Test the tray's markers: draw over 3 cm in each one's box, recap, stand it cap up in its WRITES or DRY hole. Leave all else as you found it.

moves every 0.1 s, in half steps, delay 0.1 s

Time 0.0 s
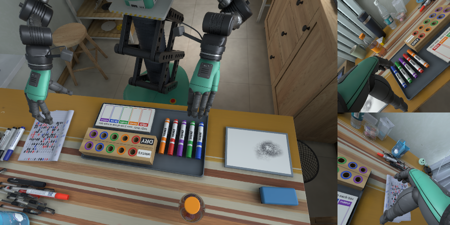C559 R400626335499600500465500406096t515488623i521606624m504606625r487607622l472604602e363600428 L513627338500600499536501593096t515512623i521394624m504394625r487393622l472396602e556617428

hold
B500502500
B499507500
B498514499
B497522498
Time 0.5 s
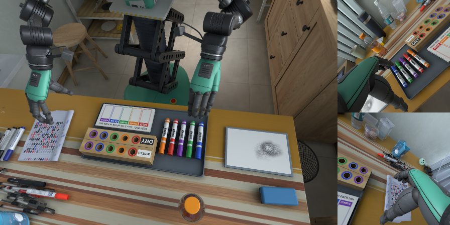C559 R401626335500600500465500406096t515488623i521606624m504606625r487607622l472604602e364600427 L514627338500600499536501593096t515512623i521394624m504394625r487393622l472396602e557617428

B497529498
B496535498
B495541497
B495546496
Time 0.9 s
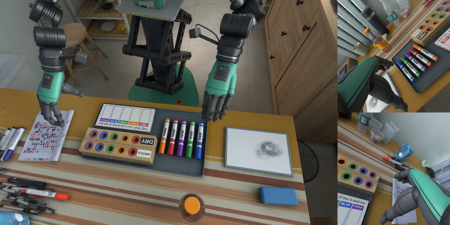C559 R412626332499600500464500407096t515488623i521606624m504606625r487607622l472604602e374600425 L526627334500600499536501593096t515512623i521394624m504394625r487393622l472396602e568617425

B495550496
B494554497
B493557496
B493559496
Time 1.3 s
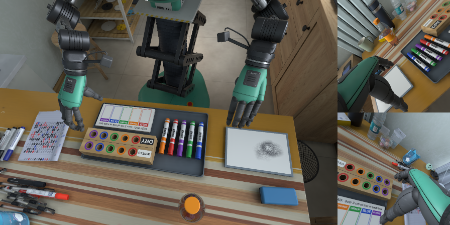C559 R431626327499600500463500407096t515488623i521606624m504606625r487607622l472604602e393600421 L545627328500600499537501593096t515512623i521394624m504394625r487393622l472396602e586617419

R502498501 B493559496
B493559496
B494557496
B494555496
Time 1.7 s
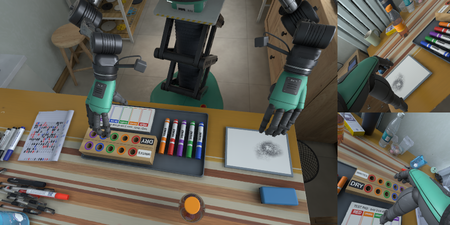C559 R450626322499600500462500407096t515488623i521606624m504606625r487607622l472604602e416600416 L564627322500600499538501592096t515512623i521394624m504394625r487393622l472396602e609617411

B494552496
B494549496
B495544497
B496539498
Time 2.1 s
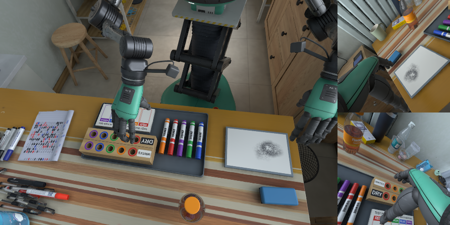C559 R472626316499600500461500408096t515488623i521606624m504606625r487607622l472604602e436600411 L585627315499600499539501592096t515512623i521394624m504394625r487393622l472396602e629617404

B496533498
B497526498
B498518499
B499511499
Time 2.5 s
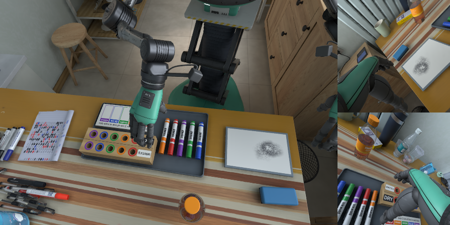C559 R482626313499600500461500408096t515488623i521606624m504606625r487607622l472604602e449600407 L596628311499600499540501592096t515512623i521394624m504394625r487393622l472396602e642617400

hold
hold
hold
L499498502
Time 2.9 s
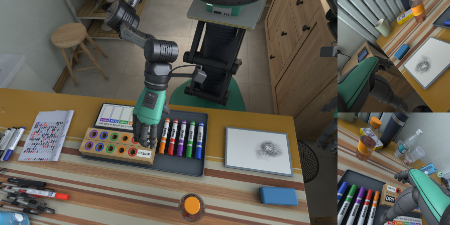C559 R484626313499600500461500408096t515488623i521606624m504606625r487607622l472604602e451600407 L598627310499600499540501592096t515512623i521394624m504394625r487393622l472396602e645617399

hold
hold
hold
hold
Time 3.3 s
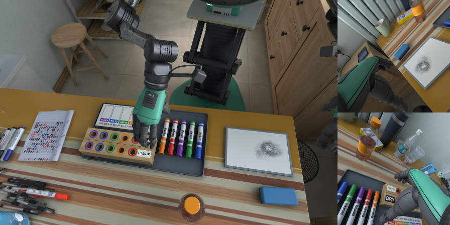C559 R484626313499600500461500408096t515488623i521606624m504606625r487607622l472604602e451600407 L598627310500600499540501592096t515512623i521394624m504394625r487393622l472396602e645617399

hold
Li499500500m500510500r500504501
Li497500500m500534493r500524499l501512505
Li495500500m501555471r501557481l505543504
Li495500500m502548457r502559455l507562480
Lm502526462r502537451l505549456
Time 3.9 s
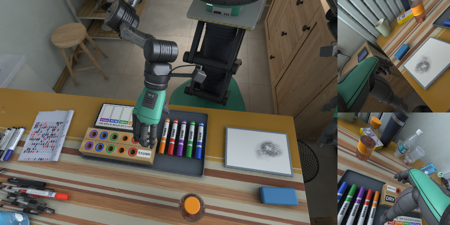C559 R484626313499600500461500408096t515488623i521606624m504606625r487607622l472604602e451600407 L598627310500600499540501592085t515512623i518395624m505431616r487423619l474413608e645617399

Lm501507480l503521459
Lm501503492r501501489l501502478
Lm500500495l500499492
Lr500500498
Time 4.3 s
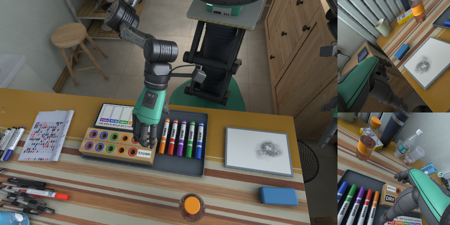C559 R484626313499600500461500408096t515488623i521606624m504606625r487607622l472604602e451600407 L598627310500600499540501592072t515512623i515395624m506456578r490460571l479462564e645617399

Lr500500498l500499497
Lr500500498
Lr500500498
Ri499500500m500493500r500499500 Lr500500498
Ri497500500m500467494r500480501l501492504
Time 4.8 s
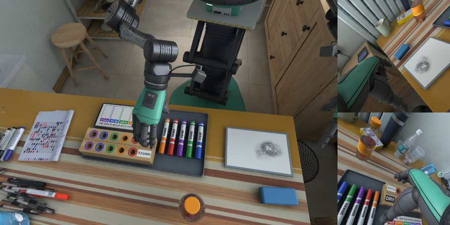C559 R484626313499600500461500408096t515488623i521606624m504606625r487607622l472604602e451600407 L598627310500600499540501592072t515512623i515395624m506456575r490460568l479460559e645617399

Ri495500500m501445473r501448487l503463506
Ri495500500m502450457r502438457l507439486
Rm502473461r502459447l506447460 Lr500499499
Rr502487461l504474456
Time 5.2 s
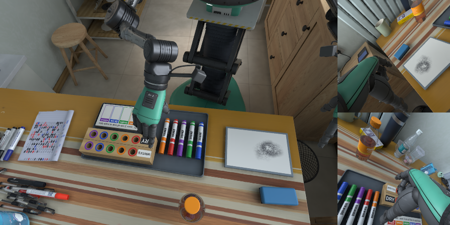C559 R484626313499600500461500408073t515488623i516605624m505547591r489544594l477551600e451600407 L598627310500600499540501592072t515512623i515395624m506456575r490460567l479460559e645617399

Rm500498493r501499488l500497474
Rm500499495r500500498l500500492
Rm500500496r500500498l501500498
Rr500500496l501500496
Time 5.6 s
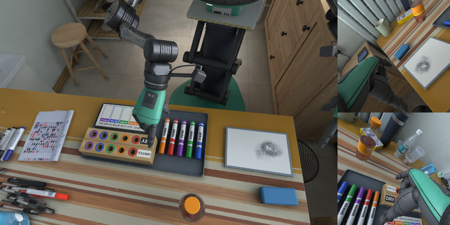C559 R484626313499600500461500408072t515488623i515605624m506543576r490540569l479539563e451600407 L598627310500600499540501592072t515512623i515395624m506456575r490460566l479460559e645617399

Rr500500498l501500498
Rr500500499l500500498
R498498503499498497500t500505502i500490502 L495500501500502500500t500495502i500510502
R493496507499494495500t500510502i500484502 L480502502498506499500t500490502i500516502
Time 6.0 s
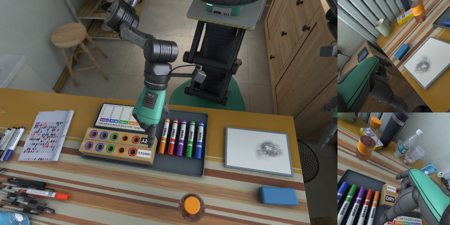C559 R484626313499600500461500408072t515488623i515605624m506544575r490540566l479539561e451600407 L598627310500600499540501592072t515512623i515395624m506456575r490460566l479460559e645617399

R486494515497488489500t500511501i500484501 L462504505497512498500t500489501i500516501
R479490522496482484500t500512500i500489500 L439504507495520497500t500488500i500511500
R471486529493478477500t500510500i500489500 L418506511493526496500t500490500i500511500
R465482535493470470500t500511500i500488500 L398510513489534495500t500489500i500512500
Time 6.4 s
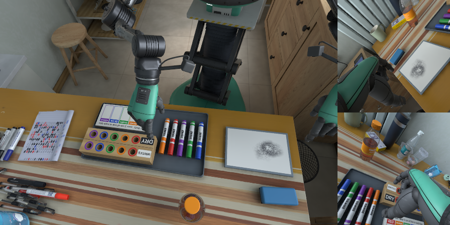C559 R482624316508600498470501405048t515502625i515586626m506544575r490540566l479539560e447602411 L589628311501600497549502587048t515498625i515414626m506456575r490460566l479460559e644617397

R461480542492466467500t500511500i500489500 L387512516489538495500t500489500i500511500
R460478543491464464500t500510500i500495500 L383514515489540495500t500490500i500512500
R458480542491464464500t500510500i500497500 L381514514489538495500t500490500i500512500
R459480541491464464500t500502499i500494499m500500499l500500499 L381514514489538495500t500491500i500506500
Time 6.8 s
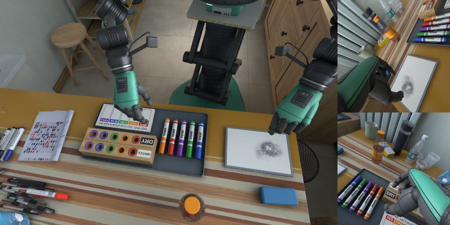C559 R475620324531595497492500400029t515515625i515575626m506544575r490540566l479539560e438604425 L566631314504599489570506571028t515485625i515429626m506456574r490460566l479460559e642616389

R459482541491464464500t501516497i502479495m500500497r500500498l500500498 L381512514489540495500t500490500i500504500e441520450
R459482541491464464500t500502500i499500500m501500500r500500499l500500499 L381512514489540495500t500496500i500502500e430524453
R459482541493464465500t501511499i501494499m501500500 L381514514490540497500t501490498i502513497m500500499r500500499l500500499
R462482540493464465500t499495501i499511502m500500502r500500501l500500501 L380514516490540497500t500498500i500501500m500501500r500500501l500501500
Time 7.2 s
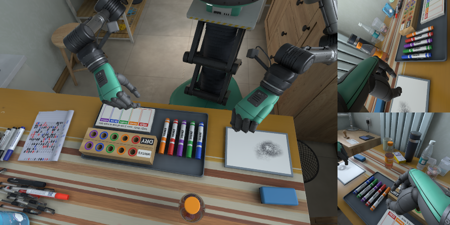C559 R467616332553585502516492402015t516524624i516566624m507544573r490540565l479539559e434605434 L543634316504598480587506549016t515476625i515435626m506456574r490460566l479460559e631619378

R462482540492464463500 L380512516489540495500t500494499i500504499r500501500
R462482540491464464500 L380512516489540495500t499499501i498494501r500500501
R462480540491464464500 L381514514489540495500i499496500
R464482539491464464500 L381514514489540495500
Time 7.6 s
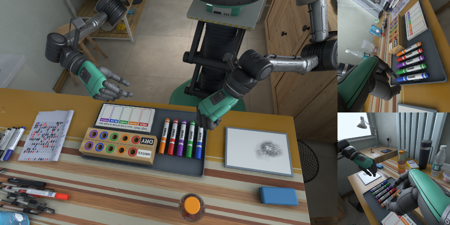C559 R460612341570570513537480409022t515521624i515573625m506544574r490540566l478539560e435606434 L519637319502596473597505524009t515471624i515438625m506457575r490460566l478461559e615621369

R466484536492466467500 L381514514489540495500
R471486532493470473500 L381516514490540497500
R478488524495476478500 L392526512490536497500
R485492517498482485500 L412540505492530498500
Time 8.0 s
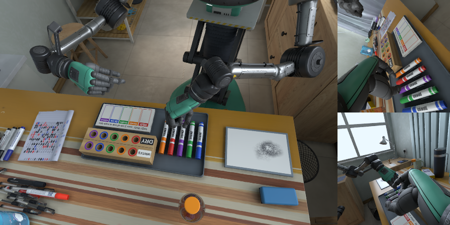C559 R454608348580554526550466420023t515520624i515573625m506544574r490540566l478539560e437605428 L495640321497594466600501496010t515471625i515435625m506457575r490460566l478461559e597620363

R490496513499488490500 L438550498494520499500
R492496509498490492500 L467550492497510501500
R494496506499494495500 L486540492499504502500
R498496503499496497500 L498522496
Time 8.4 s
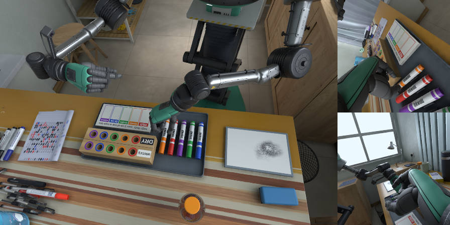C559 R451607351581548533553461425023t515520624i515573625m506544574r490540566l478539560e438603424 L484649320495593463599499484010t515471625i515435625m506457575r490460566l478461559e587619363

hold
hold
R500500500
hold
L500504500
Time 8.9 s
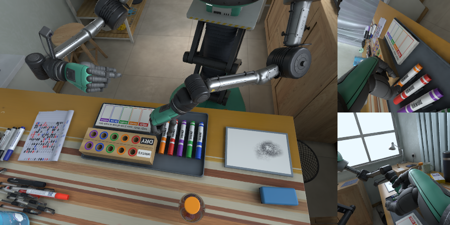C559 R451607351581548533554460426023t515520624i515573625m506544574r490540566l478539560e438603423 L484651320494593463599500484010t515471625i515435625m506457575r490460566l478461559e586620363

L497508501
L496510502
L495510501
L496510502
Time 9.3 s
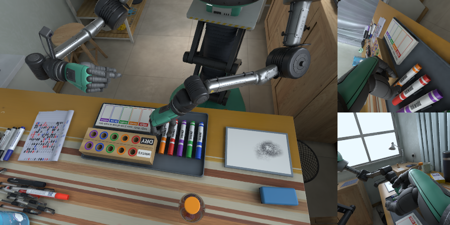C559 R451607351581548533554460426023t515520624i515573625m506544574r490540566l478539560e438603423 L484653320494593463599500484010t515471625i515435625m506457575r490460566l478461559e586620364

L497510501
L500510500
L500510500
L500510500
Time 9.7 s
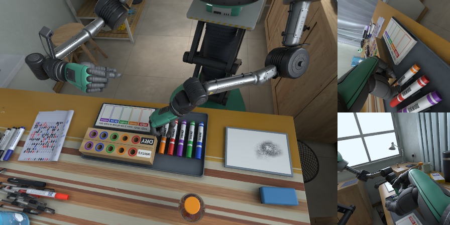C559 R451607351581548533554460426023t515520624i515573625m506544574r490540566l478539560e438603423 L483655320494593463599500484010t515471625i515435625m506457575r490460566l478461559e586620364

L500510500
L500510500
L500510500
L500508500
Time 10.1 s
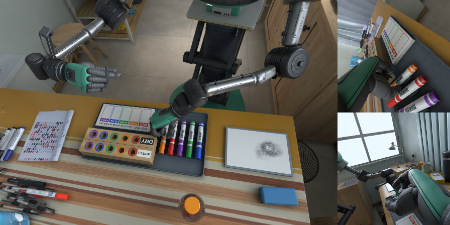C559 R451607351581548533554460426023t515520624i515573625m506544574r490540566l478539560e438603423 L483657320494593463599500484010t515471625i515435625m506457575r490460566l478461559e586621365

hold
hold
Lt500500499
hold
Lt500495499i500502500
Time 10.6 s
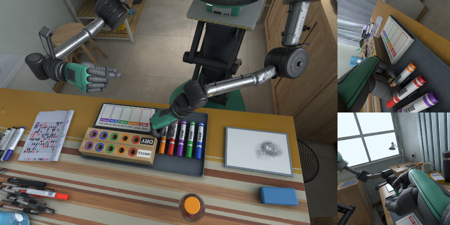C559 R451607351581548533554460426023t515520624i515573625m506544574r490540566l478539560e438603423 L483658320494593463599500484010t515471625i515435625m506457575r490460566l478461559e586621365

R505498496 Li500503500
R511498493 Lt500496500i500503500
R516498489 Lt500503500i500504500m500499500
R520498486 Li500504500
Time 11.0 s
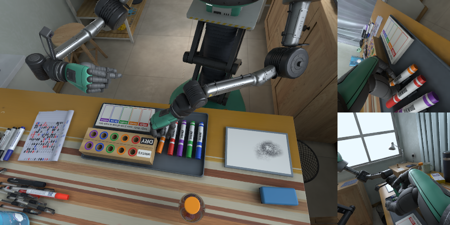C559 R452607350581548533554460426023t515520624i515573625m506544574r490540566l478539560e439603423 L483658320494593463599500484006t515468624i515438625m506457574r490460566l478461559e586621365

R523496481 Lt501500500i500499500
R528494477 Lt501493499i501504499m500500499r500500499
R532494475 L502500501t501487497i501509497m500500497r500500497l501499498
R537492473 L502494501t501485496i502513496l501499497
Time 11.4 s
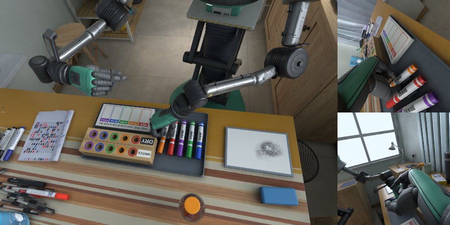C559 R457606347581548533554461426023t515520624i515573625m506544574r490540566l478539560e440603421 L483658320494593463599500484006t515469624i516439625m506456574r490460566l478461559e586621365

R538492472 L501472503t501487496m500500497r500500497
R539494470 L503446507501504503500t501487496m500500497r500500497l501500498
R539494470 L513426513501514510500i502513495m500500497r500500497l500500498
R540494468 L526424516501526517500m500500497r500500497l500500498
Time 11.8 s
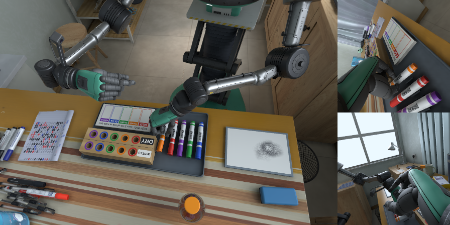C559 R464605341581548534554460426023t515520624i515573625m506544574r490540566l478539560e443603417 L483653321493593463599500483004t515466624i516441625m506456571r490460563l479460556e586620364

R540492468500502500500e512494484 L538434518503536523500m500500497r500500497l500500498
R542494469 L544444520502542527500
R538494472 L547450519503546530500i502512496m500500497r500499497l500499498
R538494472 L544452520502548532500
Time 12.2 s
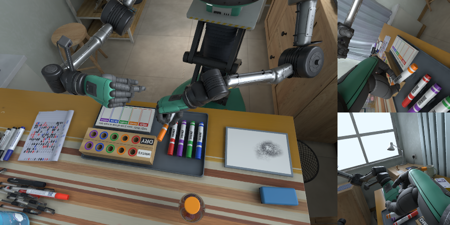C559 R472604335581548533554461425023t515520624i515573625m506544574r490540566l478539560e446602413 L489639325472590467591514462004t515467624i516441625m507456567r490460559l479460554e597619362

R537494471 L542452519502548532500m500500497l500499498
R536496472 L543452517502546532500
R535500477 L545450518503546530500m500499498r499499499l500499499
R532504482 L543452517503546530500
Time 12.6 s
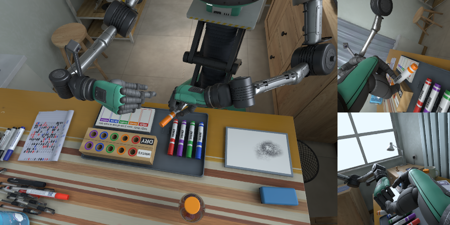C559 R479603330581548533554461426023t515520624i515573625m506544574r490540566l478539560e450601409 L496631329448583479573530438004t515467624i516441625m507456564r490459557l478459552e605619363

R528510489 L541454518503546530500
R523514493 L536460515502542527500r500498499
R518518497 L529466513503536523500
R513518501 L523474509501528517500
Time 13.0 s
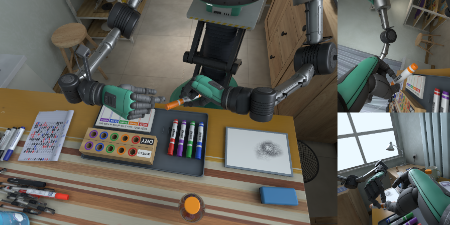C559 R486605326581548533554461425023t515520624i515573625m506544574r490540566l478539560e453602407 L504620333428569501540543419004t515467624i516441625m507455563r490458556l478458551e606619363

R510516503 L515482507502518513500
R508512502 L509488505500512507500
L505494503
R502502501
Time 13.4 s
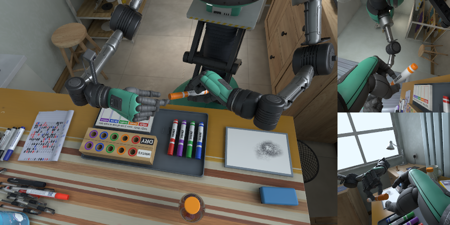C559 R488608326581548533554460425023t515520624i515573625m506544574r490540566l478539560e454604407 L508616335422562513523547415004t515467624i516441625m507455563r490457556l478458551e604618362

hold
hold
R501500503t500501500
R511502509499502502500t500506500i500495500
R520506517498506503500t500505500
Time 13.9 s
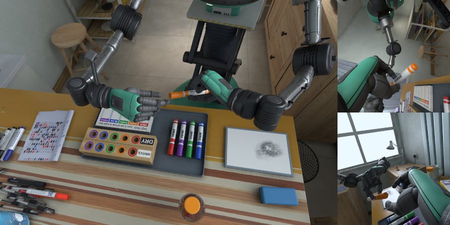C559 R488609327581548533554460425022t515521624i515573625m506544574r490540566l478539560e454604408 L508615335422562513523547415004t515467624i516441625m507455563r490457556l478458551e604618362

R530512523495506504500t500505500i500495500
R537516525496504502500t500504500i500495500
R535514519t500504500i500495500e498524527
R528512512t500504500i500495500
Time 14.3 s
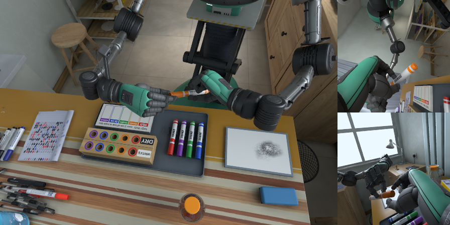C559 R495611331581551529552460425013t515527624i515566625m506544574r490540566l478539560e453611414 L508615335422562513523547415004t515467624i516441625m507455563r490457556l478458551e604618362

R515506507500500500500t500504500i500495500
Rt500504500i500495500
R500498500t500504500i501495500
Rt500501500i500498500
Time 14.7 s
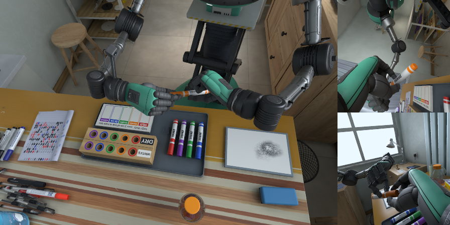C559 R498613332581551529552460425006t515531625i515561626m506544574r490540566l478539560e453613417 L508615335422562513523547415004t515467624i516441625m507455563r490457556l478458551e604618362

Rt501513496i502486495m500500498r500500499l501501499
Rt503526489i505473487m500500497r500500497l501500497
Rt504535483i507466481m500500497l501500497
Ri507468482m500500497r500500497l501500497
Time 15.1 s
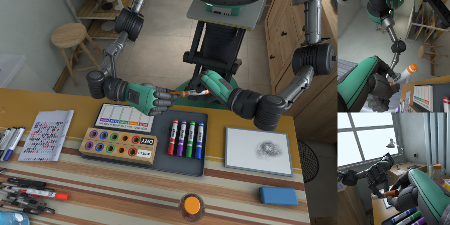C559 R498612332581551529552460425004t515533624i516559625m506544572r490540564l479539558e453613416 L508615335422562513523547415004t515467624i516441625m507455563r490457556l478458551e604618362

Rt504535483i507467482m500500497r500500497l501500497
Rm500500497r500500497
Rm500500497r500500497l500500498
hold
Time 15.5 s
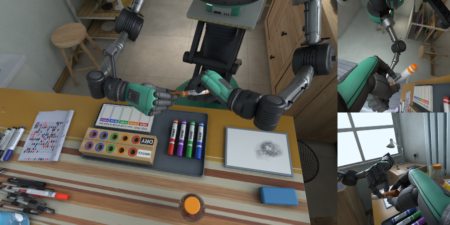C559 R498612332581551529552460425003t515533624i516559625m507544569r490540561l479539555e453613417 L508615335422562513523547415004t515467624i516441625m507455563r490457556l478458551e604618362

Rm500500497r500501497l500501498 Lt502487496
Rm499496501
hold
Rm499497503
Rm500497503
Rm500497503
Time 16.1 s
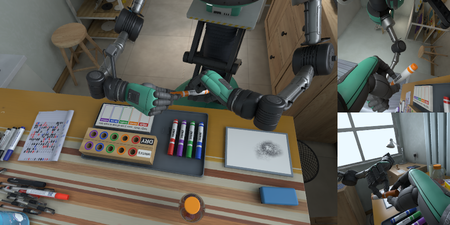C559 R498612332581551529552460425001t515533624i516559625m506540570r491540557l479540552e453613417 L508615335422562513523547415004t515467624i516441625m507455563r490457556l478458551e604618362

Rm500497503
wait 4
R500498500m500497505 L500496500t501493498i501506498
R498496499500502500500 L500496500502500501500t499500500i500501500
R494494499504506493500 L504494500504500509500t500501500i500499500
R488494497507510485500 L510494499507498516500t500502500i500499500
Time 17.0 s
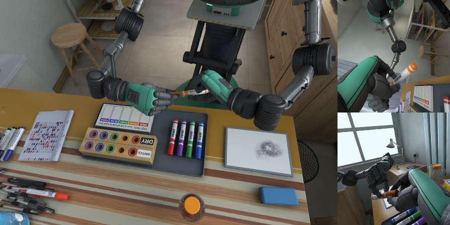C559 R497612332581551529552460424000t515533624i516559625m506534577r491540557l479540552e453613417 L508615335422562513523547415005t515467624i516440625m507455563r490457556l478458551e604618362

R480490495512516477500 L515490495510496525500t501502500i500498500
R475486494515520472500 L516482493515492530500t501503500i500497500
R472482492516524465500 L519474488518488532500t500506500i499493500m500502503r500502504l501502502
R471480494517526464500 L520466486522482532500m500501504r500501503l501503503
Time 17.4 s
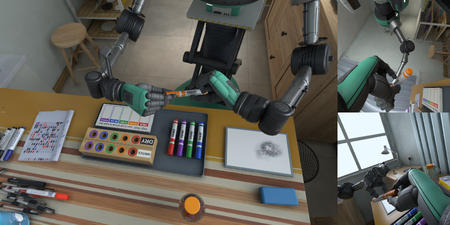C559 R495610331589540524541459418000t515533624i516559625m506534578r491540557l479540552e454616420 L510613335415550515518554418008t515470624i516438625m507455563r490457556l478458551e605621366

R471480494518528462500 L518458483523478531500m500501507r500502507l500502505
R472482492518528462500 L511454478526474527500i500498500r500500504
R474482493517526464500 L497452475523472523500m500500503r500500504l501500503
R476484493516524465500 L482458475521470520500m500500502r500500502l501500502
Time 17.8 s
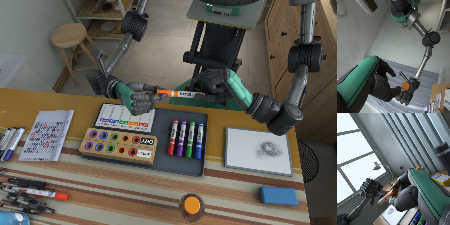C559 R489605328599510508511464407000t514533624i516559625m506534578r491540557l479540552e456622427 L513604331404527507514571431016t515475624i515431625m507456569r490459562l478461556e606627374

R480486495515520472500 L479464478516472512500m500500502r500500502
R486490496511514478500 L482472484514478508500l500500502
R493492500505508489500 L491482492507488504500m499500502r500501501
Lm499500502r500501501
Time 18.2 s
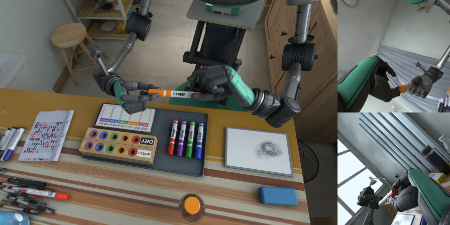C559 R484601326599490494492474404000t514533624i516559625m506534578r491540557l479540552e458627433 L510596325402517492518580443017t514475624i515431625m507457572r490459564l479461558e604630379

R500498500 L500500500500498500500m500500502r500501501
R501500498501500498500
hold
hold
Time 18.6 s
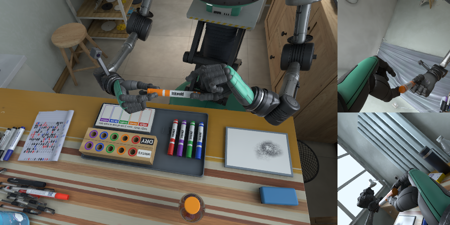C559 R484601326599488493490475404000t514533624i516559625m506534578r491540557l479540552e459627434 L509595325402517490519581445017t514475624i515431625m506457574r490460566l479461559e603631380

Lt501500500
L516502500
L546504498499500502500
L554516496501502514500
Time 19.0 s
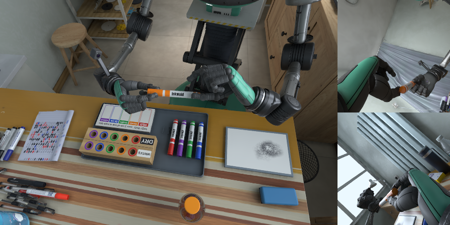C559 R484601326599488493490475404000t514533624i516559625m506534578r491540557l479540552e459627434 L511595325402516490519581445017t515475624i515431625m507457574r490460566l479461559e604631380

L534532495504502533500
L504542498504504547500
R497500501 L487542499503504549500e434514520
L474530501501504536500
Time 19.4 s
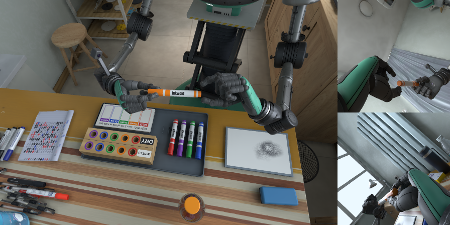C559 R485601326599488493490475404000t514533624i516559625m506534578r491540557l479540552e459627434 L517600324400498491503584446017t515475624i515431625m507457574r490460566l479461559e600634386

L460512501501502517500
L460500504
L477496503
L495500501500500500500
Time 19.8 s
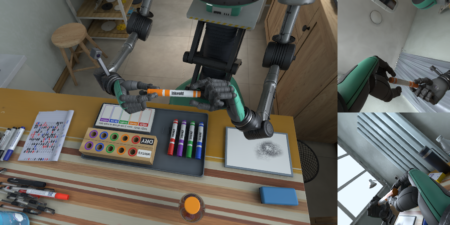C559 R484601326599488493490475404000t514533624i516559625m506534578r491540557l479540552e459627434 L510603324402482493488584447017t515475624i515431625m507457574r490460566l479461559e591634386

hold
hold
L497492501500498493500t500498500i500502500
L493488500500498488500t500496500i500505500
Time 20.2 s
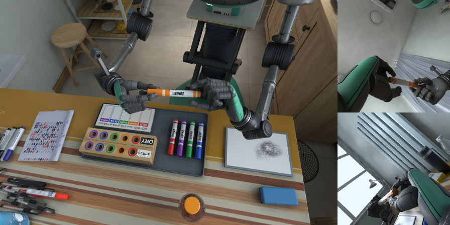C559 R484601326599488493490475404000t514533624i516559625m506534578r491540557l479540552e459627434 L510603324402482493488584447017t515475624i515431625m507457574r490460566l479461559e590634386

L495490501499500490500
Lt500496500i500505500
Lt499497500i500505500
Lt499497500i500505500
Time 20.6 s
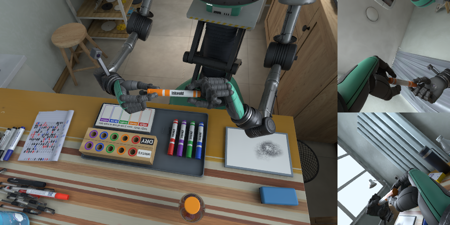C559 R484601326599488493490475404000t514533624i516559625m506534578r491540557l479540552e459627434 L509602325401487493493584446009t515470624i515436625m507457574r490460566l479461559e592634385

Lt500497500i501505500
Lt500496500i501505500
Lt501495499i501506498
Lt502483494i503517493m500500498r500500498l500499498
Lt503473489i505526487m500500497r500500497l501500497
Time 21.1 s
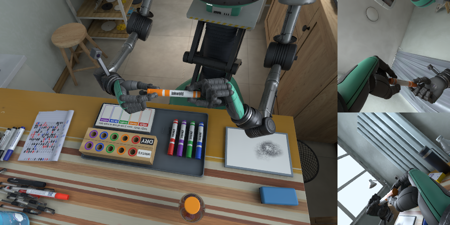C559 R484601326599488493490475404000t514533624i516559625m506534578r491540557l479540552e459627434 L509602325401487493493584446005t515468625i516441626m507457574r490460566l479461559e592634385

Lt503471487i505528486m500500497l501499497
Lt503470487i505529486m500500497r500500497l501499498
Lm500500497r500500497l500500498
Lm500500497l500500498
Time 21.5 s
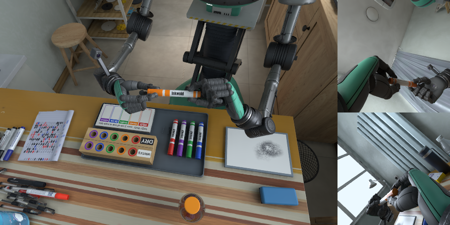C559 R484601326599488493490475404000t514533624i516559625m506534578r491540557l479540552e459627434 L509602325401487493493584446003t515467624i516442625m507456570r490460562l479460556e592634385

Lm500500497r500500497l500500498
hold
Lt504471487m499503501l500500498
hold
Lm499503502
Lm500503502
Lm500503502
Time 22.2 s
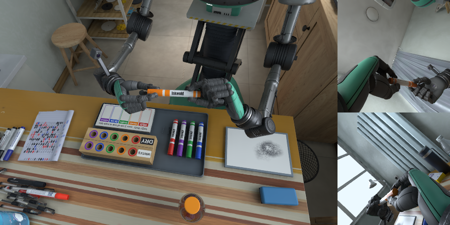C559 R484601326599488493490475404000t514533624i516559625m506534578r491540557l479540552e459627434 L509602325401487493493584446000t515466624i517442625m506461570r490460558l479460552e592634385

Lm500502503
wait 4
R497498501 L503500499m500503505
R493498500 L505500499
R490498501 L507500500m500503504
R488498500 L508500498
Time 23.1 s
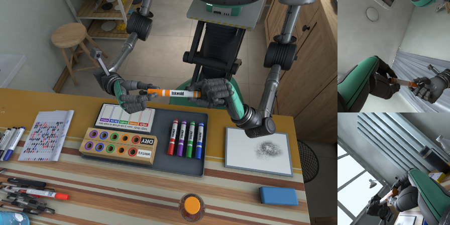C559 R484601326599488493490475404000t514533624i516559625m506534578r491540557l479540552e459627434 L509602324401487493493584446000t515466624i517441625m506465576r490460558l479460552e592634385

R487498502 L510500499
R486498501
R483498501 L513500498
R478498501 L515500498
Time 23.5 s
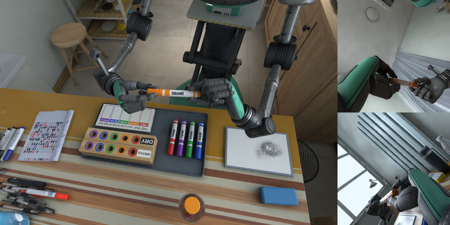C559 R483601326599488493490475404000t514533624i516559625m506534578r491540557l479540552e459627434 L509602324401487493493584446000t515467624i517442625m506466578r490460558l479460552e592634385

R482498503 L514500499
R480498502 L514498499
R475498503 L517500499
R472496504 L514500499498500499500
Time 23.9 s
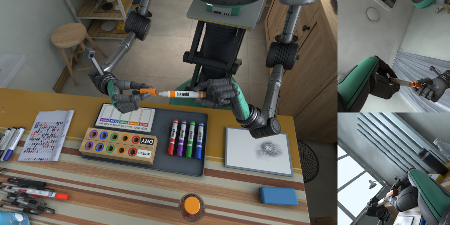C559 R479601327599488492490475404000t514533624i516559625m506534578r491540557l479540552e457626433 L513602324401487493493584447000t515466624i517442626m506466578r490460558l479460552e594634386

R473484507 L493508507494500487500
R474474508 L465514516488500474500
R478468510 L442520523483502462500e522488476
R479472511499500502500 L433522525480502455500
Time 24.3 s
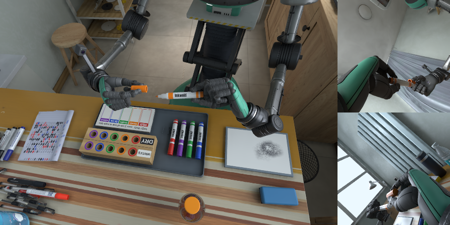C559 R473597328599488492490475404000t514533624i516559625m506534578r491540557l479540552e455625433 L509605326400499493503581442000t515466624i517442626m506466578r490460558l479460552e596634385

R486476508 L432526527478502451500
R490484505e485492505 L430526527478502451500
R493490503 L427526528480502453500
L427526528480500453500
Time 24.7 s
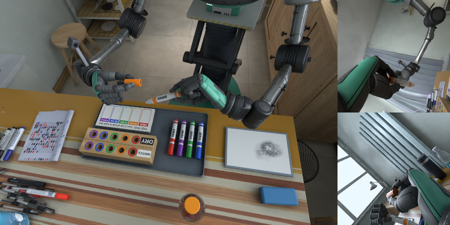C559 R470593329599489492490474404000t514533624i516559625m506534578r491540557l479540552e452623434 L495611331405530492527567431000t515466624i517442626m506466578r490460558l479460552e599630378

L428526529480500453500
L428526529480500453500
L426526530480502453500
L427528528480502453500
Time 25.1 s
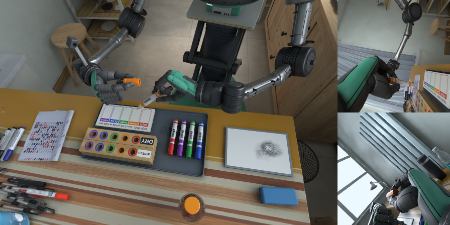C559 R470593329599488493490474404000t514533624i516559625m506534578r491540557l479540552e451623434 L481618336419558487545545423000t515466624i517442626m506466578r490460558l479460552e595624368

L432534527480500455500
L442542523482500464500
L462548517488500477500
L483546508494500487500
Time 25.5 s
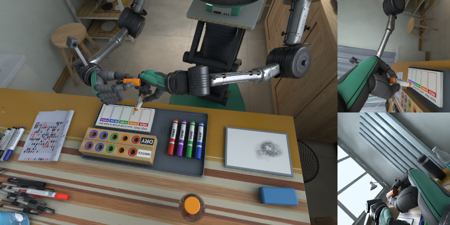C559 R470593329599488493490474404000t514533624i516559625m506534578r491540557l479540552e451623434 L469626341438576479554521418000t515466624i517442626m506466578r490460558l479460552e584616361

L496530502
hold
L500500500
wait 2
L496512502
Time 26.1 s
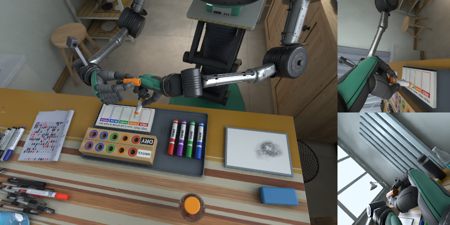C559 R470593329599488493490474404000t514533624i516559625m506534578r491540557l479540552e451623434 L468631341441577478555518418000t515466624i517442626m506466578r490460558l479460552e582616361

L495522504
L499524506
L503516507
L506510509
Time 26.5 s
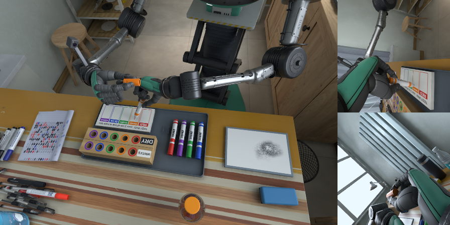C559 R470593329599488493490474404000t514533624i516559625m506534578r491540557l479540552e451623434 L467635342441578478555518418000t515466624i517442626m506466578r490460558l479460552e582617362

L508506514
L508504526
L507500539
L508498545
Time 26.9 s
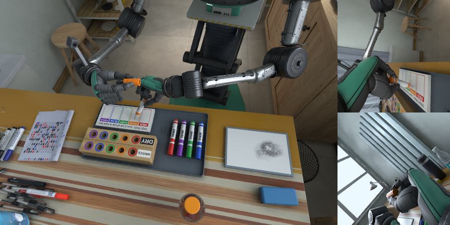C559 R470593329599488493490474404000t514533624i516559625m506534578r491540557l479540552e451623434 L469636345441577477555518418000t515466624i517441626m506466578r490460558l479460552e584619363

L508500545
L506500532
L503500518
hold
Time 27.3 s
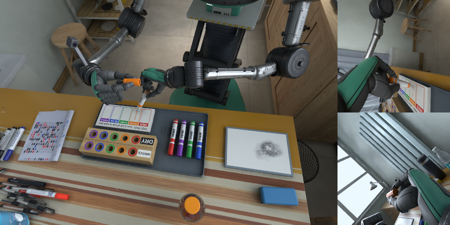C559 R470593329599488493490474404000t514533624i516559625m506534578r491540557l479540552e451623434 L470636353441577477555518418000t515466624i517441626m506466578r490460558l479460552e587621365

hold
hold
L505472499501500503500
L516444493502498508500
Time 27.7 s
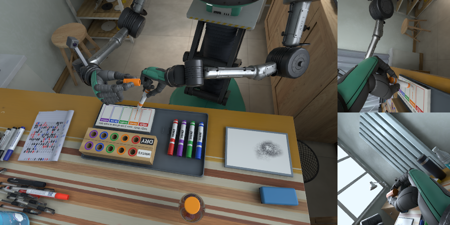C559 R470593329599488493490474404000t514533624i516559625m506534578r491540557l479540552e451623434 L470636354441577478555518418000t515466624i517441626m506466578r490460558l479460552e587622365

L543422479508492521500
L571420468514488534500
L589420461516486543500
R503500499501500498500 L592420460515486544500
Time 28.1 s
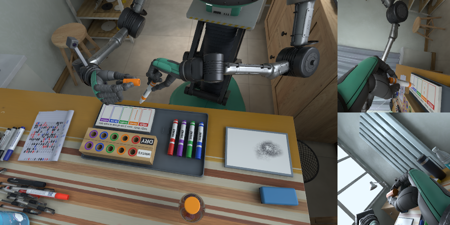C559 R470593329599488493490474404000t514533624i516559625m506534578r491540557l479540552e451623434 L477623350432570478555529422000t515466624i517441626m506466578r490460558l479460552e595622366

R505508499500500493500 L590420459515486544500
R509516496498500487500 L589420458517486545500
R513524494498498480500 L590422456517484545500
R519528493497498477500 L587422457517484545500
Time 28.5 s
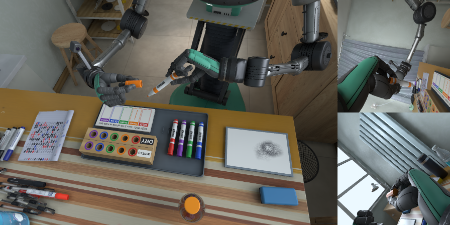C559 R471595329598484493489475404000t514533624i516559625m506534578r491540557l479540552e453624434 L495606343416549477549553431000t515466624i517441626m506466578r490460558l479460552e611626375

R520530491498498476500 L579428462514486542500
R518526494499498478500 L566438465513488536500
R512518496499498483500 L527462472509490527500
R508514495500500488500 L490486478507494516500
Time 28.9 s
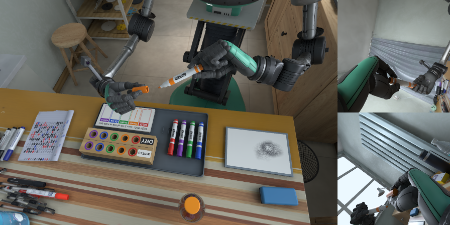C559 R475600327594467495486476404000t514533624i516559625m506534578r491540557l479540552e461627432 L512589334407524472536574443000t515466624i517441626m506466578r490460558l479460552e615631385

L478500489
R501504498 L490500497501498503500
L500500500
hold
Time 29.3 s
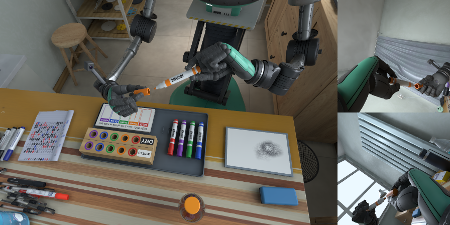C559 R475601327593464494485477404000t514533624i516559625m506534578r491540557l479540552e463628431 L509589332407520471534577445000t515466624i517441626m506466578r490460558l479460552e611632386

hold
L483508494502504501500
L468514487
L464514490502504501500
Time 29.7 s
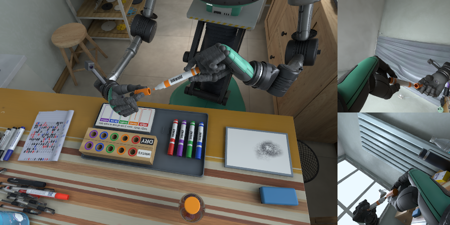C559 R476601327593464494485477404000t514533624i516559625m506534578r491540557l479540552e463628431 L507590331406520472533577445000t515466624i517441626m506466578r490460558l479460552e610632386

L472512492
L482506499
L490504501
L495498504
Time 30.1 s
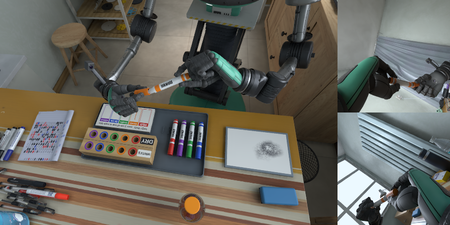C559 R476601327593464494485477404000t514533624i516559625m506534578r491540557l479540552e463628431 L502592330406520473532577445000t515466624i517441626m506466578r490460558l479460552e605633384

L497498505500502500500
L498502496502510504500
L499508483505520508500
L498510473507526511500
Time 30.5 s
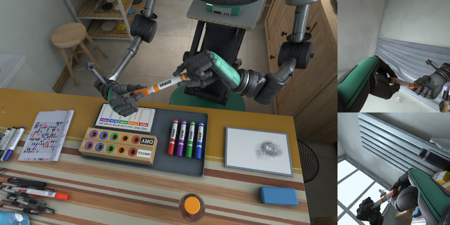C559 R476601327593464494485477404000t514533624i516559625m506534578r491540557l479540552e463628431 L501592330404519477528578445000t515466624i517441626m506466578r490460558l479460552e604633384

L497510470509528512500e463484461
L496508479506518509500
hold
R501498503498500499500
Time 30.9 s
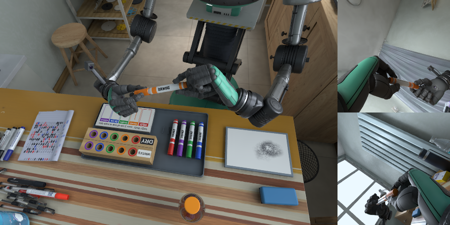C559 R475601326593464494485477404000t514533624i516559625m506534578r491540557l479540552e463628431 L501594325401513493514582445000t515466624i517441626m506466578r490460558l479460552e597630378

hold
hold
R504492500505506526500 L496500500
R509486501509512550500 L490502501
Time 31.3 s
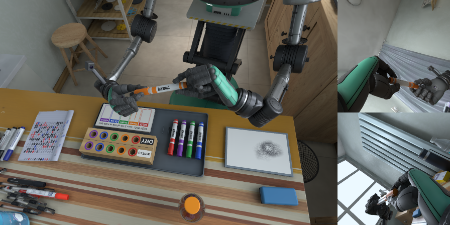C559 R476601327593464494485476404000t514533624i516559625m506534578r491540557l479540552e463629431 L501594326401513493515582445000t515466624i517441626m506466578r490460558l479460552e597630377

R510486503506510544500 L486502503
R515492502 L485504505
R519496500 L485504502m500500501
R522496499 L486506501m499500502
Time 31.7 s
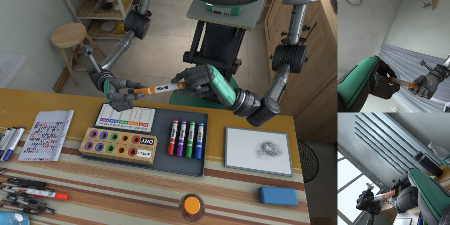C559 R476600327598487487484476404000t513534624i516559625m506534578r491540557l479540552e456626436 L499594326401513493515582445000t514466624i517441626m506466577r490460558l479460552e596630377

L485506502m499500503
R521496501 Lm499500504
Lm500500505
Lm500499506
hold
R516496500 L491504504
R506500501 L499500502
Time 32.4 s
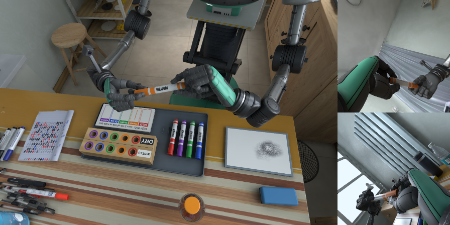C559 R476600327598487487484477404000t513534624i516559625m506534578r491540557l479540552e456627436 L499594325401513492515582445000t514466624i517441626m505467578r490460558l479460552e596630377

R499500502 L503498502
R497500501 L504498500
R497500501 L504498500
hold
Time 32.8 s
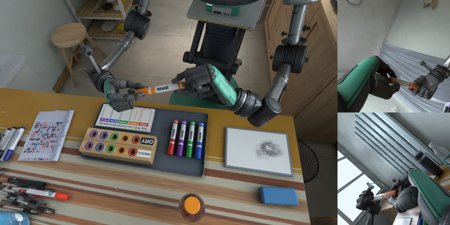C559 R476601327598487488485476404000t514533624i516559625m506534578r491540557l479540552e456626435 L500594326401513493515582445000t515466624i517441626m505467580r490460558l479460552e596630378

hold
R497498501 L502498501t502485495i502516494m500500499
R500496500 L500496500t499500500i500501500m500499500
Lt500501500i500499500m500500501
L502496501t500501500i500498500m500500501
L518496501t500501499i500498499
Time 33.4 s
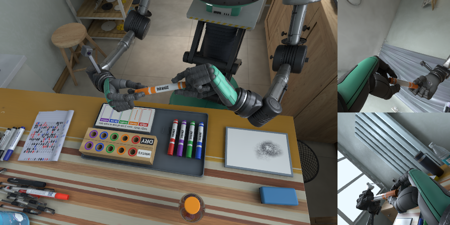C559 R476600327598487488485476404000t514533624i516559625m506534578r491540557l479540552e456626435 L500594326401513493515582445000t515468624i517440626m505466579r490460558l479460552e596630377

L536492499t500502500i499497500m500499500
R502498501 L560486497t500503500i499496500r500500502l500500502
L570484496500500496500m500499500e550494502
R497500498500500507500 L556498497501496487500m500499499l500500501e556492501
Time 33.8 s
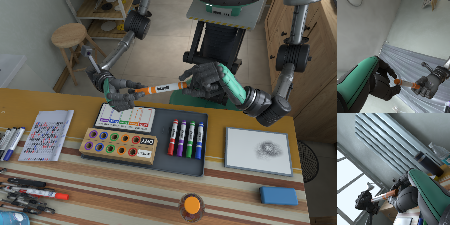C559 R476600327598487488485476404000t514533624i516559625m506534578r491540557l479540552e456626435 L505593326401513493515582445004t515471624i516437626m505466580r490460558l478460552e600630378

R491502495503502514500 L527516498500492477500t501500500m501496496r500500502l500500502e554490500
R486502492504502524500 L498536499501488468500t500499500m501496498l500500503
R484498488506504532500 L482542499500486465500i499500500m501495496r500500502
R480496483508504540500 L477546500501484463500m500497500r500500502
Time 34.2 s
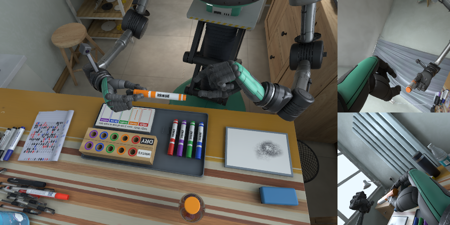C559 R475601326599496487487476404000t513533624i516559625m506534578r491540557l479540552e453624435 L514595325405527488529579447009t515472624i516435626m506463577r490460561l478460555e611629378

R478496479509506547500e445450490 L475546499501484463500r500500502l500500502
R476496478510506553500 L474546501501484463500m500498500r500500502
R475498480510506553500 L472544499500484465500m500498500r500500502
R476498478510506553500 L472544499500484465500r500500502l501500501
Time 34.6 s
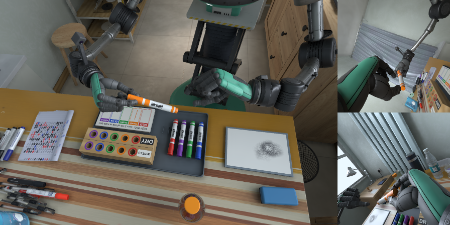C559 R470602322595528485490478403000t513533624i516559625m506534578r491540557l479540552e443615433 L509606324416550478554569452010t515471624i515435626m506459576r490460564l478460558e617625375

R478498479510506553500 L475544499501486463500m500499500l501501501
R479498478510506553500 L475546499501486463500m500499499
R479498478510506553500 L473546498501484463500
R479500478510506553500 L472546499500484465500m500499499
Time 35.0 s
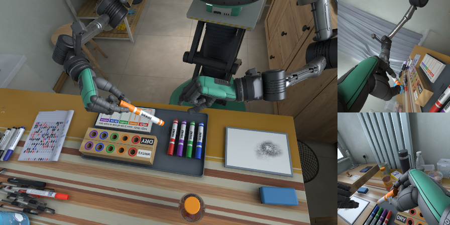C559 R465603317578561484494482402000t513533624i516559625m506534578r491540557l479540552e437605429 L504616323434570471574553459010t515471624i515435626m507458575r490460566l479461559e619620369

R479500478510506553500 L472546499500484465500
R480500476510506553500 L472548499501484463500
R481500477510506553500 L472548497501484463500
R483502478510506553500 L472548497501484463500
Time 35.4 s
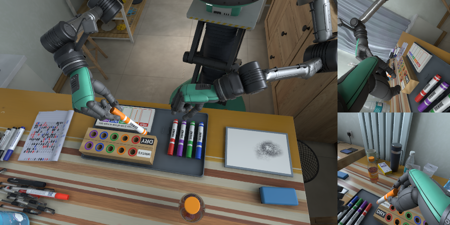C559 R459604313550586487496487401000t513533624i516559625m506534578r491541557l479540552e434595423 L499626323457583466589533469011t515471624i515435626m507457574r490460566l479461559e613617364

R483504478510506553500 L472548497500484465500
R482504475510506553500 L473554495499486467500
R482506475511504551500 L475564494500488469500
R483520478509504547500 L482568491501490479500
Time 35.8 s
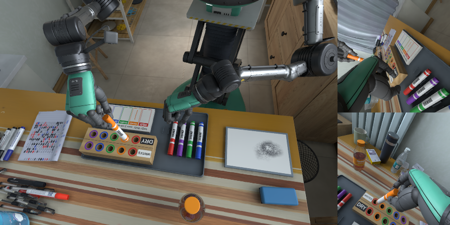C559 R455605309520598491495492400000t513533624i516559625m506534578r491541557l479540552e436588416 L495635322479591463597513478011t515471624i515435626m507457574r490460566l479461559e602616360

R485536482507504542500 L489564491500494488500
R492550490504504528500 L496552491
R496550495503502514500e504508500 L497538493499500497500
R500536500 L499522497
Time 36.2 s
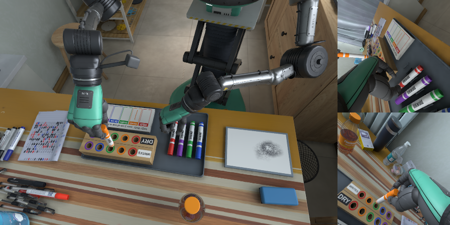C559 R450612304487599497494496400000t513533624i516559625m506534578r491541557l479540552e439586411 L492650320494593463599500483011t515471624i515435626m507457574r490460566l479461559e595617360

R500514500500500500500
hold
hold
hold
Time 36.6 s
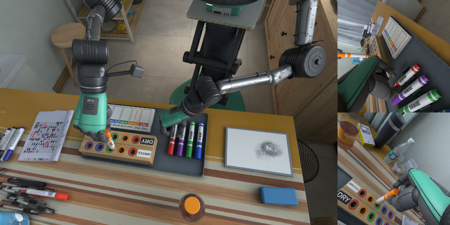C559 R450616304485599498494497400000t513533624i516559625m506534578r491541557l479540552e439587411 L492653319495593463599499483011t515471624i515435626m507457574r490460566l479461559e595618361

hold
R499502502499500495500 L500500500
R497506501497500482500 L497502501
R495510501498500473500 L496504500501500503500
R493510500497500470500 L495504501
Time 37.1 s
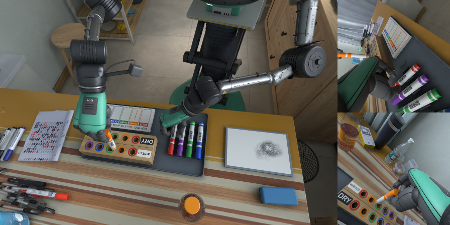C559 R450617304490599497494496400000t513533624i516559625m506534578r491541557l479540552e439587412 L492653319495593463599499483011t515471624i515435626m507457574r490460566l479461559e595618361

R495510501497500477500
R497510501
R500510500
R502512501
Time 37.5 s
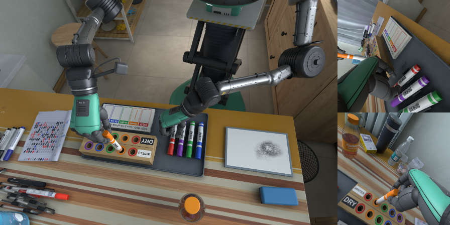C559 R449619304506600495493496400000t513533624i516559625m506534578r491541557l479540552e438590414 L491654319494593463599500483011t515471624i515435626m507457574r490460566l479461559e595618361

R502512501 L500500500
R500512500
R500510500498500499500
R500510500
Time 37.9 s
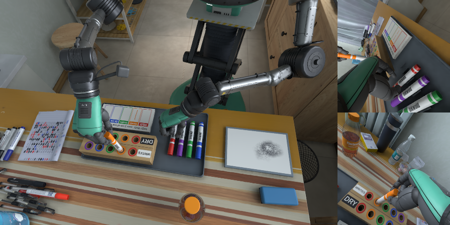C559 R449622304505600495493496400000t513533624i516559625m506534578r491541557l479540552e439591414 L491654319494593463599500483011t515471624i515435626m507457574r490460566l479461559e595618361

R500510500
R500510500
R502512501 L500502500
R502512501 L500506500
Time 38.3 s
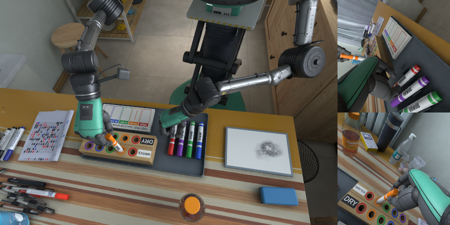C559 R449624304506600495493495400000t513533624i516559625m506534578r491541557l479540552e439592414 L491654319494593463599500483011t515471624i515435626m507457574r490460566l479461559e595618361

R500510500 L500510500
R500510500 L500510500
R500510500 L499510502
R502512501 L499510502
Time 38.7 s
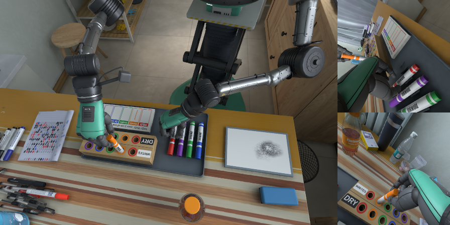C559 R449626304506600495493495400000t513533624i516559625m506534578r491541557l479540552e439593415 L491655319494593463599500484011t515471624i515435626m507457574r490460566l479461559e595618362

R499510502 L500510500
R499512502 L500510500
R500508500 L502508501
hold
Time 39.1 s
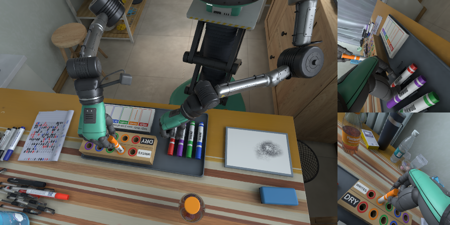C559 R449629304506600495493495400000t513533624i516559625m506534578r491541557l479540552e439594415 L491658319493593463599500483011t515471624i515435626m507457574r490460566l479461559e594619362

hold
hold
hold
Rt505533484i506468483 Lt500501501i500502500
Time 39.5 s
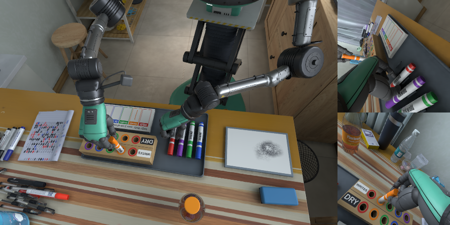C559 R449630304506600495493495400000t513533624i516559625m506534578r491541557l479540552e439594415 L491658319493593463599500483011t515471624i515435626m507457574r490460566l479461559e595619362

R499500502t503517494i503484494 Lt501496501i501506500
R499502502t501500500i499500500 Li501507500
Rt501499500i499501500 Lt500494500i500507500
Rt500499500i499501500 Lt500497499i500504499
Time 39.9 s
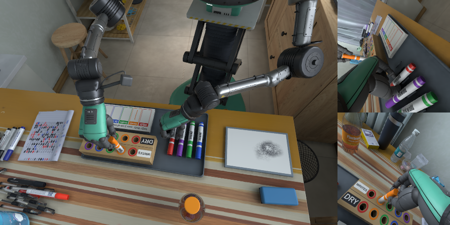C559 R449630304506600495493495400000t513533624i516560625m506534578r491541557l479540552e439594415 L491658319494593463599500483007t515469625i516439626m507457574r490460566l479461559e595619362

Rt500499500i500501500 Lt501492498i501507498m500500499
R501496498t500497500i500503500m500501500r500500501l500500501 Lt501487496i502512496m500500497r500500497l500500498
R501472498t501491500i500510500m500503498r500500503l500499503 Lt502483494i503515494l501500497
R503444502501498498500t501489500i499512500m500506498 L500496500m500500497r500500497
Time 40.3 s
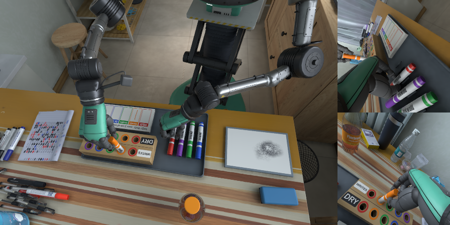C559 R449630304506600495493495400003t513530624i516562626m506534578r491540558l479540552e439594415 L491658319494593463599500483005t515468625i516441626m507457573r490460565l479461559e595619362

R511426509499492490500t501493500i499508500m500504499l500498503 L501474503t502483495i503516494m500500497r500500497l501499497
R523432516498482480500t501497500m500504497r499501504l500500502 L501448505499502502500m500500497
R533450523497474470500m500503498r499500504l500500502 L509428512499512509500m500500497r500500497l500500498
R541470525499470464500m500503498 L517424518501524514500m500500497r500500497l500500498
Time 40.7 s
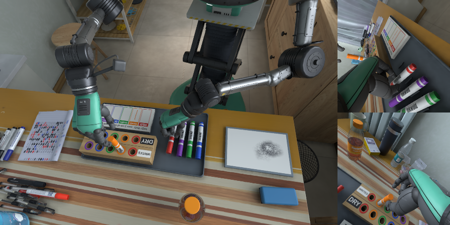C559 R452618306513599495499495400021t514521624i515573626m506540575r490541561l479538556e438591415 L491654320493593463599501483004t515467625i517441626m507456569r491460561l479460555e595618361

R543482526498468461500m500502500r500500502l501500502 L528432519503534523500
R545482525499468460500r500500502e502512504 L530444520502542527500t502484495m500500497r499499498l500499498
R544484527499468460500m500501501 L532450520503546530500
R543484526498468461500l500500501 L531450521503548530500
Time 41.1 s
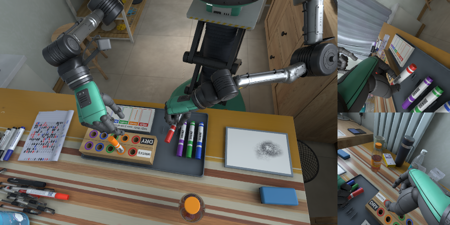C559 R461613311538592499518491402023t515520624i515573626m506542574r490541565l479539558e438593416 L495640324473590467592514463004t515467625i517441626m507456566r491460558l479460553e604616360

R544486524498468461500 L532450520502548532500m500499498r500499499l500499499
R544486524498468461500 L532452520502548532500
R545484525498468461500 L531452519502546532500
R545486525499468460500 L531452519503546530500r500499499
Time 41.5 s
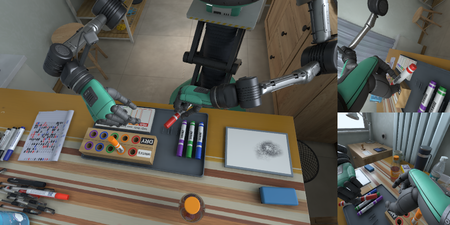C559 R471609316561579509536483408023t515520624i515573626m506543574r490541566l479539559e441597414 L500630329446582481570531436004t515467625i517441626m507456563r490459557l478459552e611615361

R546486524499468460500 L528454519503546530500
R545486523498468461500 L526458518502542527500
R546494524497470466500 L521464515503534523500
R545504523498474468500 L517472510501528517500
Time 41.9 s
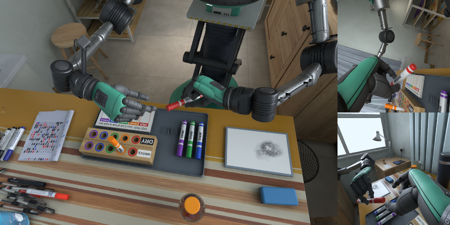C559 R481605322576560523549470418023t515520624i515573626m506543574r490541566l479539559e447599410 L505620333428569501540543419004t515467625i517441626m507455563r490458556l478459551e610616362

R540522519499484478500 L510480506502520513500
R528532515499492490500 L506488506500514507500
R517524510 L502494504
R507508504
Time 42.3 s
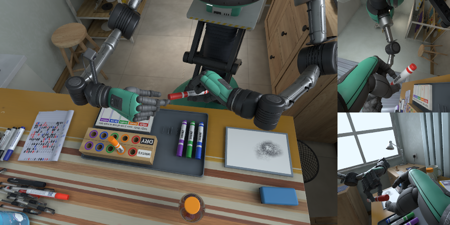C559 R488607326581548533553461425023t515520624i515573626m506543574r490541566l479539559e453604408 L508616335423562512525547415004t515467625i517441626m507455563r490458556l478459551e607616361

hold
hold
R507504507500504500500t500502500i500496499
R514506516497506501500t500505500i500493499 Lt503484495i501516494r500499499
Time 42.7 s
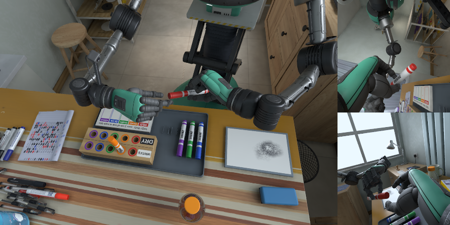C559 R490610327581548533554460426023t515520624i515573626m506543574r490541566l479539559e453605409 L508615336423562513523546414004t515467625i517441626m507455563r490458556l478459551e607616360

R523510523497506501500i500494500
R527508521497506501500t500504500
R527510517t500504500i500496500
R520508510i500495500
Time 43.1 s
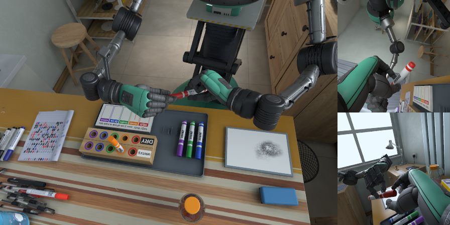C559 R495612331582549528551459424015t515525624i515567626m506543574r490541566l479539559e452611415 L508615336423562513523546414004t516467625i516441626m507455563r490457556l478459551e607616360

R513506506t500504500i500495500
Rt500504500i501495500
Rt500504500i501494500
Rt500504500i500499500
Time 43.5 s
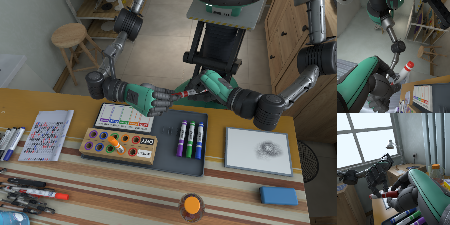C559 R497613331582549528550459424008t515529624i515562626m506543574r490541566l479539559e452613417 L508615336423562513523546414004t516467625i516441626m507455563r490457556l478459551e607616360

Rt500504500
Rt500505499i501492498
Rt501512496i503482494m500500497r500500497l500501498
Rt501514495i503480493l501500497
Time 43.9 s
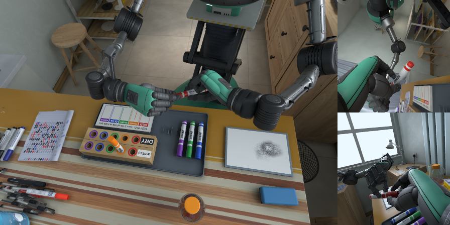C559 R497613332582549528551459424005t515533624i516561626m506543574r490541566l479539559e452613417 L508615336423562513523546414004t516467625i516441626m507455563r490457556l478459551e607616360

Rt502516494m500500497r500500497l501501497
Rm500500497r500500497l501501497
Rt501515495m500500497 Lt500484495
Rm500500497r500500497l500500498
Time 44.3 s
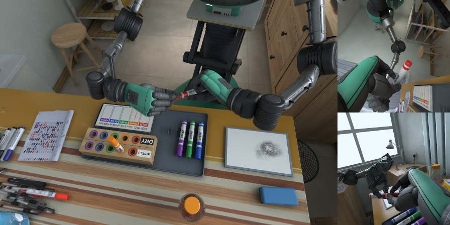C559 R497613332582549528551459424000t516535623i516555625m506543570r490541562l479540555e452613417 L508615336423562513523546414004t517467625i516441626m507455563r490457556l478459551e607616360

Rm500500497r500501497l500500498
L502498501501500503500
Rm500500497r500501497l500501498
hold
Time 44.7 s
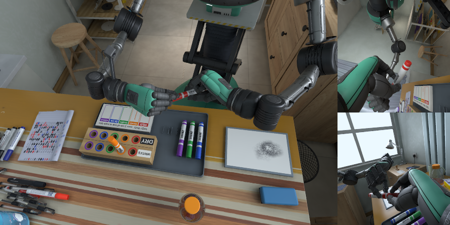C559 R497613332582549528550459424000t516535623i516555624m506544567r490541559l479540553e452613417 L508615336422562513523547415004t516467625i516441626m507455563r490457556l478459551e607616360

Rm500500497r500501498
Rm500501498l500501499
Rt500508498i501492498m500500499
R500498500t500501500i500499500m500500501r500499500l500500501
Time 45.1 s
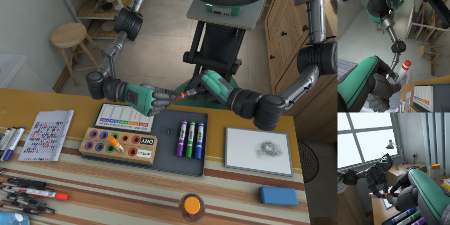C559 R497613332582549528550459424000t516535623i516555625m506544564r490542556l478541551e452613417 L508615336422561513522547415004t517467625i516441626m507455563r490457556l478459551e607616361

Rt500499500i500501500r500499501l500499501
R500498500t500499499i500501499 Lt499484495
R498498499495500497500t500498499i500501499
R494500499482498491500t500498500i500502500
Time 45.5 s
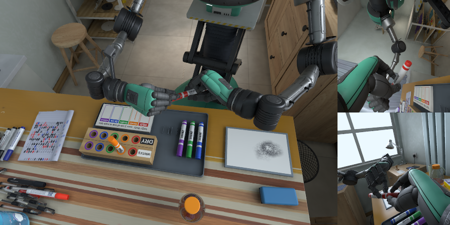C559 R497612331582549528551459424003t516533623i516558625m506544565r490541557l478541552e452613417 L508615336422561513522547415004t516467625i516441626m507455563r490457556l478459551e607616361

R493502500473494486500t499491500i499510500m500499503r500500502l501500502e510502495
R495502501470494484500t499490501i499512500m500499505r500499504l500500503
R499500502473494486500t499493501i499512500m500500504l501499503
Rt499499501i499505501m500501504l500500502
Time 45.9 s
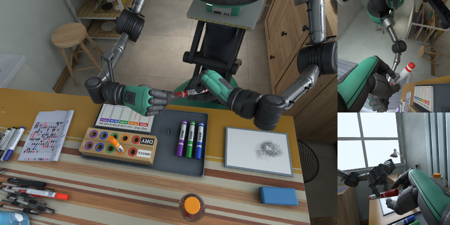C559 R496613331586546523548442434016t515524624i515568625m507543569r490541560l478540554e454613416 L508615336422561513522547415004t515467625i516441626m507455563r490457556l478459551e607616361

Rt500501500i500500501m500501503r500500502l500500502
R500498500500500500500i500497500r500500502l500500502
Rm500500502r500500502
Rr500500502l500500502
Rm500500502r500500502
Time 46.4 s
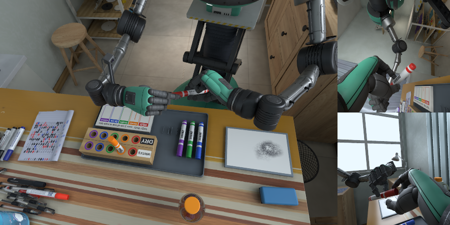C559 R496612331587545522548438437017t515525624i515569625m507544573r490540564l478540558e455614415 L508615336422561513522547415004t514467625i516441626m507455563r490457556l478459551e607616361

R503498499501496503500t500504500i500496500r500500502l501499502
R508498498501488505500r500500502
R509498496503486507500t500504500i500496500 L500500500
Rt500503500i500495500
Rt500503500
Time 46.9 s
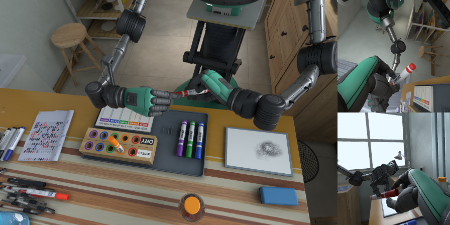C559 R497612331584547526552440439012t515528624i515566625m507544574r490540566l479539560e456611412 L508615336422561513522547415004t514467625i516441626m507455563r490457556l478459551e607616361

Rt500503500i501495500
Rt500503500i501495500
R502498501t500503499i501496499
Rt501517494i502483493m500500498r500500498l500500498
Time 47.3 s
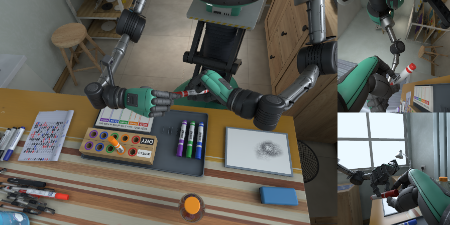C559 R497612331583547528554441440007t515530624i516562626m507544574r490540566l479539560e456611411 L508615336422561513522547415004t514467625i516441626m507455563r490457556l478459551e607616361

Rt503529487i505472486m500500497r500500497
Rt504534484i507468483m500500497l501500497
Rm500500497r500500497
Rt503526490i505474488m500500497r500500497l501501497
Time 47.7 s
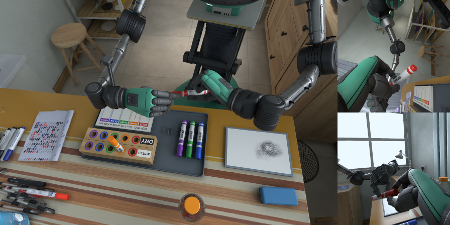C559 R497612331583547528554441440003t515533623i516559625m507544572r490540564l479539557e456611412 L508615336422561513522547415004t514467625i516441626m507455563r490457556l478459551e607616361

Rt502518494i503481493m500500497r500500497
Rt502514496i502486495m500500497r500500497l500500498
Rm500500497r500500497l500500498
Rm500500497l500500498
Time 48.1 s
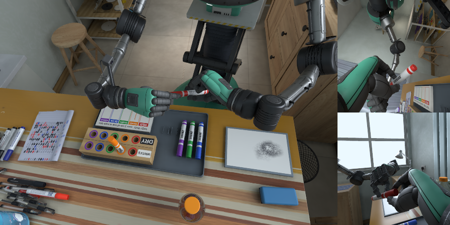C559 R497612331583547528554441440004t515533624i516559625m507544568r491540560l479540554e456611412 L508615336422561513522547415004t514467625i516441626m507455563r490457556l478459551e607616361

hold
Rm500500497r499501498l500501498
Lt503484495
hold
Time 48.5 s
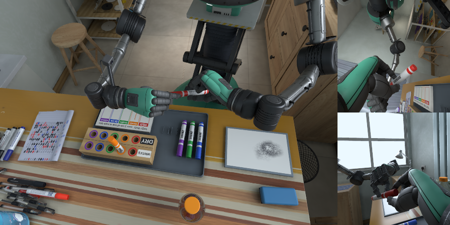C559 R497612331583547528554441440004t515532624i516559625m507544565r490540558l479540552e456611412 L508615336422561513522547415004t514467625i516441626m507455563r490457556l478459551e607616361

Rm500501499r500502499l500501499
Rt502513496i502488496r500501500
Rt501505499i501495499m499500500
R500498500t500499500i500501500m500499501r500499500l500499501
Rt500499500r500499500
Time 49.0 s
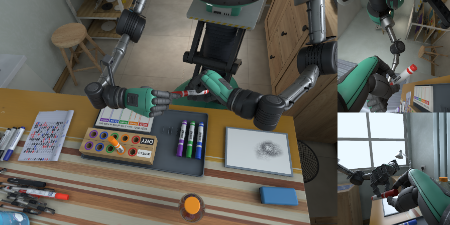C559 R497612331583547528554441440005t515532624i516560625m507545563r490542556l478542551e456611412 L508615336422561513522547415004t514467625i516441626m507455563r490457556l478459551e607616361

Rt500498500i500501500
R498498499511504505500t500498500i499502500
R495498497524510510500t500496500i499505500r500500501
R494498499532516513500t500495500i499507500m500501503r500499502l500500503
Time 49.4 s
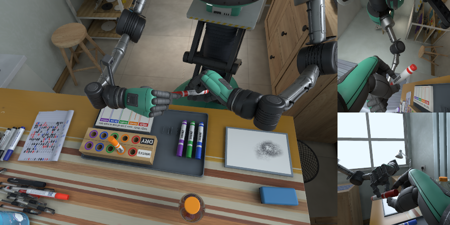C559 R497612331583547529554443438009t515529624i515562626m507544564r490541557l478541552e456611412 L508615336422561513522547415004t514467625i516441626m507455563r490457556l478459551e607616361

R497498501534516514500i500505500m500499504r500500505l501499503
R500498500533516515500m500497506r500500504l501499506
R501498498531516514500m499499506r500500503
R500498500523512509500r500500502l500500504
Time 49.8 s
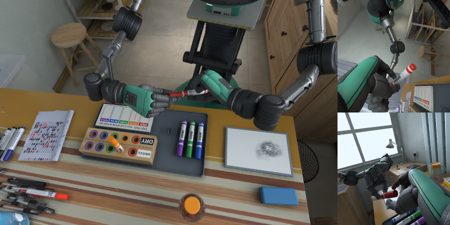C559 R496612331582549531551464422016t515525624i515568625m507543568r490540561l478540555e452611415 L508615336422561513522547415004t514467625i516441626m507455563r490457556l478459551e607616361

R502500501m499501504r500500502
Rm500500502r500500502
Rm500501502r500500502
Rm500501501r500500502
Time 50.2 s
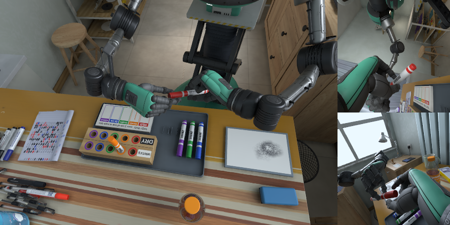C559 R496612330581549532548475416016t515525624i515569626m506543573r490540563l478539559e450610417 L508615336422561513522547415004t514467625i516441626m507455563r490457556l478459551e607616361

R501498503499500502500t501504500i500495500r500500502 Lt504484495
R501500505500500504500
R503500507500500504500t500504500i500494500
Rt500504500i500494500
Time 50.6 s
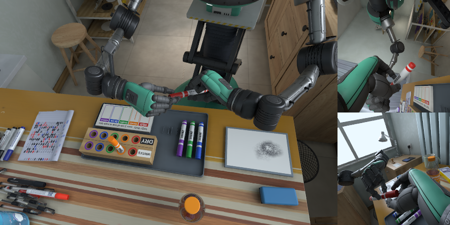C559 R496612331580550532548475416011t515528624i515565626m506544574r490540566l478540559e449610417 L508615336422561513522547415004t516467625i516441626m507455563r490457556l478459551e607616361

Rt500504500i501494500
Ri501494500
Rt500504500i500500499
Rt500503499i500494498
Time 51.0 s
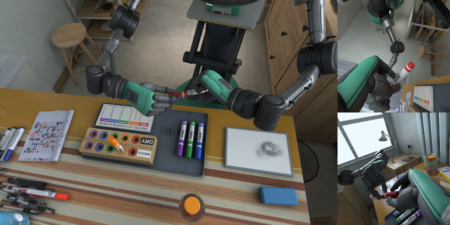C559 R497612331580551531548475416006t515531624i516560626m506544574r490540566l478540559e449610418 L508615336422561513522547415004t516467625i516441626m507455563r490457556l478459551e607616361

Rt501515495i503482493m500500498r500500498l501500499 Lt501484495
Rt502525490i505472488m500500497r500500497l501500497
Rt503531486i506469484m500500497
Rt503521491i504479490m500500497r500500497l501500497
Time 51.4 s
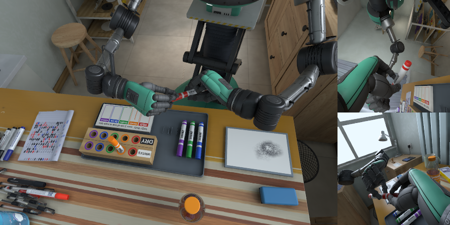C559 R497612331580551531549475416000t516540622i518549622m506544572r490540564l479540557e449610418 L508615336422561513522547415004t517467625i516441626m507455563r490457556l478459551e607616361

Rt501510496i501491496m500500497r500500497
Rt500494502i498509503m500500503r500500502l500500502
Rt500499502i499504503m500500505r500500504l500499504
Rt500500502 Lt498484495
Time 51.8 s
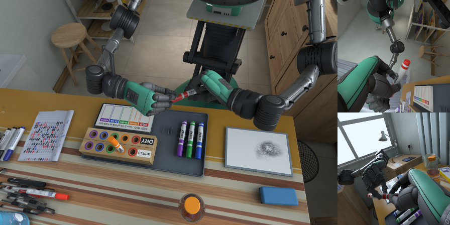C559 R497612331580551531549475416000t515538623i517552624m506544572r490540563l479539557e449610418 L508615336422561513522547415004t517467625i516441626m507455563r490457556l478459551e607616361

Ri500498501l500500502
Rt500498501i500499500
Rt500491500i499510499
Rt499483500i498519499
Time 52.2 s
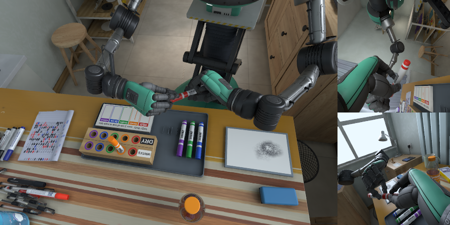C559 R497612331580551531548475416000t515538624i516553626m506544574r490540566l479539560e449610418 L508615336422561513522547415004t517467625i516441626m507455563r490457556l478459551e607616361

R500498500t499483499i499516499
Rt499491500
R497498501490498497500t500499500i500501500
R493500500482498491500t501503501
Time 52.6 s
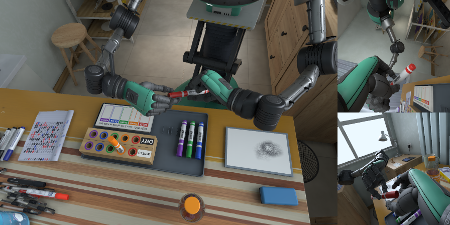C559 R497612331580551531549475416021t515521624i515570625m506544575r490540566l479539560e449610418 L508615336422561513522547415004t514467625i516441626m507455563r490457556l478459551e607616361

R494502499484498492500
Rt500502500
hold
hold
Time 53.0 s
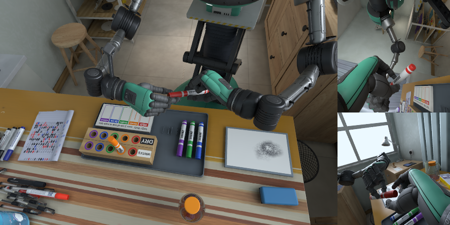C559 R496612331582550528548466420017t515525624i515570625m506544575r490540566l479539560e450612418 L508615336422561513522547415004t514467625i516441626m507455563r490457556l478459551e607616361

R504500505501500498500t500505500i500497500
R506502506503500495500
Rt500505500i500497500 Lt503484495
R502502501t500504500i500497500
Rt500504500i500497500
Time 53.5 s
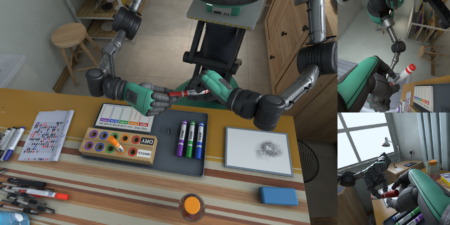C559 R496612332583548529548466419011t515529624i515567625m506544574r490540566l479539560e451612418 L508615336422561513522547415004t514467625i516441626m507455563r490457556l478459551e607616361

Rt500504500i500496500
Rt500504500i500496500
Rt500505500i500496500
Rt500506498i500495499
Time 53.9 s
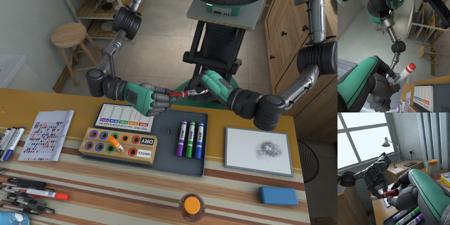C559 R497613332583548529548466419006t515533625i515564625m506544575r490540566l479539560e451613418 L508615336422561513522547415004t515467625i516441626m507455563r490457556l478459551e607616361

Rt502519492i503482493m500500497r500501498l500500498
Rt504531485i506470486r500500497
Rt504534483i506467483m500500497l501500497
Rm500500497r500500497
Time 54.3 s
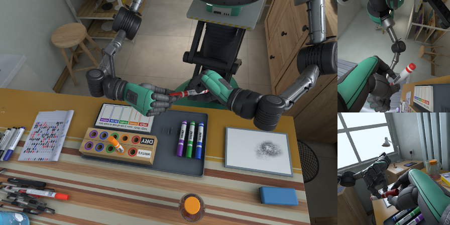C559 R497613332583548529548466419002t515535624i515562625m506544572r490540564l479539558e451613418 L508615336422561513522547415004t515467625i516441626m507455563r490457556l478459551e607616361

Rm500500497r500500497l501501497
Rm500500497
Ri505467483m500500497r500500497l500500498
Rm500500497l500500498
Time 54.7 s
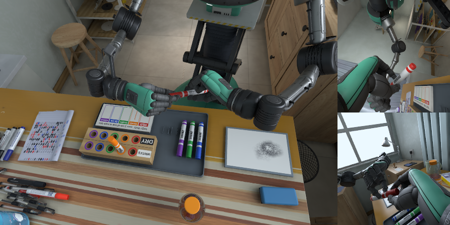C559 R497613332583548529548466419002t515536624i517562625m506544569r491540561l479540555e451613418 L508615336422561513522547415004t515467625i516441626m507455563r490457556l478459551e607616361

Rm499496501
hold
hold
Rm500497503
Rm500497503
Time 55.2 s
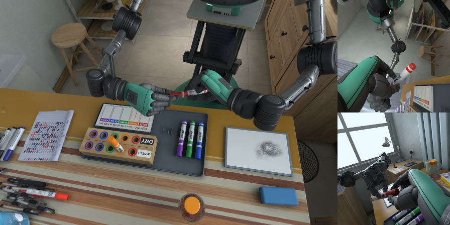C559 R497613332583548529548466419000t515536624i516562625m506539571r491540559l479540553e451613418 L508615336422561513522547415004t515467625i516441626m507455563r490457556l478459551e607616361

Rm500497503
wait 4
R500496500m500497505 L500498500t501492498i501508498
R500494500 L502496501t501500500i500501500
R498494499502504492500 L508494498503500507500t500501500i500499500
R496494495505512484500 L518494494507498516500t500502500i500499500
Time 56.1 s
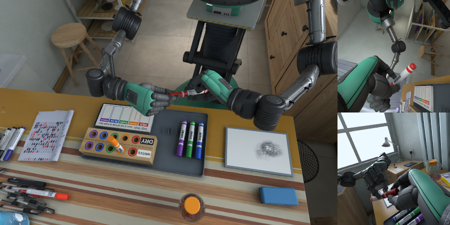C559 R497612331583548529548466419000t515536624i516562625m506534577r491540559l479540553e451612418 L508615336422561513522547415005t515468625i515440626m507455563r490457556l478459551e607616361

R494492491507518476500 L525490490510496525500t500502500i500498500
R490486489509522473500 L532482486515494530500t500503500i499497500
R491482488511526467500 L536474482520488533500t500507499i499492499m500500503r500500503l500501502
R491480488513530463500e509532538 L539468479522484532500t501505499m500501504r500501503l500502505e522522532
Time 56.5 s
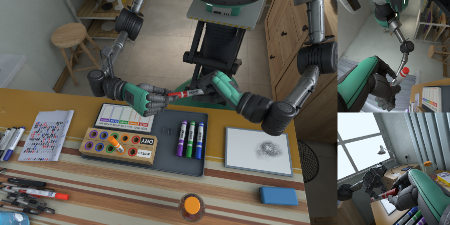C559 R496610330590537523536464414000t515536624i516562625m506534578r491540559l479540553e452616422 L511613334415551515518554418008t514470625i515438626m507455563r490457556l478459551e609619365

R493480489514530462500 L536460472523478531500m500501508r500502507e523520535
R493480489514528462500 L529454468524474526500r500501504e519520535
R493482489513528463500 L513456468523470523500l501500502e508522533
R495484490513526468500 L500460469522470518500m499500502r500500502
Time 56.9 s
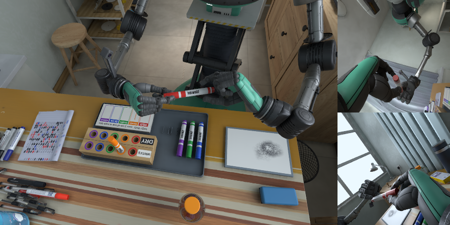C559 R494605326600508504506467406000t514536624i516562625m506534578r491540559l479540553e455623429 L519604328404527507514571431017t515475624i515431625m507457570r490459562l478461556e613623371

R496486491509520473500 L492466474516474512500m499500502l500500502
R497488493506516478500 L492472479512478507500m500500502r500500502l500500502
L494482487507486504500m500500502r500500502
Li500501500
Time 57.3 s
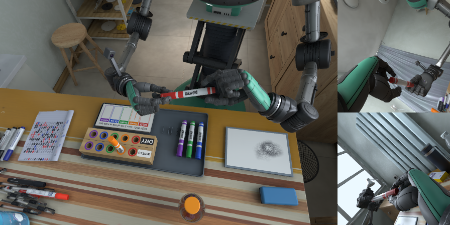C559 R493601324599489489486475404000t514536624i516562625m506534578r491540559l479540553e459628435 L518596322402518492519580443017t515475624i515430625m506457573r490459564l478461558e613626376

Ll500500501
R501500498501500498500 Lr500501501
hold
R502500501500500500500
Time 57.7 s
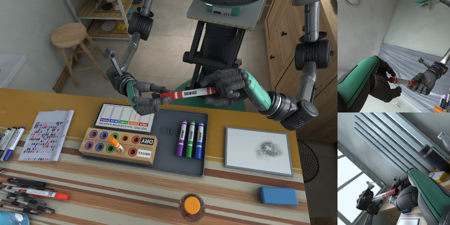C559 R493601323598487487484476404000t514536624i516562625m506534578r491540559l479540553e459628435 L518596321402517490520581445017t515475624i515431625m506457574r490460566l478461560e613627376

hold
L499500502501500503500t500496500i500504500
L497500505499498509500
L495502504500498512500i500505500
R500498500 Lt500497500i501505500
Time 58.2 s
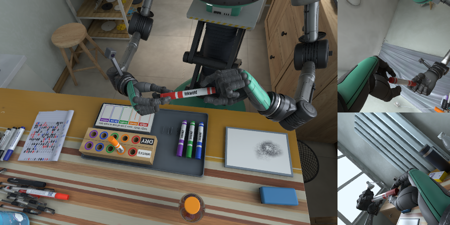C559 R493601323598487487484476404000t514536624i516562625m506534578r491540559l479540553e460628435 L518596321402514490518581445013t515473624i515433625m506457574r490460566l478461560e612628377

Li501505500
Lt500497500i501505500
Lt500497500i500505500
Lt500497500i500505500
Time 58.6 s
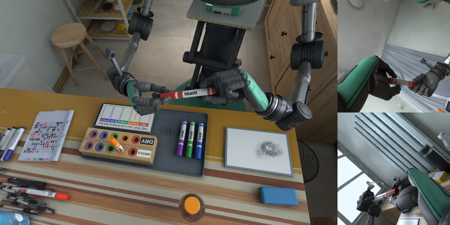C559 R493601323598487487484476404000t514536624i516562625m506534578r491540559l479540553e459628435 L517596322401511489515582445008t515470624i516438625m506457574r490460566l478461560e611629378

Lt500496499i500505498
Lt502484495i503516494m500500498r500499498l501500498
Lt503473489i505525487m500500497r500500497
Lt503471487i505527486m500500497l501500497
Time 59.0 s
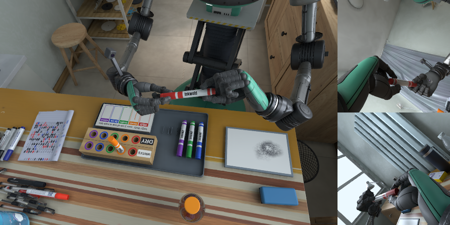C559 R493601323598487487484476404000t514536624i516562625m506534578r491540559l479540553e459628435 L517596322401511489515582445005t515469624i516442625m506457574r490460566l478461559e611628378

Lt503471488i505528486m500500497r500500497
Lm500500497r500500497l501500498
Lm500500497l500500498
Lm500500497r499500497l500500498
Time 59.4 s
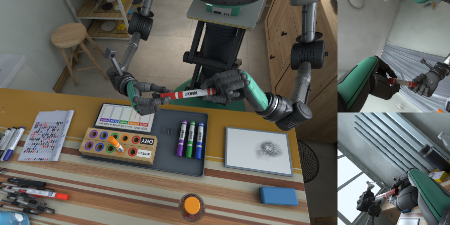C559 R493601323598487487484476404000t514536624i516562625m506534578r491540559l479540553e460628435 L517596322401511489515582445003t515467624i516442625m506457569r491460562l479461556e611628378

hold
Lm499503501r500500498l500499498
hold
Ll501500499
Lm500503502
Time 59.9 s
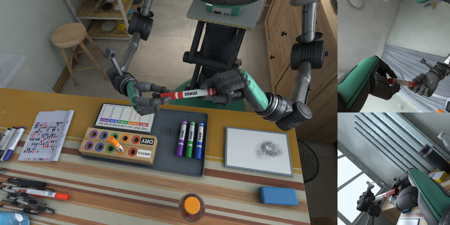C559 R493601323598487487484476404000t514536624i516562625m506534578r491540559l479540553e460628435 L517596322401511489515582445002t515467624i516442625m506459569r491460558l479460553e611628378

Lm500503502
Lm500502503
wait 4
R496500500 L503498502m500503504
R493500500 L506498501
R490500501 L507498500m500503505
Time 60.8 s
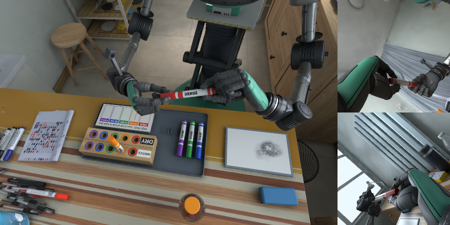C559 R493601323598487487484476404000t514536624i516562625m506534578r491540559l479540553e459628435 L517596322401511489515582445000t515467624i516442625m506464575r491460558l479460553e611628378

R487502502 L508498498
R486502501
R484502500 L510496499
R490500501 L509498501
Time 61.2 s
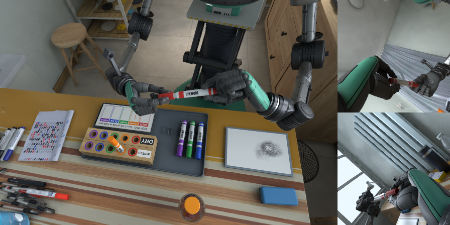C559 R492601323598487487484476404000t514536624i516562625m506534578r491540559l479540553e459628435 L518596322401511489515582445000t515467624i516442625m506466578r491460558l479460553e611628378

R492500502 L506498501m500501501
R487502502 L509498501
R480504502 L513496501m500501502
R473504502 L517496499m499500502
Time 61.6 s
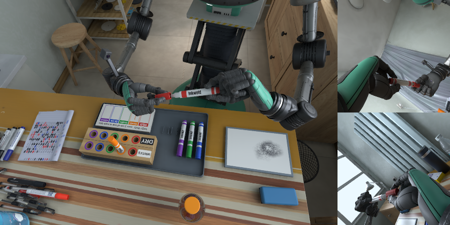C559 R489602324598487487484476404000t514536624i516562625m506534578r491540559l479540553e459628435 L520595322401511489515582445000t515467624i516442625m506467578r491460558l479460553e612628379

R470500503 L514498499499500497500m499499502
R471488506 L489512510492502486500
R473474509 L457526521486504473500e514482478
R477468512 L431538528481504462500e506476466
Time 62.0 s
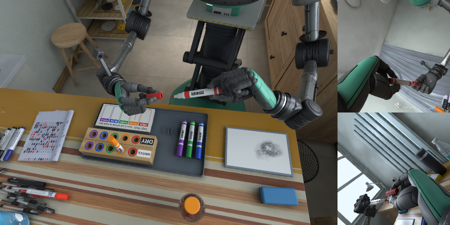C559 R483601324598487487484476404000t514536624i516562625m506534578r491540559l479540553e457627435 L520597323402517490520579442000t515467624i516442625m505467578r491460558l479460553e614628379

R479472511 L422546532479504457500e501472461
R485478510 L417550536478504456500e492472455
R489484507 L417548536479504454500
R493490503 L417548536477504453500
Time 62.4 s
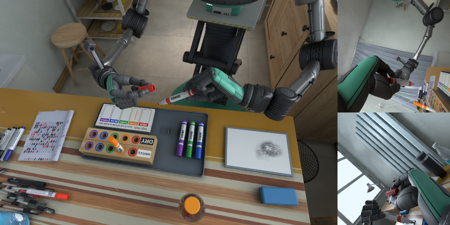C559 R479596326598487487484476404000t514536624i516562625m506534578r491540559l479540553e454625436 L504607329410543488539561431000t515467624i516442625m505467578r491460558l479460553e614623371

L417548536477506453500
L415550535476506455500
L415550535478504456500
R500500500 L425554531480504460500
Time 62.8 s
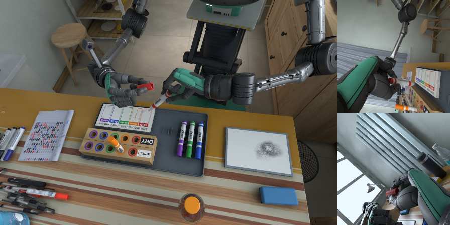C559 R479595326598487487484476404000t514536624i516562625m506534578r491540559l479540553e453625437 L490617335425564484550539423000t515467624i516442625m505467578r491460558l479460553e606616361

L438556528483502466500
L461556518489502479500
L482548510495500490500
L496532502
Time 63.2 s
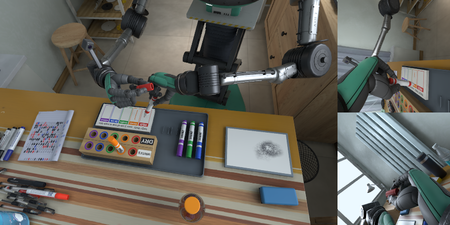C559 R479595326598487487484476404000t514536624i516562625m506534578r491540559l479540553e453625436 L478630340442578477555517418000t515467624i516442625m505467578r491460558l479460553e594612356

hold
hold
hold
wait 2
L496506500
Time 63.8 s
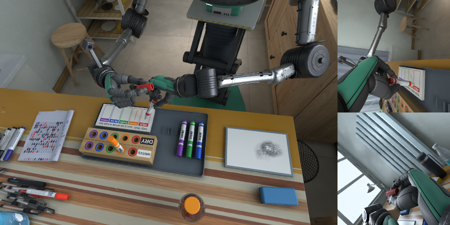C559 R479595326598487487484476404000t514536624i516562625m506534578r491540559l479540553e453625436 L478633340442578476556516418000t515467624i516442625m505467578r491460558l479460553e593613357

L493514500
L496518502
L502514504
L507508507
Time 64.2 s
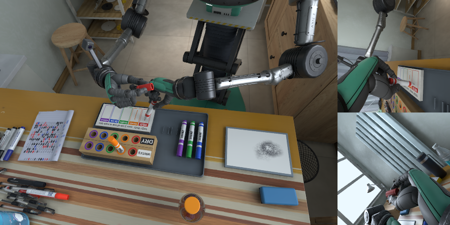C559 R479595326598487487484476404000t514536624i516562625m506534578r491540559l479540553e453625436 L477635340442578476556516419000t515467624i516442625m505467578r491460558l479460553e593614358

L508506514
L508504526
L508502537
L508498545
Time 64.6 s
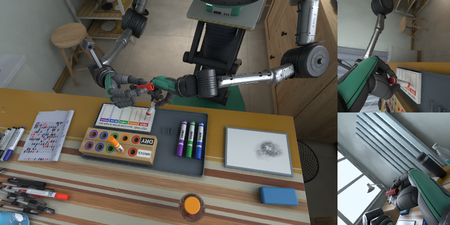C559 R479595326598487487484476404000t514536624i516562625m506534578r491540559l479540553e453625436 L478636344442578476556516418000t515467624i516442625m505467578r491460558l479460553e595615359

L508498545
L505500534
L503500518
hold
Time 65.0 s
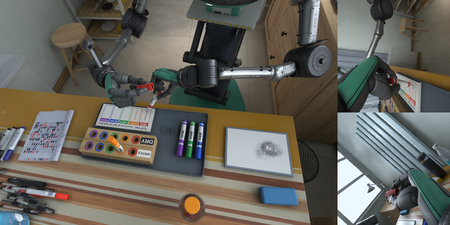C559 R479595326598487487484476404000t514536624i516562625m506534578r491540559l479540553e453625436 L479636351442578476556516418000t515467624i516442625m505467578r491460558l479460553e598617360

hold
hold
L504472498502500501500
L514446492503498507500
L541426478508494521500
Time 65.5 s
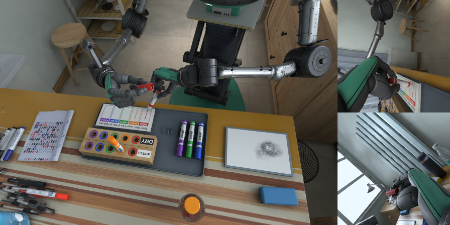C559 R479595326598487487484476404000t514536624i516562625m506534578r491540559l479540553e453625436 L480635352442578476556517419000t515467624i516442625m505466578r491460558l479460553e598617360

L567424466512488533500e586500520
L583422457514484542500e601504534
R503500499 L586422454515484544500
R505508499 L585426453516484547500
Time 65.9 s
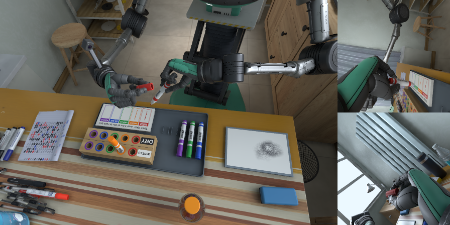C559 R479595326598487487484476404000t514536624i516562625m506534578r491540559l479540553e453625436 L491619346429567477556533424000t515467624i516442625m505466578r491460558l479460553e612616363

R509514496500502500500 L585424453516484547500
R515520495 L585426453516484547500
R519522493500502500500 L582426454515484544500
R517524492 L574432456514484542500
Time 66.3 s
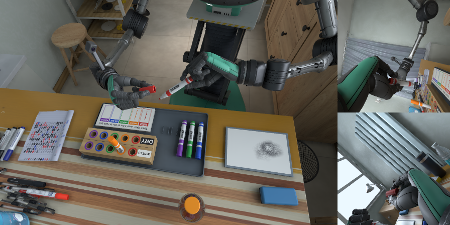C559 R481597326598487486483476404000t514536624i516562625m506534578r491540559l479540553e455626436 L507603337414544474549558435000t515467624i516442625m505466578r491460558l479460553e626620375

R514520492500502500500 L559440461512486538500
R512516496 L523466470509490527500
R509512496 L489488479505494515500
R504508498 L478500489
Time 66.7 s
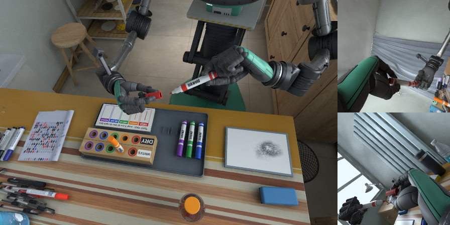C559 R484602324598487485482476405000t514536624i516562625m506534578r491540559l479540553e457627436 L519591329408525469538574445000t515467624i516442625m505466578r491460558l479460553e625625384

L489500495501498503500
L500500500
R502498501
hold
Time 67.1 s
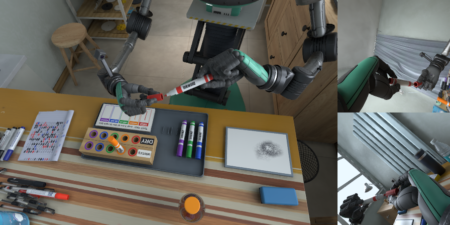C559 R484603324598487485482476405000t514536624i516562625m506534578r491540559l479540553e458627436 L516591327408522468537575446000t515467624i516442625m505466578r491460558l479460553e622627384

hold
L489504498500502500500
L480508495
L474510493
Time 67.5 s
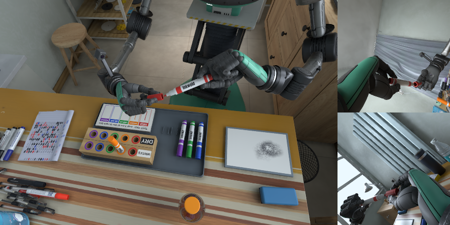C559 R484603324598487485482476405000t514536624i516562625m506534578r491540559l479540553e458627436 L515592327408522469537576446000t515467624i516442625m505466578r491460558l479460553e622627383

L474510496e486502489
L480506497e491500492
L488504500e493500496
L495498504e497500501
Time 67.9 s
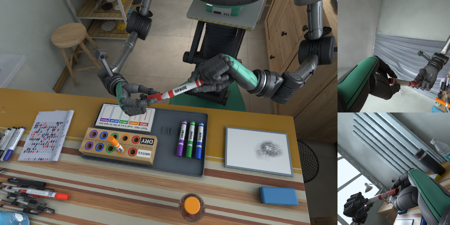C559 R484603324598487485482476405000t514536624i516562625m506534578r491540559l479540553e458628436 L510593326408522469537575446000t515467624i516442625m505466578r491460558l479460553e619627381

L499498506502502501500e498500499
L500502496504510505500e486502492
L499508483506520509500
L498510473507528511500
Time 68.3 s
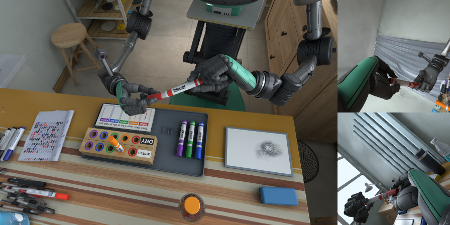C559 R484603324598487485482476405000t514536624i516562625m506534578r491540559l479540553e458627436 L510594326406521473533577445000t515467624i516442625m505466578r491460558l479460553e618628381

L494510471507528511500
L496506479505520508500
hold
L502500501
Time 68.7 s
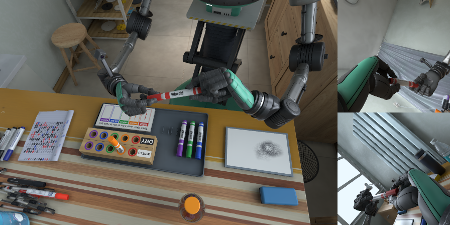C559 R484603324598487485482476405000t514536624i516562625m506534578r491540559l479540553e458628436 L509595322402516489519581444000t515467624i516442625m505466578r491460558l479460553e609627375

hold
hold
R504498500501500498500 L495500501
R510498499 L490502501
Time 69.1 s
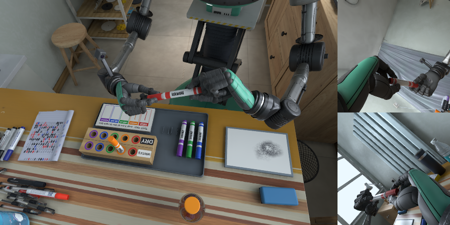C559 R484603324598487485482476405000t514536624i516562625m506534578r491540559l479540553e458628436 L509595322402516489519581444000t515467624i516442625m505466578r491460558l479460553e608627375

R514496499 L487502502
R516496500 L486504501m501500500
R518496501 L485504502
R521496501 L484504504m502499502
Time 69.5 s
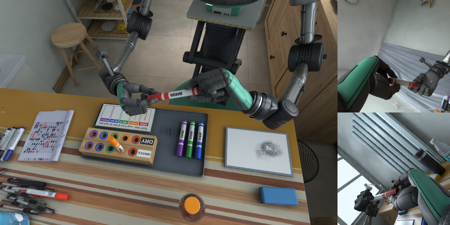C559 R485602324598487484481477405000t513537623i516562625m506534578r491540559l479540553e458628436 L508596322402516489519581444000t515467624i516442625m506467577r491460558l479460553e608627375

R521494501 Lm501499504
L486504503m500498505
Lm499498507
hold
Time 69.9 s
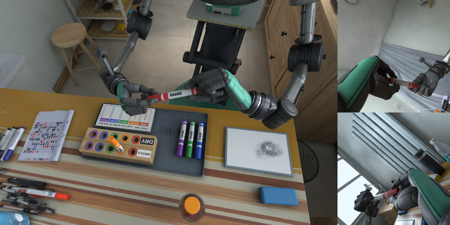C559 R485602323598487484481477405000t512537623i516562625m506534578r491540559l479540553e458628436 L508595322402516489519581444000t514467624i516442625m507466576r491460558l479460553e607627375

hold
R511498502 L496502502
R503500502 L503500502
R501500503 L506498501
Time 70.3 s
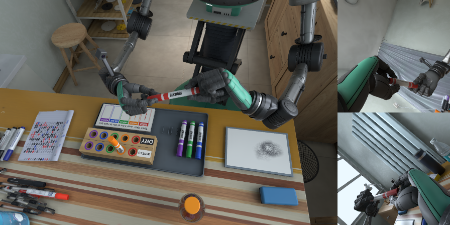C559 R485602324598487484481477404000t512537623i516562625m506534578r491540559l479540553e458628436 L508596322402516489519581444000t513467624i516442625m506466578r491460558l479460553e607627375

R497500501 L504498500
R497500501 L503498499
hold
L503498499
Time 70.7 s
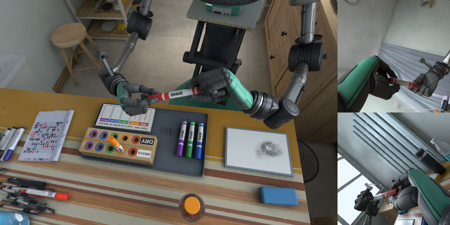C559 R485602324598487485482477404000t513537623i517562625m506534578r491540559l479540553e458628436 L508595322402516489519581444000t514467624i516442625m506466579r491460558l479460553e608627375

hold
hold
R499498502 L502498501t502485495i502515494m499500500
R500496500e491496504 L500496500t499500500i500501500m500499500
R500496500503500499500e491496504 L500496500501498498500t500501500i500499500m500500501
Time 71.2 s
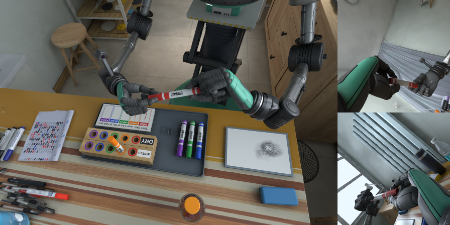C559 R485602324598487485482477404000t513537623i517562625m506534578r491540559l479540553e458628436 L508595322402516490519581444000t514468624i516442625m506466578r491460558l479460553e608627375

Re496498502 L503496499t500501500i500498500m500500501
R499498502500500500500 L518496501t500501500
L535494500t501502500i500497500m500499500e526494504
L557486499t501503500i500497500r500500501l500500501e540492508
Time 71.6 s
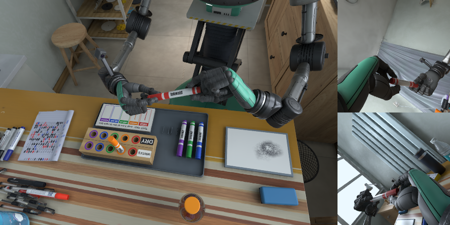C559 R485602324598486485482477404000t512537623i517562625m506534578r491540559l479540553e457627436 L511595322402516489520581445003t514470624i516439625m506466579r491460558l479460553e609627375

L568484497498500499500t501502500e546490509
R498502499501502505500 L555496498500496488500t500500499m500498500r500500503l500500502
R494502494503502514500 L531516500502492478500t500499500i499499500m500496499r499500503l500501503
R489500491504502524500 L502532501503488469500m500495495r499500504l500502503
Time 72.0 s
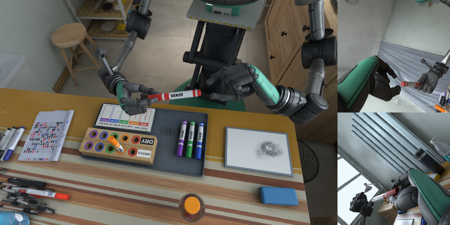C559 R485602324598488484482477404000t512537623i517562625m506534578r491540559l479540553e457627436 L521593322403519487523580445007t515472624i516437625m506465579r491460560l479460554e618625377

R484498488506502532500 L483540501502486466500m500496498r500499503l500501503
R481498486507504542500 L473544502502486466500r500499503
R477496484509506550500 L473546502502486466500m500498500r500500502
R476498481510506553500 L473546502503486464500m500498500r500500502l501499501e531464477
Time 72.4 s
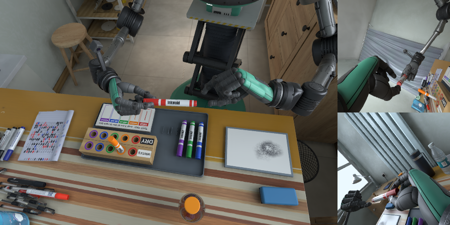C559 R482603321598509482485478404000t512537623i517562625m506534578r491540559l479540553e450622435 L520601322411540480545574449009t515471624i515436625m506460576r490460564l478462558e625621376

R476498481510506553500 L474544501501484463500
R476498481510506553500 L474544501501484463500m500498500l500500501
R476496481510506553500 L474546501503484464500l500500501
R479498480510506553500e467438477 L473546502503486464500m500499499
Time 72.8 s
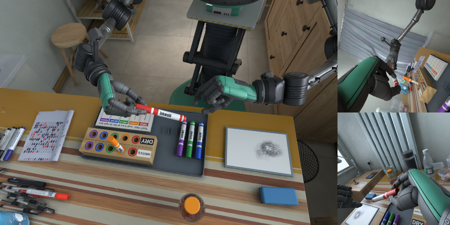C559 R476605317585549480489479403000t512537623i517562625m506534578r491540559l479540553e440611432 L514613321428564471569558457010t515471624i515436625m506457575r490460566l479461559e630614371

R479498480510506553500 L473546502502486466500
R481498481510506553500 L474544501500486465500
R482500480512506554500 L472546499501484463500
R482500480512506554500 L471546498503484464500
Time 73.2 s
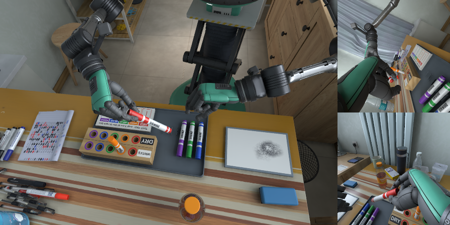C559 R471606313561578482492483402000t512537623i517562625m506534578r491540559l479540553e434599427 L509623321449579466585540466010t515471624i515436625m506457574r490460566l479461560e628608364

R482500480510506553500 L471548498503484464500
R482502480510504553500 L472548499502484466500
R483502478510504553500 L471548501500484465500
R485502479510506553500 L473556498501486468500
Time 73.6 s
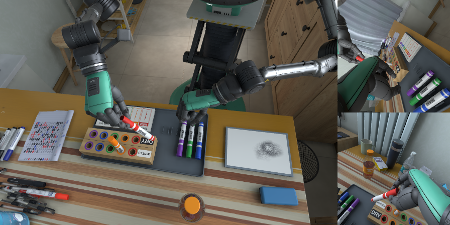C559 R466607309532594486494487401000t512537623i517562625m506534578r491540559l479540553e434591420 L505632321471588464594521475010t515471624i515436625m506457574r490460566l479461560e619608358

R484506481510506553500 L475564494502488471500
R485520482509504550500 L482566491501492479500
R487536483507504542500 L488562493500496488500
R493548489504504528500 L495550492500498496500
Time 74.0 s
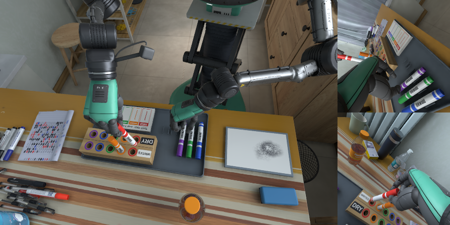C559 R461609305496600492495492400000t512537623i517562625m506534578r491540559l479540553e438585412 L501645320492593463599502483010t515471624i515436625m506457574r490460566l479461560e607610356

R498550496502502513500 L499536495
R500536500 L499520497
R499514502 L500508500
R499500502500500500500
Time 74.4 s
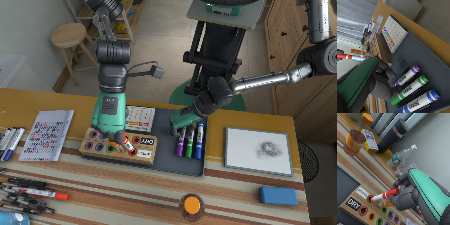C559 R460618304483598494494493400000t512537623i517562625m506534578r491540559l479540553e440587410 L500653318494593463599500484010t515471624i515436625m506457574r490460566l479461560e605612357

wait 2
R502500501
L500500500
R500504500498500499500 L497502501498502499500
R501508498495500497500 L497506501498504499500
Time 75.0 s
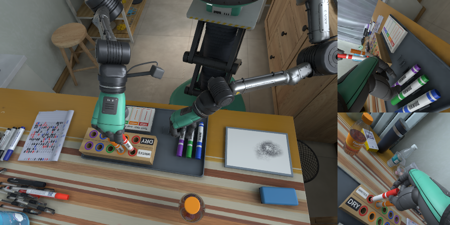C559 R460618304483598494494493400000t512537623i517562625m506534578r491540559l479540553e440587410 L500653318494593463599500484010t515471624i515436625m506457574r490460566l479461560e605612357

R501512498 L497506501
R500510500
R498510499
R500510500e496498502 L500498500
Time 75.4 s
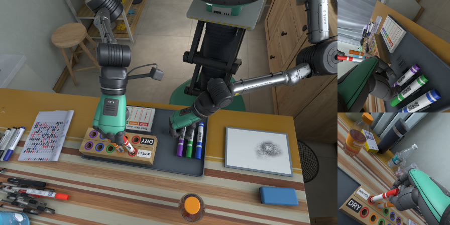C559 R460620304485598492494491401000t512537623i517562625m506534578r491540559l479540553e440588411 L499654318494593463598499482010t515471624i515436625m506457574r490460566l479461560e605612357

R500512500
R499510502
R499510502
R500510500
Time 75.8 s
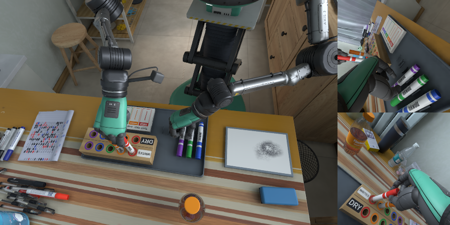C559 R460623304485598492494491401000t512537623i517562625m506534578r491540559l479540553e440588411 L499654318494593463598499482010t515471624i515436625m506457574r490460566l479461560e604612357

R500512500
R500512500
R502512501 L500504500
R500510500 L499508502
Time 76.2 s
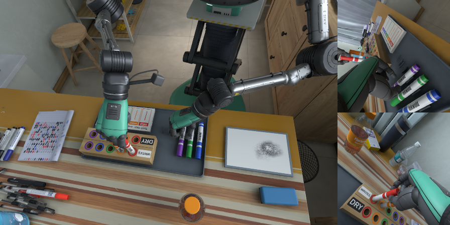C559 R460625304485598492494491401000t512537623i517562625m506534578r491540559l479540553e440589412 L499654318494593463598499482010t515471624i515436625m506457574r490460566l479461560e604612357

R502510501 L499510502
R500510500 L500510500
R502512501 L500510500
R500512500 L500510500
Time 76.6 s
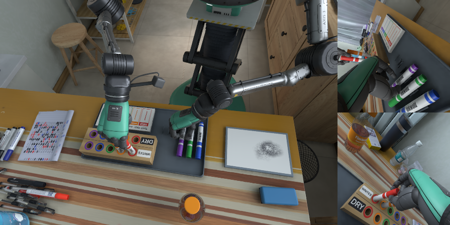C559 R460627303485598492494491401000t512537623i517562625m506534578r491540559l479540553e440590412 L499656318494593463598499482010t515471624i515436625m506457574r490460566l479461560e604613358

R502512501 L500510500
R500510500 L500510500
R500508500 L499506502
hold
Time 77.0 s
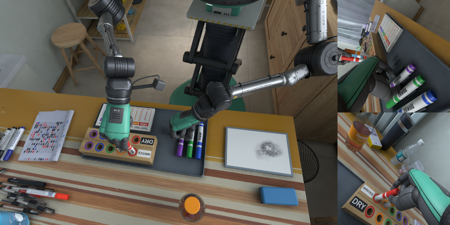C559 R460630304485598492494491401000t512537623i517562625m506534578r491540559l479540553e440591412 L499658318494593463598499482010t515471624i515436625m506457574r490460566l479461560e604613358

L502500501
hold
hold
L500500500
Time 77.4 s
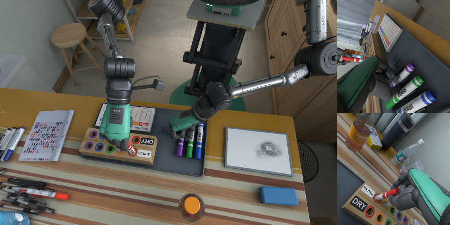C559 R460630303485598492494491401000t512537623i517562625m506534578r491540559l479540553e440592412 L499658318494593463598499482010t515471624i515436625m506457574r490460566l479461560e604614358

Rt504520492i503479492 Lt501497500i501505500
R500500500t501504499i501496499 Lt501496500
R500502500t500499500i499501500 Lt500496500i500506500
Rt500499500i499501500 Lt500496500i501507499
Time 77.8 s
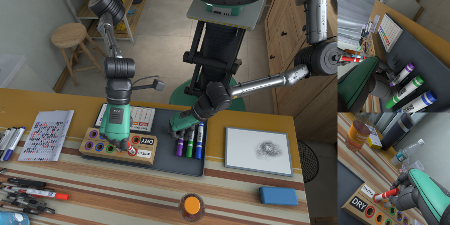C559 R460630303485598492494491401000t512535624i518563625m506534578r491540559l479540553e440592412 L499658318494593463598499482006t515468624i516438626m506457574r490460566l479461560e604614358

Rt500499500i499501500 Lt500499500i500504499
Rt500498500i500502500 Lt501493498i501508497m500500498r500500499l500500499
R500488500t501489500i499508500m500503498r500500502l500500502 Lt501488496i502513495m500500497r500500497l500500497
R502458501t503485500i499512499m500506498l500500503 Lt501487496m500500497l501500497
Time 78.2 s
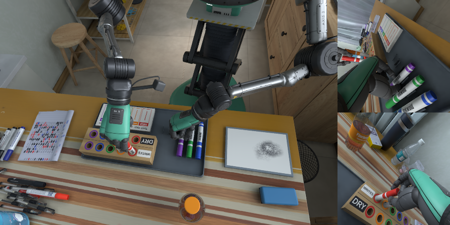C559 R460630303485598492494491401002t512533624i517566626m506534578r491540559l479540553e440592412 L499658318494593463598499482005t515468624i516440626m506456573r490460566l479461559e604614358

R504430505499496495500t503489501i499508500m501504499r499501504l500500503 L502490501t501490497i502510497m500500497r500500497
R512426514500486481500i499502500m500505500r499500504l500500503 L502466504t501494498i501506498m500500497r500500497l501499497
R518438520502476471500m500504499r500500504 L503440507500506504500m500500497
R524460526502470462500m500504499r500500502l500500502 L506426513501516510500m500500497r500500497l500500498
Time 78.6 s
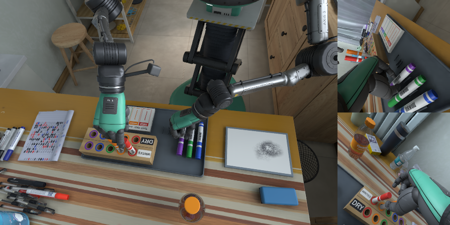C559 R462618305493599491499491400022t515520625i515575625m506540576r490540563l479540557e439589413 L500654319494593463598500482005t515468624i516441625m507456570r490460562l479460555e605613358

R526474527503468457500i500499500r500500502 L512428519501526517500m500500497l500499498
R527482526502468454500 L517438522502536524500t500492498i501507498m500500497r500499498
R529482525502468454500i500499500l500499501 L520448524504544528500t500491498i501508498m500500497r499499498
R528484527502468454500 L521450522503546530500t501489497i502510497l500499499
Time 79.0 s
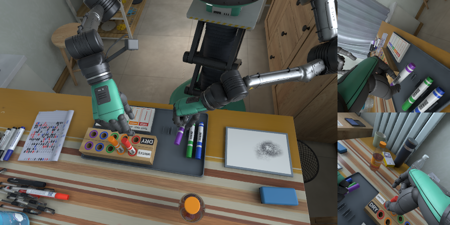C559 R467613310519598494516491402023t515520625i515574625m506543575r490540565l478540559e436590416 L501642322478591465594510467005t515468624i516441625m507456566r491460559l479459553e611609357

R528484527500466453500e507516500 L519450523502546532500t501488496i502511496m500499498r500499498l500499499
R528484524500466453500 L519452523504546533500t501487496i502513496m500499498r500499498l500499499
R529484525502468454500l501500500 L518452520505546531500t502486496
R530486523502468454500 L518452520504546533500r500499499l500500499
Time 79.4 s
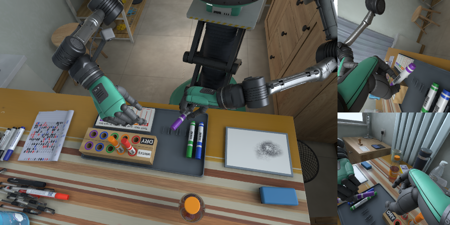C559 R475609316553585504536482409023t515520625i515573625m506543575r490540566l478539559e438593417 L504631328447583480572530437005t515467624i516441625m507455563r490458557l478458552e618609359

R530488523502466454500 L518452520502546532500i502513495
R530486523502466454500 L516456519503544530500t501487496
R532488524503468457500 L513460517503540525500
R532494524503470460500 L510468515502532520500
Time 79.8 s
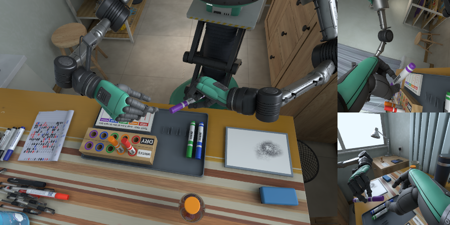C559 R482606321573565520549470418023t515520625i515573625m506543575r490540566l479539559e444597412 L507621333428570500542543420005t515467624i516441625m507455563r490457556l478458551e616611359

R533506523502474466500 L507476511501524514500
R532524520502484478500 L506484509501518510500t501488496i502511496
R527534517501492491500 L504490505500512507500t501493498i501507498
R515524509499498497500 Lt501495498i501505498
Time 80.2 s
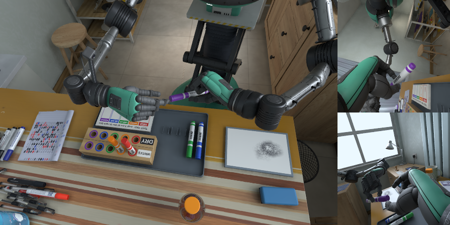C559 R488607326581549532554461425023t515520625i515573625m506543575r490540566l479539559e450601408 L508616335423563512525546415005t515467624i516441625m507455563r490457556l478458551e611611358

L499498502m500500501r500500501l500500501
Lm500500502
Li500505499
Rt500503500i500498500
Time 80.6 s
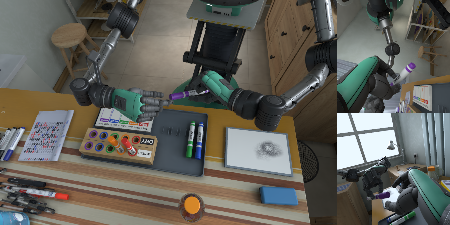C559 R490610327581548533554460426023t515520625i515573625m506543575r490540566l479539559e451603409 L508616335422562513522547414006t516468624i516440625m507455564r490457557l478458552e611612358

R507502504t500506500i500495500
R514506508t500506500
R524512515501500498500t500505500i500495500
R530514516t500505500i500495500
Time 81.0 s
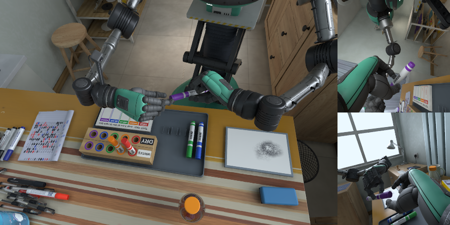C559 R492610328581548533554460426015t515526625i515569625m506543575r490540566l479539559e451604410 L508616335423562513523547414006t516468624i515440626m507455565r490457557l478458552e611612358

R530512516t500505500i500495500
R525510513t500505500i500495500
R514506508t500505500i500495500
R505502503t500505500i500494500
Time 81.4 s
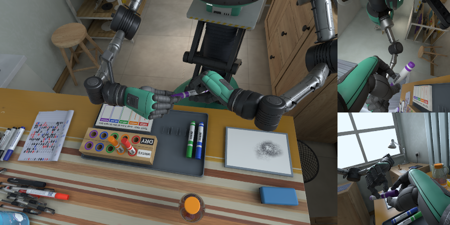C559 R497613331582548533553460426007t515531625i515563626m506543575r490540566l479539559e451608414 L508616335423562513523547414006t516468624i515440626m507455565r490457557l478458552e611612358

Rt500501500i500498500
Rt501512496i502488496m500500498r500500499l500500499
Rt503525489i505476489m500500497r500500497l500500498
Rt505536482i507466482m500500497l501500497
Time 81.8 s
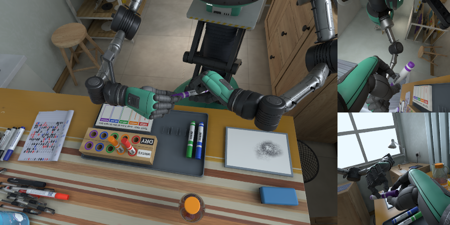C559 R497613331582548533553460425004t515533625i515561626m506543574r490540566l479539559e451609414 L508616335423562513523547414006t516468624i516440626m507455565r490457557l478458552e611612358

Rt504534483m500500497r500500497
Rt510529486m500500497r500500497l501501497 Lt500497500i501505499r500500501l501501501
Rt518521492i501477489m500500497r500500497 Lt500498500i501504499
Rt514513497i501487495m500500497r500500497l500500498 Lt500496499i501505498m500500499r499500500l501500500
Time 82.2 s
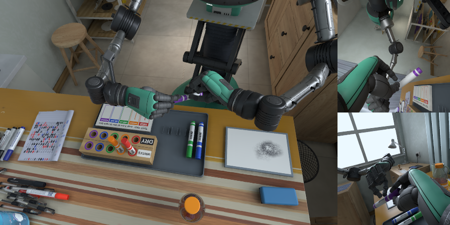C559 R497613331582548533553460426000t502538621i518556624m506543570r490540561l479540555e451609414 L508616335423562513523547414000t516463623i517446624m507455565r490458558l478459552e611612358

Rt514513497i501489495m500500497r500501497l500500498 Lt500498500i500502499
Rt511515496m500500497l500500498 Lt500498500i500502500m500501500
Ri501487495m500500497r500501498l500501498 Lt500497499i500502499m500501501l500500501
Lt500495499i501504499
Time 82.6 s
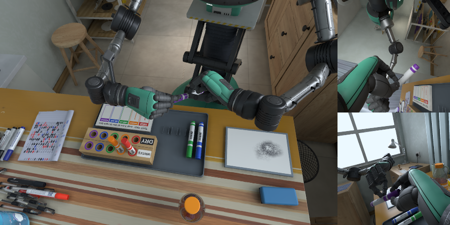C559 R497613331581548533554460426000t506536623i517558625m506544566r490541558l479540553e451609414 L509616335423562513523547414000t516461623i517448624m507456564r490458558l479459552e611612358

Rt508515496m500501498r499501498l500501499 Lt500494498i501506498
Rm499497503 Lt500493498i501507498l500500499
Rm499497504 Lt499501502i499498502m499500509r501502508l501502507
Li499499502
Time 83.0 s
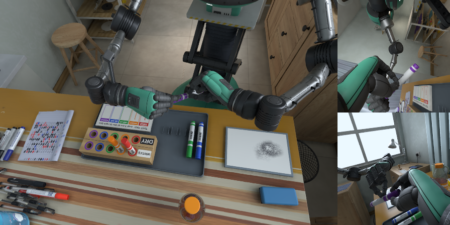C559 R497613331581548533554460426000t506535623i517558625m506542566r490541556l478541551e451609414 L509616335423562513523547414000t516460623i517449624m507456565r490458558l478459553e611612358

Rm500498504 Lt499499501i500501501
Rm500497503 Lt499496500
Rm500497503 Lt500496499i501504499
Lt501491497i502510497m500500498r500500498l500500498
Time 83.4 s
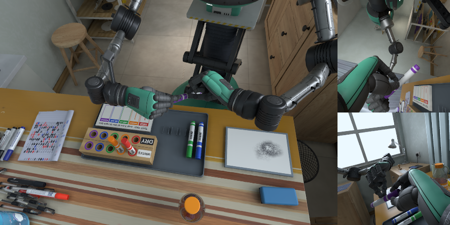C559 R497613331581548533554460426000t506535623i517558625m506538571r490542556l478541551e451609414 L509616335423562513523547414000t515460625i516448626m506456574r490460566l479461560e611612358

Lt501487496i502514495m500500497r500500497
Lt500492498i501509497m500500497l501500497
Lt500493498i501507498m500500497r500500497
Li501505498m500500497r499500497l500500498
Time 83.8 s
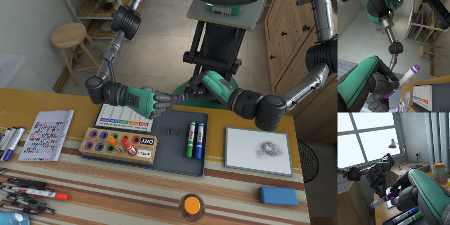C559 R497613331581548533554460426000t506535623i517558625m506537572r490542556l478541551e451609414 L509616335423562513523547414000t515460625i517450625m506456571r491460563l479461558e611612358

Lr499499498
Lt500496499i500501500m501500500r500499500
Lm500500503r500500502l500500502
Lm500500504r500500503
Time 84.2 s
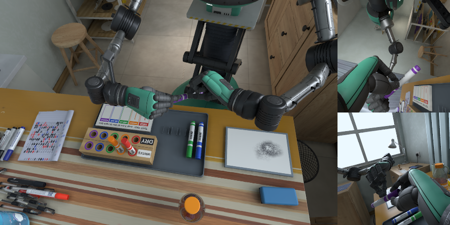C559 R497613331581548533554460426000t506535623i517558625m506537572r490542556l478541551e451609414 L509616335423562513523547414000t515461625i517450625m506456569r490459561l479461556e611612358

Lt501484495i502513495m500500501r500500501l501500500
Lt502482494i503516494m500500497r500500497l501499498
Lt501484495i502514495m500500497r500500498l501500498
L500498500t501490496i501507497m500500499
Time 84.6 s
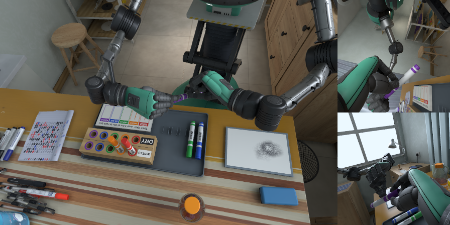C559 R497613331581548533554460426000t506535623i517558625m506537572r490542556l478541551e451609414 L509616335423562513523547414000t515459625i517450625m506456569r490459561l479460556e611612358

L502498501t501503499i500494500m500500503r500500502l500500502
L502500501500496504500t500514499i498483500m500500505l500500503
L502502501499490509500t500516500i498483500r500500502
L503504502499484513500t500514500r500500502l500500502
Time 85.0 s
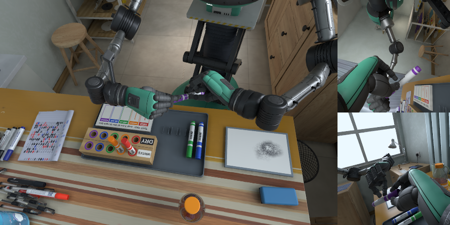C559 R497613331581548533554460426000t506535623i517558625m506537572r490542556l478541551e451609414 L509616335421560512523547415004t515466624i516440625m506456573r490459563l479460558e611612359

L503506502500482516500t501510500r500500502
L502506504500482516500t500503500r500500502
L501504503501484514500t500499500
L498504503501490510500
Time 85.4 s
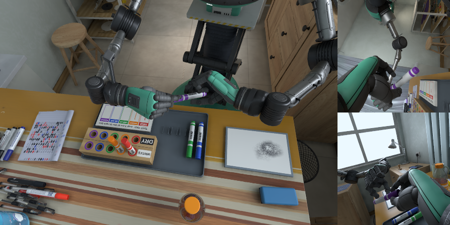C559 R497613331582548533553460426000t506535623i517558625m506537572r490542556l478541551e451609414 L509616335415552502528549418019t515477624i515431625m506456574r490459565l479460559e616616364

L497504501
L493506503
L491510504
L490510505
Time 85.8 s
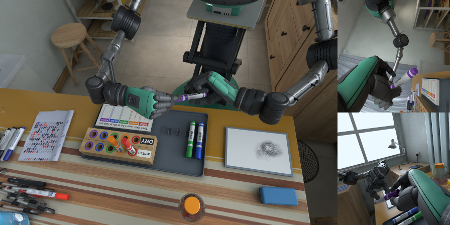C559 R497613331582548533553460426000t506535623i517558625m506537572r490542556l478541551e451609414 L508618336413549499529550419017t515475624i515431625m506456574r490459565l479460559e617618367

L491510504
hold
hold
hold
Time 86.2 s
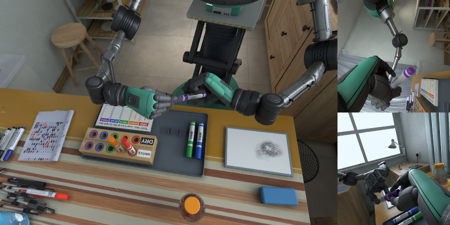C559 R497613331582548533553460426000t506535623i517558625m506537572r490542556l478541551e451609414 L507619336413549499529551419017t515475624i515431625m506456574r490459565l479460559e616619367

hold
L502500497497506498500
L504500493493514496500
L506498490493518493500
L505498491493518493500
L503498495
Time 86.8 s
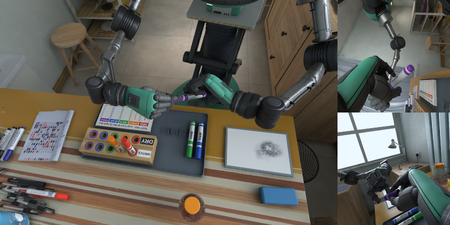C559 R497613331582548533553460426000t506535623i517558625m506537572r490542556l478541551e451609414 L507619335414551504524547415017t515475624i515431625m506456574r490459565l479460559e614617364

hold
hold
hold
L500498500500502500500
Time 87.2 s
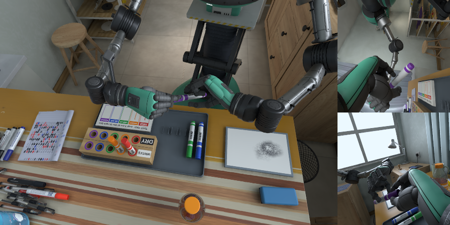C559 R497613331582548533553460426000t506535623i517558625m506537572r490542556l478541551e451609414 L508619335416553507521545413017t515475624i515431625m506456574r490459565l479460559e612616362

Lt500496500i500505500
hold
Lt500496500i500506500
Lt500496500i501506500
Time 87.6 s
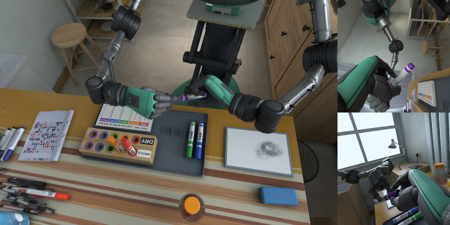C559 R497613331582548533553460426000t506535623i517558625m506537572r490542556l478541551e451609414 L508619334416553508520545413012t515472624i515435626m506456574r490459565l479460559e612615362

Li501506500
Lt500497500i501506500
Lt500501500i500502499
Lt501494498i501507497
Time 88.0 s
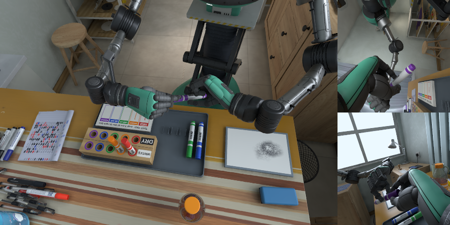C559 R497613331582548533553460426000t506535623i517558625m506537572r490542556l478541551e451609414 L508619334416553508520545413007t515470624i516441626m506456574r490459565l479460559e612615362

Lt501486496i502512495m500500497r500500497l500500498
Lt502482494i503515494
Lm500500497r500500497l501500497
Lm500500497r500500497
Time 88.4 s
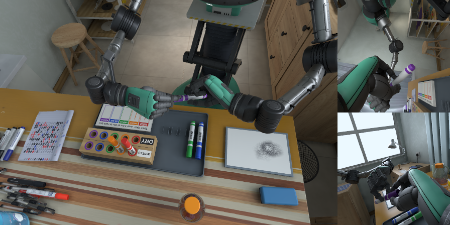C559 R497613331582548533553460426000t506535623i517558625m506537572r490542556l478541551e451609414 L508619334416553508520545413005t515468624i517442625m506456571r490459563l478460557e612615362

Lt501485495i502515494m500500497l501499498
Lm500500497r500500497l500500498
hold
Rt506512497i501489496m500499501 Lm500500497r500499497l500500498
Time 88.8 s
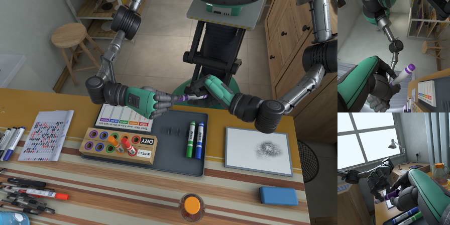C559 R497613331582548533553460426000t506535623i517558625m506537572r490542556l478541551e451609414 L508619334416553508520545413005t515468624i517442625m506456568r490459560l479460554e612615362

Rt502504499i500496499
R500498500t500499500i500501500m500500499 Lt502485495m500500497r499499498l500499498
Rt500499500i500501500m500501499
R500498500497500501500t501499500i500502500 Lm500499498r499499499
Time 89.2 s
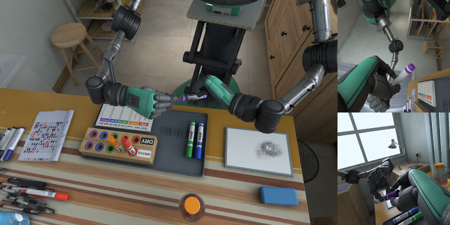C559 R497613331582548533553460426000t505533623i517559625m506537572r490542556l478541551e451609414 L508619334416553508520545413005t516468624i517442625m506456565r490459557l479459552e612615362

R499500497491496504500t501498500i500502500 Lr500499499l500499499
R497502493481492507500t502494500i499506500m500501501r500500501l500500501
R498502492474490508500t505492500i499509500m500503502r500499502l500499504
R497502493474492508500t506494501i498507500r500499506l500499503
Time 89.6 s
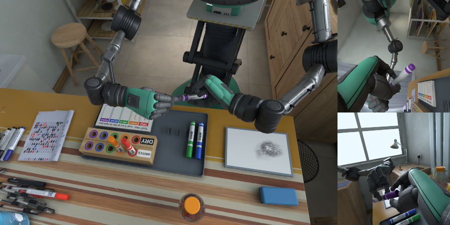C559 R497614330579553531557456431007t507529624i517564625m506538572r490541557l478541552e452608413 L508619335416553508520545413005t516468624i517442625m506455563r490458556l478458551e612615362

R498500496484494504500t506497501i499503500m500503502r500499504l501498505
Rm500503502r500500503l501499504
Rt502500500m500502500r500500502l501499504
Rt501500500m500502500r500500502
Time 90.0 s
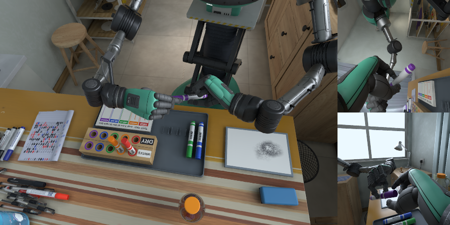C559 R497614329577558529561450438015t513525624i516569625m506541574r490540562l478539557e453606410 L508619334416553508520545413005t516468624i517442625m506455563r490458556l478458551e612615362

Rt501500500r500500502
R503502502t501505500i499496500r500500503
R506504506500502500500
R506504506t501505500i500495500
Rt500504500i500495500
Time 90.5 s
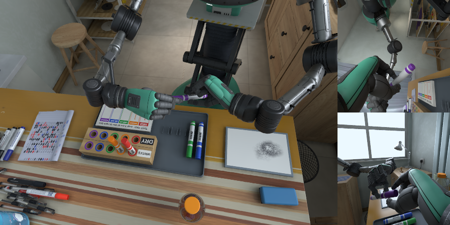C559 R497614329577558529560451438012t515528624i515567625m506543574r490540566l479539559e453607411 L508619334416553508520545413005t516468624i517442625m506455563r490458556l478458551e612615362

Rt500504500i501495500
Rt500504500i501495500
Rt500500499i500498500
Rt501513496i502487496m500500499r500500499l500501499
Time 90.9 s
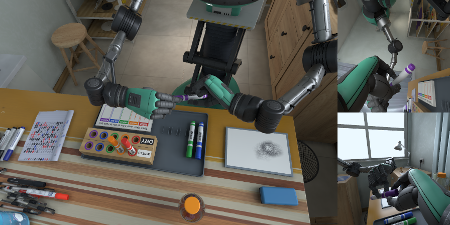C559 R497615330577558528560450437006t515532625i516562626m506543574r490540566l479539559e453608412 L508619334416553508520545413005t516468624i517442625m506455563r490458556l478458551e612615362

Rt502526490i504474489m500500497r500500497l500500498
Rt504535484i506466482l501500497
Rm500500497r500500497l501501497
Ri505466481m500500497r500500497
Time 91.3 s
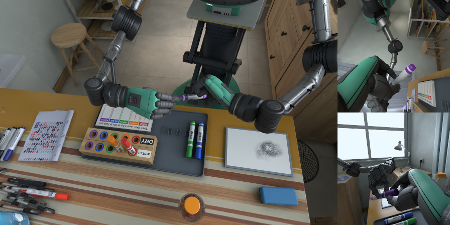C559 R497614330577558528560450437002t515534624i518560626m506543572r490540564l479539557e453608412 L508619334416553508520545413005t515468623i517442625m506455563r490458556l478458551e612615362

Rm500500497r500500497l501500498
Rt504534484m500500497r500500497l500500498
hold
Rt505534483i507467482m500500497r500501497l500500498
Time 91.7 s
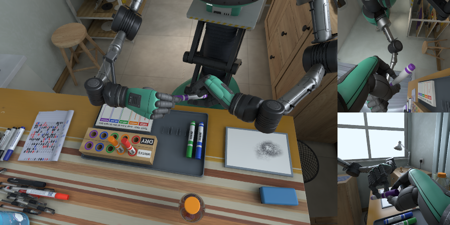C559 R497615330577558528560450437003t515534624i516560625m506544568r490540560l479540554e453608412 L508619334416553508520545413005t516468623i517442625m506455563r490458556l478458551e612615362

hold
Rm500497502l500501498
hold
Ri507466482m500497503
Rm500497503
Rm500497503 Lt503485495r500499500
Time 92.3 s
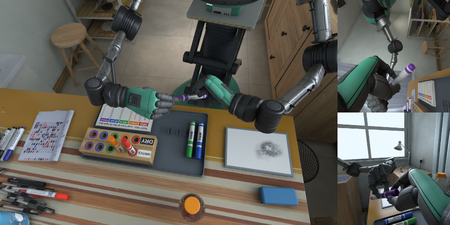C559 R497615330577558528560450437001t515534624i516560625m506541569r490541557l478541552e453608412 L508619334416553508520545413005t516468623i517442625m506455563r490458556l478458551e612615362

Rm500497503
Rm500498504
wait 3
R500498500m499498503 Lt501492498i500508498
R497496501 L499496502t499500500i500501500
R486494503503504495500 L495494504502500504500t500501500i500499500
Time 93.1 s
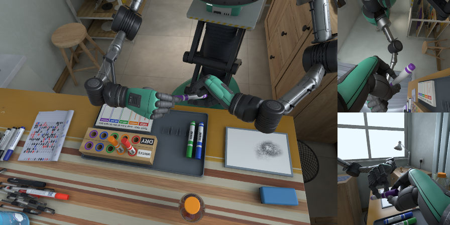C559 R497615330577558528560450437000t515534624i516560625m506536576r490541557l478541552e453608412 L508619334416553508520545413005t516468624i516441625m506455563r490457556l478458551e612615362

R473494507510510487500 L490492508505500510500t501502500i501499500
R456492511515516479500 L483490513511498516500t501502500i500498500
R445486513518520474500 L477484514514496520500t501502500i500498500
R436482517520524470500 L473476517519494523500t500505500i499493500m500502503r500502503l501502502e489522519
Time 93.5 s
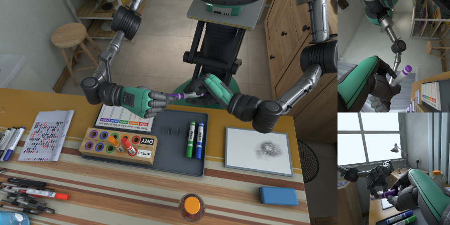C559 R494614330581552527555450433000t515534624i516560625m505534578r490541557l478541552e451609415 L506618336413549509518548414008t516470624i517440626m506455563r490457556l478458551e610617363

R430482518524524468500 L472468516520490524500i499493500m500501503r500503504l501502503
R427482519525526466500 L471462513521486522500m500501507r500502507l501502504
R427480519525526463500e481518559 L467456508521484522500t499501501m500500506l500501505
R429480520525528463500 L463454503524480519500i499499500m500500503r500500504
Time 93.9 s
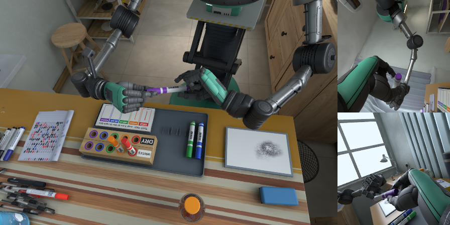C559 R480609333595527517528453416000t515534624i516560625m505534578r490541557l478541552e447614425 L500611339406532509514563423016t516475624i516432626m506456567r490460561l479460554e608622368

R430480518524526465500 L455452501523478516500m500500502r500500502l500500503
R437484518523524467500 L448454497520478512500m500500502r500500502
R444484515520520470500 L444458496517478510500l501500502
R454488514517516475500 L451466496514480508500m500500502
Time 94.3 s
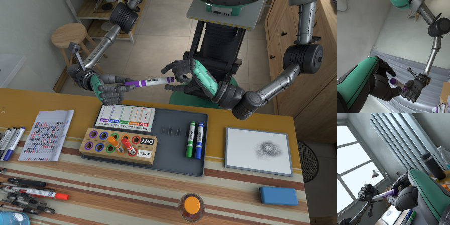C559 R466604336600502501502465406000t515534624i516560625m505534578r490541557l478541552e444618437 L491601338402520499516575436017t515475625i515431626m507457571r490460565l478461559e603626373

R463488510513514482500 L462474498511484505500m500500502e481506505
R481494507508508491500 L478484498e491500499
R495496501 L491494499502496501500e498500499
hold
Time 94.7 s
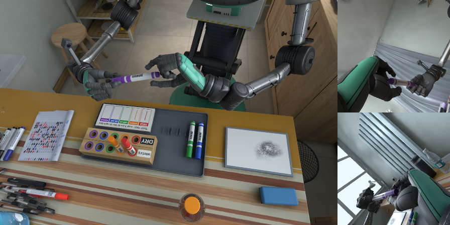C559 R458601338599489491488475404000t515534624i516560625m505534578r490541557l478541552e443619444 L483596337402517491520581444017t515475625i515431626m507457574r490460566l479461560e598628374

hold
L502498501
hold
L502500501500500504500t500493500i500506500
L501504498501500514500
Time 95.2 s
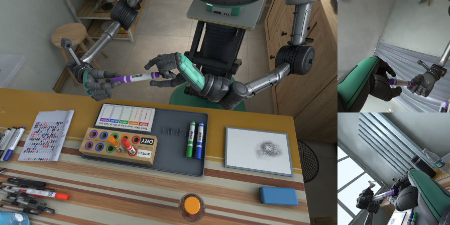C559 R458601338599489491489475404000t515534624i516560625m505534578r490541557l478541552e443619443 L483596337402517490520581444017t515475625i515431626m507457574r490460566l479461560e598628374

L501504498501500517500t500493500i500506500
Lt500494500i501506500
L500500500t500494500i501506500
Lt500498499i500503499
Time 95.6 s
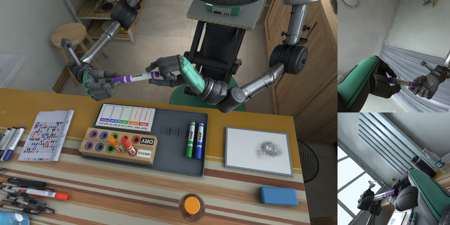C559 R458601338599489491489475404000t515534624i516560625m505534578r490541557l478541552e443619443 L483596337401508490513582445006t515468625i515438626m507457574r490460566l479461560e595630377

Lt501487495i502513495m500500499r500500499l500500499
Lt502476490i504523490m500500497r500500497l500500497
Lt504468486i506529486
Lm500500497r500500497l501500497
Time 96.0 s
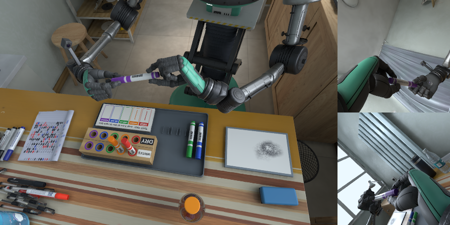C559 R458601338599489491489475404000t515534624i516560625m505534578r490541557l478541552e443619443 L483596337401509490513582445003t515466624i516440625m507456573r490460565l479461559e595630377

Li506529486m500500497r500500497l501499497
Lm500500497
Lm500500497r500500497l500500498
Lm500500497l500500498
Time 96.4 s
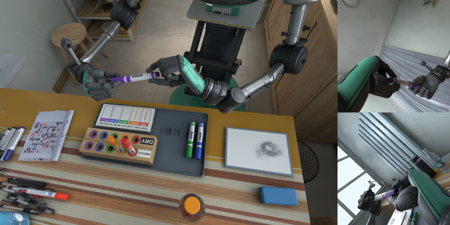C559 R458601338599489491489475404000t515534624i516560625m505534578r490541557l478541552e443619443 L483596337401508490513582445002t515465624i516440625m507456569r490460561l479460555e595630377

Lm500500497r500499497l500500498
hold
Lm500500497l500499498
Lm499503502r499499499l500499499
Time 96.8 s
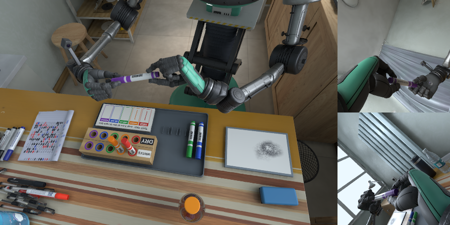C559 R458601338599489491489475404000t515534624i516560625m505534578r490541557l478541552e443619443 L483596337401509490513582445002t515465624i516440625m507456566r490459558l479460553e595630377

hold
Lm499502503
Lm499502503
Lm500502503
Lm500502503
Lm500502503
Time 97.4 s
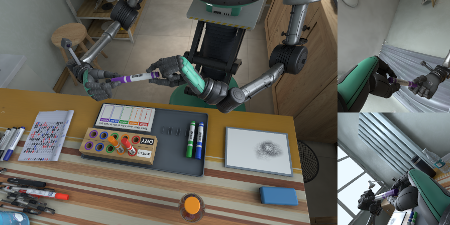C559 R458601338599489491489475404000t515534624i516560625m505534578r490541557l478541552e443619443 L483596337401509490513582445000t515465624i516440625m506461570r490458557l478459552e595630377

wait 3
R496500502 L503498499m500503505
R492500502 L504498500
R490502501 L507498500m500503505
R488502500 Lm500501502
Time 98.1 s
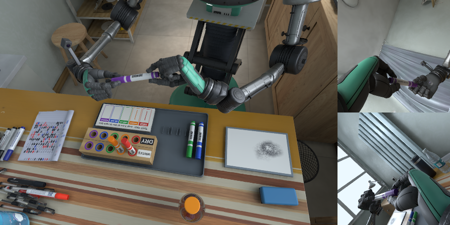C559 R458601338599489491489475404000t515534624i516560625m505534578r490541557l478541552e443619443 L483596337401509490513582445000t515465624i516440625m506465575r490458557l478459552e595630377

R488502500 L510496499
R486500501 L512496500
R483500501 L513496498
R478502501 L515496498
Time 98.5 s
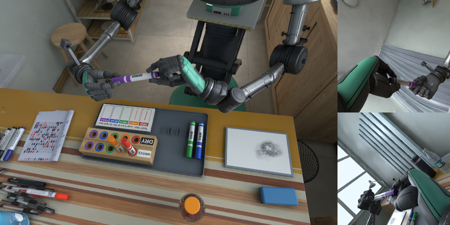C559 R458602338599489492489475404000t516534624i516560625m505534578r490541557l478541552e443619443 L483596337401509490513582445000t515465624i516440625m506466578r490458557l478459552e595630377

R486502501 L512498500
R483504501 L513496501
R476504502 L516496500
R470502503 L514498499498500499500
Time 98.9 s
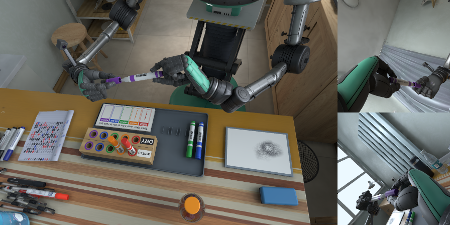C559 R453602338599489491489475404000t516534624i516560625m505534578r490541557l478541552e443618442 L486596337401509490513582445000t515465624i516440625m506466578r490458557l478459552e597630378

R471484506 L486510503494502487500
R475464510 L452526510486504473500
R474450512e479480511 L425538515481504462500e483462440
R474450512e478478510 L414546518479504457500e475452433
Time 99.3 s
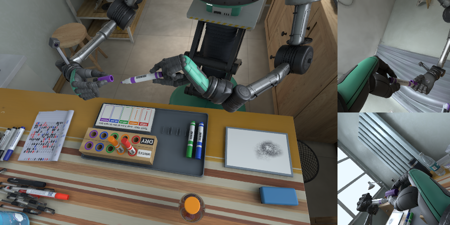C559 R448600339599489491489475404000t516534624i516560625m505534578r490541557l478541552e441616441 L483598338402517491519578441000t515465624i516440625m506466578r490458557l478459552e598628374

R478454510 L411546519479504454500
R482462510 L411546519479506454500
R486470508 L410546518479506454500
R490480505 L409548519477504453500
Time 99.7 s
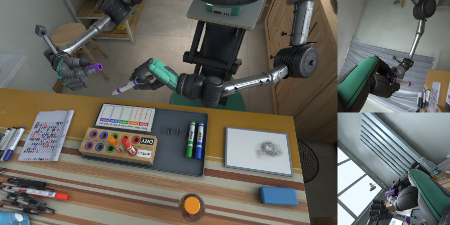C559 R443591341599489491489475404000t516534624i516560625m505534578r490541557l478541552e437612442 L466608341411544489538560430000t515465624i516440625m506466578r490458557l478459552e590618362

R496488502 L408546521477504453500
R499496502 L409548522478504456500
L419552518480504460500e398432494
L432556515483504466500
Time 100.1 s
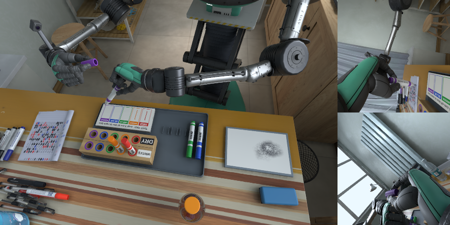C559 R442588342599489491489475404000t516534624i516560625m505534578r490541557l478541552e436611443 L448619344428567484550535421000t515465624i516440625m506466578r490458557l478459552e572605355

L457554509488502477500
L479550508e468490514
L495532504
hold
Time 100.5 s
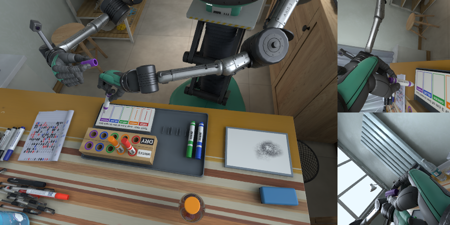C559 R442588342599489491489475404000t516534624i516560625m505534578r490541557l478541552e436611443 L439630346440577479554520418000t515465624i516440625m506466578r490458557l478459552e559598357

hold
hold
L498510499
L498518496e495498501
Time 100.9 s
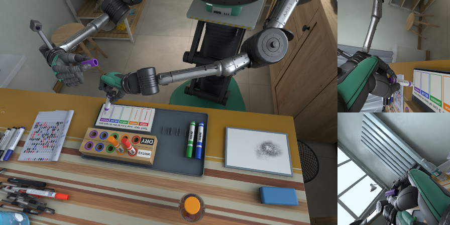C559 R442588342599489491489475404000t516534624i516560625m505534578r490541557l478541552e436611443 L439632346440577479554520418000t515465624i516440625m506466578r490458557l478459552e559598357

L501520498e498496499
L503514502e505496496
L506510509e509502496
L508506514
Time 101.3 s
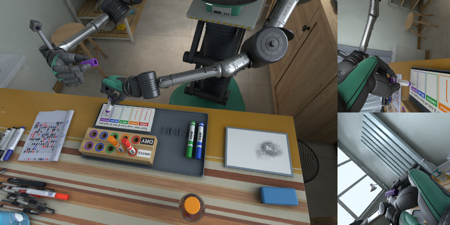C559 R442588342599489491489475404000t516534624i516560625m505534578r490541557l478541552e436611443 L439636346440577479554520418000t515465624i516440625m506466578r490458557l478459552e559598357

L508504526
L508502537
L508498545
L508498545
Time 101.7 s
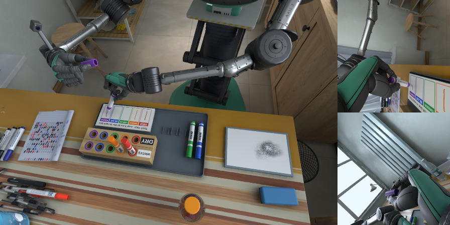C559 R442588342599489491489475404000t516534624i516560625m505534578r490541557l478541552e436611443 L440637351440577479554520418000t515465624i516440625m506466578r490458557l478459552e562599356

L506498532
L503500518
L501500505
L501500503
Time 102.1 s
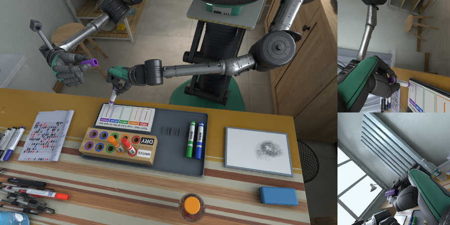C559 R442588342599489491489475404000t516534624i516560625m505534578r490541557l478541552e436611443 L441636357439577479554520418000t515465624i516440625m506466578r490458557l478459552e564600356

hold
hold
hold
L505472499
L515446495501498505500
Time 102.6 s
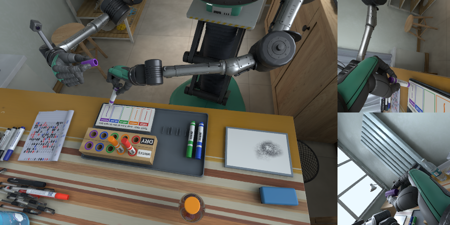C559 R442588342599489491489475404000t516534624i516560625m505534578r490541557l478541552e436611443 L441636358440577479554520418000t515465624i516440625m506466578r490458557l478459552e564600356

L543424487506492520500e568498469
L572424478512488533500e608520472
L592424472516486540500
R503500499 L595422471516484543500
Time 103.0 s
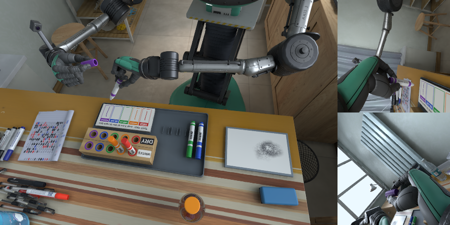C559 R442588342599489491489475404000t516534624i516560625m505534578r490541557l478541552e436611443 L451622355430568479554533423000t515465624i516440625m506466578r490458557l478459552e576600351

R507512497499500497500 L594424473515484544500
R513526494499502497500 L593424475515484544500
R522540490 L593426475517484545500
R525548490501502498500 L591426474517484545500
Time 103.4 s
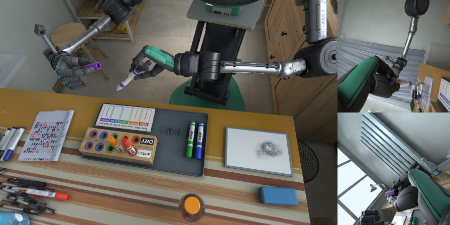C559 R443591341599488490487475404000t516534624i516560625m505534578r490541557l478541552e438613442 L469605350415547476549556433000t515465624i516440625m506466578r490458557l478459552e600609354

R525548490 L581432474514486542500
R522544490499502497500 L566442477511486535500
R517534492 L527466479509490524500
R513526494501500498500 L492488483505494515500e477526523
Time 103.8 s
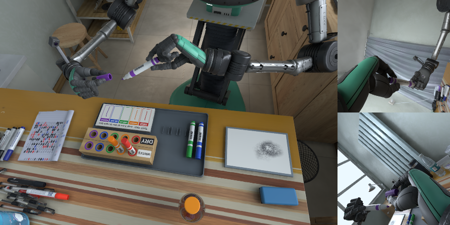C559 R448601339598486490486475404000t516534624i516560625m505534578r490541557l478541552e441617442 L484592345408526471538573443000t515465624i516440625m506466578r490458557l478459552e612621368

R507512497 L480500490e476512509
L490502497501498503500e490504505
Le498502503
hold
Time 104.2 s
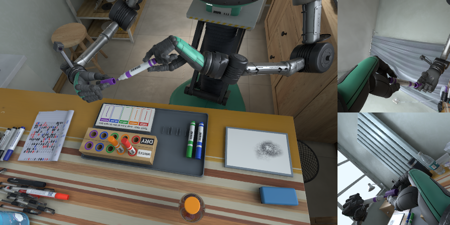C559 R450603338598486490486476404000t516534624i516560625m505534578r490541557l478541552e443618441 L482591343407522470536576445000t515465624i516440625m506466578r490458557l478459552e609624371

hold
L490504497500500504500
L481510493499498509500
L475512494499498509500
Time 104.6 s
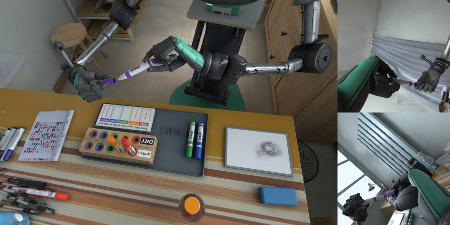C559 R450603338598486490486476404000t516534624i516560625m505534578r490541557l478541552e443618441 L481592343407520470534576445000t515465624i516440625m506466578r490458557l478459552e608625372

L474510496
L480506497
L489502498
L496500502
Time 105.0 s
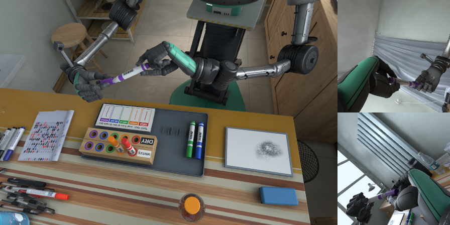C559 R450603338598486490486476404000t516534624i516560625m505534578r490541557l478541552e443618441 L476594342406517469532577445000t515465624i516440625m506466578r490458557l478459552e601628375

L500500504500502500500
L499502497502510504500
L499506483506520506500
L496510472508526510500
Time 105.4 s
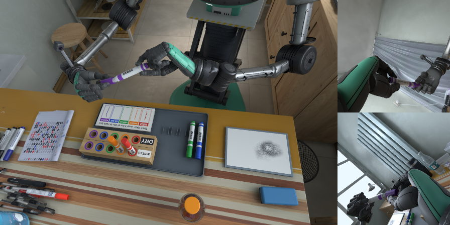C559 R450603338598486490486476404000t516534624i516560625m505534578r490541557l478541552e443618441 L476594341405516473529578445000t515465624i516440625m506466578r490458557l478459552e600629375

L495512469509528512500
L498508480506518509500
L500502493
hold
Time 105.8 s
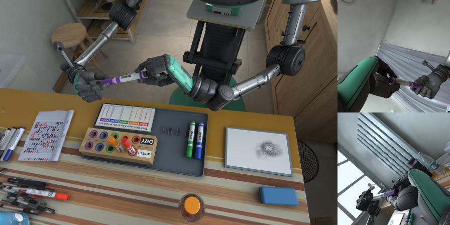C559 R450603338598486490486476404000t516534624i516560625m505534578r490541557l478541552e443618441 L475596337401511489515582445000t515465624i516440625m506466578r490458557l478459552e591628374

hold
hold
R504498500499502502500 L496502500
R510496499500502504500 L490502501e495496492
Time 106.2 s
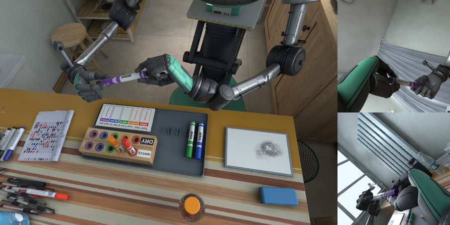C559 R450603338598486490486476404000t516534624i516560625m505534578r490541557l478541552e443618441 L475596337401511489516582445000t515465624i516440625m506466578r490458557l478459552e591628374

R513496498 L487502502
R516496500 L485504502
R519496500 L485506502
R519494500 L485506502
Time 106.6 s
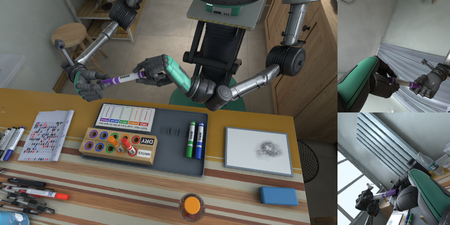C559 R450603338598488488485476404000t514535624i516560625m505534578r490541557l478541552e443618442 L474596337401511488515582445000t513465624i516440625m506466578r490458557l478459552e591628373

hold
R522496499 Lm499499502
hold
Lm499499503
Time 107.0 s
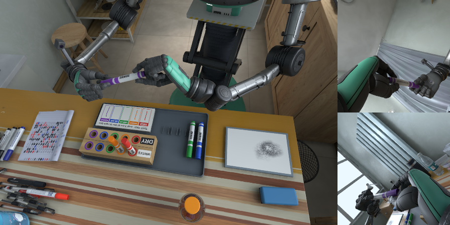C559 R450602338598488487485476404000t513535623i516560625m505534578r490541557l478541552e443618443 L474596337401511488515582445000t513464624i516440625m506466577r490458557l478459552e590628373

R519496500
R513498501 L492504502m500499503
R506500501e496494500 L499502502
R502500501 L504500500
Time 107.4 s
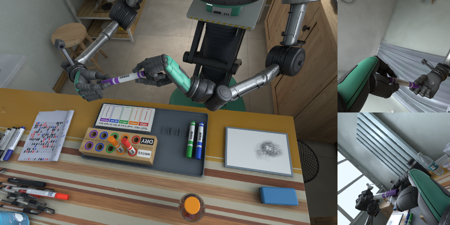C559 R450603338598488488485476404000t513535623i516560625m505534578r490541557l478541552e443618443 L474596337401511489515582445000t513464624i516440625m505466578r490458557l478459552e590628373

R498500499 L504500500
R497502501 L504500500m501500498
R497500501 Lm501501496
hold
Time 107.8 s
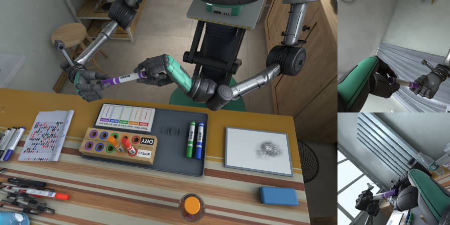C559 R450603338599488489486475404000t514535624i516560625m505534578r490541557l478541552e442617442 L474596337401511489516582445000t514465624i516440625m506466578r490458557l478459552e591628374

Lm500501500
Lm499500502
Lt503477491i504523491m500500501
R498498499 L500498500t501492498i501508498m500500499
R500496500 L500496500t500501500i499500500
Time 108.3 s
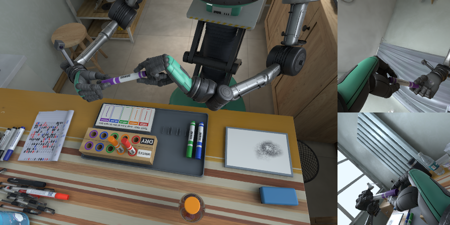C559 R450603338599488489486475404000t514535624i516560625m505534578r490541557l478541552e442617442 L474596337401511489516582445000t514465624i518440626m506467578r490458557l478459552e591628374

R500496500 Li498499500
L504498500t500501499i499498499
L516496500t500502499i499498499
L536494499t500503500i499496500
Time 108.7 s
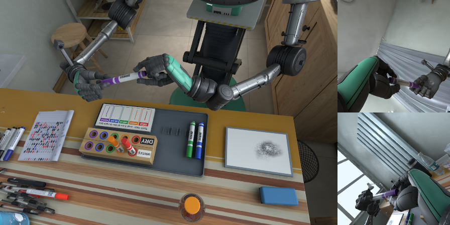C559 R450602338599488489486475404000t514535624i516560625m505534578r490541557l478541552e442617442 L475595337401511488516582445001t514468624i516437625m506467576r490458557l478459552e591628374

L556490497499500497500t500503500i500497500
L567492494501498491500i500499500e569494495
R498500496501502505500 L555508491500494481500t500502500i500501500m500498500r500500502l500500502e574484486
R493502493502502513500 L536528487502490471500t501501500m500496497r500502503l501502503
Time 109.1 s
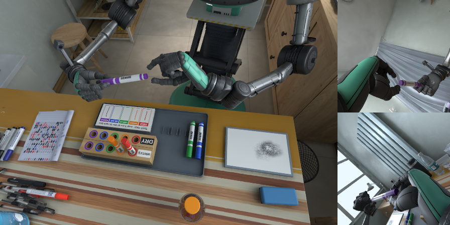C559 R450602338599488489486475404000t514535624i516560625m505534578r490541557l478541552e442617442 L486594336402516487520581446005t514471624i515435625m506467576r490458557l478459552e600628374

R486500489504502524500 L523540486502486466500m500493499r500501506l500501505
R480500483506504532500 L519542484503486464500m500496500l500501503
R476496478507506542500 L518542485503486464500m500498500r500500504l500500502
R473496474510506548500 L518542485503486464500m500498500l501500502
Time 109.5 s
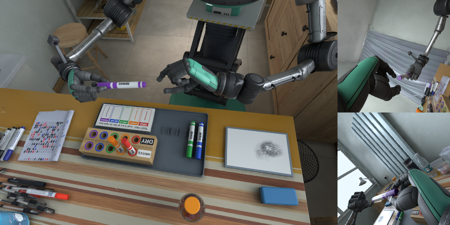C559 R448603336599502487488476404000t514535624i516560625m505534578r490541557l478541552e439614441 L491602334408535480540576449009t515471624i515435626m506461574r490460562l478461556e613622370

R470496472511506551500 L518542485500486465500r500500502
R471498471510506553500 L519542484500486465500r500500502e541432459
R473498472510506553500 L519542484503486464500m500498500l500500502
R473496472510506553500 L518542485503486464500
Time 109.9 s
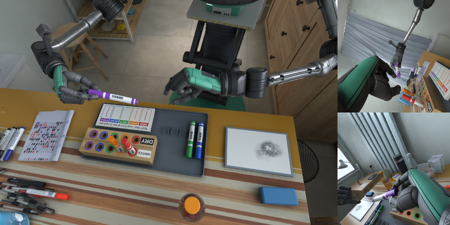C559 R441605329590541484493479402000t514535624i516560625m505534578r490541557l478541552e433604437 L495613330424559471565562456010t515471624i515435626m506459574r490460565l479461558e623611363

R473496472510508553500 L518542485503486464500m500498500
R474498473509508555500 L517542484503486464500
R477498472510506553500 L518542483503486464500
R475498471510506553500 L517542484503486464500
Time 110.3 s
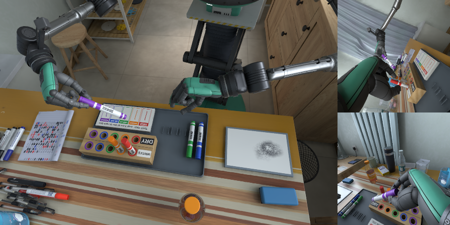C559 R435605324568572485495483402000t514535624i516560625m505534578r490541557l478541552e429595433 L499622326444575466582545464011t515471624i515435626m506457574r490460566l478461560e626599356

R475498471510506553500e493456477 L518544483503486464500
R477500472512506554500 L515542483503486464500
R477500472510506553500 L515542483501486463500
R478502470510506553500 L517544484500486465500
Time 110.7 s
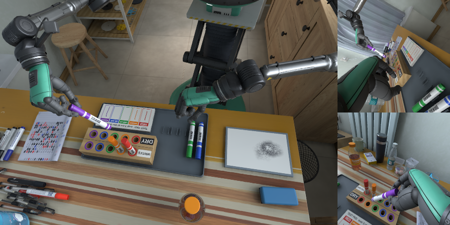C559 R428606318537592489496490401000t514535624i516560625m505534578r490541557l478541552e428587428 L504631323467587464593524473011t515471624i515435626m506457574r490460566l478461560e623596353

R478502470509506555500 L515554483501486468500
R480506471510508553500 L512564480502488471500
R482520472508506549500 L508566484501492479500e474506493
R482536475507504542500 L504560486500496488500
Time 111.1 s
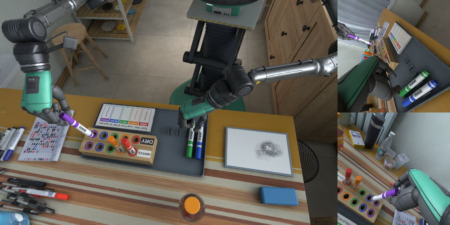C559 R423607312501600494495494400000t514535624i516560625m505534578r490541557l478541552e430581421 L507643319490592463598503482011t515471624i515435626m506457574r490460566l478461560e617597351

R488548486506502529500 L502548489500498496500
R494550494 L500538493
R500536500 L499520497
hold
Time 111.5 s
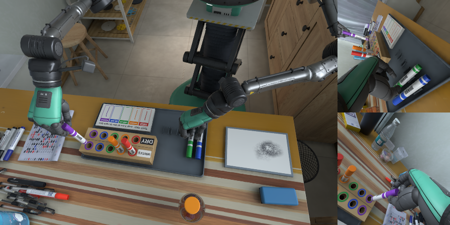C559 R420617310484599498494497400000t514535624i516560625m505534578r490541557l478541552e432582418 L508653316494593463599500483011t515471624i515435626m506457574r490460566l478461560e614599351

R502500501499500502500
L500498500
hold
hold
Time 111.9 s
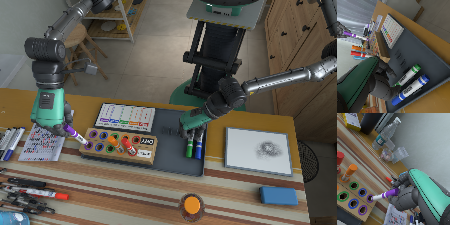C559 R420618310483598497494496400000t514535624i516560625m505534578r490541557l478541552e432583419 L508653317494593463599500483011t515471624i515435626m506457574r490460566l478461560e614599351

R498502499499500497500 L499500502
R497506501499502495500 L496504502
R497510501498502492500 L495506504
R497510501 L496506502
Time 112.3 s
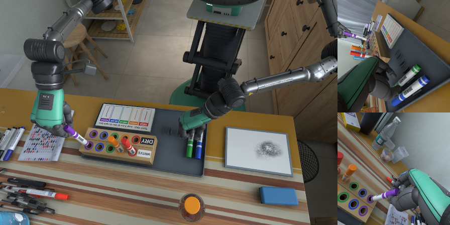C559 R420619310485599497493496400000t514535624i516560625m505534578r490541557l478541552e432584419 L507653317494593463599500483011t515471624i515435626m506457574r490460566l478461560e614600351

R500510500 L499502502
R502510501
R502512501
R500512500
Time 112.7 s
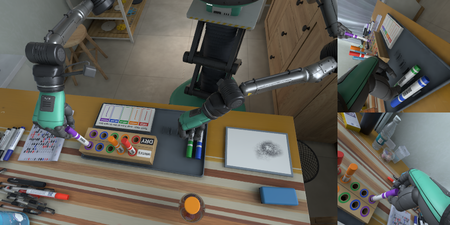C559 R419621310487599496493495400000t514535624i516560625m505534578r490541557l478541552e432585419 L507654317494593463599500483011t515471624i515435626m506457574r490460566l478461560e613600351

R500512500
R500510500
R500510500
R500510500
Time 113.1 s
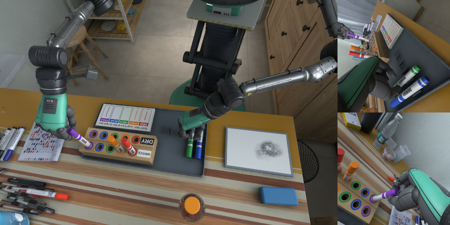C559 R419623309487599496493495400000t514535624i516560625m505534578r490541557l478541552e433586419 L507654317494593463599500483011t515471624i515435626m506457574r490460566l478461560e613600351

R500512500
R499512502 L500504500
R501512503 L500508500
R502510501 L500510500
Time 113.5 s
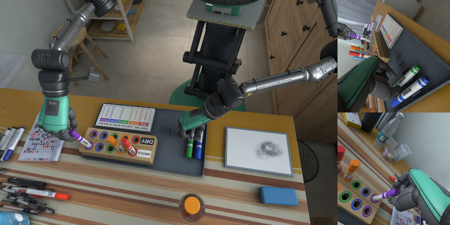C559 R419626309487599496493495400000t514535624i516560625m505534578r490541557l478541552e433587419 L507655317494593463599500483011t515471624i515435626m506457574r490460566l478461560e613600351

R500510500 L500510500
R500510500 L500510500
R500512500 L500512500
R502510501 L500510500
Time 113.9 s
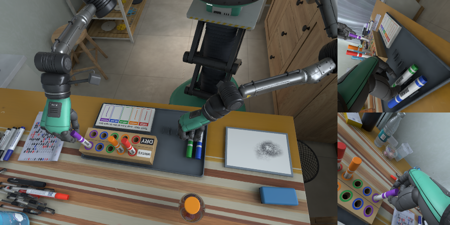C559 R419628310487599496493496400000t514535624i516560625m505534578r490541557l478541552e433588419 L507656317494593463599500483011t515471624i515435626m506457574r490460566l478461560e613601352

R500510500 L502510501
R500506500
hold
L500500500
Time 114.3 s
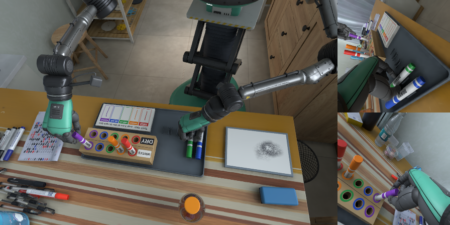C559 R419630309487599496493495400000t514535624i516560625m505534578r490541557l478541552e433588419 L507658317494593463599500483011t515472624i515435625m506457574r490460566l478461560e613602352

hold
hold
hold
R500502500t503518494i503481493 Lt500496500i500505500
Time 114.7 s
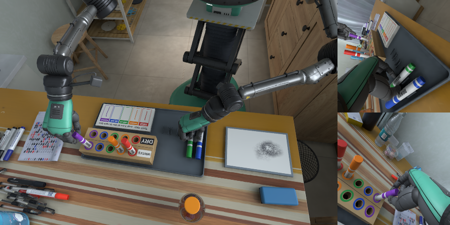C559 R419630309487599496493495400000t514535624i516560625m505534578r490541557l478541552e434588419 L507658317494593463599500483011t515472624i515436625m506457574r490460566l478461560e613602352

Rt500499500i500499500
Ri500501500 Lt500496500i500506500
Rt500499500i500501500 L500500500t501501500i501507500
Rt501499500i500502500 Li501507499
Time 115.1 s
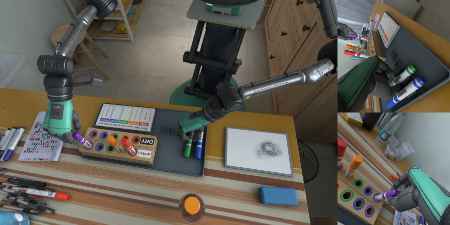C559 R419630309487599496493495400001t514532624i516562626m505534578r490541557l478541552e434588419 L507658317493593463599500483006t514469624i515439626m506457574r490460566l478461560e613602352

R500496500t501498500i500502500m500501500 Lt501497499i501505498
R500472500t501491500i499508499m500503498r500500503l500500502e493484503 Lt501489498i502508497m500500498r500500498l501500498
R503444502499498497500t500489500i499511499m501504496l500499503 Lt501484496i502511496m500500497r500500497
R519428507499492490500t500491500i499508500m501504499r500499503l501497504 Lt501487497i502510497m500500497l501500497
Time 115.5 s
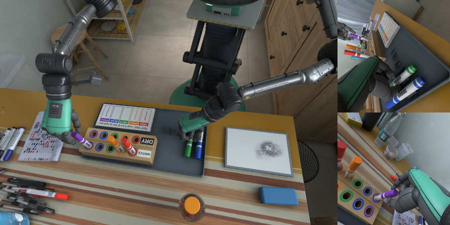C559 R419627309487599496493495400010t515527624i516567625m505536576r490541559l478541553e433588419 L507658317494593463599500483005t515469624i516442626m506457573r490460565l479461559e613602352

R539432512499484478500m500505499r500499505l501499505 L502496501t501487496i502512496m500500497r500500497
R556448515500476469500m500505500 L501474503t500492498i501508497m500500497r500500497l501500497
R567468517500472462500m500502500r500501503l500501503 L501448505t500494498i500507498m500500497r500500497
R571482518502470459500m500502500r500500502l500500502 L502428513500510507500m500500497r500500497l500500498
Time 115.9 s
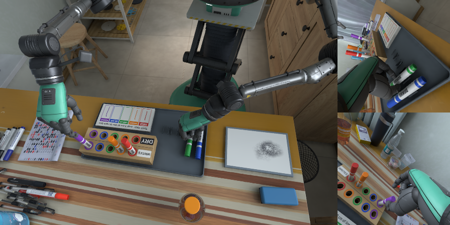C559 R428615312503600495505495400022t514520624i515574626m506542574r490540564l479539558e431584420 L507655317494593463599500483005t515468624i516441626m507457569r490460561l479461555e613601352

R573484519500470458500r500500502 L504424521502524515500m500500497l500499498
R573484519500470458500 L506434525503536523500t500492498r500499498
R574486517500470458500 L508444526502544527500t501491498i502508497m500499498
R572486516502472459500 L508450526502546532500t501489497i502510496m500499498r500499498l500499499
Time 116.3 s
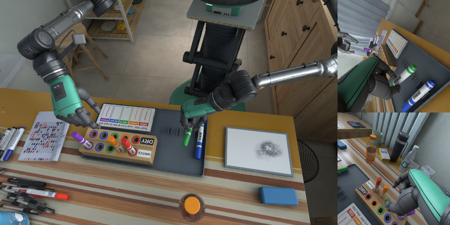C559 R442612315528596498521492403023t514520624i515574626m506543574r490540566l479539560e433587420 L507643321481592465595509470005t515469624i516441626m507456566r490460559l479460553e619597351

R572486516502472459500 L506450525502546532500t501488497i502511496m500499498
R574486517500470458500 L505452526502546532500t501486496i501512496m500499498r500499498l500499499
R574488517500470458500 L505452526502548532500t502485495i502513495l500499499
R572488516499470460500 L506452525502548532500i502514495r499499499
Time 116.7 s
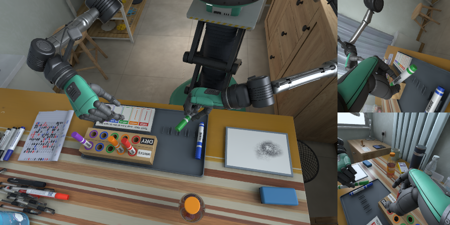C559 R460609319557582509539483410023t514520624i515574626m506543574r490540566l479539560e436591417 L507631327450584478574529439005t515468624i516442625m507455564r490459557l478459552e624597354

R573488514501472461500e529516475 L504452524502546532500m500500499r499499499
R575488515502472459500 L504454524503544530500t501486496
R574490517502472459500 L504458521502542527500
R572498516500472462500 L503466518501536522500
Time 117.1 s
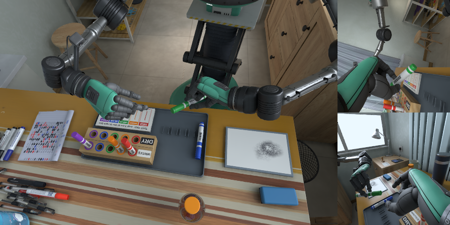C559 R474606323572566520549472417023t514520624i515574626m506543574r490540566l479539560e442595412 L508623332431572495548541422005t515468624i516442625m507455563r490458556l478458551e621602355

R566506515500476469500 L501472514501528517500e477502491
R552522515501486479500 L501482510503518511500t501488496i502511496r500499499
R534530514501494491500 L500488507500512507500t501492498i501507498
R518524509499498497500 L500494504t501494498i501506498m500501501r500500501
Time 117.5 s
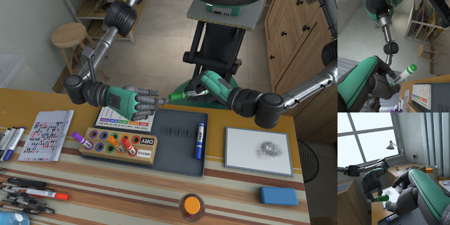C559 R488608327581549533554461426023t514520624i515574626m506543574r490540566l479539560e450601408 L508616336423563512525547415005t515468624i516442625m507455563r490457556l478458551e617603354

hold
Lm500501502l501501501
Lr500500501
hold
R501500503502502501500 Lt500492498i501507498
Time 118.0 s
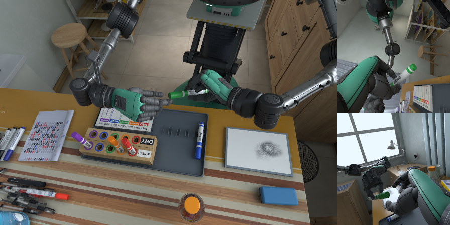C559 R490610327581548533554460426023t514520624i515574626m506543574r490540566l479539560e451603409 L508616336422562513523546414006t515469624i516441625m507456565r490458557l479459552e616603354

R503500507501506503500
R506500509500508504500 Lm500499499r500500499
R506500509500506504500 Lt501492498
R505500508501504503500
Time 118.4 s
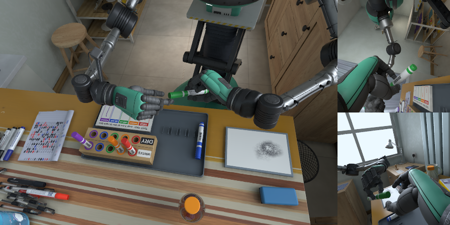C559 R491610328581550531552461424023t514520624i515574626m506543574r490540566l479539560e449605412 L508616336422562513523546414006t515469624i516441625m507455564r490458557l479459552e616603354

R502500504
hold
hold
R507502504t500502501i500496500
R515506509t500504501i500494500
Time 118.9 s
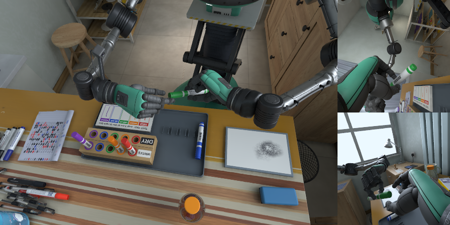C559 R491610329581550530552462423023t514520624i515574626m506543574r490540566l479539560e448606414 L508616336422562513523546414006t515469624i516441625m507455564r490458557l479459552e616603354

R523510512t501505500
R525510513i500495499
R522508511i500499500
R515506507t500501500
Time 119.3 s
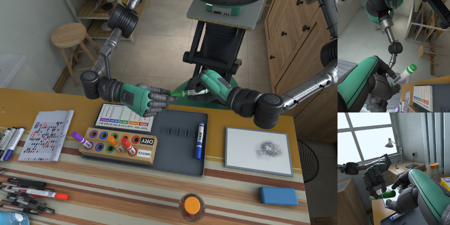C559 R494611330581551530552462423017t515524625i515569626m506543574r490540566l479539560e449608416 L508616336423562513523546414006t515469624i516441625m507455564r490458557l479459552e616603354

hold
hold
hold
R502500501500502500500t500505500i500494500
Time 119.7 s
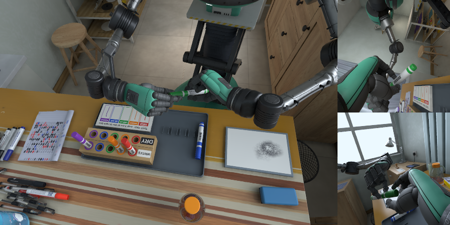C559 R497613332581550530552462423015t515526624i515568626m506543574r490540566l479539560e449610417 L508616336422562513523546414006t515469624i516441625m507455564r490458557l479459552e616603354

R502500504
R501500503t500505500i500493500
R499500502499500502500t500504500i501493500
R500500500t500504500i501493500
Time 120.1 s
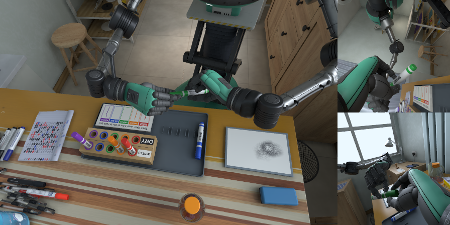C559 R497613332581551529551462423007t515531625i515562626m506543574r490540566l479539560e448610418 L508616336422562513523546414006t515469624i516441625m507455564r490458557l479459552e616603354

Rt500505499i501493498
Rt501519493i503481492m500500497r500500498l500500498
Rt503531486i505470484r500500497l501500497
Rt504535483i507467482m500500497
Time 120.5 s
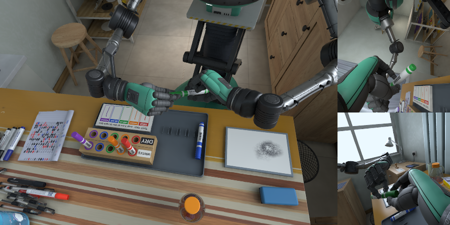C559 R497613332581551529551462423004t515532624i516559626m506544573r490540565l479539559e448610418 L508616336422562513523546414006t515468624i516441626m507455564r490458557l479459552e616603354

Rm500500497r500500497l501501497
Ri506466482m500500497r500500497
Rt504533484m500500497l500500498
Rm500500497r500500497l500500498
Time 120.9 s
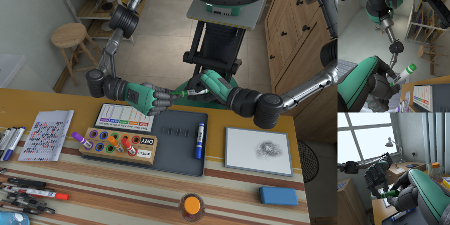C559 R497613332581551529551462423003t515533624i516559626m506544569r491540561l479540555e448610418 L508616336423562513523546414006t515468624i516441626m507455564r490458557l479459552e616603354

hold
Rm500500497r500501497l500501498
Rm499496502
Rm499497502
Rm500497503
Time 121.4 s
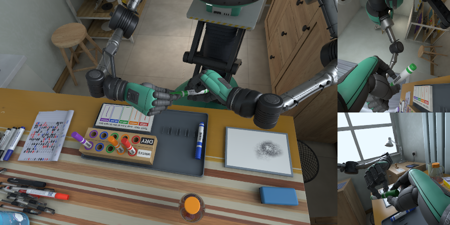C559 R497613332581551529551462423003t515533624i516559626m506543567r491541558l479541553e448610418 L508616336422562513523546414006t515468624i516441626m507455564r490458557l479459552e616603354

Rm500497503
hold
Rm500497503
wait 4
R500496500m500497505 L500496500t501496499i501504499
R497494501501500498500 L500494500502500501500t500501500i500501500
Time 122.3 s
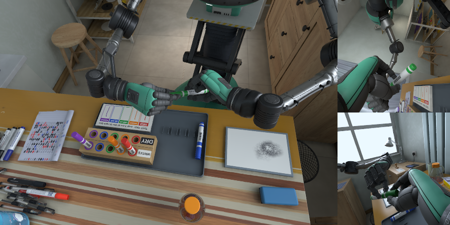C559 R497613332581551529551462423000t515533624i516559626m506537573r491541558l479541552e448610418 L508616336423562513523546414006t515468624i516441626m507455564r490458557l479459552e616603354

R490494501502506492500e492500509 L502494501504500509500i500499500
R481494500507512485500 L503494502507498516500t500502500i500498500
R469490500511516478500 L504490500510496525500t500502500i500498500
R462484500513520471500 L503482499515494530500t500503500i499497500
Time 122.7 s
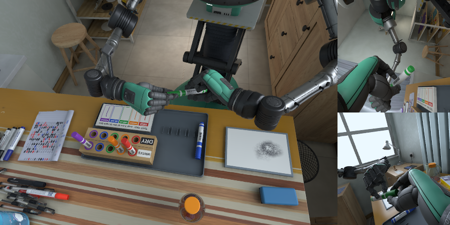C559 R495612332584546527546461420000t515533624i516559626m506534578r491541558l479541552e447610420 L508615336419557514521550416008t515470624i516440626m507455564r490458557l479459552e616604355

R456482499515524467500 L503474495520488533500t500506500i499492500m500500502r500502502l500501502
R453482500516528463500 L501466491522482532500t500504500m500501506r500501504l500501504
R453480500517528461500 L498458487523478531500m500501504l500501503e499550544
R455482501517528461500 L492456486525474529500m500503505r500500502e487560553
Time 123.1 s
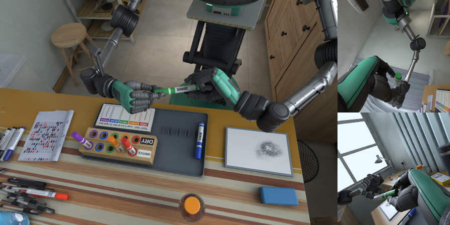C559 R486607331597521513520463409000t515533624i516559626m506534578r491541558l479541552e447615427 L508608335407534512515565426017t515475624i515432626m507456568r490459560l478460555e618611360

R458480500516526465500 L480456483523472523500m500501504r500500502l500500502e475560553
R460484501514524469500 L469458481522470518500m500501504e472548542
R467486501511520474500 L467464485518474513500r500500502
R476490502509514477500 L472472488514478508500m499499502r500500502l500500502
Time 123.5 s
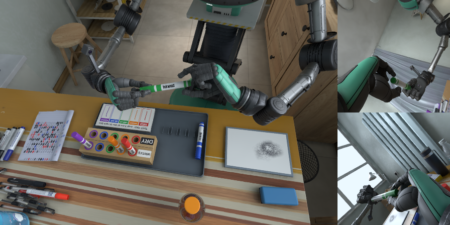C559 R478603330600497497496471404000t515533624i516559626m506534578r491541558l479541552e447620436 L503599331402519497517578440017t515476624i515431626m507458572r490459562l478460557e614621369

R488492500506508487500 L484484492507486504500r500500502
R497496501 L495494497r500500502
R500498500 Lr500500502l501500501
hold
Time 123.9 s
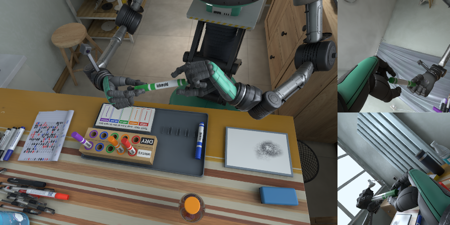C559 R475601330599490491489475404000t515533624i516559626m506534578r491541558l479541552e448622439 L500596329402517490519581445017t515476624i515430626m506457574r490459565l478460559e612624372

Lm500500501r500501501l501501501
hold
L499500502500498504500t500496500i500507499
L495502504498496511500
L495502504500496512500i500506500
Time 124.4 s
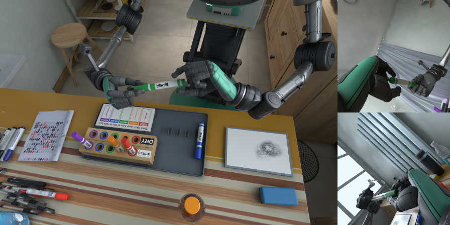C559 R475601330599490491489475404000t515533624i516559626m506534578r491541558l479541552e448622439 L500596329402515489518581445014t515474624i515434625m506457574r490460566l479461560e612624372

L496502502t500497500i500504500
Lt500497500i500505500
Lt501497500i501506500
Lt500496500
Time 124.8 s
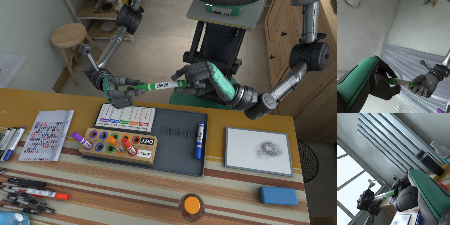C559 R475601330599490491489475404000t515533624i516559626m506534578r491541558l479541552e448622439 L500596329401511488515582445007t515470624i515440626m506457574r490460566l479461560e610627375

Lt501496499i501505498
Lt502484495i503515494m500500497r500499498l500500498
Lt503474490i505525488r500500497
Lt503471488i505528486m500500497r500500497l501500497
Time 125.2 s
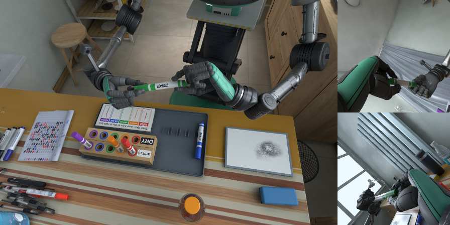C559 R475601330599490491489475404000t515533624i516559626m506534578r491541558l479541552e448622439 L500596329401511488516582445004t515468624i517442625m506457573r490460565l479461559e610626375

Lt503471488i505529486m500500497r500500497
Lm500500497r500500497l501499497
Lm500500497r500500497
Lm500500497r500500497l500500498
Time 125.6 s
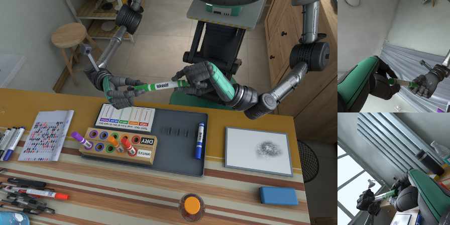C559 R475601330599490491489475404000t514534624i516559626m506534578r491541558l479541552e448622439 L500596329401510488515582445004t515468624i517443625m506457569r490460561l479461556e610626375

Lm500500497r500500497l500500498
hold
Lm499503502r500499498l500499498
Lm499503502
Lm500503502
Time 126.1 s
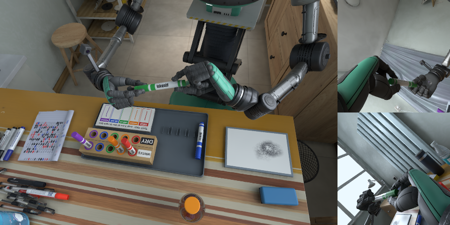C559 R475601330599490491489475404000t514534624i516559626m506534578r491541558l479541552e448622439 L500596329401510488515582445003t515468624i517443625m506457567r491460558l479460553e610626375

Lm500503502
Lm500502503
Lm500502503
Lm500502503
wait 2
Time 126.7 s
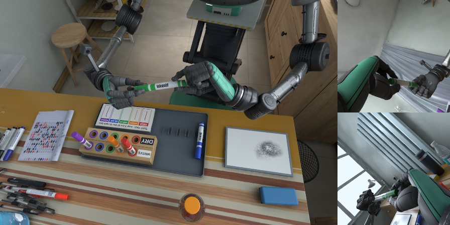C559 R475601330599490491489475404000t514534624i516559626m506534578r491541558l479541552e448622439 L500596330401510488515582445000t515468624i517443625m506463573r491459557l479460552e610626375

hold
R497500501 L502498501m500503505
R495500501 L504498500
R492500502 L507498500m500502503
R488500500 L507498500
R487502499 L509498501
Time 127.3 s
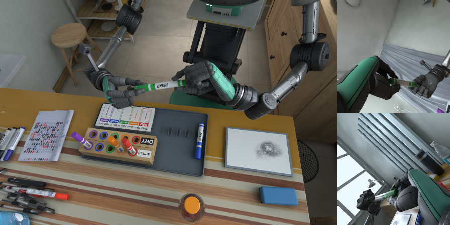C559 R475601330599490492489475404000t514533624i516559626m506534578r491541558l479541552e448622439 L500596330401511488515582445000t515468624i517443625m506466578r491459557l479460552e610626375

R486502501 L510496499
R483502501 L513496498
R486500501 L512498500
R486500501 L509498501
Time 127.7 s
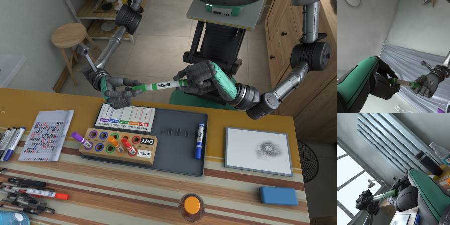C559 R473602330599490491489475404000t514534624i516559626m506534578r491541558l479541552e447621439 L501596329401510488515582445000t515468624i517443625m506466578r491459557l479460552e611626375

R481502500 L512496500
R474504501 L517496499e503504511
R470500503 L515498502498500499500e500506512
R470482507 L488512509492502486500
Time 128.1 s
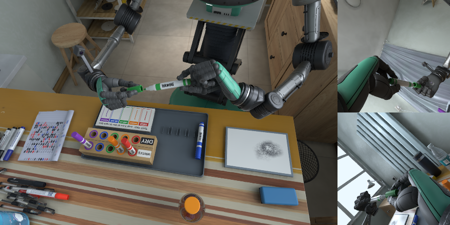C559 R470602330599490491489475404000t514534624i516559626m506534578r491541558l479541552e447620438 L503595329401511488516582445000t515468624i517443625m506466578r491459557l479460552e612627376

R469464512 L453528516486504473500
R471454513 L429538520482506461500
R475458510 L418544523479506457500
R480466509e481484507 L413546527479504454500
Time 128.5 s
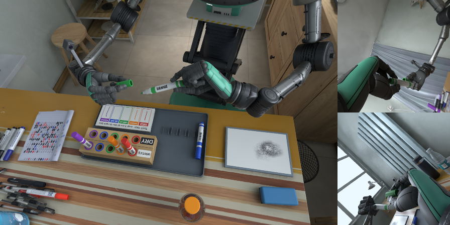C559 R463597332599490491489475404000t514534624i516559626m506534578r491541558l479541552e444618439 L497600332404525489527574438000t515468624i517443625m506466578r491459557l479460552e611624371

R487474506 L412548529479504454500
R492486505 L413548527479504454500
L413546527477506453500e434442439
L412546529477506453500e421436445
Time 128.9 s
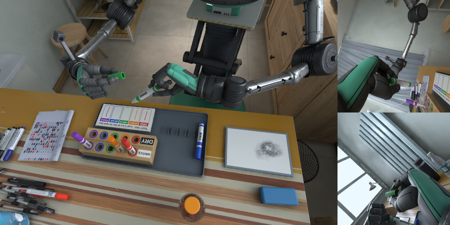C559 R460591333599490491489475404000t514534624i516559626m506534578r491541558l479541552e441616439 L479611337416552486544553428000t515468624i517443625m506466578r491459557l479460552e602615360

L413548527479506454500
L421552527481504458500
L434558523484504465500
L458556514487502478500
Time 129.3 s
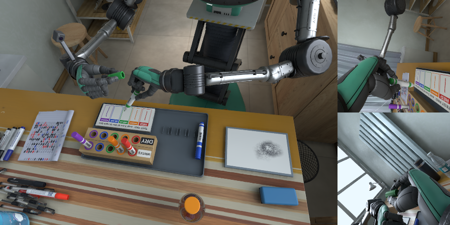C559 R460591333599490491489475404000t514534624i516559626m506534578r491541558l479541552e441615439 L463622342434573480554527420000t515468624i517443625m506466578r491459557l479460552e585604351

L481550507495500490500
L496530502498500496500
hold
L499500502
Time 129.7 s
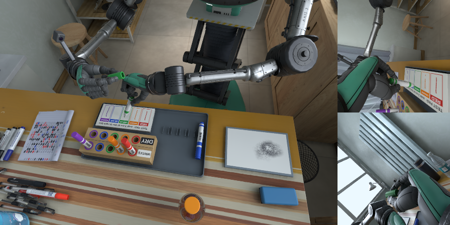C559 R460592333599490491489475404000t514534624i516559626m506534578r491541558l479541552e441616439 L458632343442578477555517418000t515468624i517443625m506466578r491459557l479460552e578603352

hold
hold
hold
L499506502
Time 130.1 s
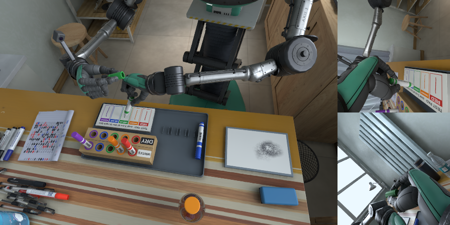C559 R460591333599490491489475404000t514534624i516559626m506534578r491541558l479541552e441615439 L458632344442578477555516418000t515468624i517443625m506466578r491459557l479460552e577603352

L498514503
L500518504
L503516507
L506510509
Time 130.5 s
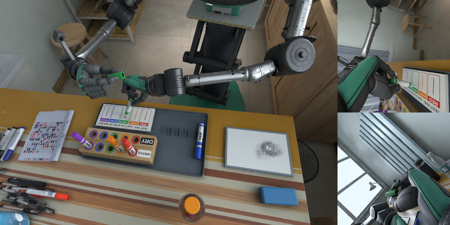C559 R460591333599490491489475404000t514534624i516559626m506534578r491541558l479541552e441615439 L457635344442578477555516418000t515468624i517443625m506466578r491459557l479460552e577604353

L508504514
L508502526
L508500537
L508500545e516502496
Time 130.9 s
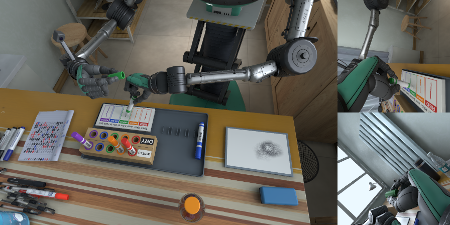C559 R460591333599490491489475404000t514534624i516559626m506534578r491541558l479541552e441615439 L459636348442578477555516418000t514468624i517443625m506466578r491459557l479460552e579605353

L506500544
L505498531
L503500518
hold
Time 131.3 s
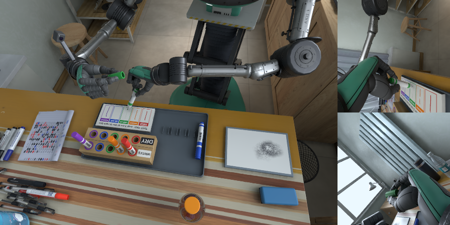C559 R460591333599490491489475404000t514534624i516559626m506534578r491541558l479541552e441616439 L460636355442578477555516418000t514468624i517443625m506466578r491459557l479460552e582606353

hold
L500498500
hold
hold
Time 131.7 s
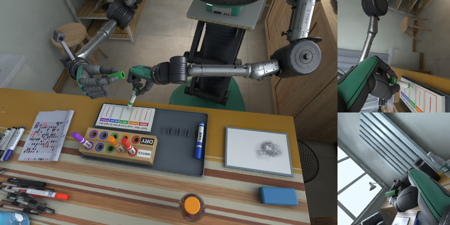C559 R460591333599490491489475404000t514534624i516559626m506534578r491541558l479541552e441616439 L460636356442578477555517418000t514468624i517443625m506466578r491459557l479460552e582606353

hold
L505472499501498503500
L516446493503498507500
L543426479508492521500
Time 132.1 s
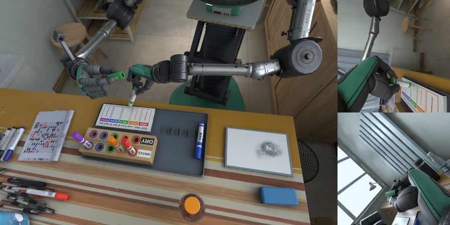C559 R460592333599490491489475404000t514534624i516559626m506534578r491541558l479541552e441616439 L460633356441578477555517419000t514468624i517443625m506466578r491459557l479460552e582606353

L570426470512488533500
L588424463516486543500
R503500499 L592424460517486545500
R505508499 L592426460517486545500
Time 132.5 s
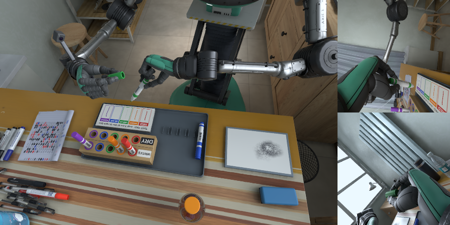C559 R460591333599490491489475404000t514534624i516559626m506534578r491541558l479541552e441616439 L474617350427564478555537425000t514468624i517443625m506466578r491459557l479460552e599608353

R512520496501502498500 L589426461517484545500
R519530493501504498500 L589426461517484545500
R521536492501504498500 L589426461517484545500e562538571
R520534491501504498500 L580432465516486543500e540538569
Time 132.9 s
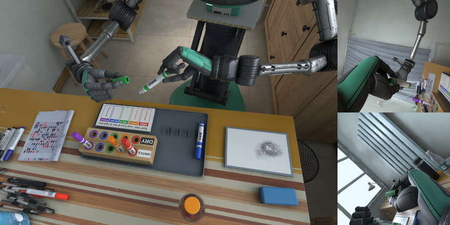C559 R463596332599489490487475404000t514534624i516559626m506534578r491541558l479541552e443617440 L492601342413542475547561436000t514468624i517443625m506466578r491459557l479460552e618615364

R519532493501504498500 L562442467513488536500e519538561
R515526495 L525468475509492527500e490534539
R509520496500502500500 L491490480507494516500
R504510498 L480500488
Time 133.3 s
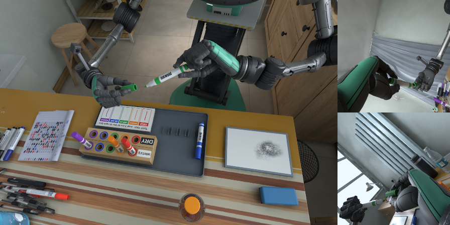C559 R466602331599488488485476404000t514534624i516559626m506534578r491541558l479541552e446620440 L501591336407524472536575445000t514468624i517443625m506466578r491459557l479460552e623622375

L490500494501498503500
hold
hold
hold
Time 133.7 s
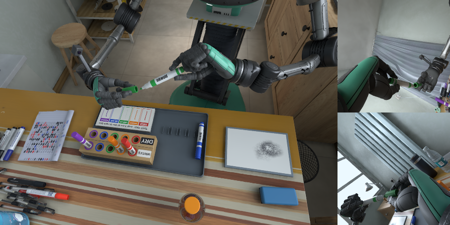C559 R466603330598488487485476404000t514534624i516559626m506534578r491541558l479541552e446621440 L499591335407522471535576446000t514468624i517443625m506466578r491459557l479460552e619624376

hold
L488502497501502503500
L477506495501506503500
L471508494
L473510495
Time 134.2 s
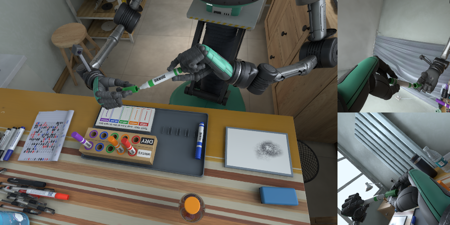C559 R466603330599488487485476404000t514534624i516559626m506534578r491541558l479541552e446621440 L497592335406521472533577446000t514468624i517443625m506466578r491459557l479460552e616625375

L480506497
L490502501
L495498504
L497500505502502501500
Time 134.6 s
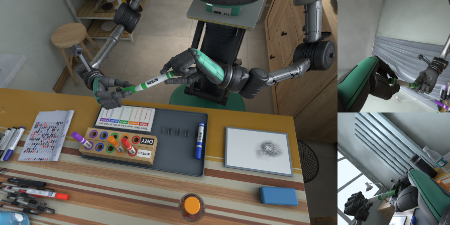C559 R466603330599488487485476404000t514534624i516559626m506534578r491541558l479541552e446621440 L493593334406521473533577445000t514468624i517443625m506466578r491459557l479460552e612625374

L498502496502510504500
L499506483505520508500
L498510473507526511500
L497512470510528511500
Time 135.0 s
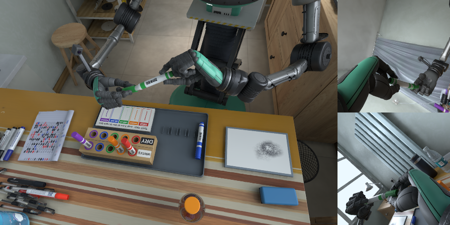C559 R466603330599488487485476404000t514534624i516559626m506534578r491541558l479541552e446621440 L492594333404519480527578444000t513468624i517443625m506466578r491459557l479460552e609626374

L498508480506518506500
L498502492502508504500
hold
L502498501500500500500
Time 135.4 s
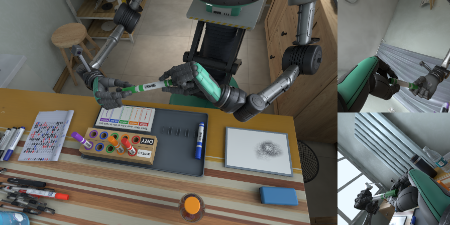C559 R466603330599488487485476404000t514534624i516559626m506534578r491541558l479541552e446621440 L492595330401515494516582445000t513468624i517443625m506466578r491459557l479460552e602626371

hold
R503500499 L497500501
R507498500499500497500 L493502500
R512496500 L488502500
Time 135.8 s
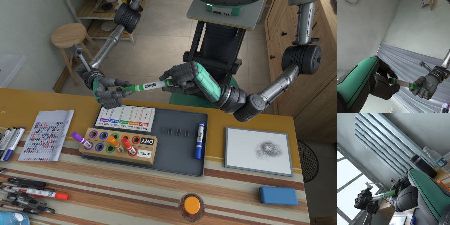C559 R466603330599488487485476404000t514534624i516559626m506534578r491541558l479541552e446621440 L492595330401515494516582445000t513468624i517443625m506466578r491459557l479460552e602626371

R514496499 L487502502
R517494499 L485504502
R519494500 L485506502
R521494501 L485506502m500500501
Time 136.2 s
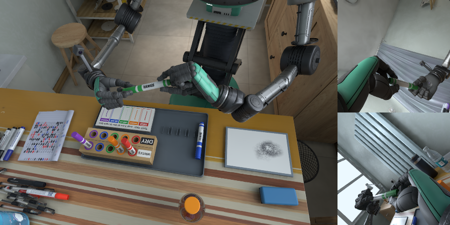C559 R467602330598487487484476404000t513534623i516559626m506534578r491541558l479541552e447621440 L490595329401514493516582445000t512467624i517443625m506466578r491459557l479460552e601626371

Lm499500502
Lm499500503
hold
Lm500500504
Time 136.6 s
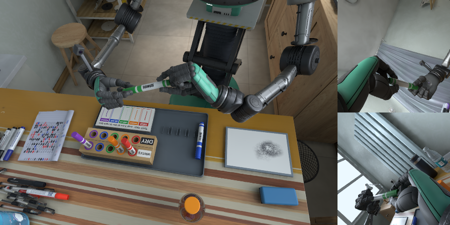C559 R467602330598487486483476404000t511534623i516559626m506534578r491541558l479541552e447621440 L490595329401514493516582445000t511467623i517443625m505466577r491459557l479460552e600626371

R518496501 L488504504
R511498502 L495502504e505496496
R502500501 L505500503
R500500500 L506500501
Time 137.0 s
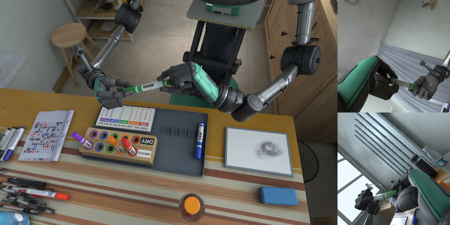C559 R467602330598487487484476404000t512534623i516559626m506534578r491541558l479541552e447621440 L490595330401515493516582445000t511467623i517443625m505467579r491459557l479460552e601625371

R497500501 L505498499
L504498500m501498498
Lm501498496
Lm501498495
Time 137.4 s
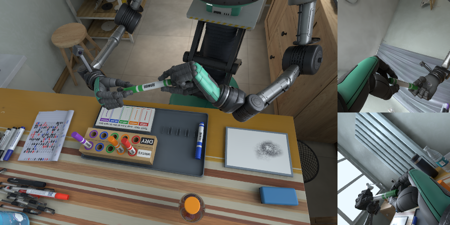C559 R467602330598487487485476404000t513534623i516559626m506534578r491541558l479541552e447621440 L491595330401515494516582445000t512467624i517443626m506466578r491459557l479460552e602625371

Lm500500499
Lm500501502
L503498499t503485495i502515494m500501501
R498496499 L500496500t500499500i500501500m500499499
R500494500 L500494500t500501500i500499500m500499499
Lt500501500i500499500
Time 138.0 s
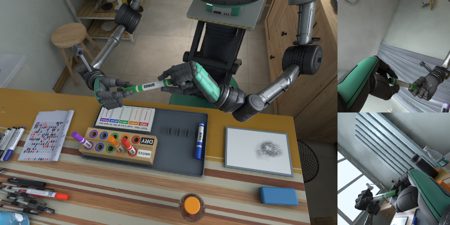C559 R467602330598487487484476404000t513534623i516559626m506534578r491541558l479541552e447621440 L491595330401515494516582445001t512469624i517441626m506465576r491459557l479460552e602625371

L510498499t501502499i500498499
L526496499i500498500
L547492500499498497500t500504500i499496500
L564488499499498495500t500503500
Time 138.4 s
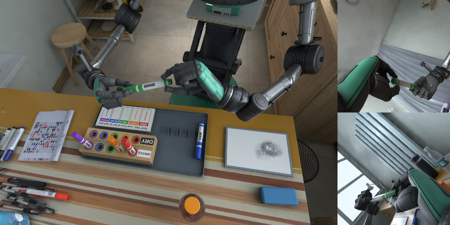C559 R467602330598487487484476404000t512534623i516559626m506534578r491541558l479541552e447621440 L494594330401515493516582445004t513471623i517439626m506465576r491459557l479460552e604625371

R500500500501500503500 L561500495501494487500t500501501m500499500r500500501l500500501
R497502498502500508500 L540520492500490477500t501498501i499498500m500498500r500500502e565478497
R490502497503502518500 L520536491501486468500t502498501m500496497r499499504l500501505
R485500493505504526500 L511542490502486466500m500497500r499500504
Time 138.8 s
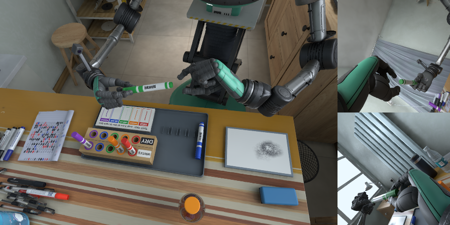C559 R467602330599490487485476404000t512534623i516559626m506534578r491541558l479541552e446621440 L504595329403524489526580446008t512473624i516436626m506464576r491459558l479460553e615623372

R480496490508504537500 L510540492502486466500m500498500l500501503
R478496489510506546500 L510542495500486465500t501500500m500498500r500500502l500500502
R477496488509506550500e452444501 L511542493500486465500m500498500r500500502
R478498489510506553500 L511542490500484465500r500500502l501500502
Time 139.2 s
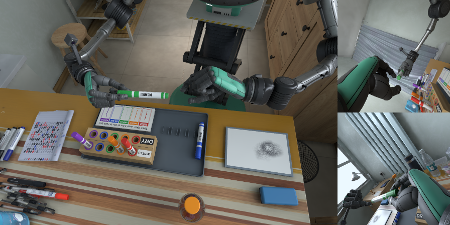C559 R463603328597518484488478403000t512534623i516559626m506534578r491541558l479541552e439614440 L507606326415549479552570451009t514471624i515435626m506460574r490459563l478461557e625616369

R477496488510506553500 L511542490500484465500m500498500r500500502
R478498486509506555500 L510544492500486465500m500498500r500500502
R478498486509506555500 L510544492502486466500l500500501e519446472
R480498488510506553500 L509542489502484466500m500499500r500501501
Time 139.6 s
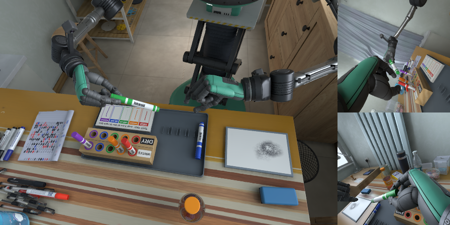C559 R458604326585549483492480402000t512534623i516559626m506534578r491541558l479541552e432603439 L509614324429565472570557457010t515471624i515435626m506458574r490459565l479461559e632606365

R480496488510506553500 L509542489500484465500
R482498487510506553500 L510542492500486465500
R482498487510506553500 L510544492503486464500
R482502487510506553500 L509544489502484466500
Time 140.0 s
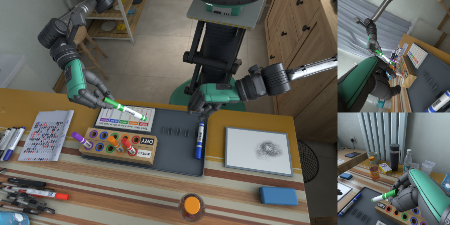C559 R453605323561578484495484401000t512534623i516559626m506534578r491541558l479541552e428594436 L512624322450580466585539466011t515471624i515435626m507457574r490460566l478461560e633598360

R481500486509506555500 L507544488500484465500
R483502485510506553500 L509544489500484465500
R483502485510506553500 L506550490502484466500
R483504485510506553500 L506560487500486469500
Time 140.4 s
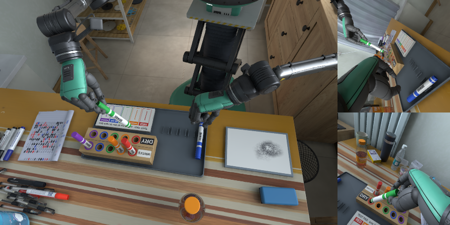C559 R447607320524597489496490401000t512534623i516559626m506534578r491541558l479541552e427587431 L515635319478590463596515477011t515471624i515435626m507457574r490460566l478461560e628597356

R482510487508506552500 L504564486500490477500
R486526489509506547500e507484476 L503564488500494484500
R489544491506504536500 L502556489
R494552494504502521500 L500544493499498497500
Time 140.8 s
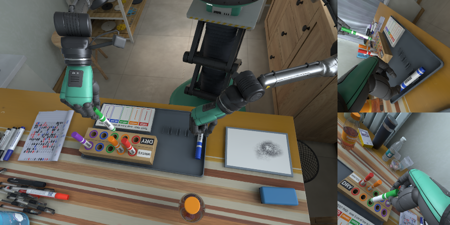C559 R443609318493600494495493400000t512534623i516559626m506534578r491541558l479541552e429583425 L516646317493593463599501483011t515471624i515435626m507457574r490460566l478461560e622600355

R498546499 L499528495
R499524502
hold
hold
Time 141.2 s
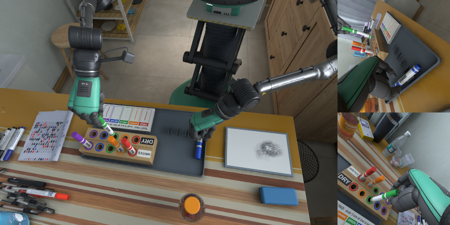C559 R442618317483598496494495400000t512534623i516559626m506534578r491541558l479541552e429585425 L516653315494593463599500484011t515471624i515435626m507457574r490460566l478461560e621602355

R502498501 L502500501
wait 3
R500502500 L499500502500502500500
R497506501497500498500 L496504500
R497510501495500497500 L493508500500504500500
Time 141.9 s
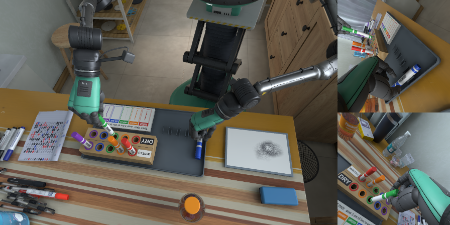C559 R442617317483599495494494400000t512534623i516559626m506534578r491541558l479541552e429585425 L516653315494593463599500484011t515471624i515435626m507457574r490460566l478461560e621602356

R497510501
R500510500498500499500
R500510500
R500512500
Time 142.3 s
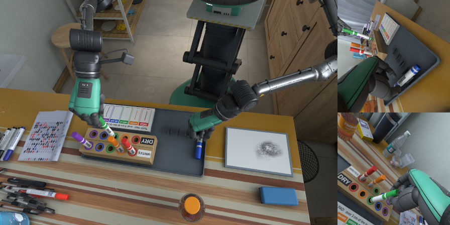C559 R441620317485599493494492400000t512534623i516559626m506534578r491541558l479541552e429586426 L515654316494593463598500482011t515471624i515435626m507457574r490460566l478461560e620603355

R500512500
R500512500
R500510500
R502510501
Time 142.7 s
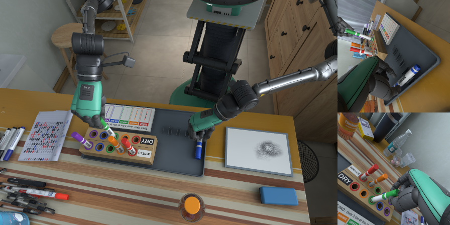C559 R441622317485599493494492400000t512534623i516559626m506534578r491541558l479541552e429587427 L515654316494593463598500482011t515471624i515435626m507457574r490460566l478461560e620603355

R502510501
R500512500
R499512502 L499502502
R499512502 L499508502
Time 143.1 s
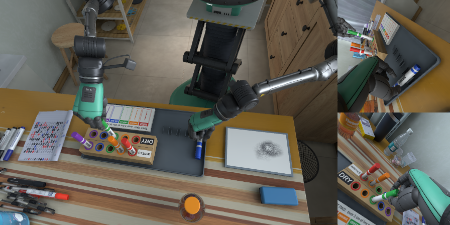C559 R441625317485599493494492400000t512534623i516559626m506534578r491541558l479541552e429588427 L515654316494593463598500482011t515471624i515435626m507457574r490460566l478461560e620603355

R500510500 L497510501
R500510500 L497510501
R502510501 L497510501
R500512500 L497510501
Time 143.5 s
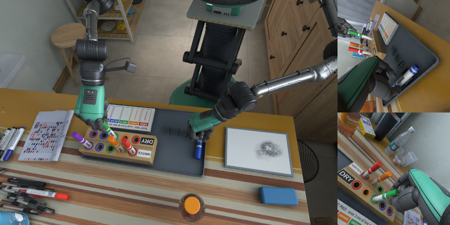C559 R441627317485599493494492400000t512534623i516559626m506534578r491541558l479541552e430589427 L514656316494593463598500482011t515471624i515435626m507457574r490460566l478461560e619603356

R500510500 L497510501
R500510500 L497510501
R500508500 L500508500
L500504500t501499500
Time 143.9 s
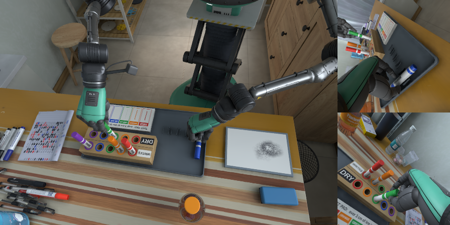C559 R441629317485599493494492400000t512534623i516559626m506534578r491541558l479541552e430590427 L514658316494593463598500482011t514472624i515435626m507457574r490460566l478461560e618604356

hold
hold
R500502500t504522492i504476490 Lt501500500i500505500
Rt501505498i501494498 Li500506500
R500502500t500499500i500501500 Li501507500
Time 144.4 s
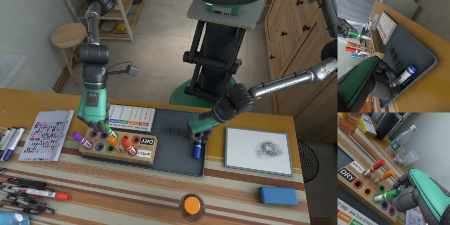C559 R441630317485599493494492400000t512534623i516559626m506534578r491541558l479541552e430590427 L514658316494593463598500482010t514471624i515436626m507457574r490460566l478461560e618604356

Rt500499500i500501500 Li501507500
Rt501499500i500502500 Li501507500
R500494500t501498500i500502500 Li501507499
R500468500t501494500i499507499m500503498r500500502l500499502 Lt501495499
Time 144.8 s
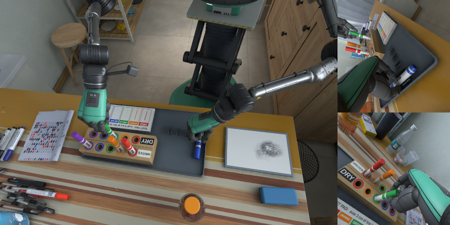C559 R441630317485599493494492400002t512531624i516562626m506534578r491541558l479541552e430591427 L514658316494593463598500482007t514472624i516443627m507457574r490460566l478461560e618604356

R502438501499498497500t502489500i499511499m500506497r500499504l500498503 L502500501t502489498i502509496m500500498r500499498l501500498
R517424503499490486500t502491501m500504499l500499505 L502478501t502483496i502514494m500500497r500500497l501500497
R533434508501480472500m500504497 L501450505502502501500m500500497r500500497
R543454510502472462500m500503498r500500502l500500503e493488503 L500428512500512507500t502483495i502515494m500500497r500500497l501500497
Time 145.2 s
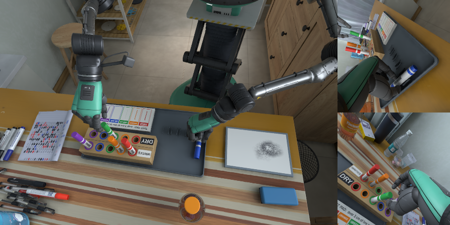C559 R443621317489599492496492400018t514522624i515572625m506539576r491540561l479539556e429588427 L514657316494593463598500482006t514471624i517445626m507457572r490460564l479461558e619604356

R548470510503470457500m500503498 L499424521502524515500m500500497r500500497
R550480510501468456500m500502500r499500502l500500502 L498432527503536523500m500500497r500500497l500500498
R551482508500468453500r499500502 L498442527502542527500t502484495m500500497r500500497l500500498
R550484510500468453500m500501501r500500502 L497450528503544530500
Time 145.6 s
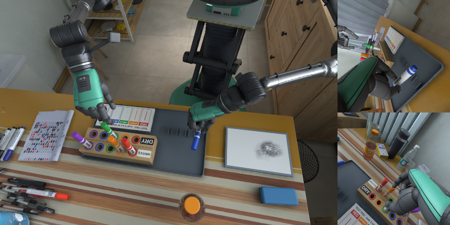C559 R452614319514599494512492401023t515520625i515573625m506542573r491540563l478539558e429587427 L513644319483592465596506472005t514471624i516445626m507457569r490460561l479461555e623600355

R550484510500468453500m500501501r500500502 L497450528502546532500m500500497r500499497l500499498
R551484508501466456500 L497452528502546532500
R552484506502466454500 L495452527504546533500e492512505
R554484507502468454500 L495452527504546533500m500499498r500499499l500499499
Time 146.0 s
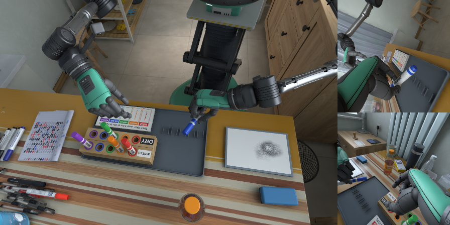C559 R464610321548588503533485407023t515520625i515574625m506543574r490540566l478539560e432592424 L512632326453585476577526441005t514471624i516445626m507457565r490459558l479460553e626601357

R553488509502468454500 L494450525502546532500
R553488509501468456500 L493456526503544530500
R552488506501468456500 L493458524502542527500m500499499r499499499l500499499
R554492507502470459500 L495466520501534522500
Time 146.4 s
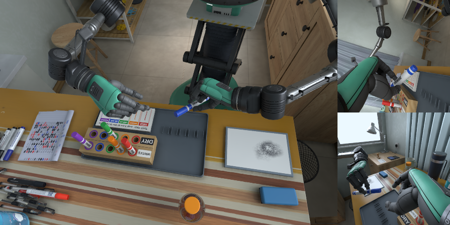C559 R476606324570569517547473416023t515520625i515574625m506543574r490540566l478539560e440596416 L510622332431572496547541422006t514471624i516445626m507456564r490459557l478459552e621604357

R553502509502472462500 L495472516501526517500
R545518511501482475500 L498482511501518510500
R535534512501490487500 L498486508500512507500
R520526510 L498492503500506504500
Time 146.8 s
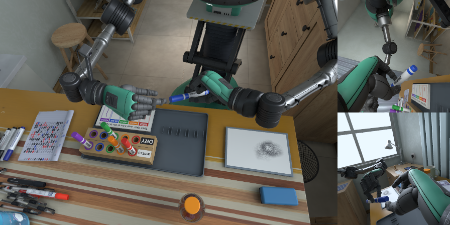C559 R487606326581550532553461425023t515520625i515574625m506543574r490540566l478539560e449599409 L508616336423563511526547415006t514471624i516445626m507455563r490458556l478458551e615606356

R509512505
R500500500
hold
hold
R507502507488498497500t500506500i500496500
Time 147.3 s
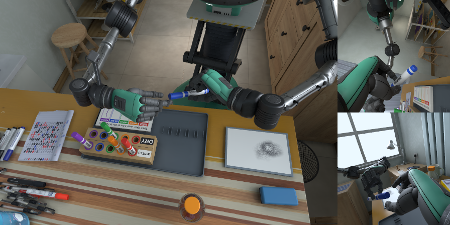C559 R490610327581548533554461425023t515520625i515574625m506543574r490540566l478539560e450602409 L508615336422561513522547415006t514471624i516445626m507455563r490458556l478458551e614606356

R517508515478496494500
R526512518476496493500i500496500
R531514519483496494500r500501500
R528510515490498497500t501507498i501493499m500500498r500501499l501500499e500518516
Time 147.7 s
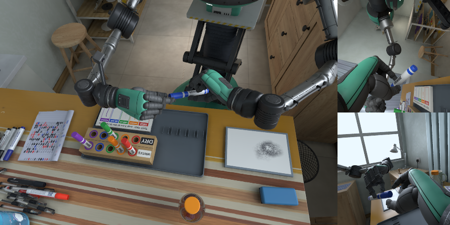C559 R493611329582549530554451432016t515525625i515570625m506543574r490540566l478539560e451605411 L508615336422561513522547415006t514471624i516445626m507455563r490458556l478458551e614606355

R520508510t500502500i500499500m500501500r500501500l501500500
R510504503t500506499i500495499m500500499r500500499l501500499
R503502502500500500500t500496501i499502501m500500501r500500501l500500501
hold
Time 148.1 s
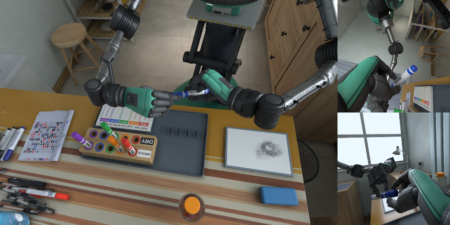C559 R497613331583549528554447434011t515529624i516567625m506544573r490541565l479539559e451608414 L508615336422561513522547415006t514471624i516445626m507455563r490458556l478458551e614606356

hold
hold
R502500501t500506500i500493500
hold
R501500503t500506500i501493500
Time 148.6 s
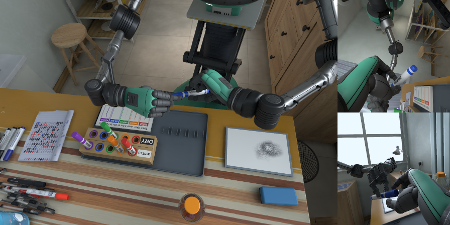C559 R497613331583549528554447434013t515527625i515567626m506543574r490540566l479539560e451608414 L508615336422561513522547415006t514471624i516445626m507455563r490458556l478458551e614606356

Rt500505500i501493500
Rt500501499i501496499
Rt501514495i502485494m500500499r500500498l500500498
Rt503527489i505474488m500500497r500500497
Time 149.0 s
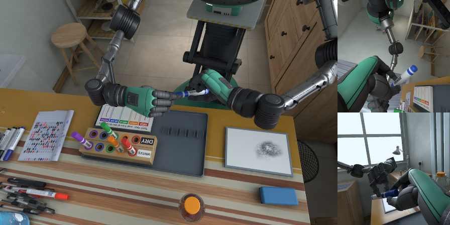C559 R497613331583549528554447434006t515531625i516561627m506543574r490540566l479539560e451608414 L508615336422562513522547415006t514471624i516445626m507455563r490458556l478458551e614606356

Rt504535484i506467483l501500497
Rm500500497r500500497
Rm500500497r500500497l501501497
Rm500500497r500500497
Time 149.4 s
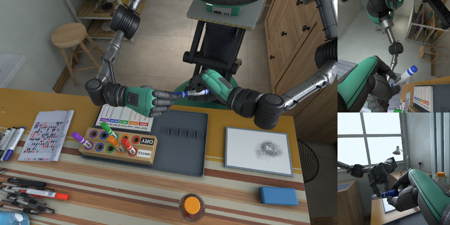C559 R497613331583549528554447434003t516533624i516559625m506544571r490540563l479539557e451608414 L508615336422561513522547415006t514470624i516445626m507455563r490458556l478458551e614606355

Rm500500497r500500497l500500498
Ri506467482m500500497r500500497l500500498
hold
Rm500500497r500501498l500501498
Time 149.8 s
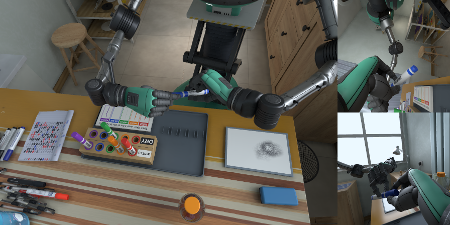C559 R497613331583549528554447434003t516534624i516559625m506544567r490540559l479540554e451608414 L508615336422561513522547415006t514470624i516445626m507455563r490458556l478458551e614606355

Rm499497502
hold
Rm499497503
Rm500497503
Rm500497503
Rm500497503
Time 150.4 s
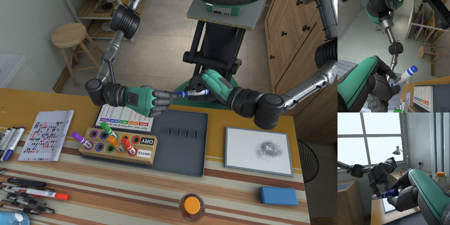C559 R497613331583549528554447434000t516534624i516559625m506539571r490541557l478541552e451608414 L508615336422562513522547415006t514470624i516445626m507455563r490458556l478458551e614606355

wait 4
R500498500m500497505 L502498501t501492498i501508498
R499496502501500498500 L499496502502500501500t499500500i500501500
R487494502504504493500m500498504 L498494503503498507500t500501500i500499500
R472492504511510486500 L494494506507496516500t500502500i500499499
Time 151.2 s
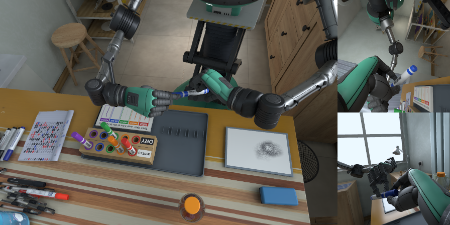C559 R497613331583549528554447434000t515534624i516559625m506535577r490541557l478541552e451608414 L508615336422561513522547415007t513471624i516444626m507455563r490458556l478458551e614606356

R457490505518518478500 L491488506512494523500t501502500i500498500
R446486507524522472500 L487480506516492528500t501503500i500497500e502526520
R441482509526524469500 L485472502519486530500t501507500i499488500m500502503r500500503l501502502
R436482508528526466500 L483466501521482531500t501505500m500501503r500501504l500501502
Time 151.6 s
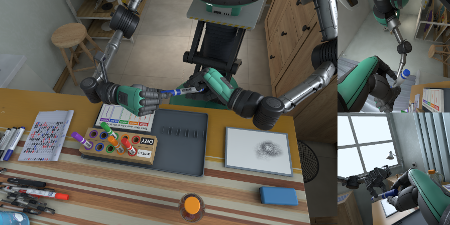C559 R490610332591534524539449423000t515534624i516559625m506534578r490541557l478541552e448611420 L506612337414549514518556419011t514474624i516442626m507455563r490458556l478458551e615610359

R435482510529528464500 L480460497523476531500t501502500m500501507r501503505l501502506
R435482510529528464500e484518561 L474456496523474528500t501498500m500499505r500501506l500500504
R440480510525526466500e483514558 L463456492522472525500t501497500m500500503l500501502e475546541
R445482509523524470500e495518551 L453460488520472521500m500500502r500499503l500500502
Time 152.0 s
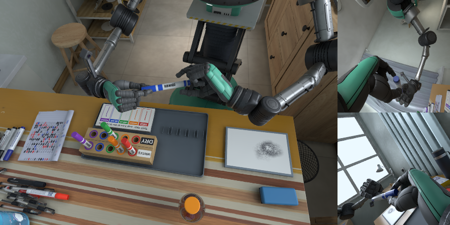C559 R477606333599507509512460409000t514534624i516559625m506534578r490541557l478541552e445616431 L502604337404528506516571431020t515478624i515431626m507456569r490460562l478460556e615617365

R455488508521518473500e506524541 L453468488517474515500m499500502r500500502
R466490505517514480500e506518532 L461474490513478510500
R482494503509508489500 L478484494m500500502l501500501
R495494501503504495500 Lm500500502l501500501
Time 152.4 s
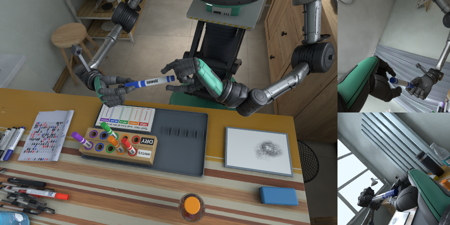C559 R467602334599489495492473404000t514534624i516559625m506534578r490541557l478541552e445619439 L493597334402517492519580444018t515476624i515431626m506456571r490460565l478460558e609624370

L500500500500498500500m500500502
Lm500500502l500500501
hold
hold
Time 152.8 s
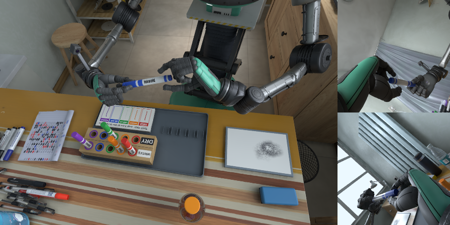C559 R467602334599486493490475404000t514534624i516559625m506534578r490541557l478541552e445620441 L492596333402517490520581445017t515476624i515431626m506456574r490460566l479460559e608624371

R500500500 L497500501500498507500t500495500i500507500
L496500502499496513500
L496502502t500495500i501507500
Lt500496500i501507500
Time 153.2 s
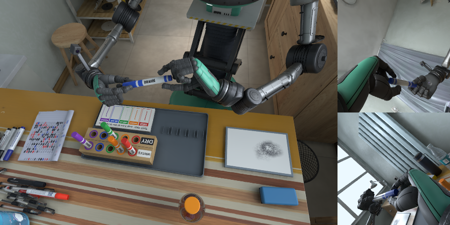C559 R467602334599486493490475404000t514534624i516559625m506534578r490541557l478541552e445620440 L491596333401511488516582445010t515471624i515436626m506456574r490460566l478460559e606626373

Lt500496500i501507500
Lt499496500i500507500
Lt500494498i501508497
Lt502482494i503519492m500500497r500500498l501500498
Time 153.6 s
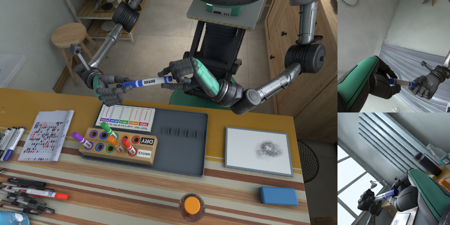C559 R467602334599487493490475404000t514534624i516559625m506534578r490541557l478541552e445620440 L491596333401511488516582445006t515470625i516441627m506456574r490460566l478460559e606627373

Lt504471488i506528486r500500497
Lt504469487i506529485m500500497l501500497
Lt504468486i506530484m500500497r500500497
Lm500500497r500500497l500500498
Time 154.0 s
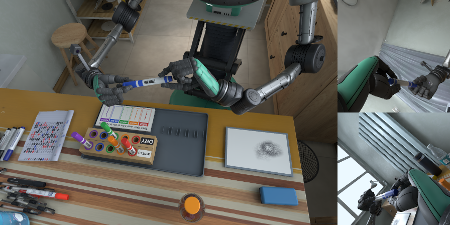C559 R467602334599487493490475404000t514534624i516559625m506534578r490541557l478541552e445620440 L491596333401511488516582445004t515468624i516443626m506456572r490460563l479460557e606627373

Lm500500497l500500498
Lm500500497r500500497l500500498
hold
Lt504469487m500500497r500499497l500499498
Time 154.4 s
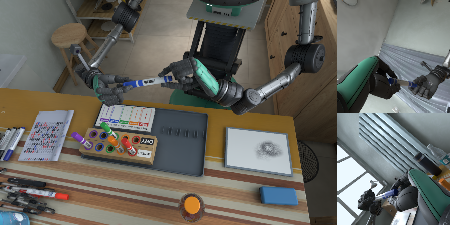C559 R467602334599487493490475404000t514534624i516559625m506534578r490541557l478541552e445620440 L491596333401511488516582445004t515468624i516443626m506456567r490460560l479460554e606627373

hold
Lm499503502l501500498
Lm499503502
Lm499503502
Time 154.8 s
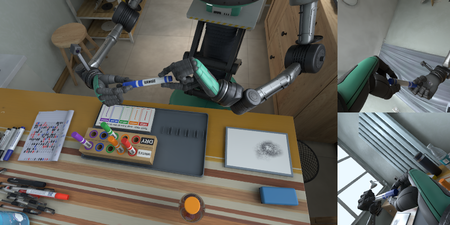C559 R467602334599487493490475404000t514534624i516559625m506534578r490541557l478541552e445620440 L491596333401511488516582445003t515468624i516443626m506458567r490459557l479460552e606627373

Lm500502503
Lm500502503
Lm500502503
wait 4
R497500501 L503498499m500503504
R493500500 L504498500
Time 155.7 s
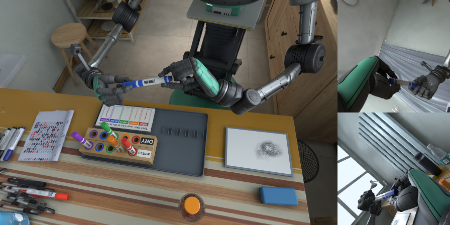C559 R467602334599487493490475404000t514534624i516559625m506534578r490541557l478541552e445620440 L491596333401511488516582445000t515468624i516443626m506462572r490459557l479460552e606627373

R490500501 L507498500m500503505
R488500500 L507498500m500502503
R487502502 L510496499
R486502501 L510496499
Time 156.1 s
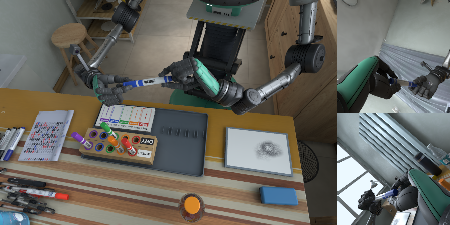C559 R466602334599487494491475404000t514533624i516559625m506534578r490541557l478541552e445620440 L491596333401511488516582445000t516468624i516443626m506465577r490459557l479460552e606627373

R483502501 L513496498
R486500501 L511498502
R486502501 L509498501
R481504500 L512496500
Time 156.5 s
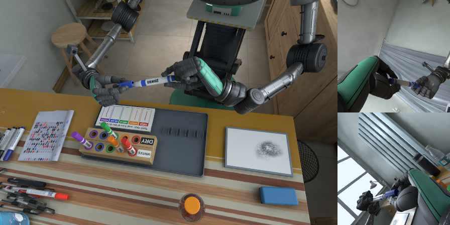C559 R463602334599487493490475404000t514534624i516559625m506534578r490541557l478541552e445619440 L493596333401511488516582445000t515468624i516443626m506466578r490459557l479460552e607627374

R476504502 L517496499
R471500501 L515498502498500499500
R471484506 L487512506494502487500
R476466509 L452528513488504474500
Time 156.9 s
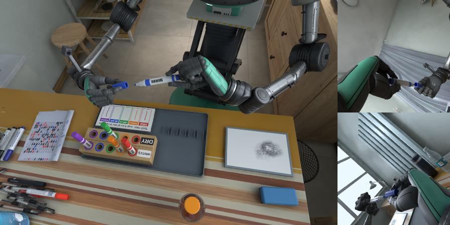C559 R458603334599486493490475404000t514534624i516559625m506534578r490541557l478541552e444618438 L496595333401512488517581444000t515468624i516443626m506466578r490459557l479460552e609626374

R477452512 L426538518483504462500e482458442
R476450513 L417544522479504457500e473448432
R477452512e492492502 L412546521479506454500
R482462510e497496498 L411548523479506454500
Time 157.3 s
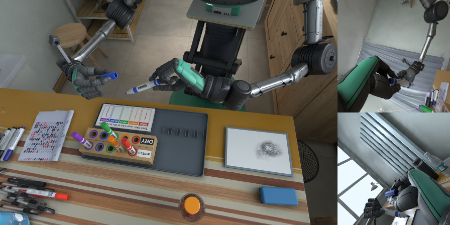C559 R453594336599487493490475404000t514534624i516559625m506534578r490541557l478541552e441615440 L481604337407535488534567434000t515468624i516443626m506466578r490459557l479460552e606619365

R487472506e497496498 L408548524477506453500
R490480505 L410548525477506453500
R493490503 L410548525477504453500
L410546525479504454500
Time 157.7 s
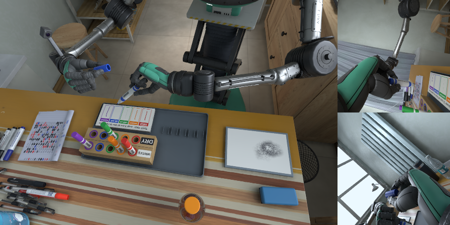C559 R451588337599487493490475404000t514534624i516559625m506534578r490541557l478541552e440614440 L464615341422561485548544424000t515468624i516443626m506466578r490459557l479460552e593607352

L419552521481504458500
L433556518483504466500
L459556513489502479500
R502498501 L480550509495502490500
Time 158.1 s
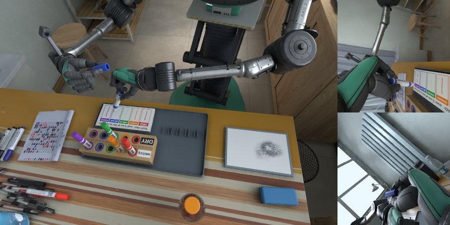C559 R450588337599486493490475404000t514534624i516559625m506534578r490541557l478541552e440614440 L449627345439577478555520419000t515468624i516443626m506466578r490459557l479460552e573597350

L495532504
L499512502498500499500
hold
L500498500
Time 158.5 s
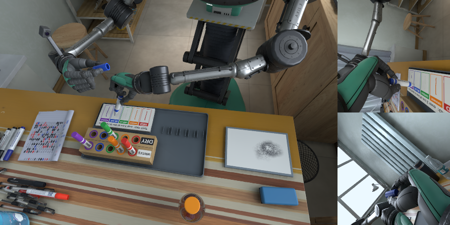C559 R451588337599486493490475404000t514534624i516559625m506534578r490541557l478541552e440614440 L448632345441578478555518418000t515468624i516443626m506466578r490459557l479460552e568597352

hold
hold
L498508499
L498516499e496500502
L502518501
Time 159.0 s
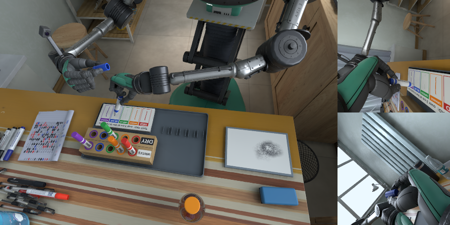C559 R451588337599486493490475404000t514534624i516559625m506534578r490541557l478541552e440614440 L447633345442578477555517418000t515468624i516443626m506466578r490459557l479460552e568597352

L505514503
L506510509
L508506514
L508502526
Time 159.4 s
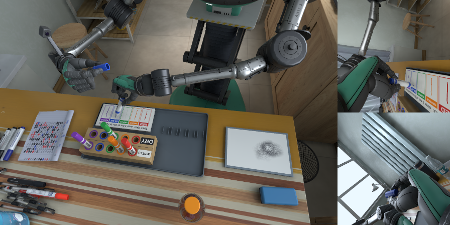C559 R451588337599486493490475404000t514534624i516559625m506534578r490541557l478541552e440614440 L448636346442578477555517418000t515468624i516443626m506466578r490459557l479460552e569598352

L508502537
L507500546
L508500545
L506498532
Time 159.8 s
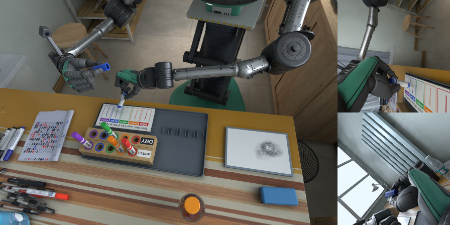C559 R451588337599486493490475404000t514534624i516559625m506534578r490541557l478541552e440614440 L450636354442578477555517418000t515468624i516443626m506466578r490459557l479460552e572599352

L503498518
hold
hold
hold
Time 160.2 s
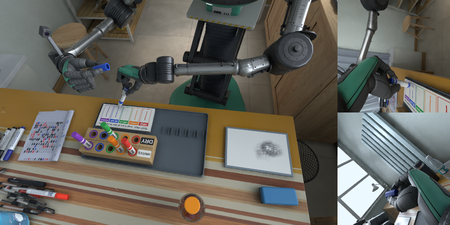C559 R451588337599486493490475404000t514534624i516559625m506534578r490541557l478541552e440614440 L450636357441578477555517418000t515468624i516443626m506466578r490459557l479460552e573599351

L507472497502500501500
L516446493503498507500e525482482
L543426484506492520500e567492478
L569424474512488533500e606516487
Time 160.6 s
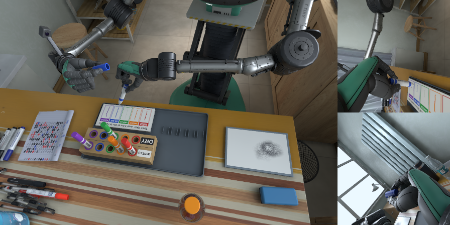C559 R450588337599486493490475404000t514534624i516559625m506534578r490541557l478541552e440614440 L451631356440577478555519419000t515468624i516443626m506466578r490459557l479460552e575598350

R503498499 L588422467517486541500e627532503
R503500499 L594422466518484544500
R507512497 L594424466517484545500
R512526496500502500500 L592424467515484544500
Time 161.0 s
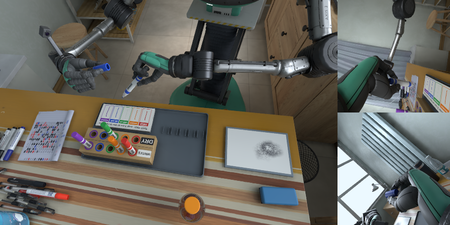C559 R451588337599487493490475404000t514534624i516559625m506534578r490541557l478541552e440614440 L469613350423559478554544428000t515468624i516443626m506466578r490459557l479460552e598602349

R520542491 L591426466515484544500
R523548488500504500500 L588426467515484544500
R525548490501504498500 L581432467514484542500
R521542492 L565442470512486538500
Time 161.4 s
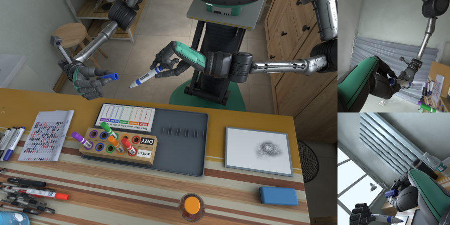C559 R455597335599486491488475404000t514534624i516559625m506534578r490541557l478541552e443617439 L487597344411537474545566439000t515468624i516443626m506466578r490459557l479460552e616612361

R516532493500502500500 L526466476509490527500
R510526495 L490490482507494516500e476528520
R505516496 L480500490
R503506499 L490502494501498503500
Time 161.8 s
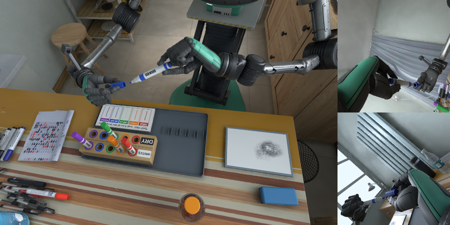C559 R458603334599486490487475404000t514534624i516559625m506534578r490541557l478541552e446620439 L490591339408524470537576446000t515468624i516443626m506466578r490459557l479460552e617621371

hold
L502498501
hold
hold
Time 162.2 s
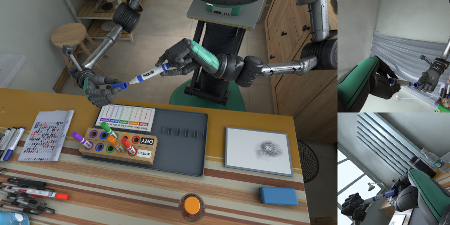C559 R458603334599486490487475404000t514534624i516559625m506534578r490541557l478541552e446620439 L490591339408523469537576446000t515468624i516443626m506466578r490459557l479460552e616621371

L489508498499500502500
L482514496500500504500
L474514496
L474510496
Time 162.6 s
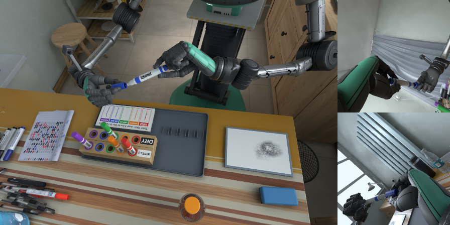C559 R458603334599486490487475404000t514534624i516559625m506534578r490541557l478541552e446620439 L488592338407522469536576446000t515468624i516443626m506466578r490459557l479460552e614623372

L480506497
L489504498
L495498504
hold
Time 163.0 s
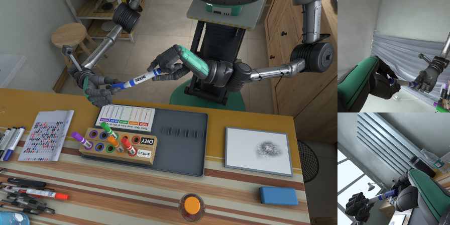C559 R458603334599486490487475404000t514534624i516559625m506534578r490541557l478541552e446620439 L484594338407521469535576446000t515468624i516443626m506466578r490459557l479460552e609624372

L500500496502510504500
L500506484505520508500
L498510473508528510500
L497512470507528511500
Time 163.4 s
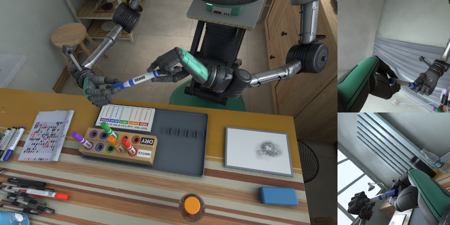C559 R458603334599486490487475404000t514534624i516559625m506534578r490541557l478541552e446620439 L484595337404519478528579445000t515468624i516443626m506466578r490459557l479460552e606626372

L498506480505518508500
L500502493
hold
L502500501500500500500
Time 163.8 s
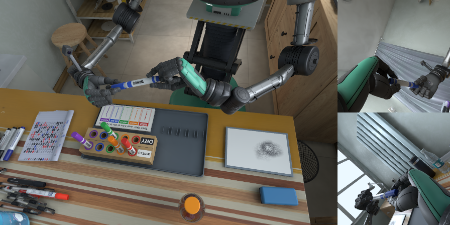C559 R458603334599486490487475404000t514534624i516559625m506534578r490541557l478541552e446620439 L483596334402515489519581445000t515468624i516443626m506466578r490459557l479460552e599626371

L500500500
hold
R503498499502502501500 L497500501
R507496500501502503500 L492502502
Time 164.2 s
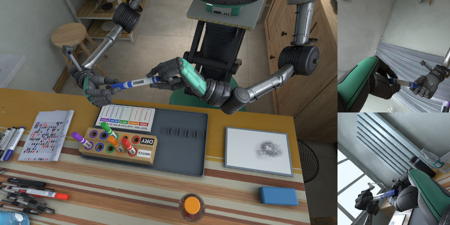C559 R458603334599486490487475404000t514534624i516559625m506534578r490541557l478541552e446620439 L483596333402515489519581445000t515468624i516443626m506466578r490459557l479460552e599626371

R512494500 L487502502
R513496501501500503500 L487502502
R517496499 L485504502e493496493
R521496501 L485504502
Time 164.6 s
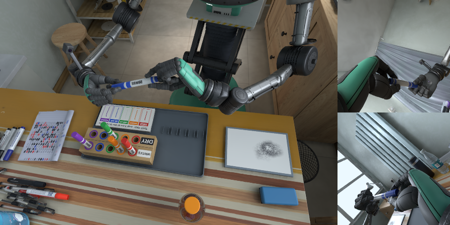C559 R459603334599488488486476404000t512534624i516559625m506534578r490541557l478541552e446620440 L482596333402515489519581445000t515468624i516443626m506466578r490459557l479460552e598626371

R522496499 L485504502m500500501
Lm499500502
Lm499500503
Lm499500504
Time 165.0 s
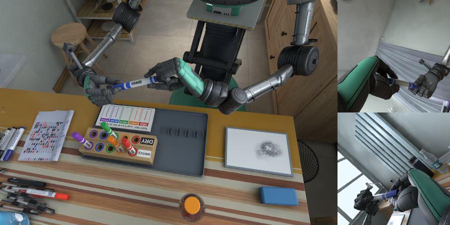C559 R459603334599488488485476404000t509534623i516559625m506534578r490541557l478541552e446620440 L482596333402515489519581445000t512467624i516443626m505466577r490459557l479460552e599625370

Lm500500505
L486506503
R522494502 L485506502
R523494500m500499501 L484506504m501498500
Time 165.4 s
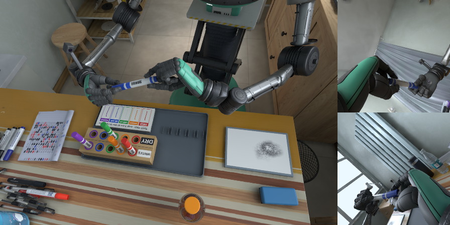C559 R459603334599488488485476404000t508534623i517558625m506534578r490541557l478541552e446620440 L482596333402515489519581445000t512468624i517443626m505467578r490459557l479460552e599625370

hold
Rm499500505 Lm502497500
Rm499501506 L485506502m501498502
Rm499502508 Lm500499504
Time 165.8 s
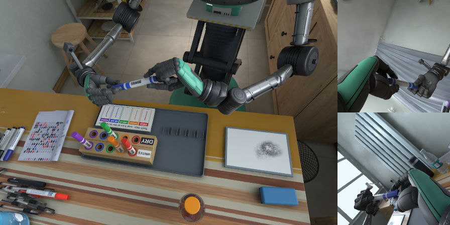C559 R459603334599488488485476404000t507534623i517558625m505533577r490541557l478541552e446620441 L481596334402515489519581445000t511467624i516443626m507465576r490459557l479460552e598625370

Lm498501506
hold
Rm501502501 Lm499501502
R518496501m502503502 L492504502
R506500501m503504502 L502500501m500500502
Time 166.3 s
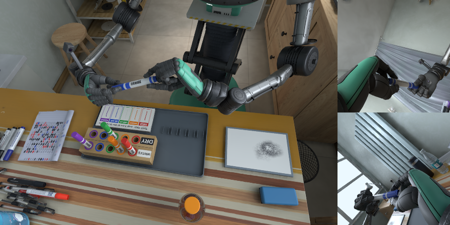C559 R459603334599488488485476404000t507534623i517558625m505533577r490541557l478541552e446620441 L481596333402515489519581445000t511467624i517443626m505467577r490459557l479460552e598625370

R499502502m502503504 L508498502m500500503
R495502501m500502505 L507498500m500499503
Rm498499504 L505498499m500498502
hold
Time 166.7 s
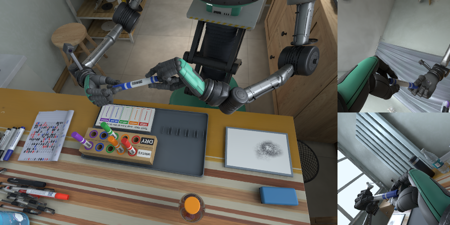C559 R459603334599488489486476404000t508534623i517558625m507536580r490541557l478541552e446620440 L482596334402515489519581445000t513468624i517443626m506467579r490459557l479460552e599625370

Rm498498497
Rm498497495
Rm498497493
Rt508526490i504475488m499499498
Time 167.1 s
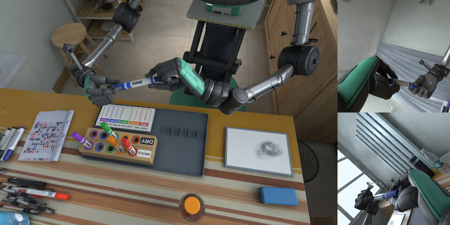C559 R459603334599488489487476404000t509533623i517558625m505533577r490541557l478541552e446620440 L482596334402515489519581445000t513468624i517443626m506466579r490459557l479460552e599625370

Rt503509498i501491497m501501502
R495498501t500499500i500501500m501501502
Rt500499500i500501500m501501502
R495498501498500499500t500499500i500501500m500501502
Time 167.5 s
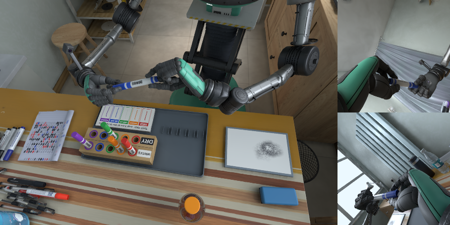C559 R459603334599488489486476404000t509531624i517560625m505533576r490541557l478541552e446620440 L482596334402515489519581445000t513468624i517443626m506466579r490459557l479460552e599625370

R495502501488504500500t500499500i500501500
R493504500477508500500t502495500i499506500m500502499r500500502l500500502
R495504501471510501500t504493500i499509500m501503500r500500504e519512488
R499502502470508503500t505495500i499506500m501505499r500499503l501497503
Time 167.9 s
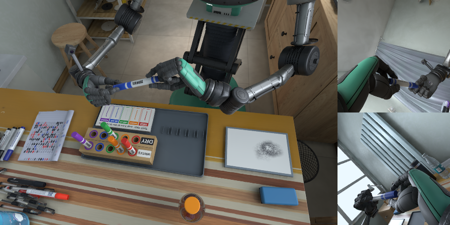C559 R457603334598487487483466407006t510528624i516564625m505534577r490541559l478541553e448621439 L483596334402515489519581445000t513468624i517443626m506466579r490459557l479460552e599625370

R501500503468508502500i499503500m500507498l501498503
R502500501471508501500t502500500m500504499r500500502l500499503
R500500500481506500500t501500500m500502500r500500502l500500502
Rm500502500l500500502
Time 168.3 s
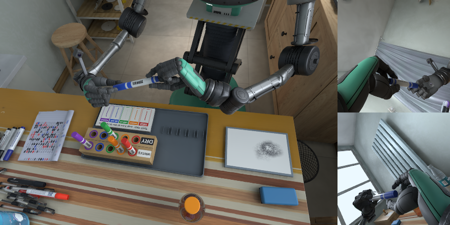C559 R457604334598485484479448417015t514525624i515569625m506541575r491540562l479539557e452623436 L483596334402515489519581445000t513468624i517443626m506466579r490459557l479460552e599625370

Rm500502500r500500502
Rl500500502
Rt501500500m500501500r500500502
R504500500500498500500t501504500i500495500m500501499r500500502
R509500501498494499500
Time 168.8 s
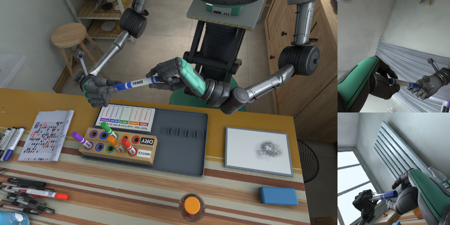C559 R457604334598485484478447418016t515525624i515569625m506543575r491540565l479539559e453624435 L483596334402515489519581445000t513468624i517443626m506466579r490459557l479460552e599625370

R511498502498492499500i500495500
Rt500503500i500495500
Rt500503500i500495500
R500500500i500495500
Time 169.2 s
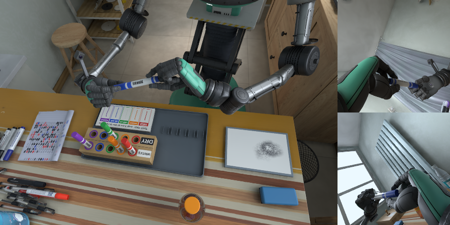C559 R459603334598484488481446418009t515529624i515563626m506543574r491540566l479539560e453623434 L483596333402515489519581445000t514468624i517443626m506466579r490459557l479460552e599625370

Rt500503500i501494500
Rt499500500i501498499
Rt501513496i502486495m500500499r499500499l500501499
Rt502526490i504475488m500500497r500500497l501500497
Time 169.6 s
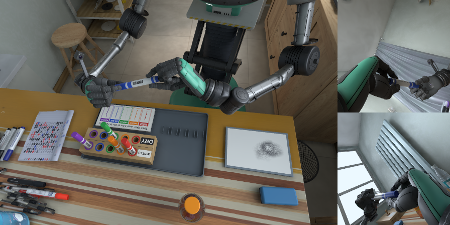C559 R459603334598484488481446418007t515530624i516559626m506543574r491540566l479539560e453623433 L483596334402515489519581445000t514468624i517443626m506465579r490459557l479460552e599625370

Rt504534485i506468483r500500497l501501497
Rm500500497r500500497
Ri505468483m500500497r500500497l501500498
Rm500500497r500500497l500500498
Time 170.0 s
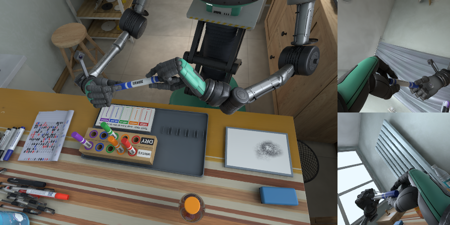C559 R459603334598484488481446418003t516532624i517558625m506543571r490540563l479540557e453623433 L483596334402515489519581445000t513468624i517443626m506465579r490459557l479460552e599625370

Rm500500497r500500497l500500498
hold
Rm500500497r500501497l500501498
Rm499496502
Rm499497502
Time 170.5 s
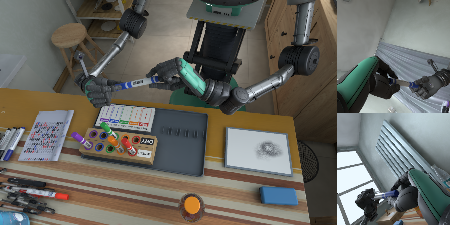C559 R459603334598484488481446418003t516532624i516558625m506543567r490541558l479540553e453623433 L483596334402515489519581445000t514468624i517443626m506465579r490459557l479460552e599625370

Rm499497503
Rm500497503
hold
Rm500497503
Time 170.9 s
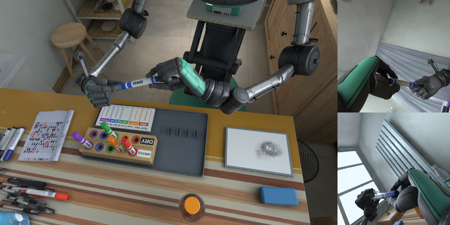C559 R459603334598484488481446418001t516532624i516558625m506539571r490541557l479541553e453623433 L483596334402515489519581445000t514468624i517443626m506465579r490459557l479460552e599625370

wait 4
R500498500 L502496501t503484495i502516494m500500499
R500496500 Lt500501500i500501500m500499500
L500496500i500499500m500500501
L504496500t500501500i500499500m500500501
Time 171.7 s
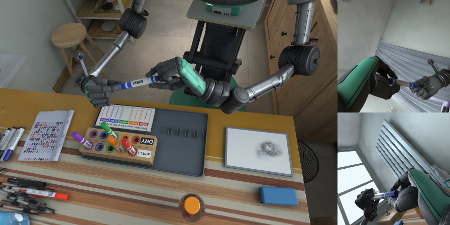C559 R459603334598484488481446418000t516532624i516558625m506537574r490541557l479541553e453623433 L483596334402515489519581445000t513469624i516442626m506465579r490459557l479460552e600625370

L524492498t500501500i500498500
L553488497t501502500i500497500m500500499
L586478494t501507499i499490499m500496497r500500502l500501503e569492507
R502498501499500502500 L609472494i499490500m500497498r500499505e586486513
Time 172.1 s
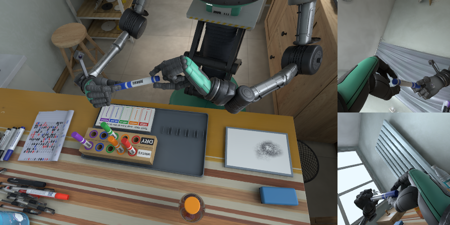C559 R459603334598484488481446418000t515532624i516558625m506536574r490541557l479541553e453623433 L488594333402515489519581445004t513471625i516440626m506465579r490459557l479460552e603625371

R498500499501502505500 L621478489t501504500i499492500m501496496r500500505l500501506e583492525
R494502499504504512500 L622496485i499497500m501497499e565502540
R488502500508506521500 L607516481m500498500r500500502e547508543
R484498500512506531500 L590526482m500498500r500500502l500500502e524512541
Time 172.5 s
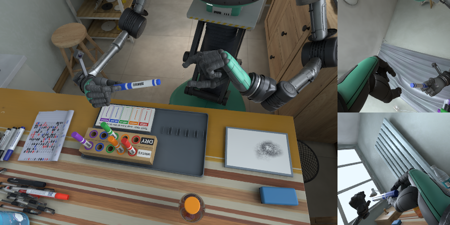C559 R458604334598488486482447417000t515532624i516558625m506536574r490541557l479541553e452623434 L511591331402515489519581445017t514477624i515430626m507460575r490459562l479461557e619624376

R479496496516508540500 L568526485m500498500e514512532
R476496497518510548500 L548520490t500499500m500498500r500500502
R474496496518512551500 L527512493m500498500
R475496494520514552500 Lr500501501
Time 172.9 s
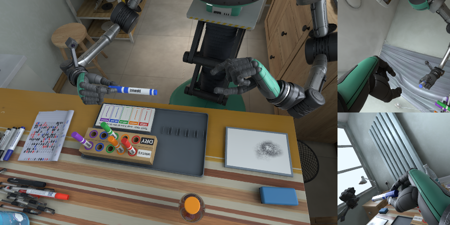C559 R454604333597516481491451413000t515532624i516558625m506536574r490541557l479541553e443618438 L525595328402515489519581445018t515477624i515430626m507458575r490459565l479461559e624626383

R478496494520514552500 Lm500499499r500501501
R478498494520512552500e453444520
R480498495518512551500
R480498495518512551500
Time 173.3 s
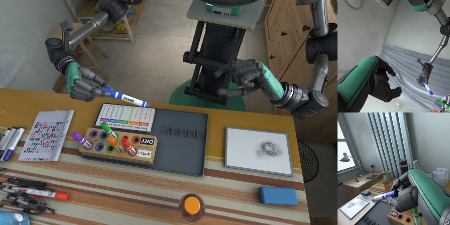C559 R449606332583551478499462408000t515532624i516558625m506536574r490541557l479541553e434608442 L527596328402515489519581445018t515476624i515430626m507457574r490460566l479461559e624626383

R481498493520512552500
R481498493520512552500
R481500493520512552500
R481502493518512551500
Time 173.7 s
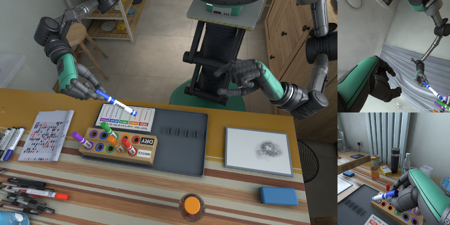C559 R444607331561577480502473404000t515532624i516558625m506536574r490541557l479541553e428598443 L527596328402515489519581445018t515476624i515430626m507457574r490460566l479461559e624626383

R481502493518512551500
R481502493520512552500
R482502491520512552500
R482506487518512551500
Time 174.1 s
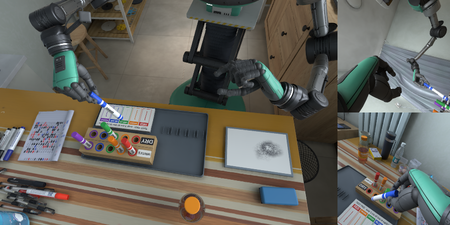C559 R438608329524596489501489401000t515532624i516558625m506536574r490541557l479541553e425590439 L527596328402515489519581445018t515476624i515430626m507457574r490460566l479461559e624626383

R479514469518512548500
R478524447516510543500
R479532424511506528500
R483536412503502514500
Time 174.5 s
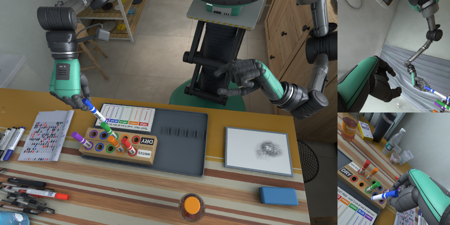C559 R433611324491600501495500400000t515532624i516558625m506536574r490541557l479541553e428587428 L527596328402515489519581445018t515476624i515430626m507457574r490460566l479461559e624626383

R487532422
R492524444
R495514469
hold
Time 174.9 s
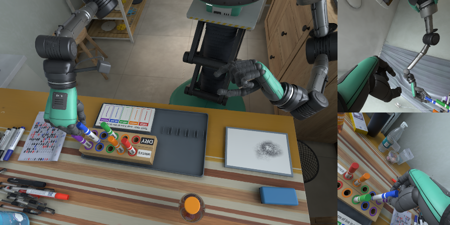C559 R430617309485599503494502400000t515532624i516558625m506536574r490541557l479541553e436586415 L527596328402515489519581445018t515476624i515430626m507457574r490460566l479461559e624626383

hold
hold
R500502500498500499500
R500506500497500498500
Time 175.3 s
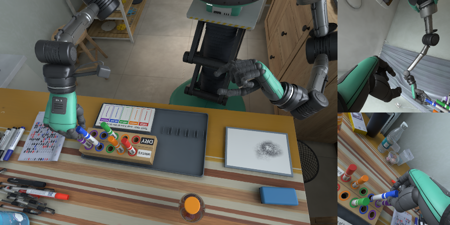C559 R430617307485599502494501400000t515532624i516558625m506536574r490541557l479541553e437586413 L527596328402515489519581445018t515476624i515430626m507457574r490460566l479461559e624626383

R498510499494500499500
R498510499
R500512500
R503512499
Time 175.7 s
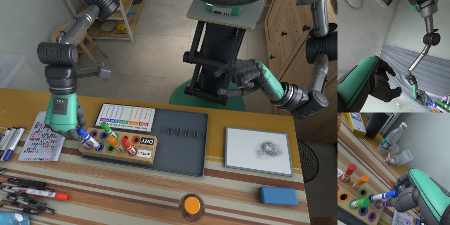C559 R429619307485599500494499400000t515532624i516558625m506536574r490541557l479541553e436587415 L527596328402515489519581445018t515476624i515430626m507457574r490460566l479461559e624626383

R503512499
R500510500
R500510500
R500512500
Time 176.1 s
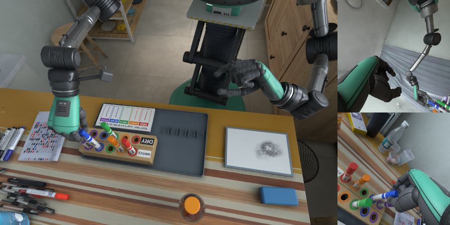C559 R430622307485599499494499400000t515532624i516558625m506536574r490541557l479541553e437588415 L527596328402515489519581445018t515476624i515430626m507457574r490460566l479461559e624626383

R500512500
R499512502
R502510501
R502510501
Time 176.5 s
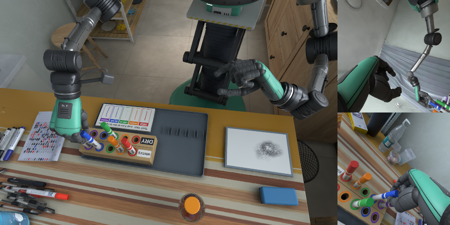C559 R429624307485599500494499400000t515532624i516558625m506536574r490541557l479541553e437589415 L527596328402515489519581445018t515476624i515430626m507457574r490460566l479461559e624626383

R500510500
R500512500
R500512500e499498502
R500512500
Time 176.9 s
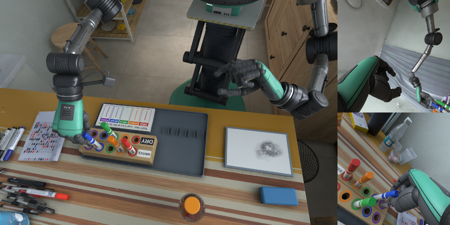C559 R430627307486599499494499400000t515532624i516558625m506536574r490541557l479541553e437590415 L527596328402515489519581445018t515476624i515430626m507457574r490460566l479461559e624626383

R499508502
R502510501
R500510500
hold
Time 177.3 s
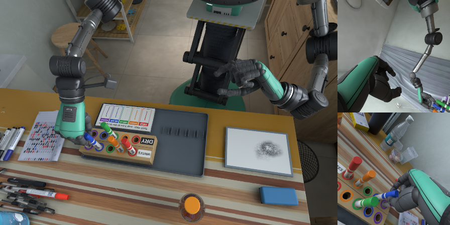C559 R430629307485599499494499400000t515532624i516558625m506536574r490541557l479541553e437590416 L527596328402515489519581445018t515476624i515430626m507457574r490460566l479461559e624625383

hold
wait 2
Rt504531486i506470484m500499501
R500500500t502515495i503484494
R500502500t500499500i501500500m500500499
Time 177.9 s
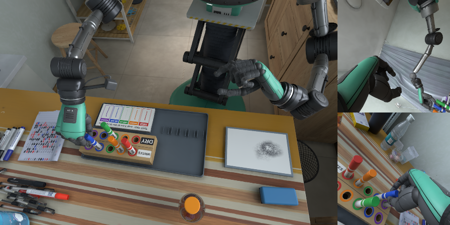C559 R430630307485599499494499400000t515532624i516558625m506536574r490541557l479541553e437591416 L527596328402515489519581445018t515476624i515430626m507457574r490460566l479461559e624625383

Ri500501500m500501499
Rt500499500i499502500
Rt501499500i499502500
R500496500t500497500i499503500
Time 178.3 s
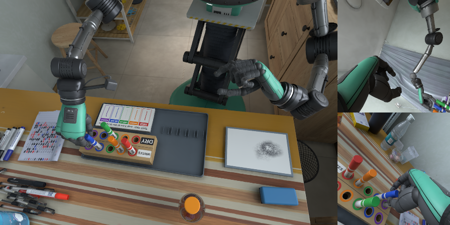C559 R430630307485599499494499400003t514530624i517561626m506537573r490541557l479541553e437591416 L527596328402515489519581445018t515476624i515430626m507457574r490460566l479461559e624625383

R500470500t501491500i499510500m500502500r500500503l500499502
R500438507t500488500i499513500m500503502r500500504l500499504
R499422537t500492500m500504501r500499503l500499503
R498428572m500503502r500500502
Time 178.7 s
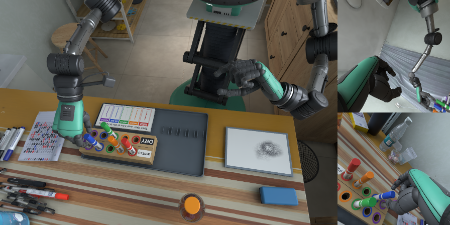C559 R430625307486599499494498400017t515522624i516570626m506538574r491541560l478540555e437589416 L527596328402515489519581445018t515476624i515430626m507457574r490460566l479461559e624626383

R497450606m500502500r500500502l500500502
R499472621m500502500e446494608
R498486618r499500502
R500490600503500499500r499500502l500500502
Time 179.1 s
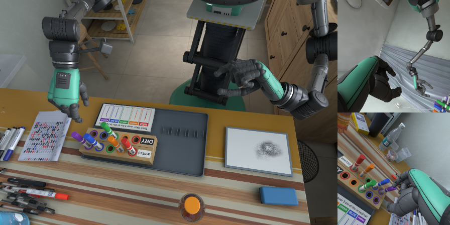C559 R429614325485599499494498400025t515518624i515575626m506542575r491541563l478539557e427588432 L527596328402515489519581445018t515476624i515430626m507457574r490460566l479461559e624626383

R499492574m500501500r500500502
R499496551r500500502l501500501
R499498528l501500501
hold
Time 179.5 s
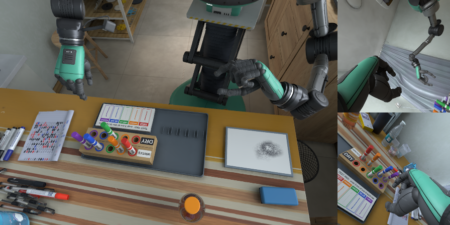C559 R429612341485599499494498400025t515518624i515575626m506543574r490541565l478539559e422585447 L527596328402515489519581445018t515476624i515430626m507457574r490460566l479461559e624626383

hold
hold
hold
hold
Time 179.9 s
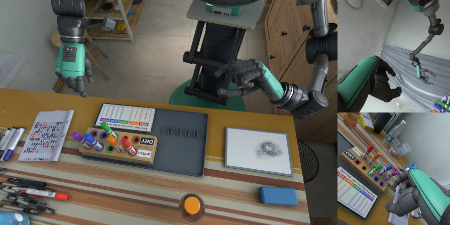C559 R429612343486599500494499400026t515518624i515575626m506543574r490541566l479539560e422585448 L527596328402515489519581445018t515476624i515430626m507457574r490460566l479461559e624626383

hold
hold
hold
hold
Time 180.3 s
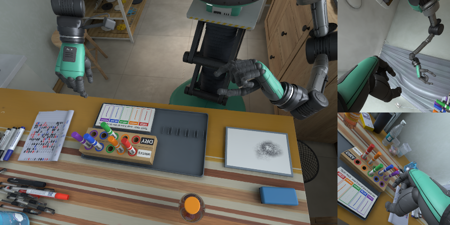C559 R429612343486599500494499400026t515518624i515575626m506543574r490541566l479539560e422585448 L527596328402515489519581445018t515476624i515430626m507457574r490460566l479461559e624626383

hold
hold
hold
hold
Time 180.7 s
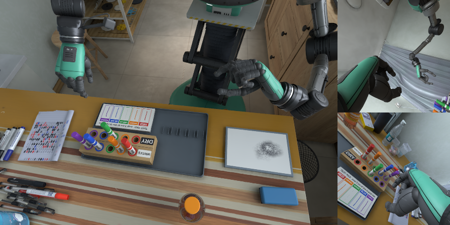C559 R429612343486599500494499400026t515518624i515575626m506543574r490541566l479539560e422585448 L527596328402515489519581445018t515476624i515430626m507457574r490460566l479461559e624626383

done
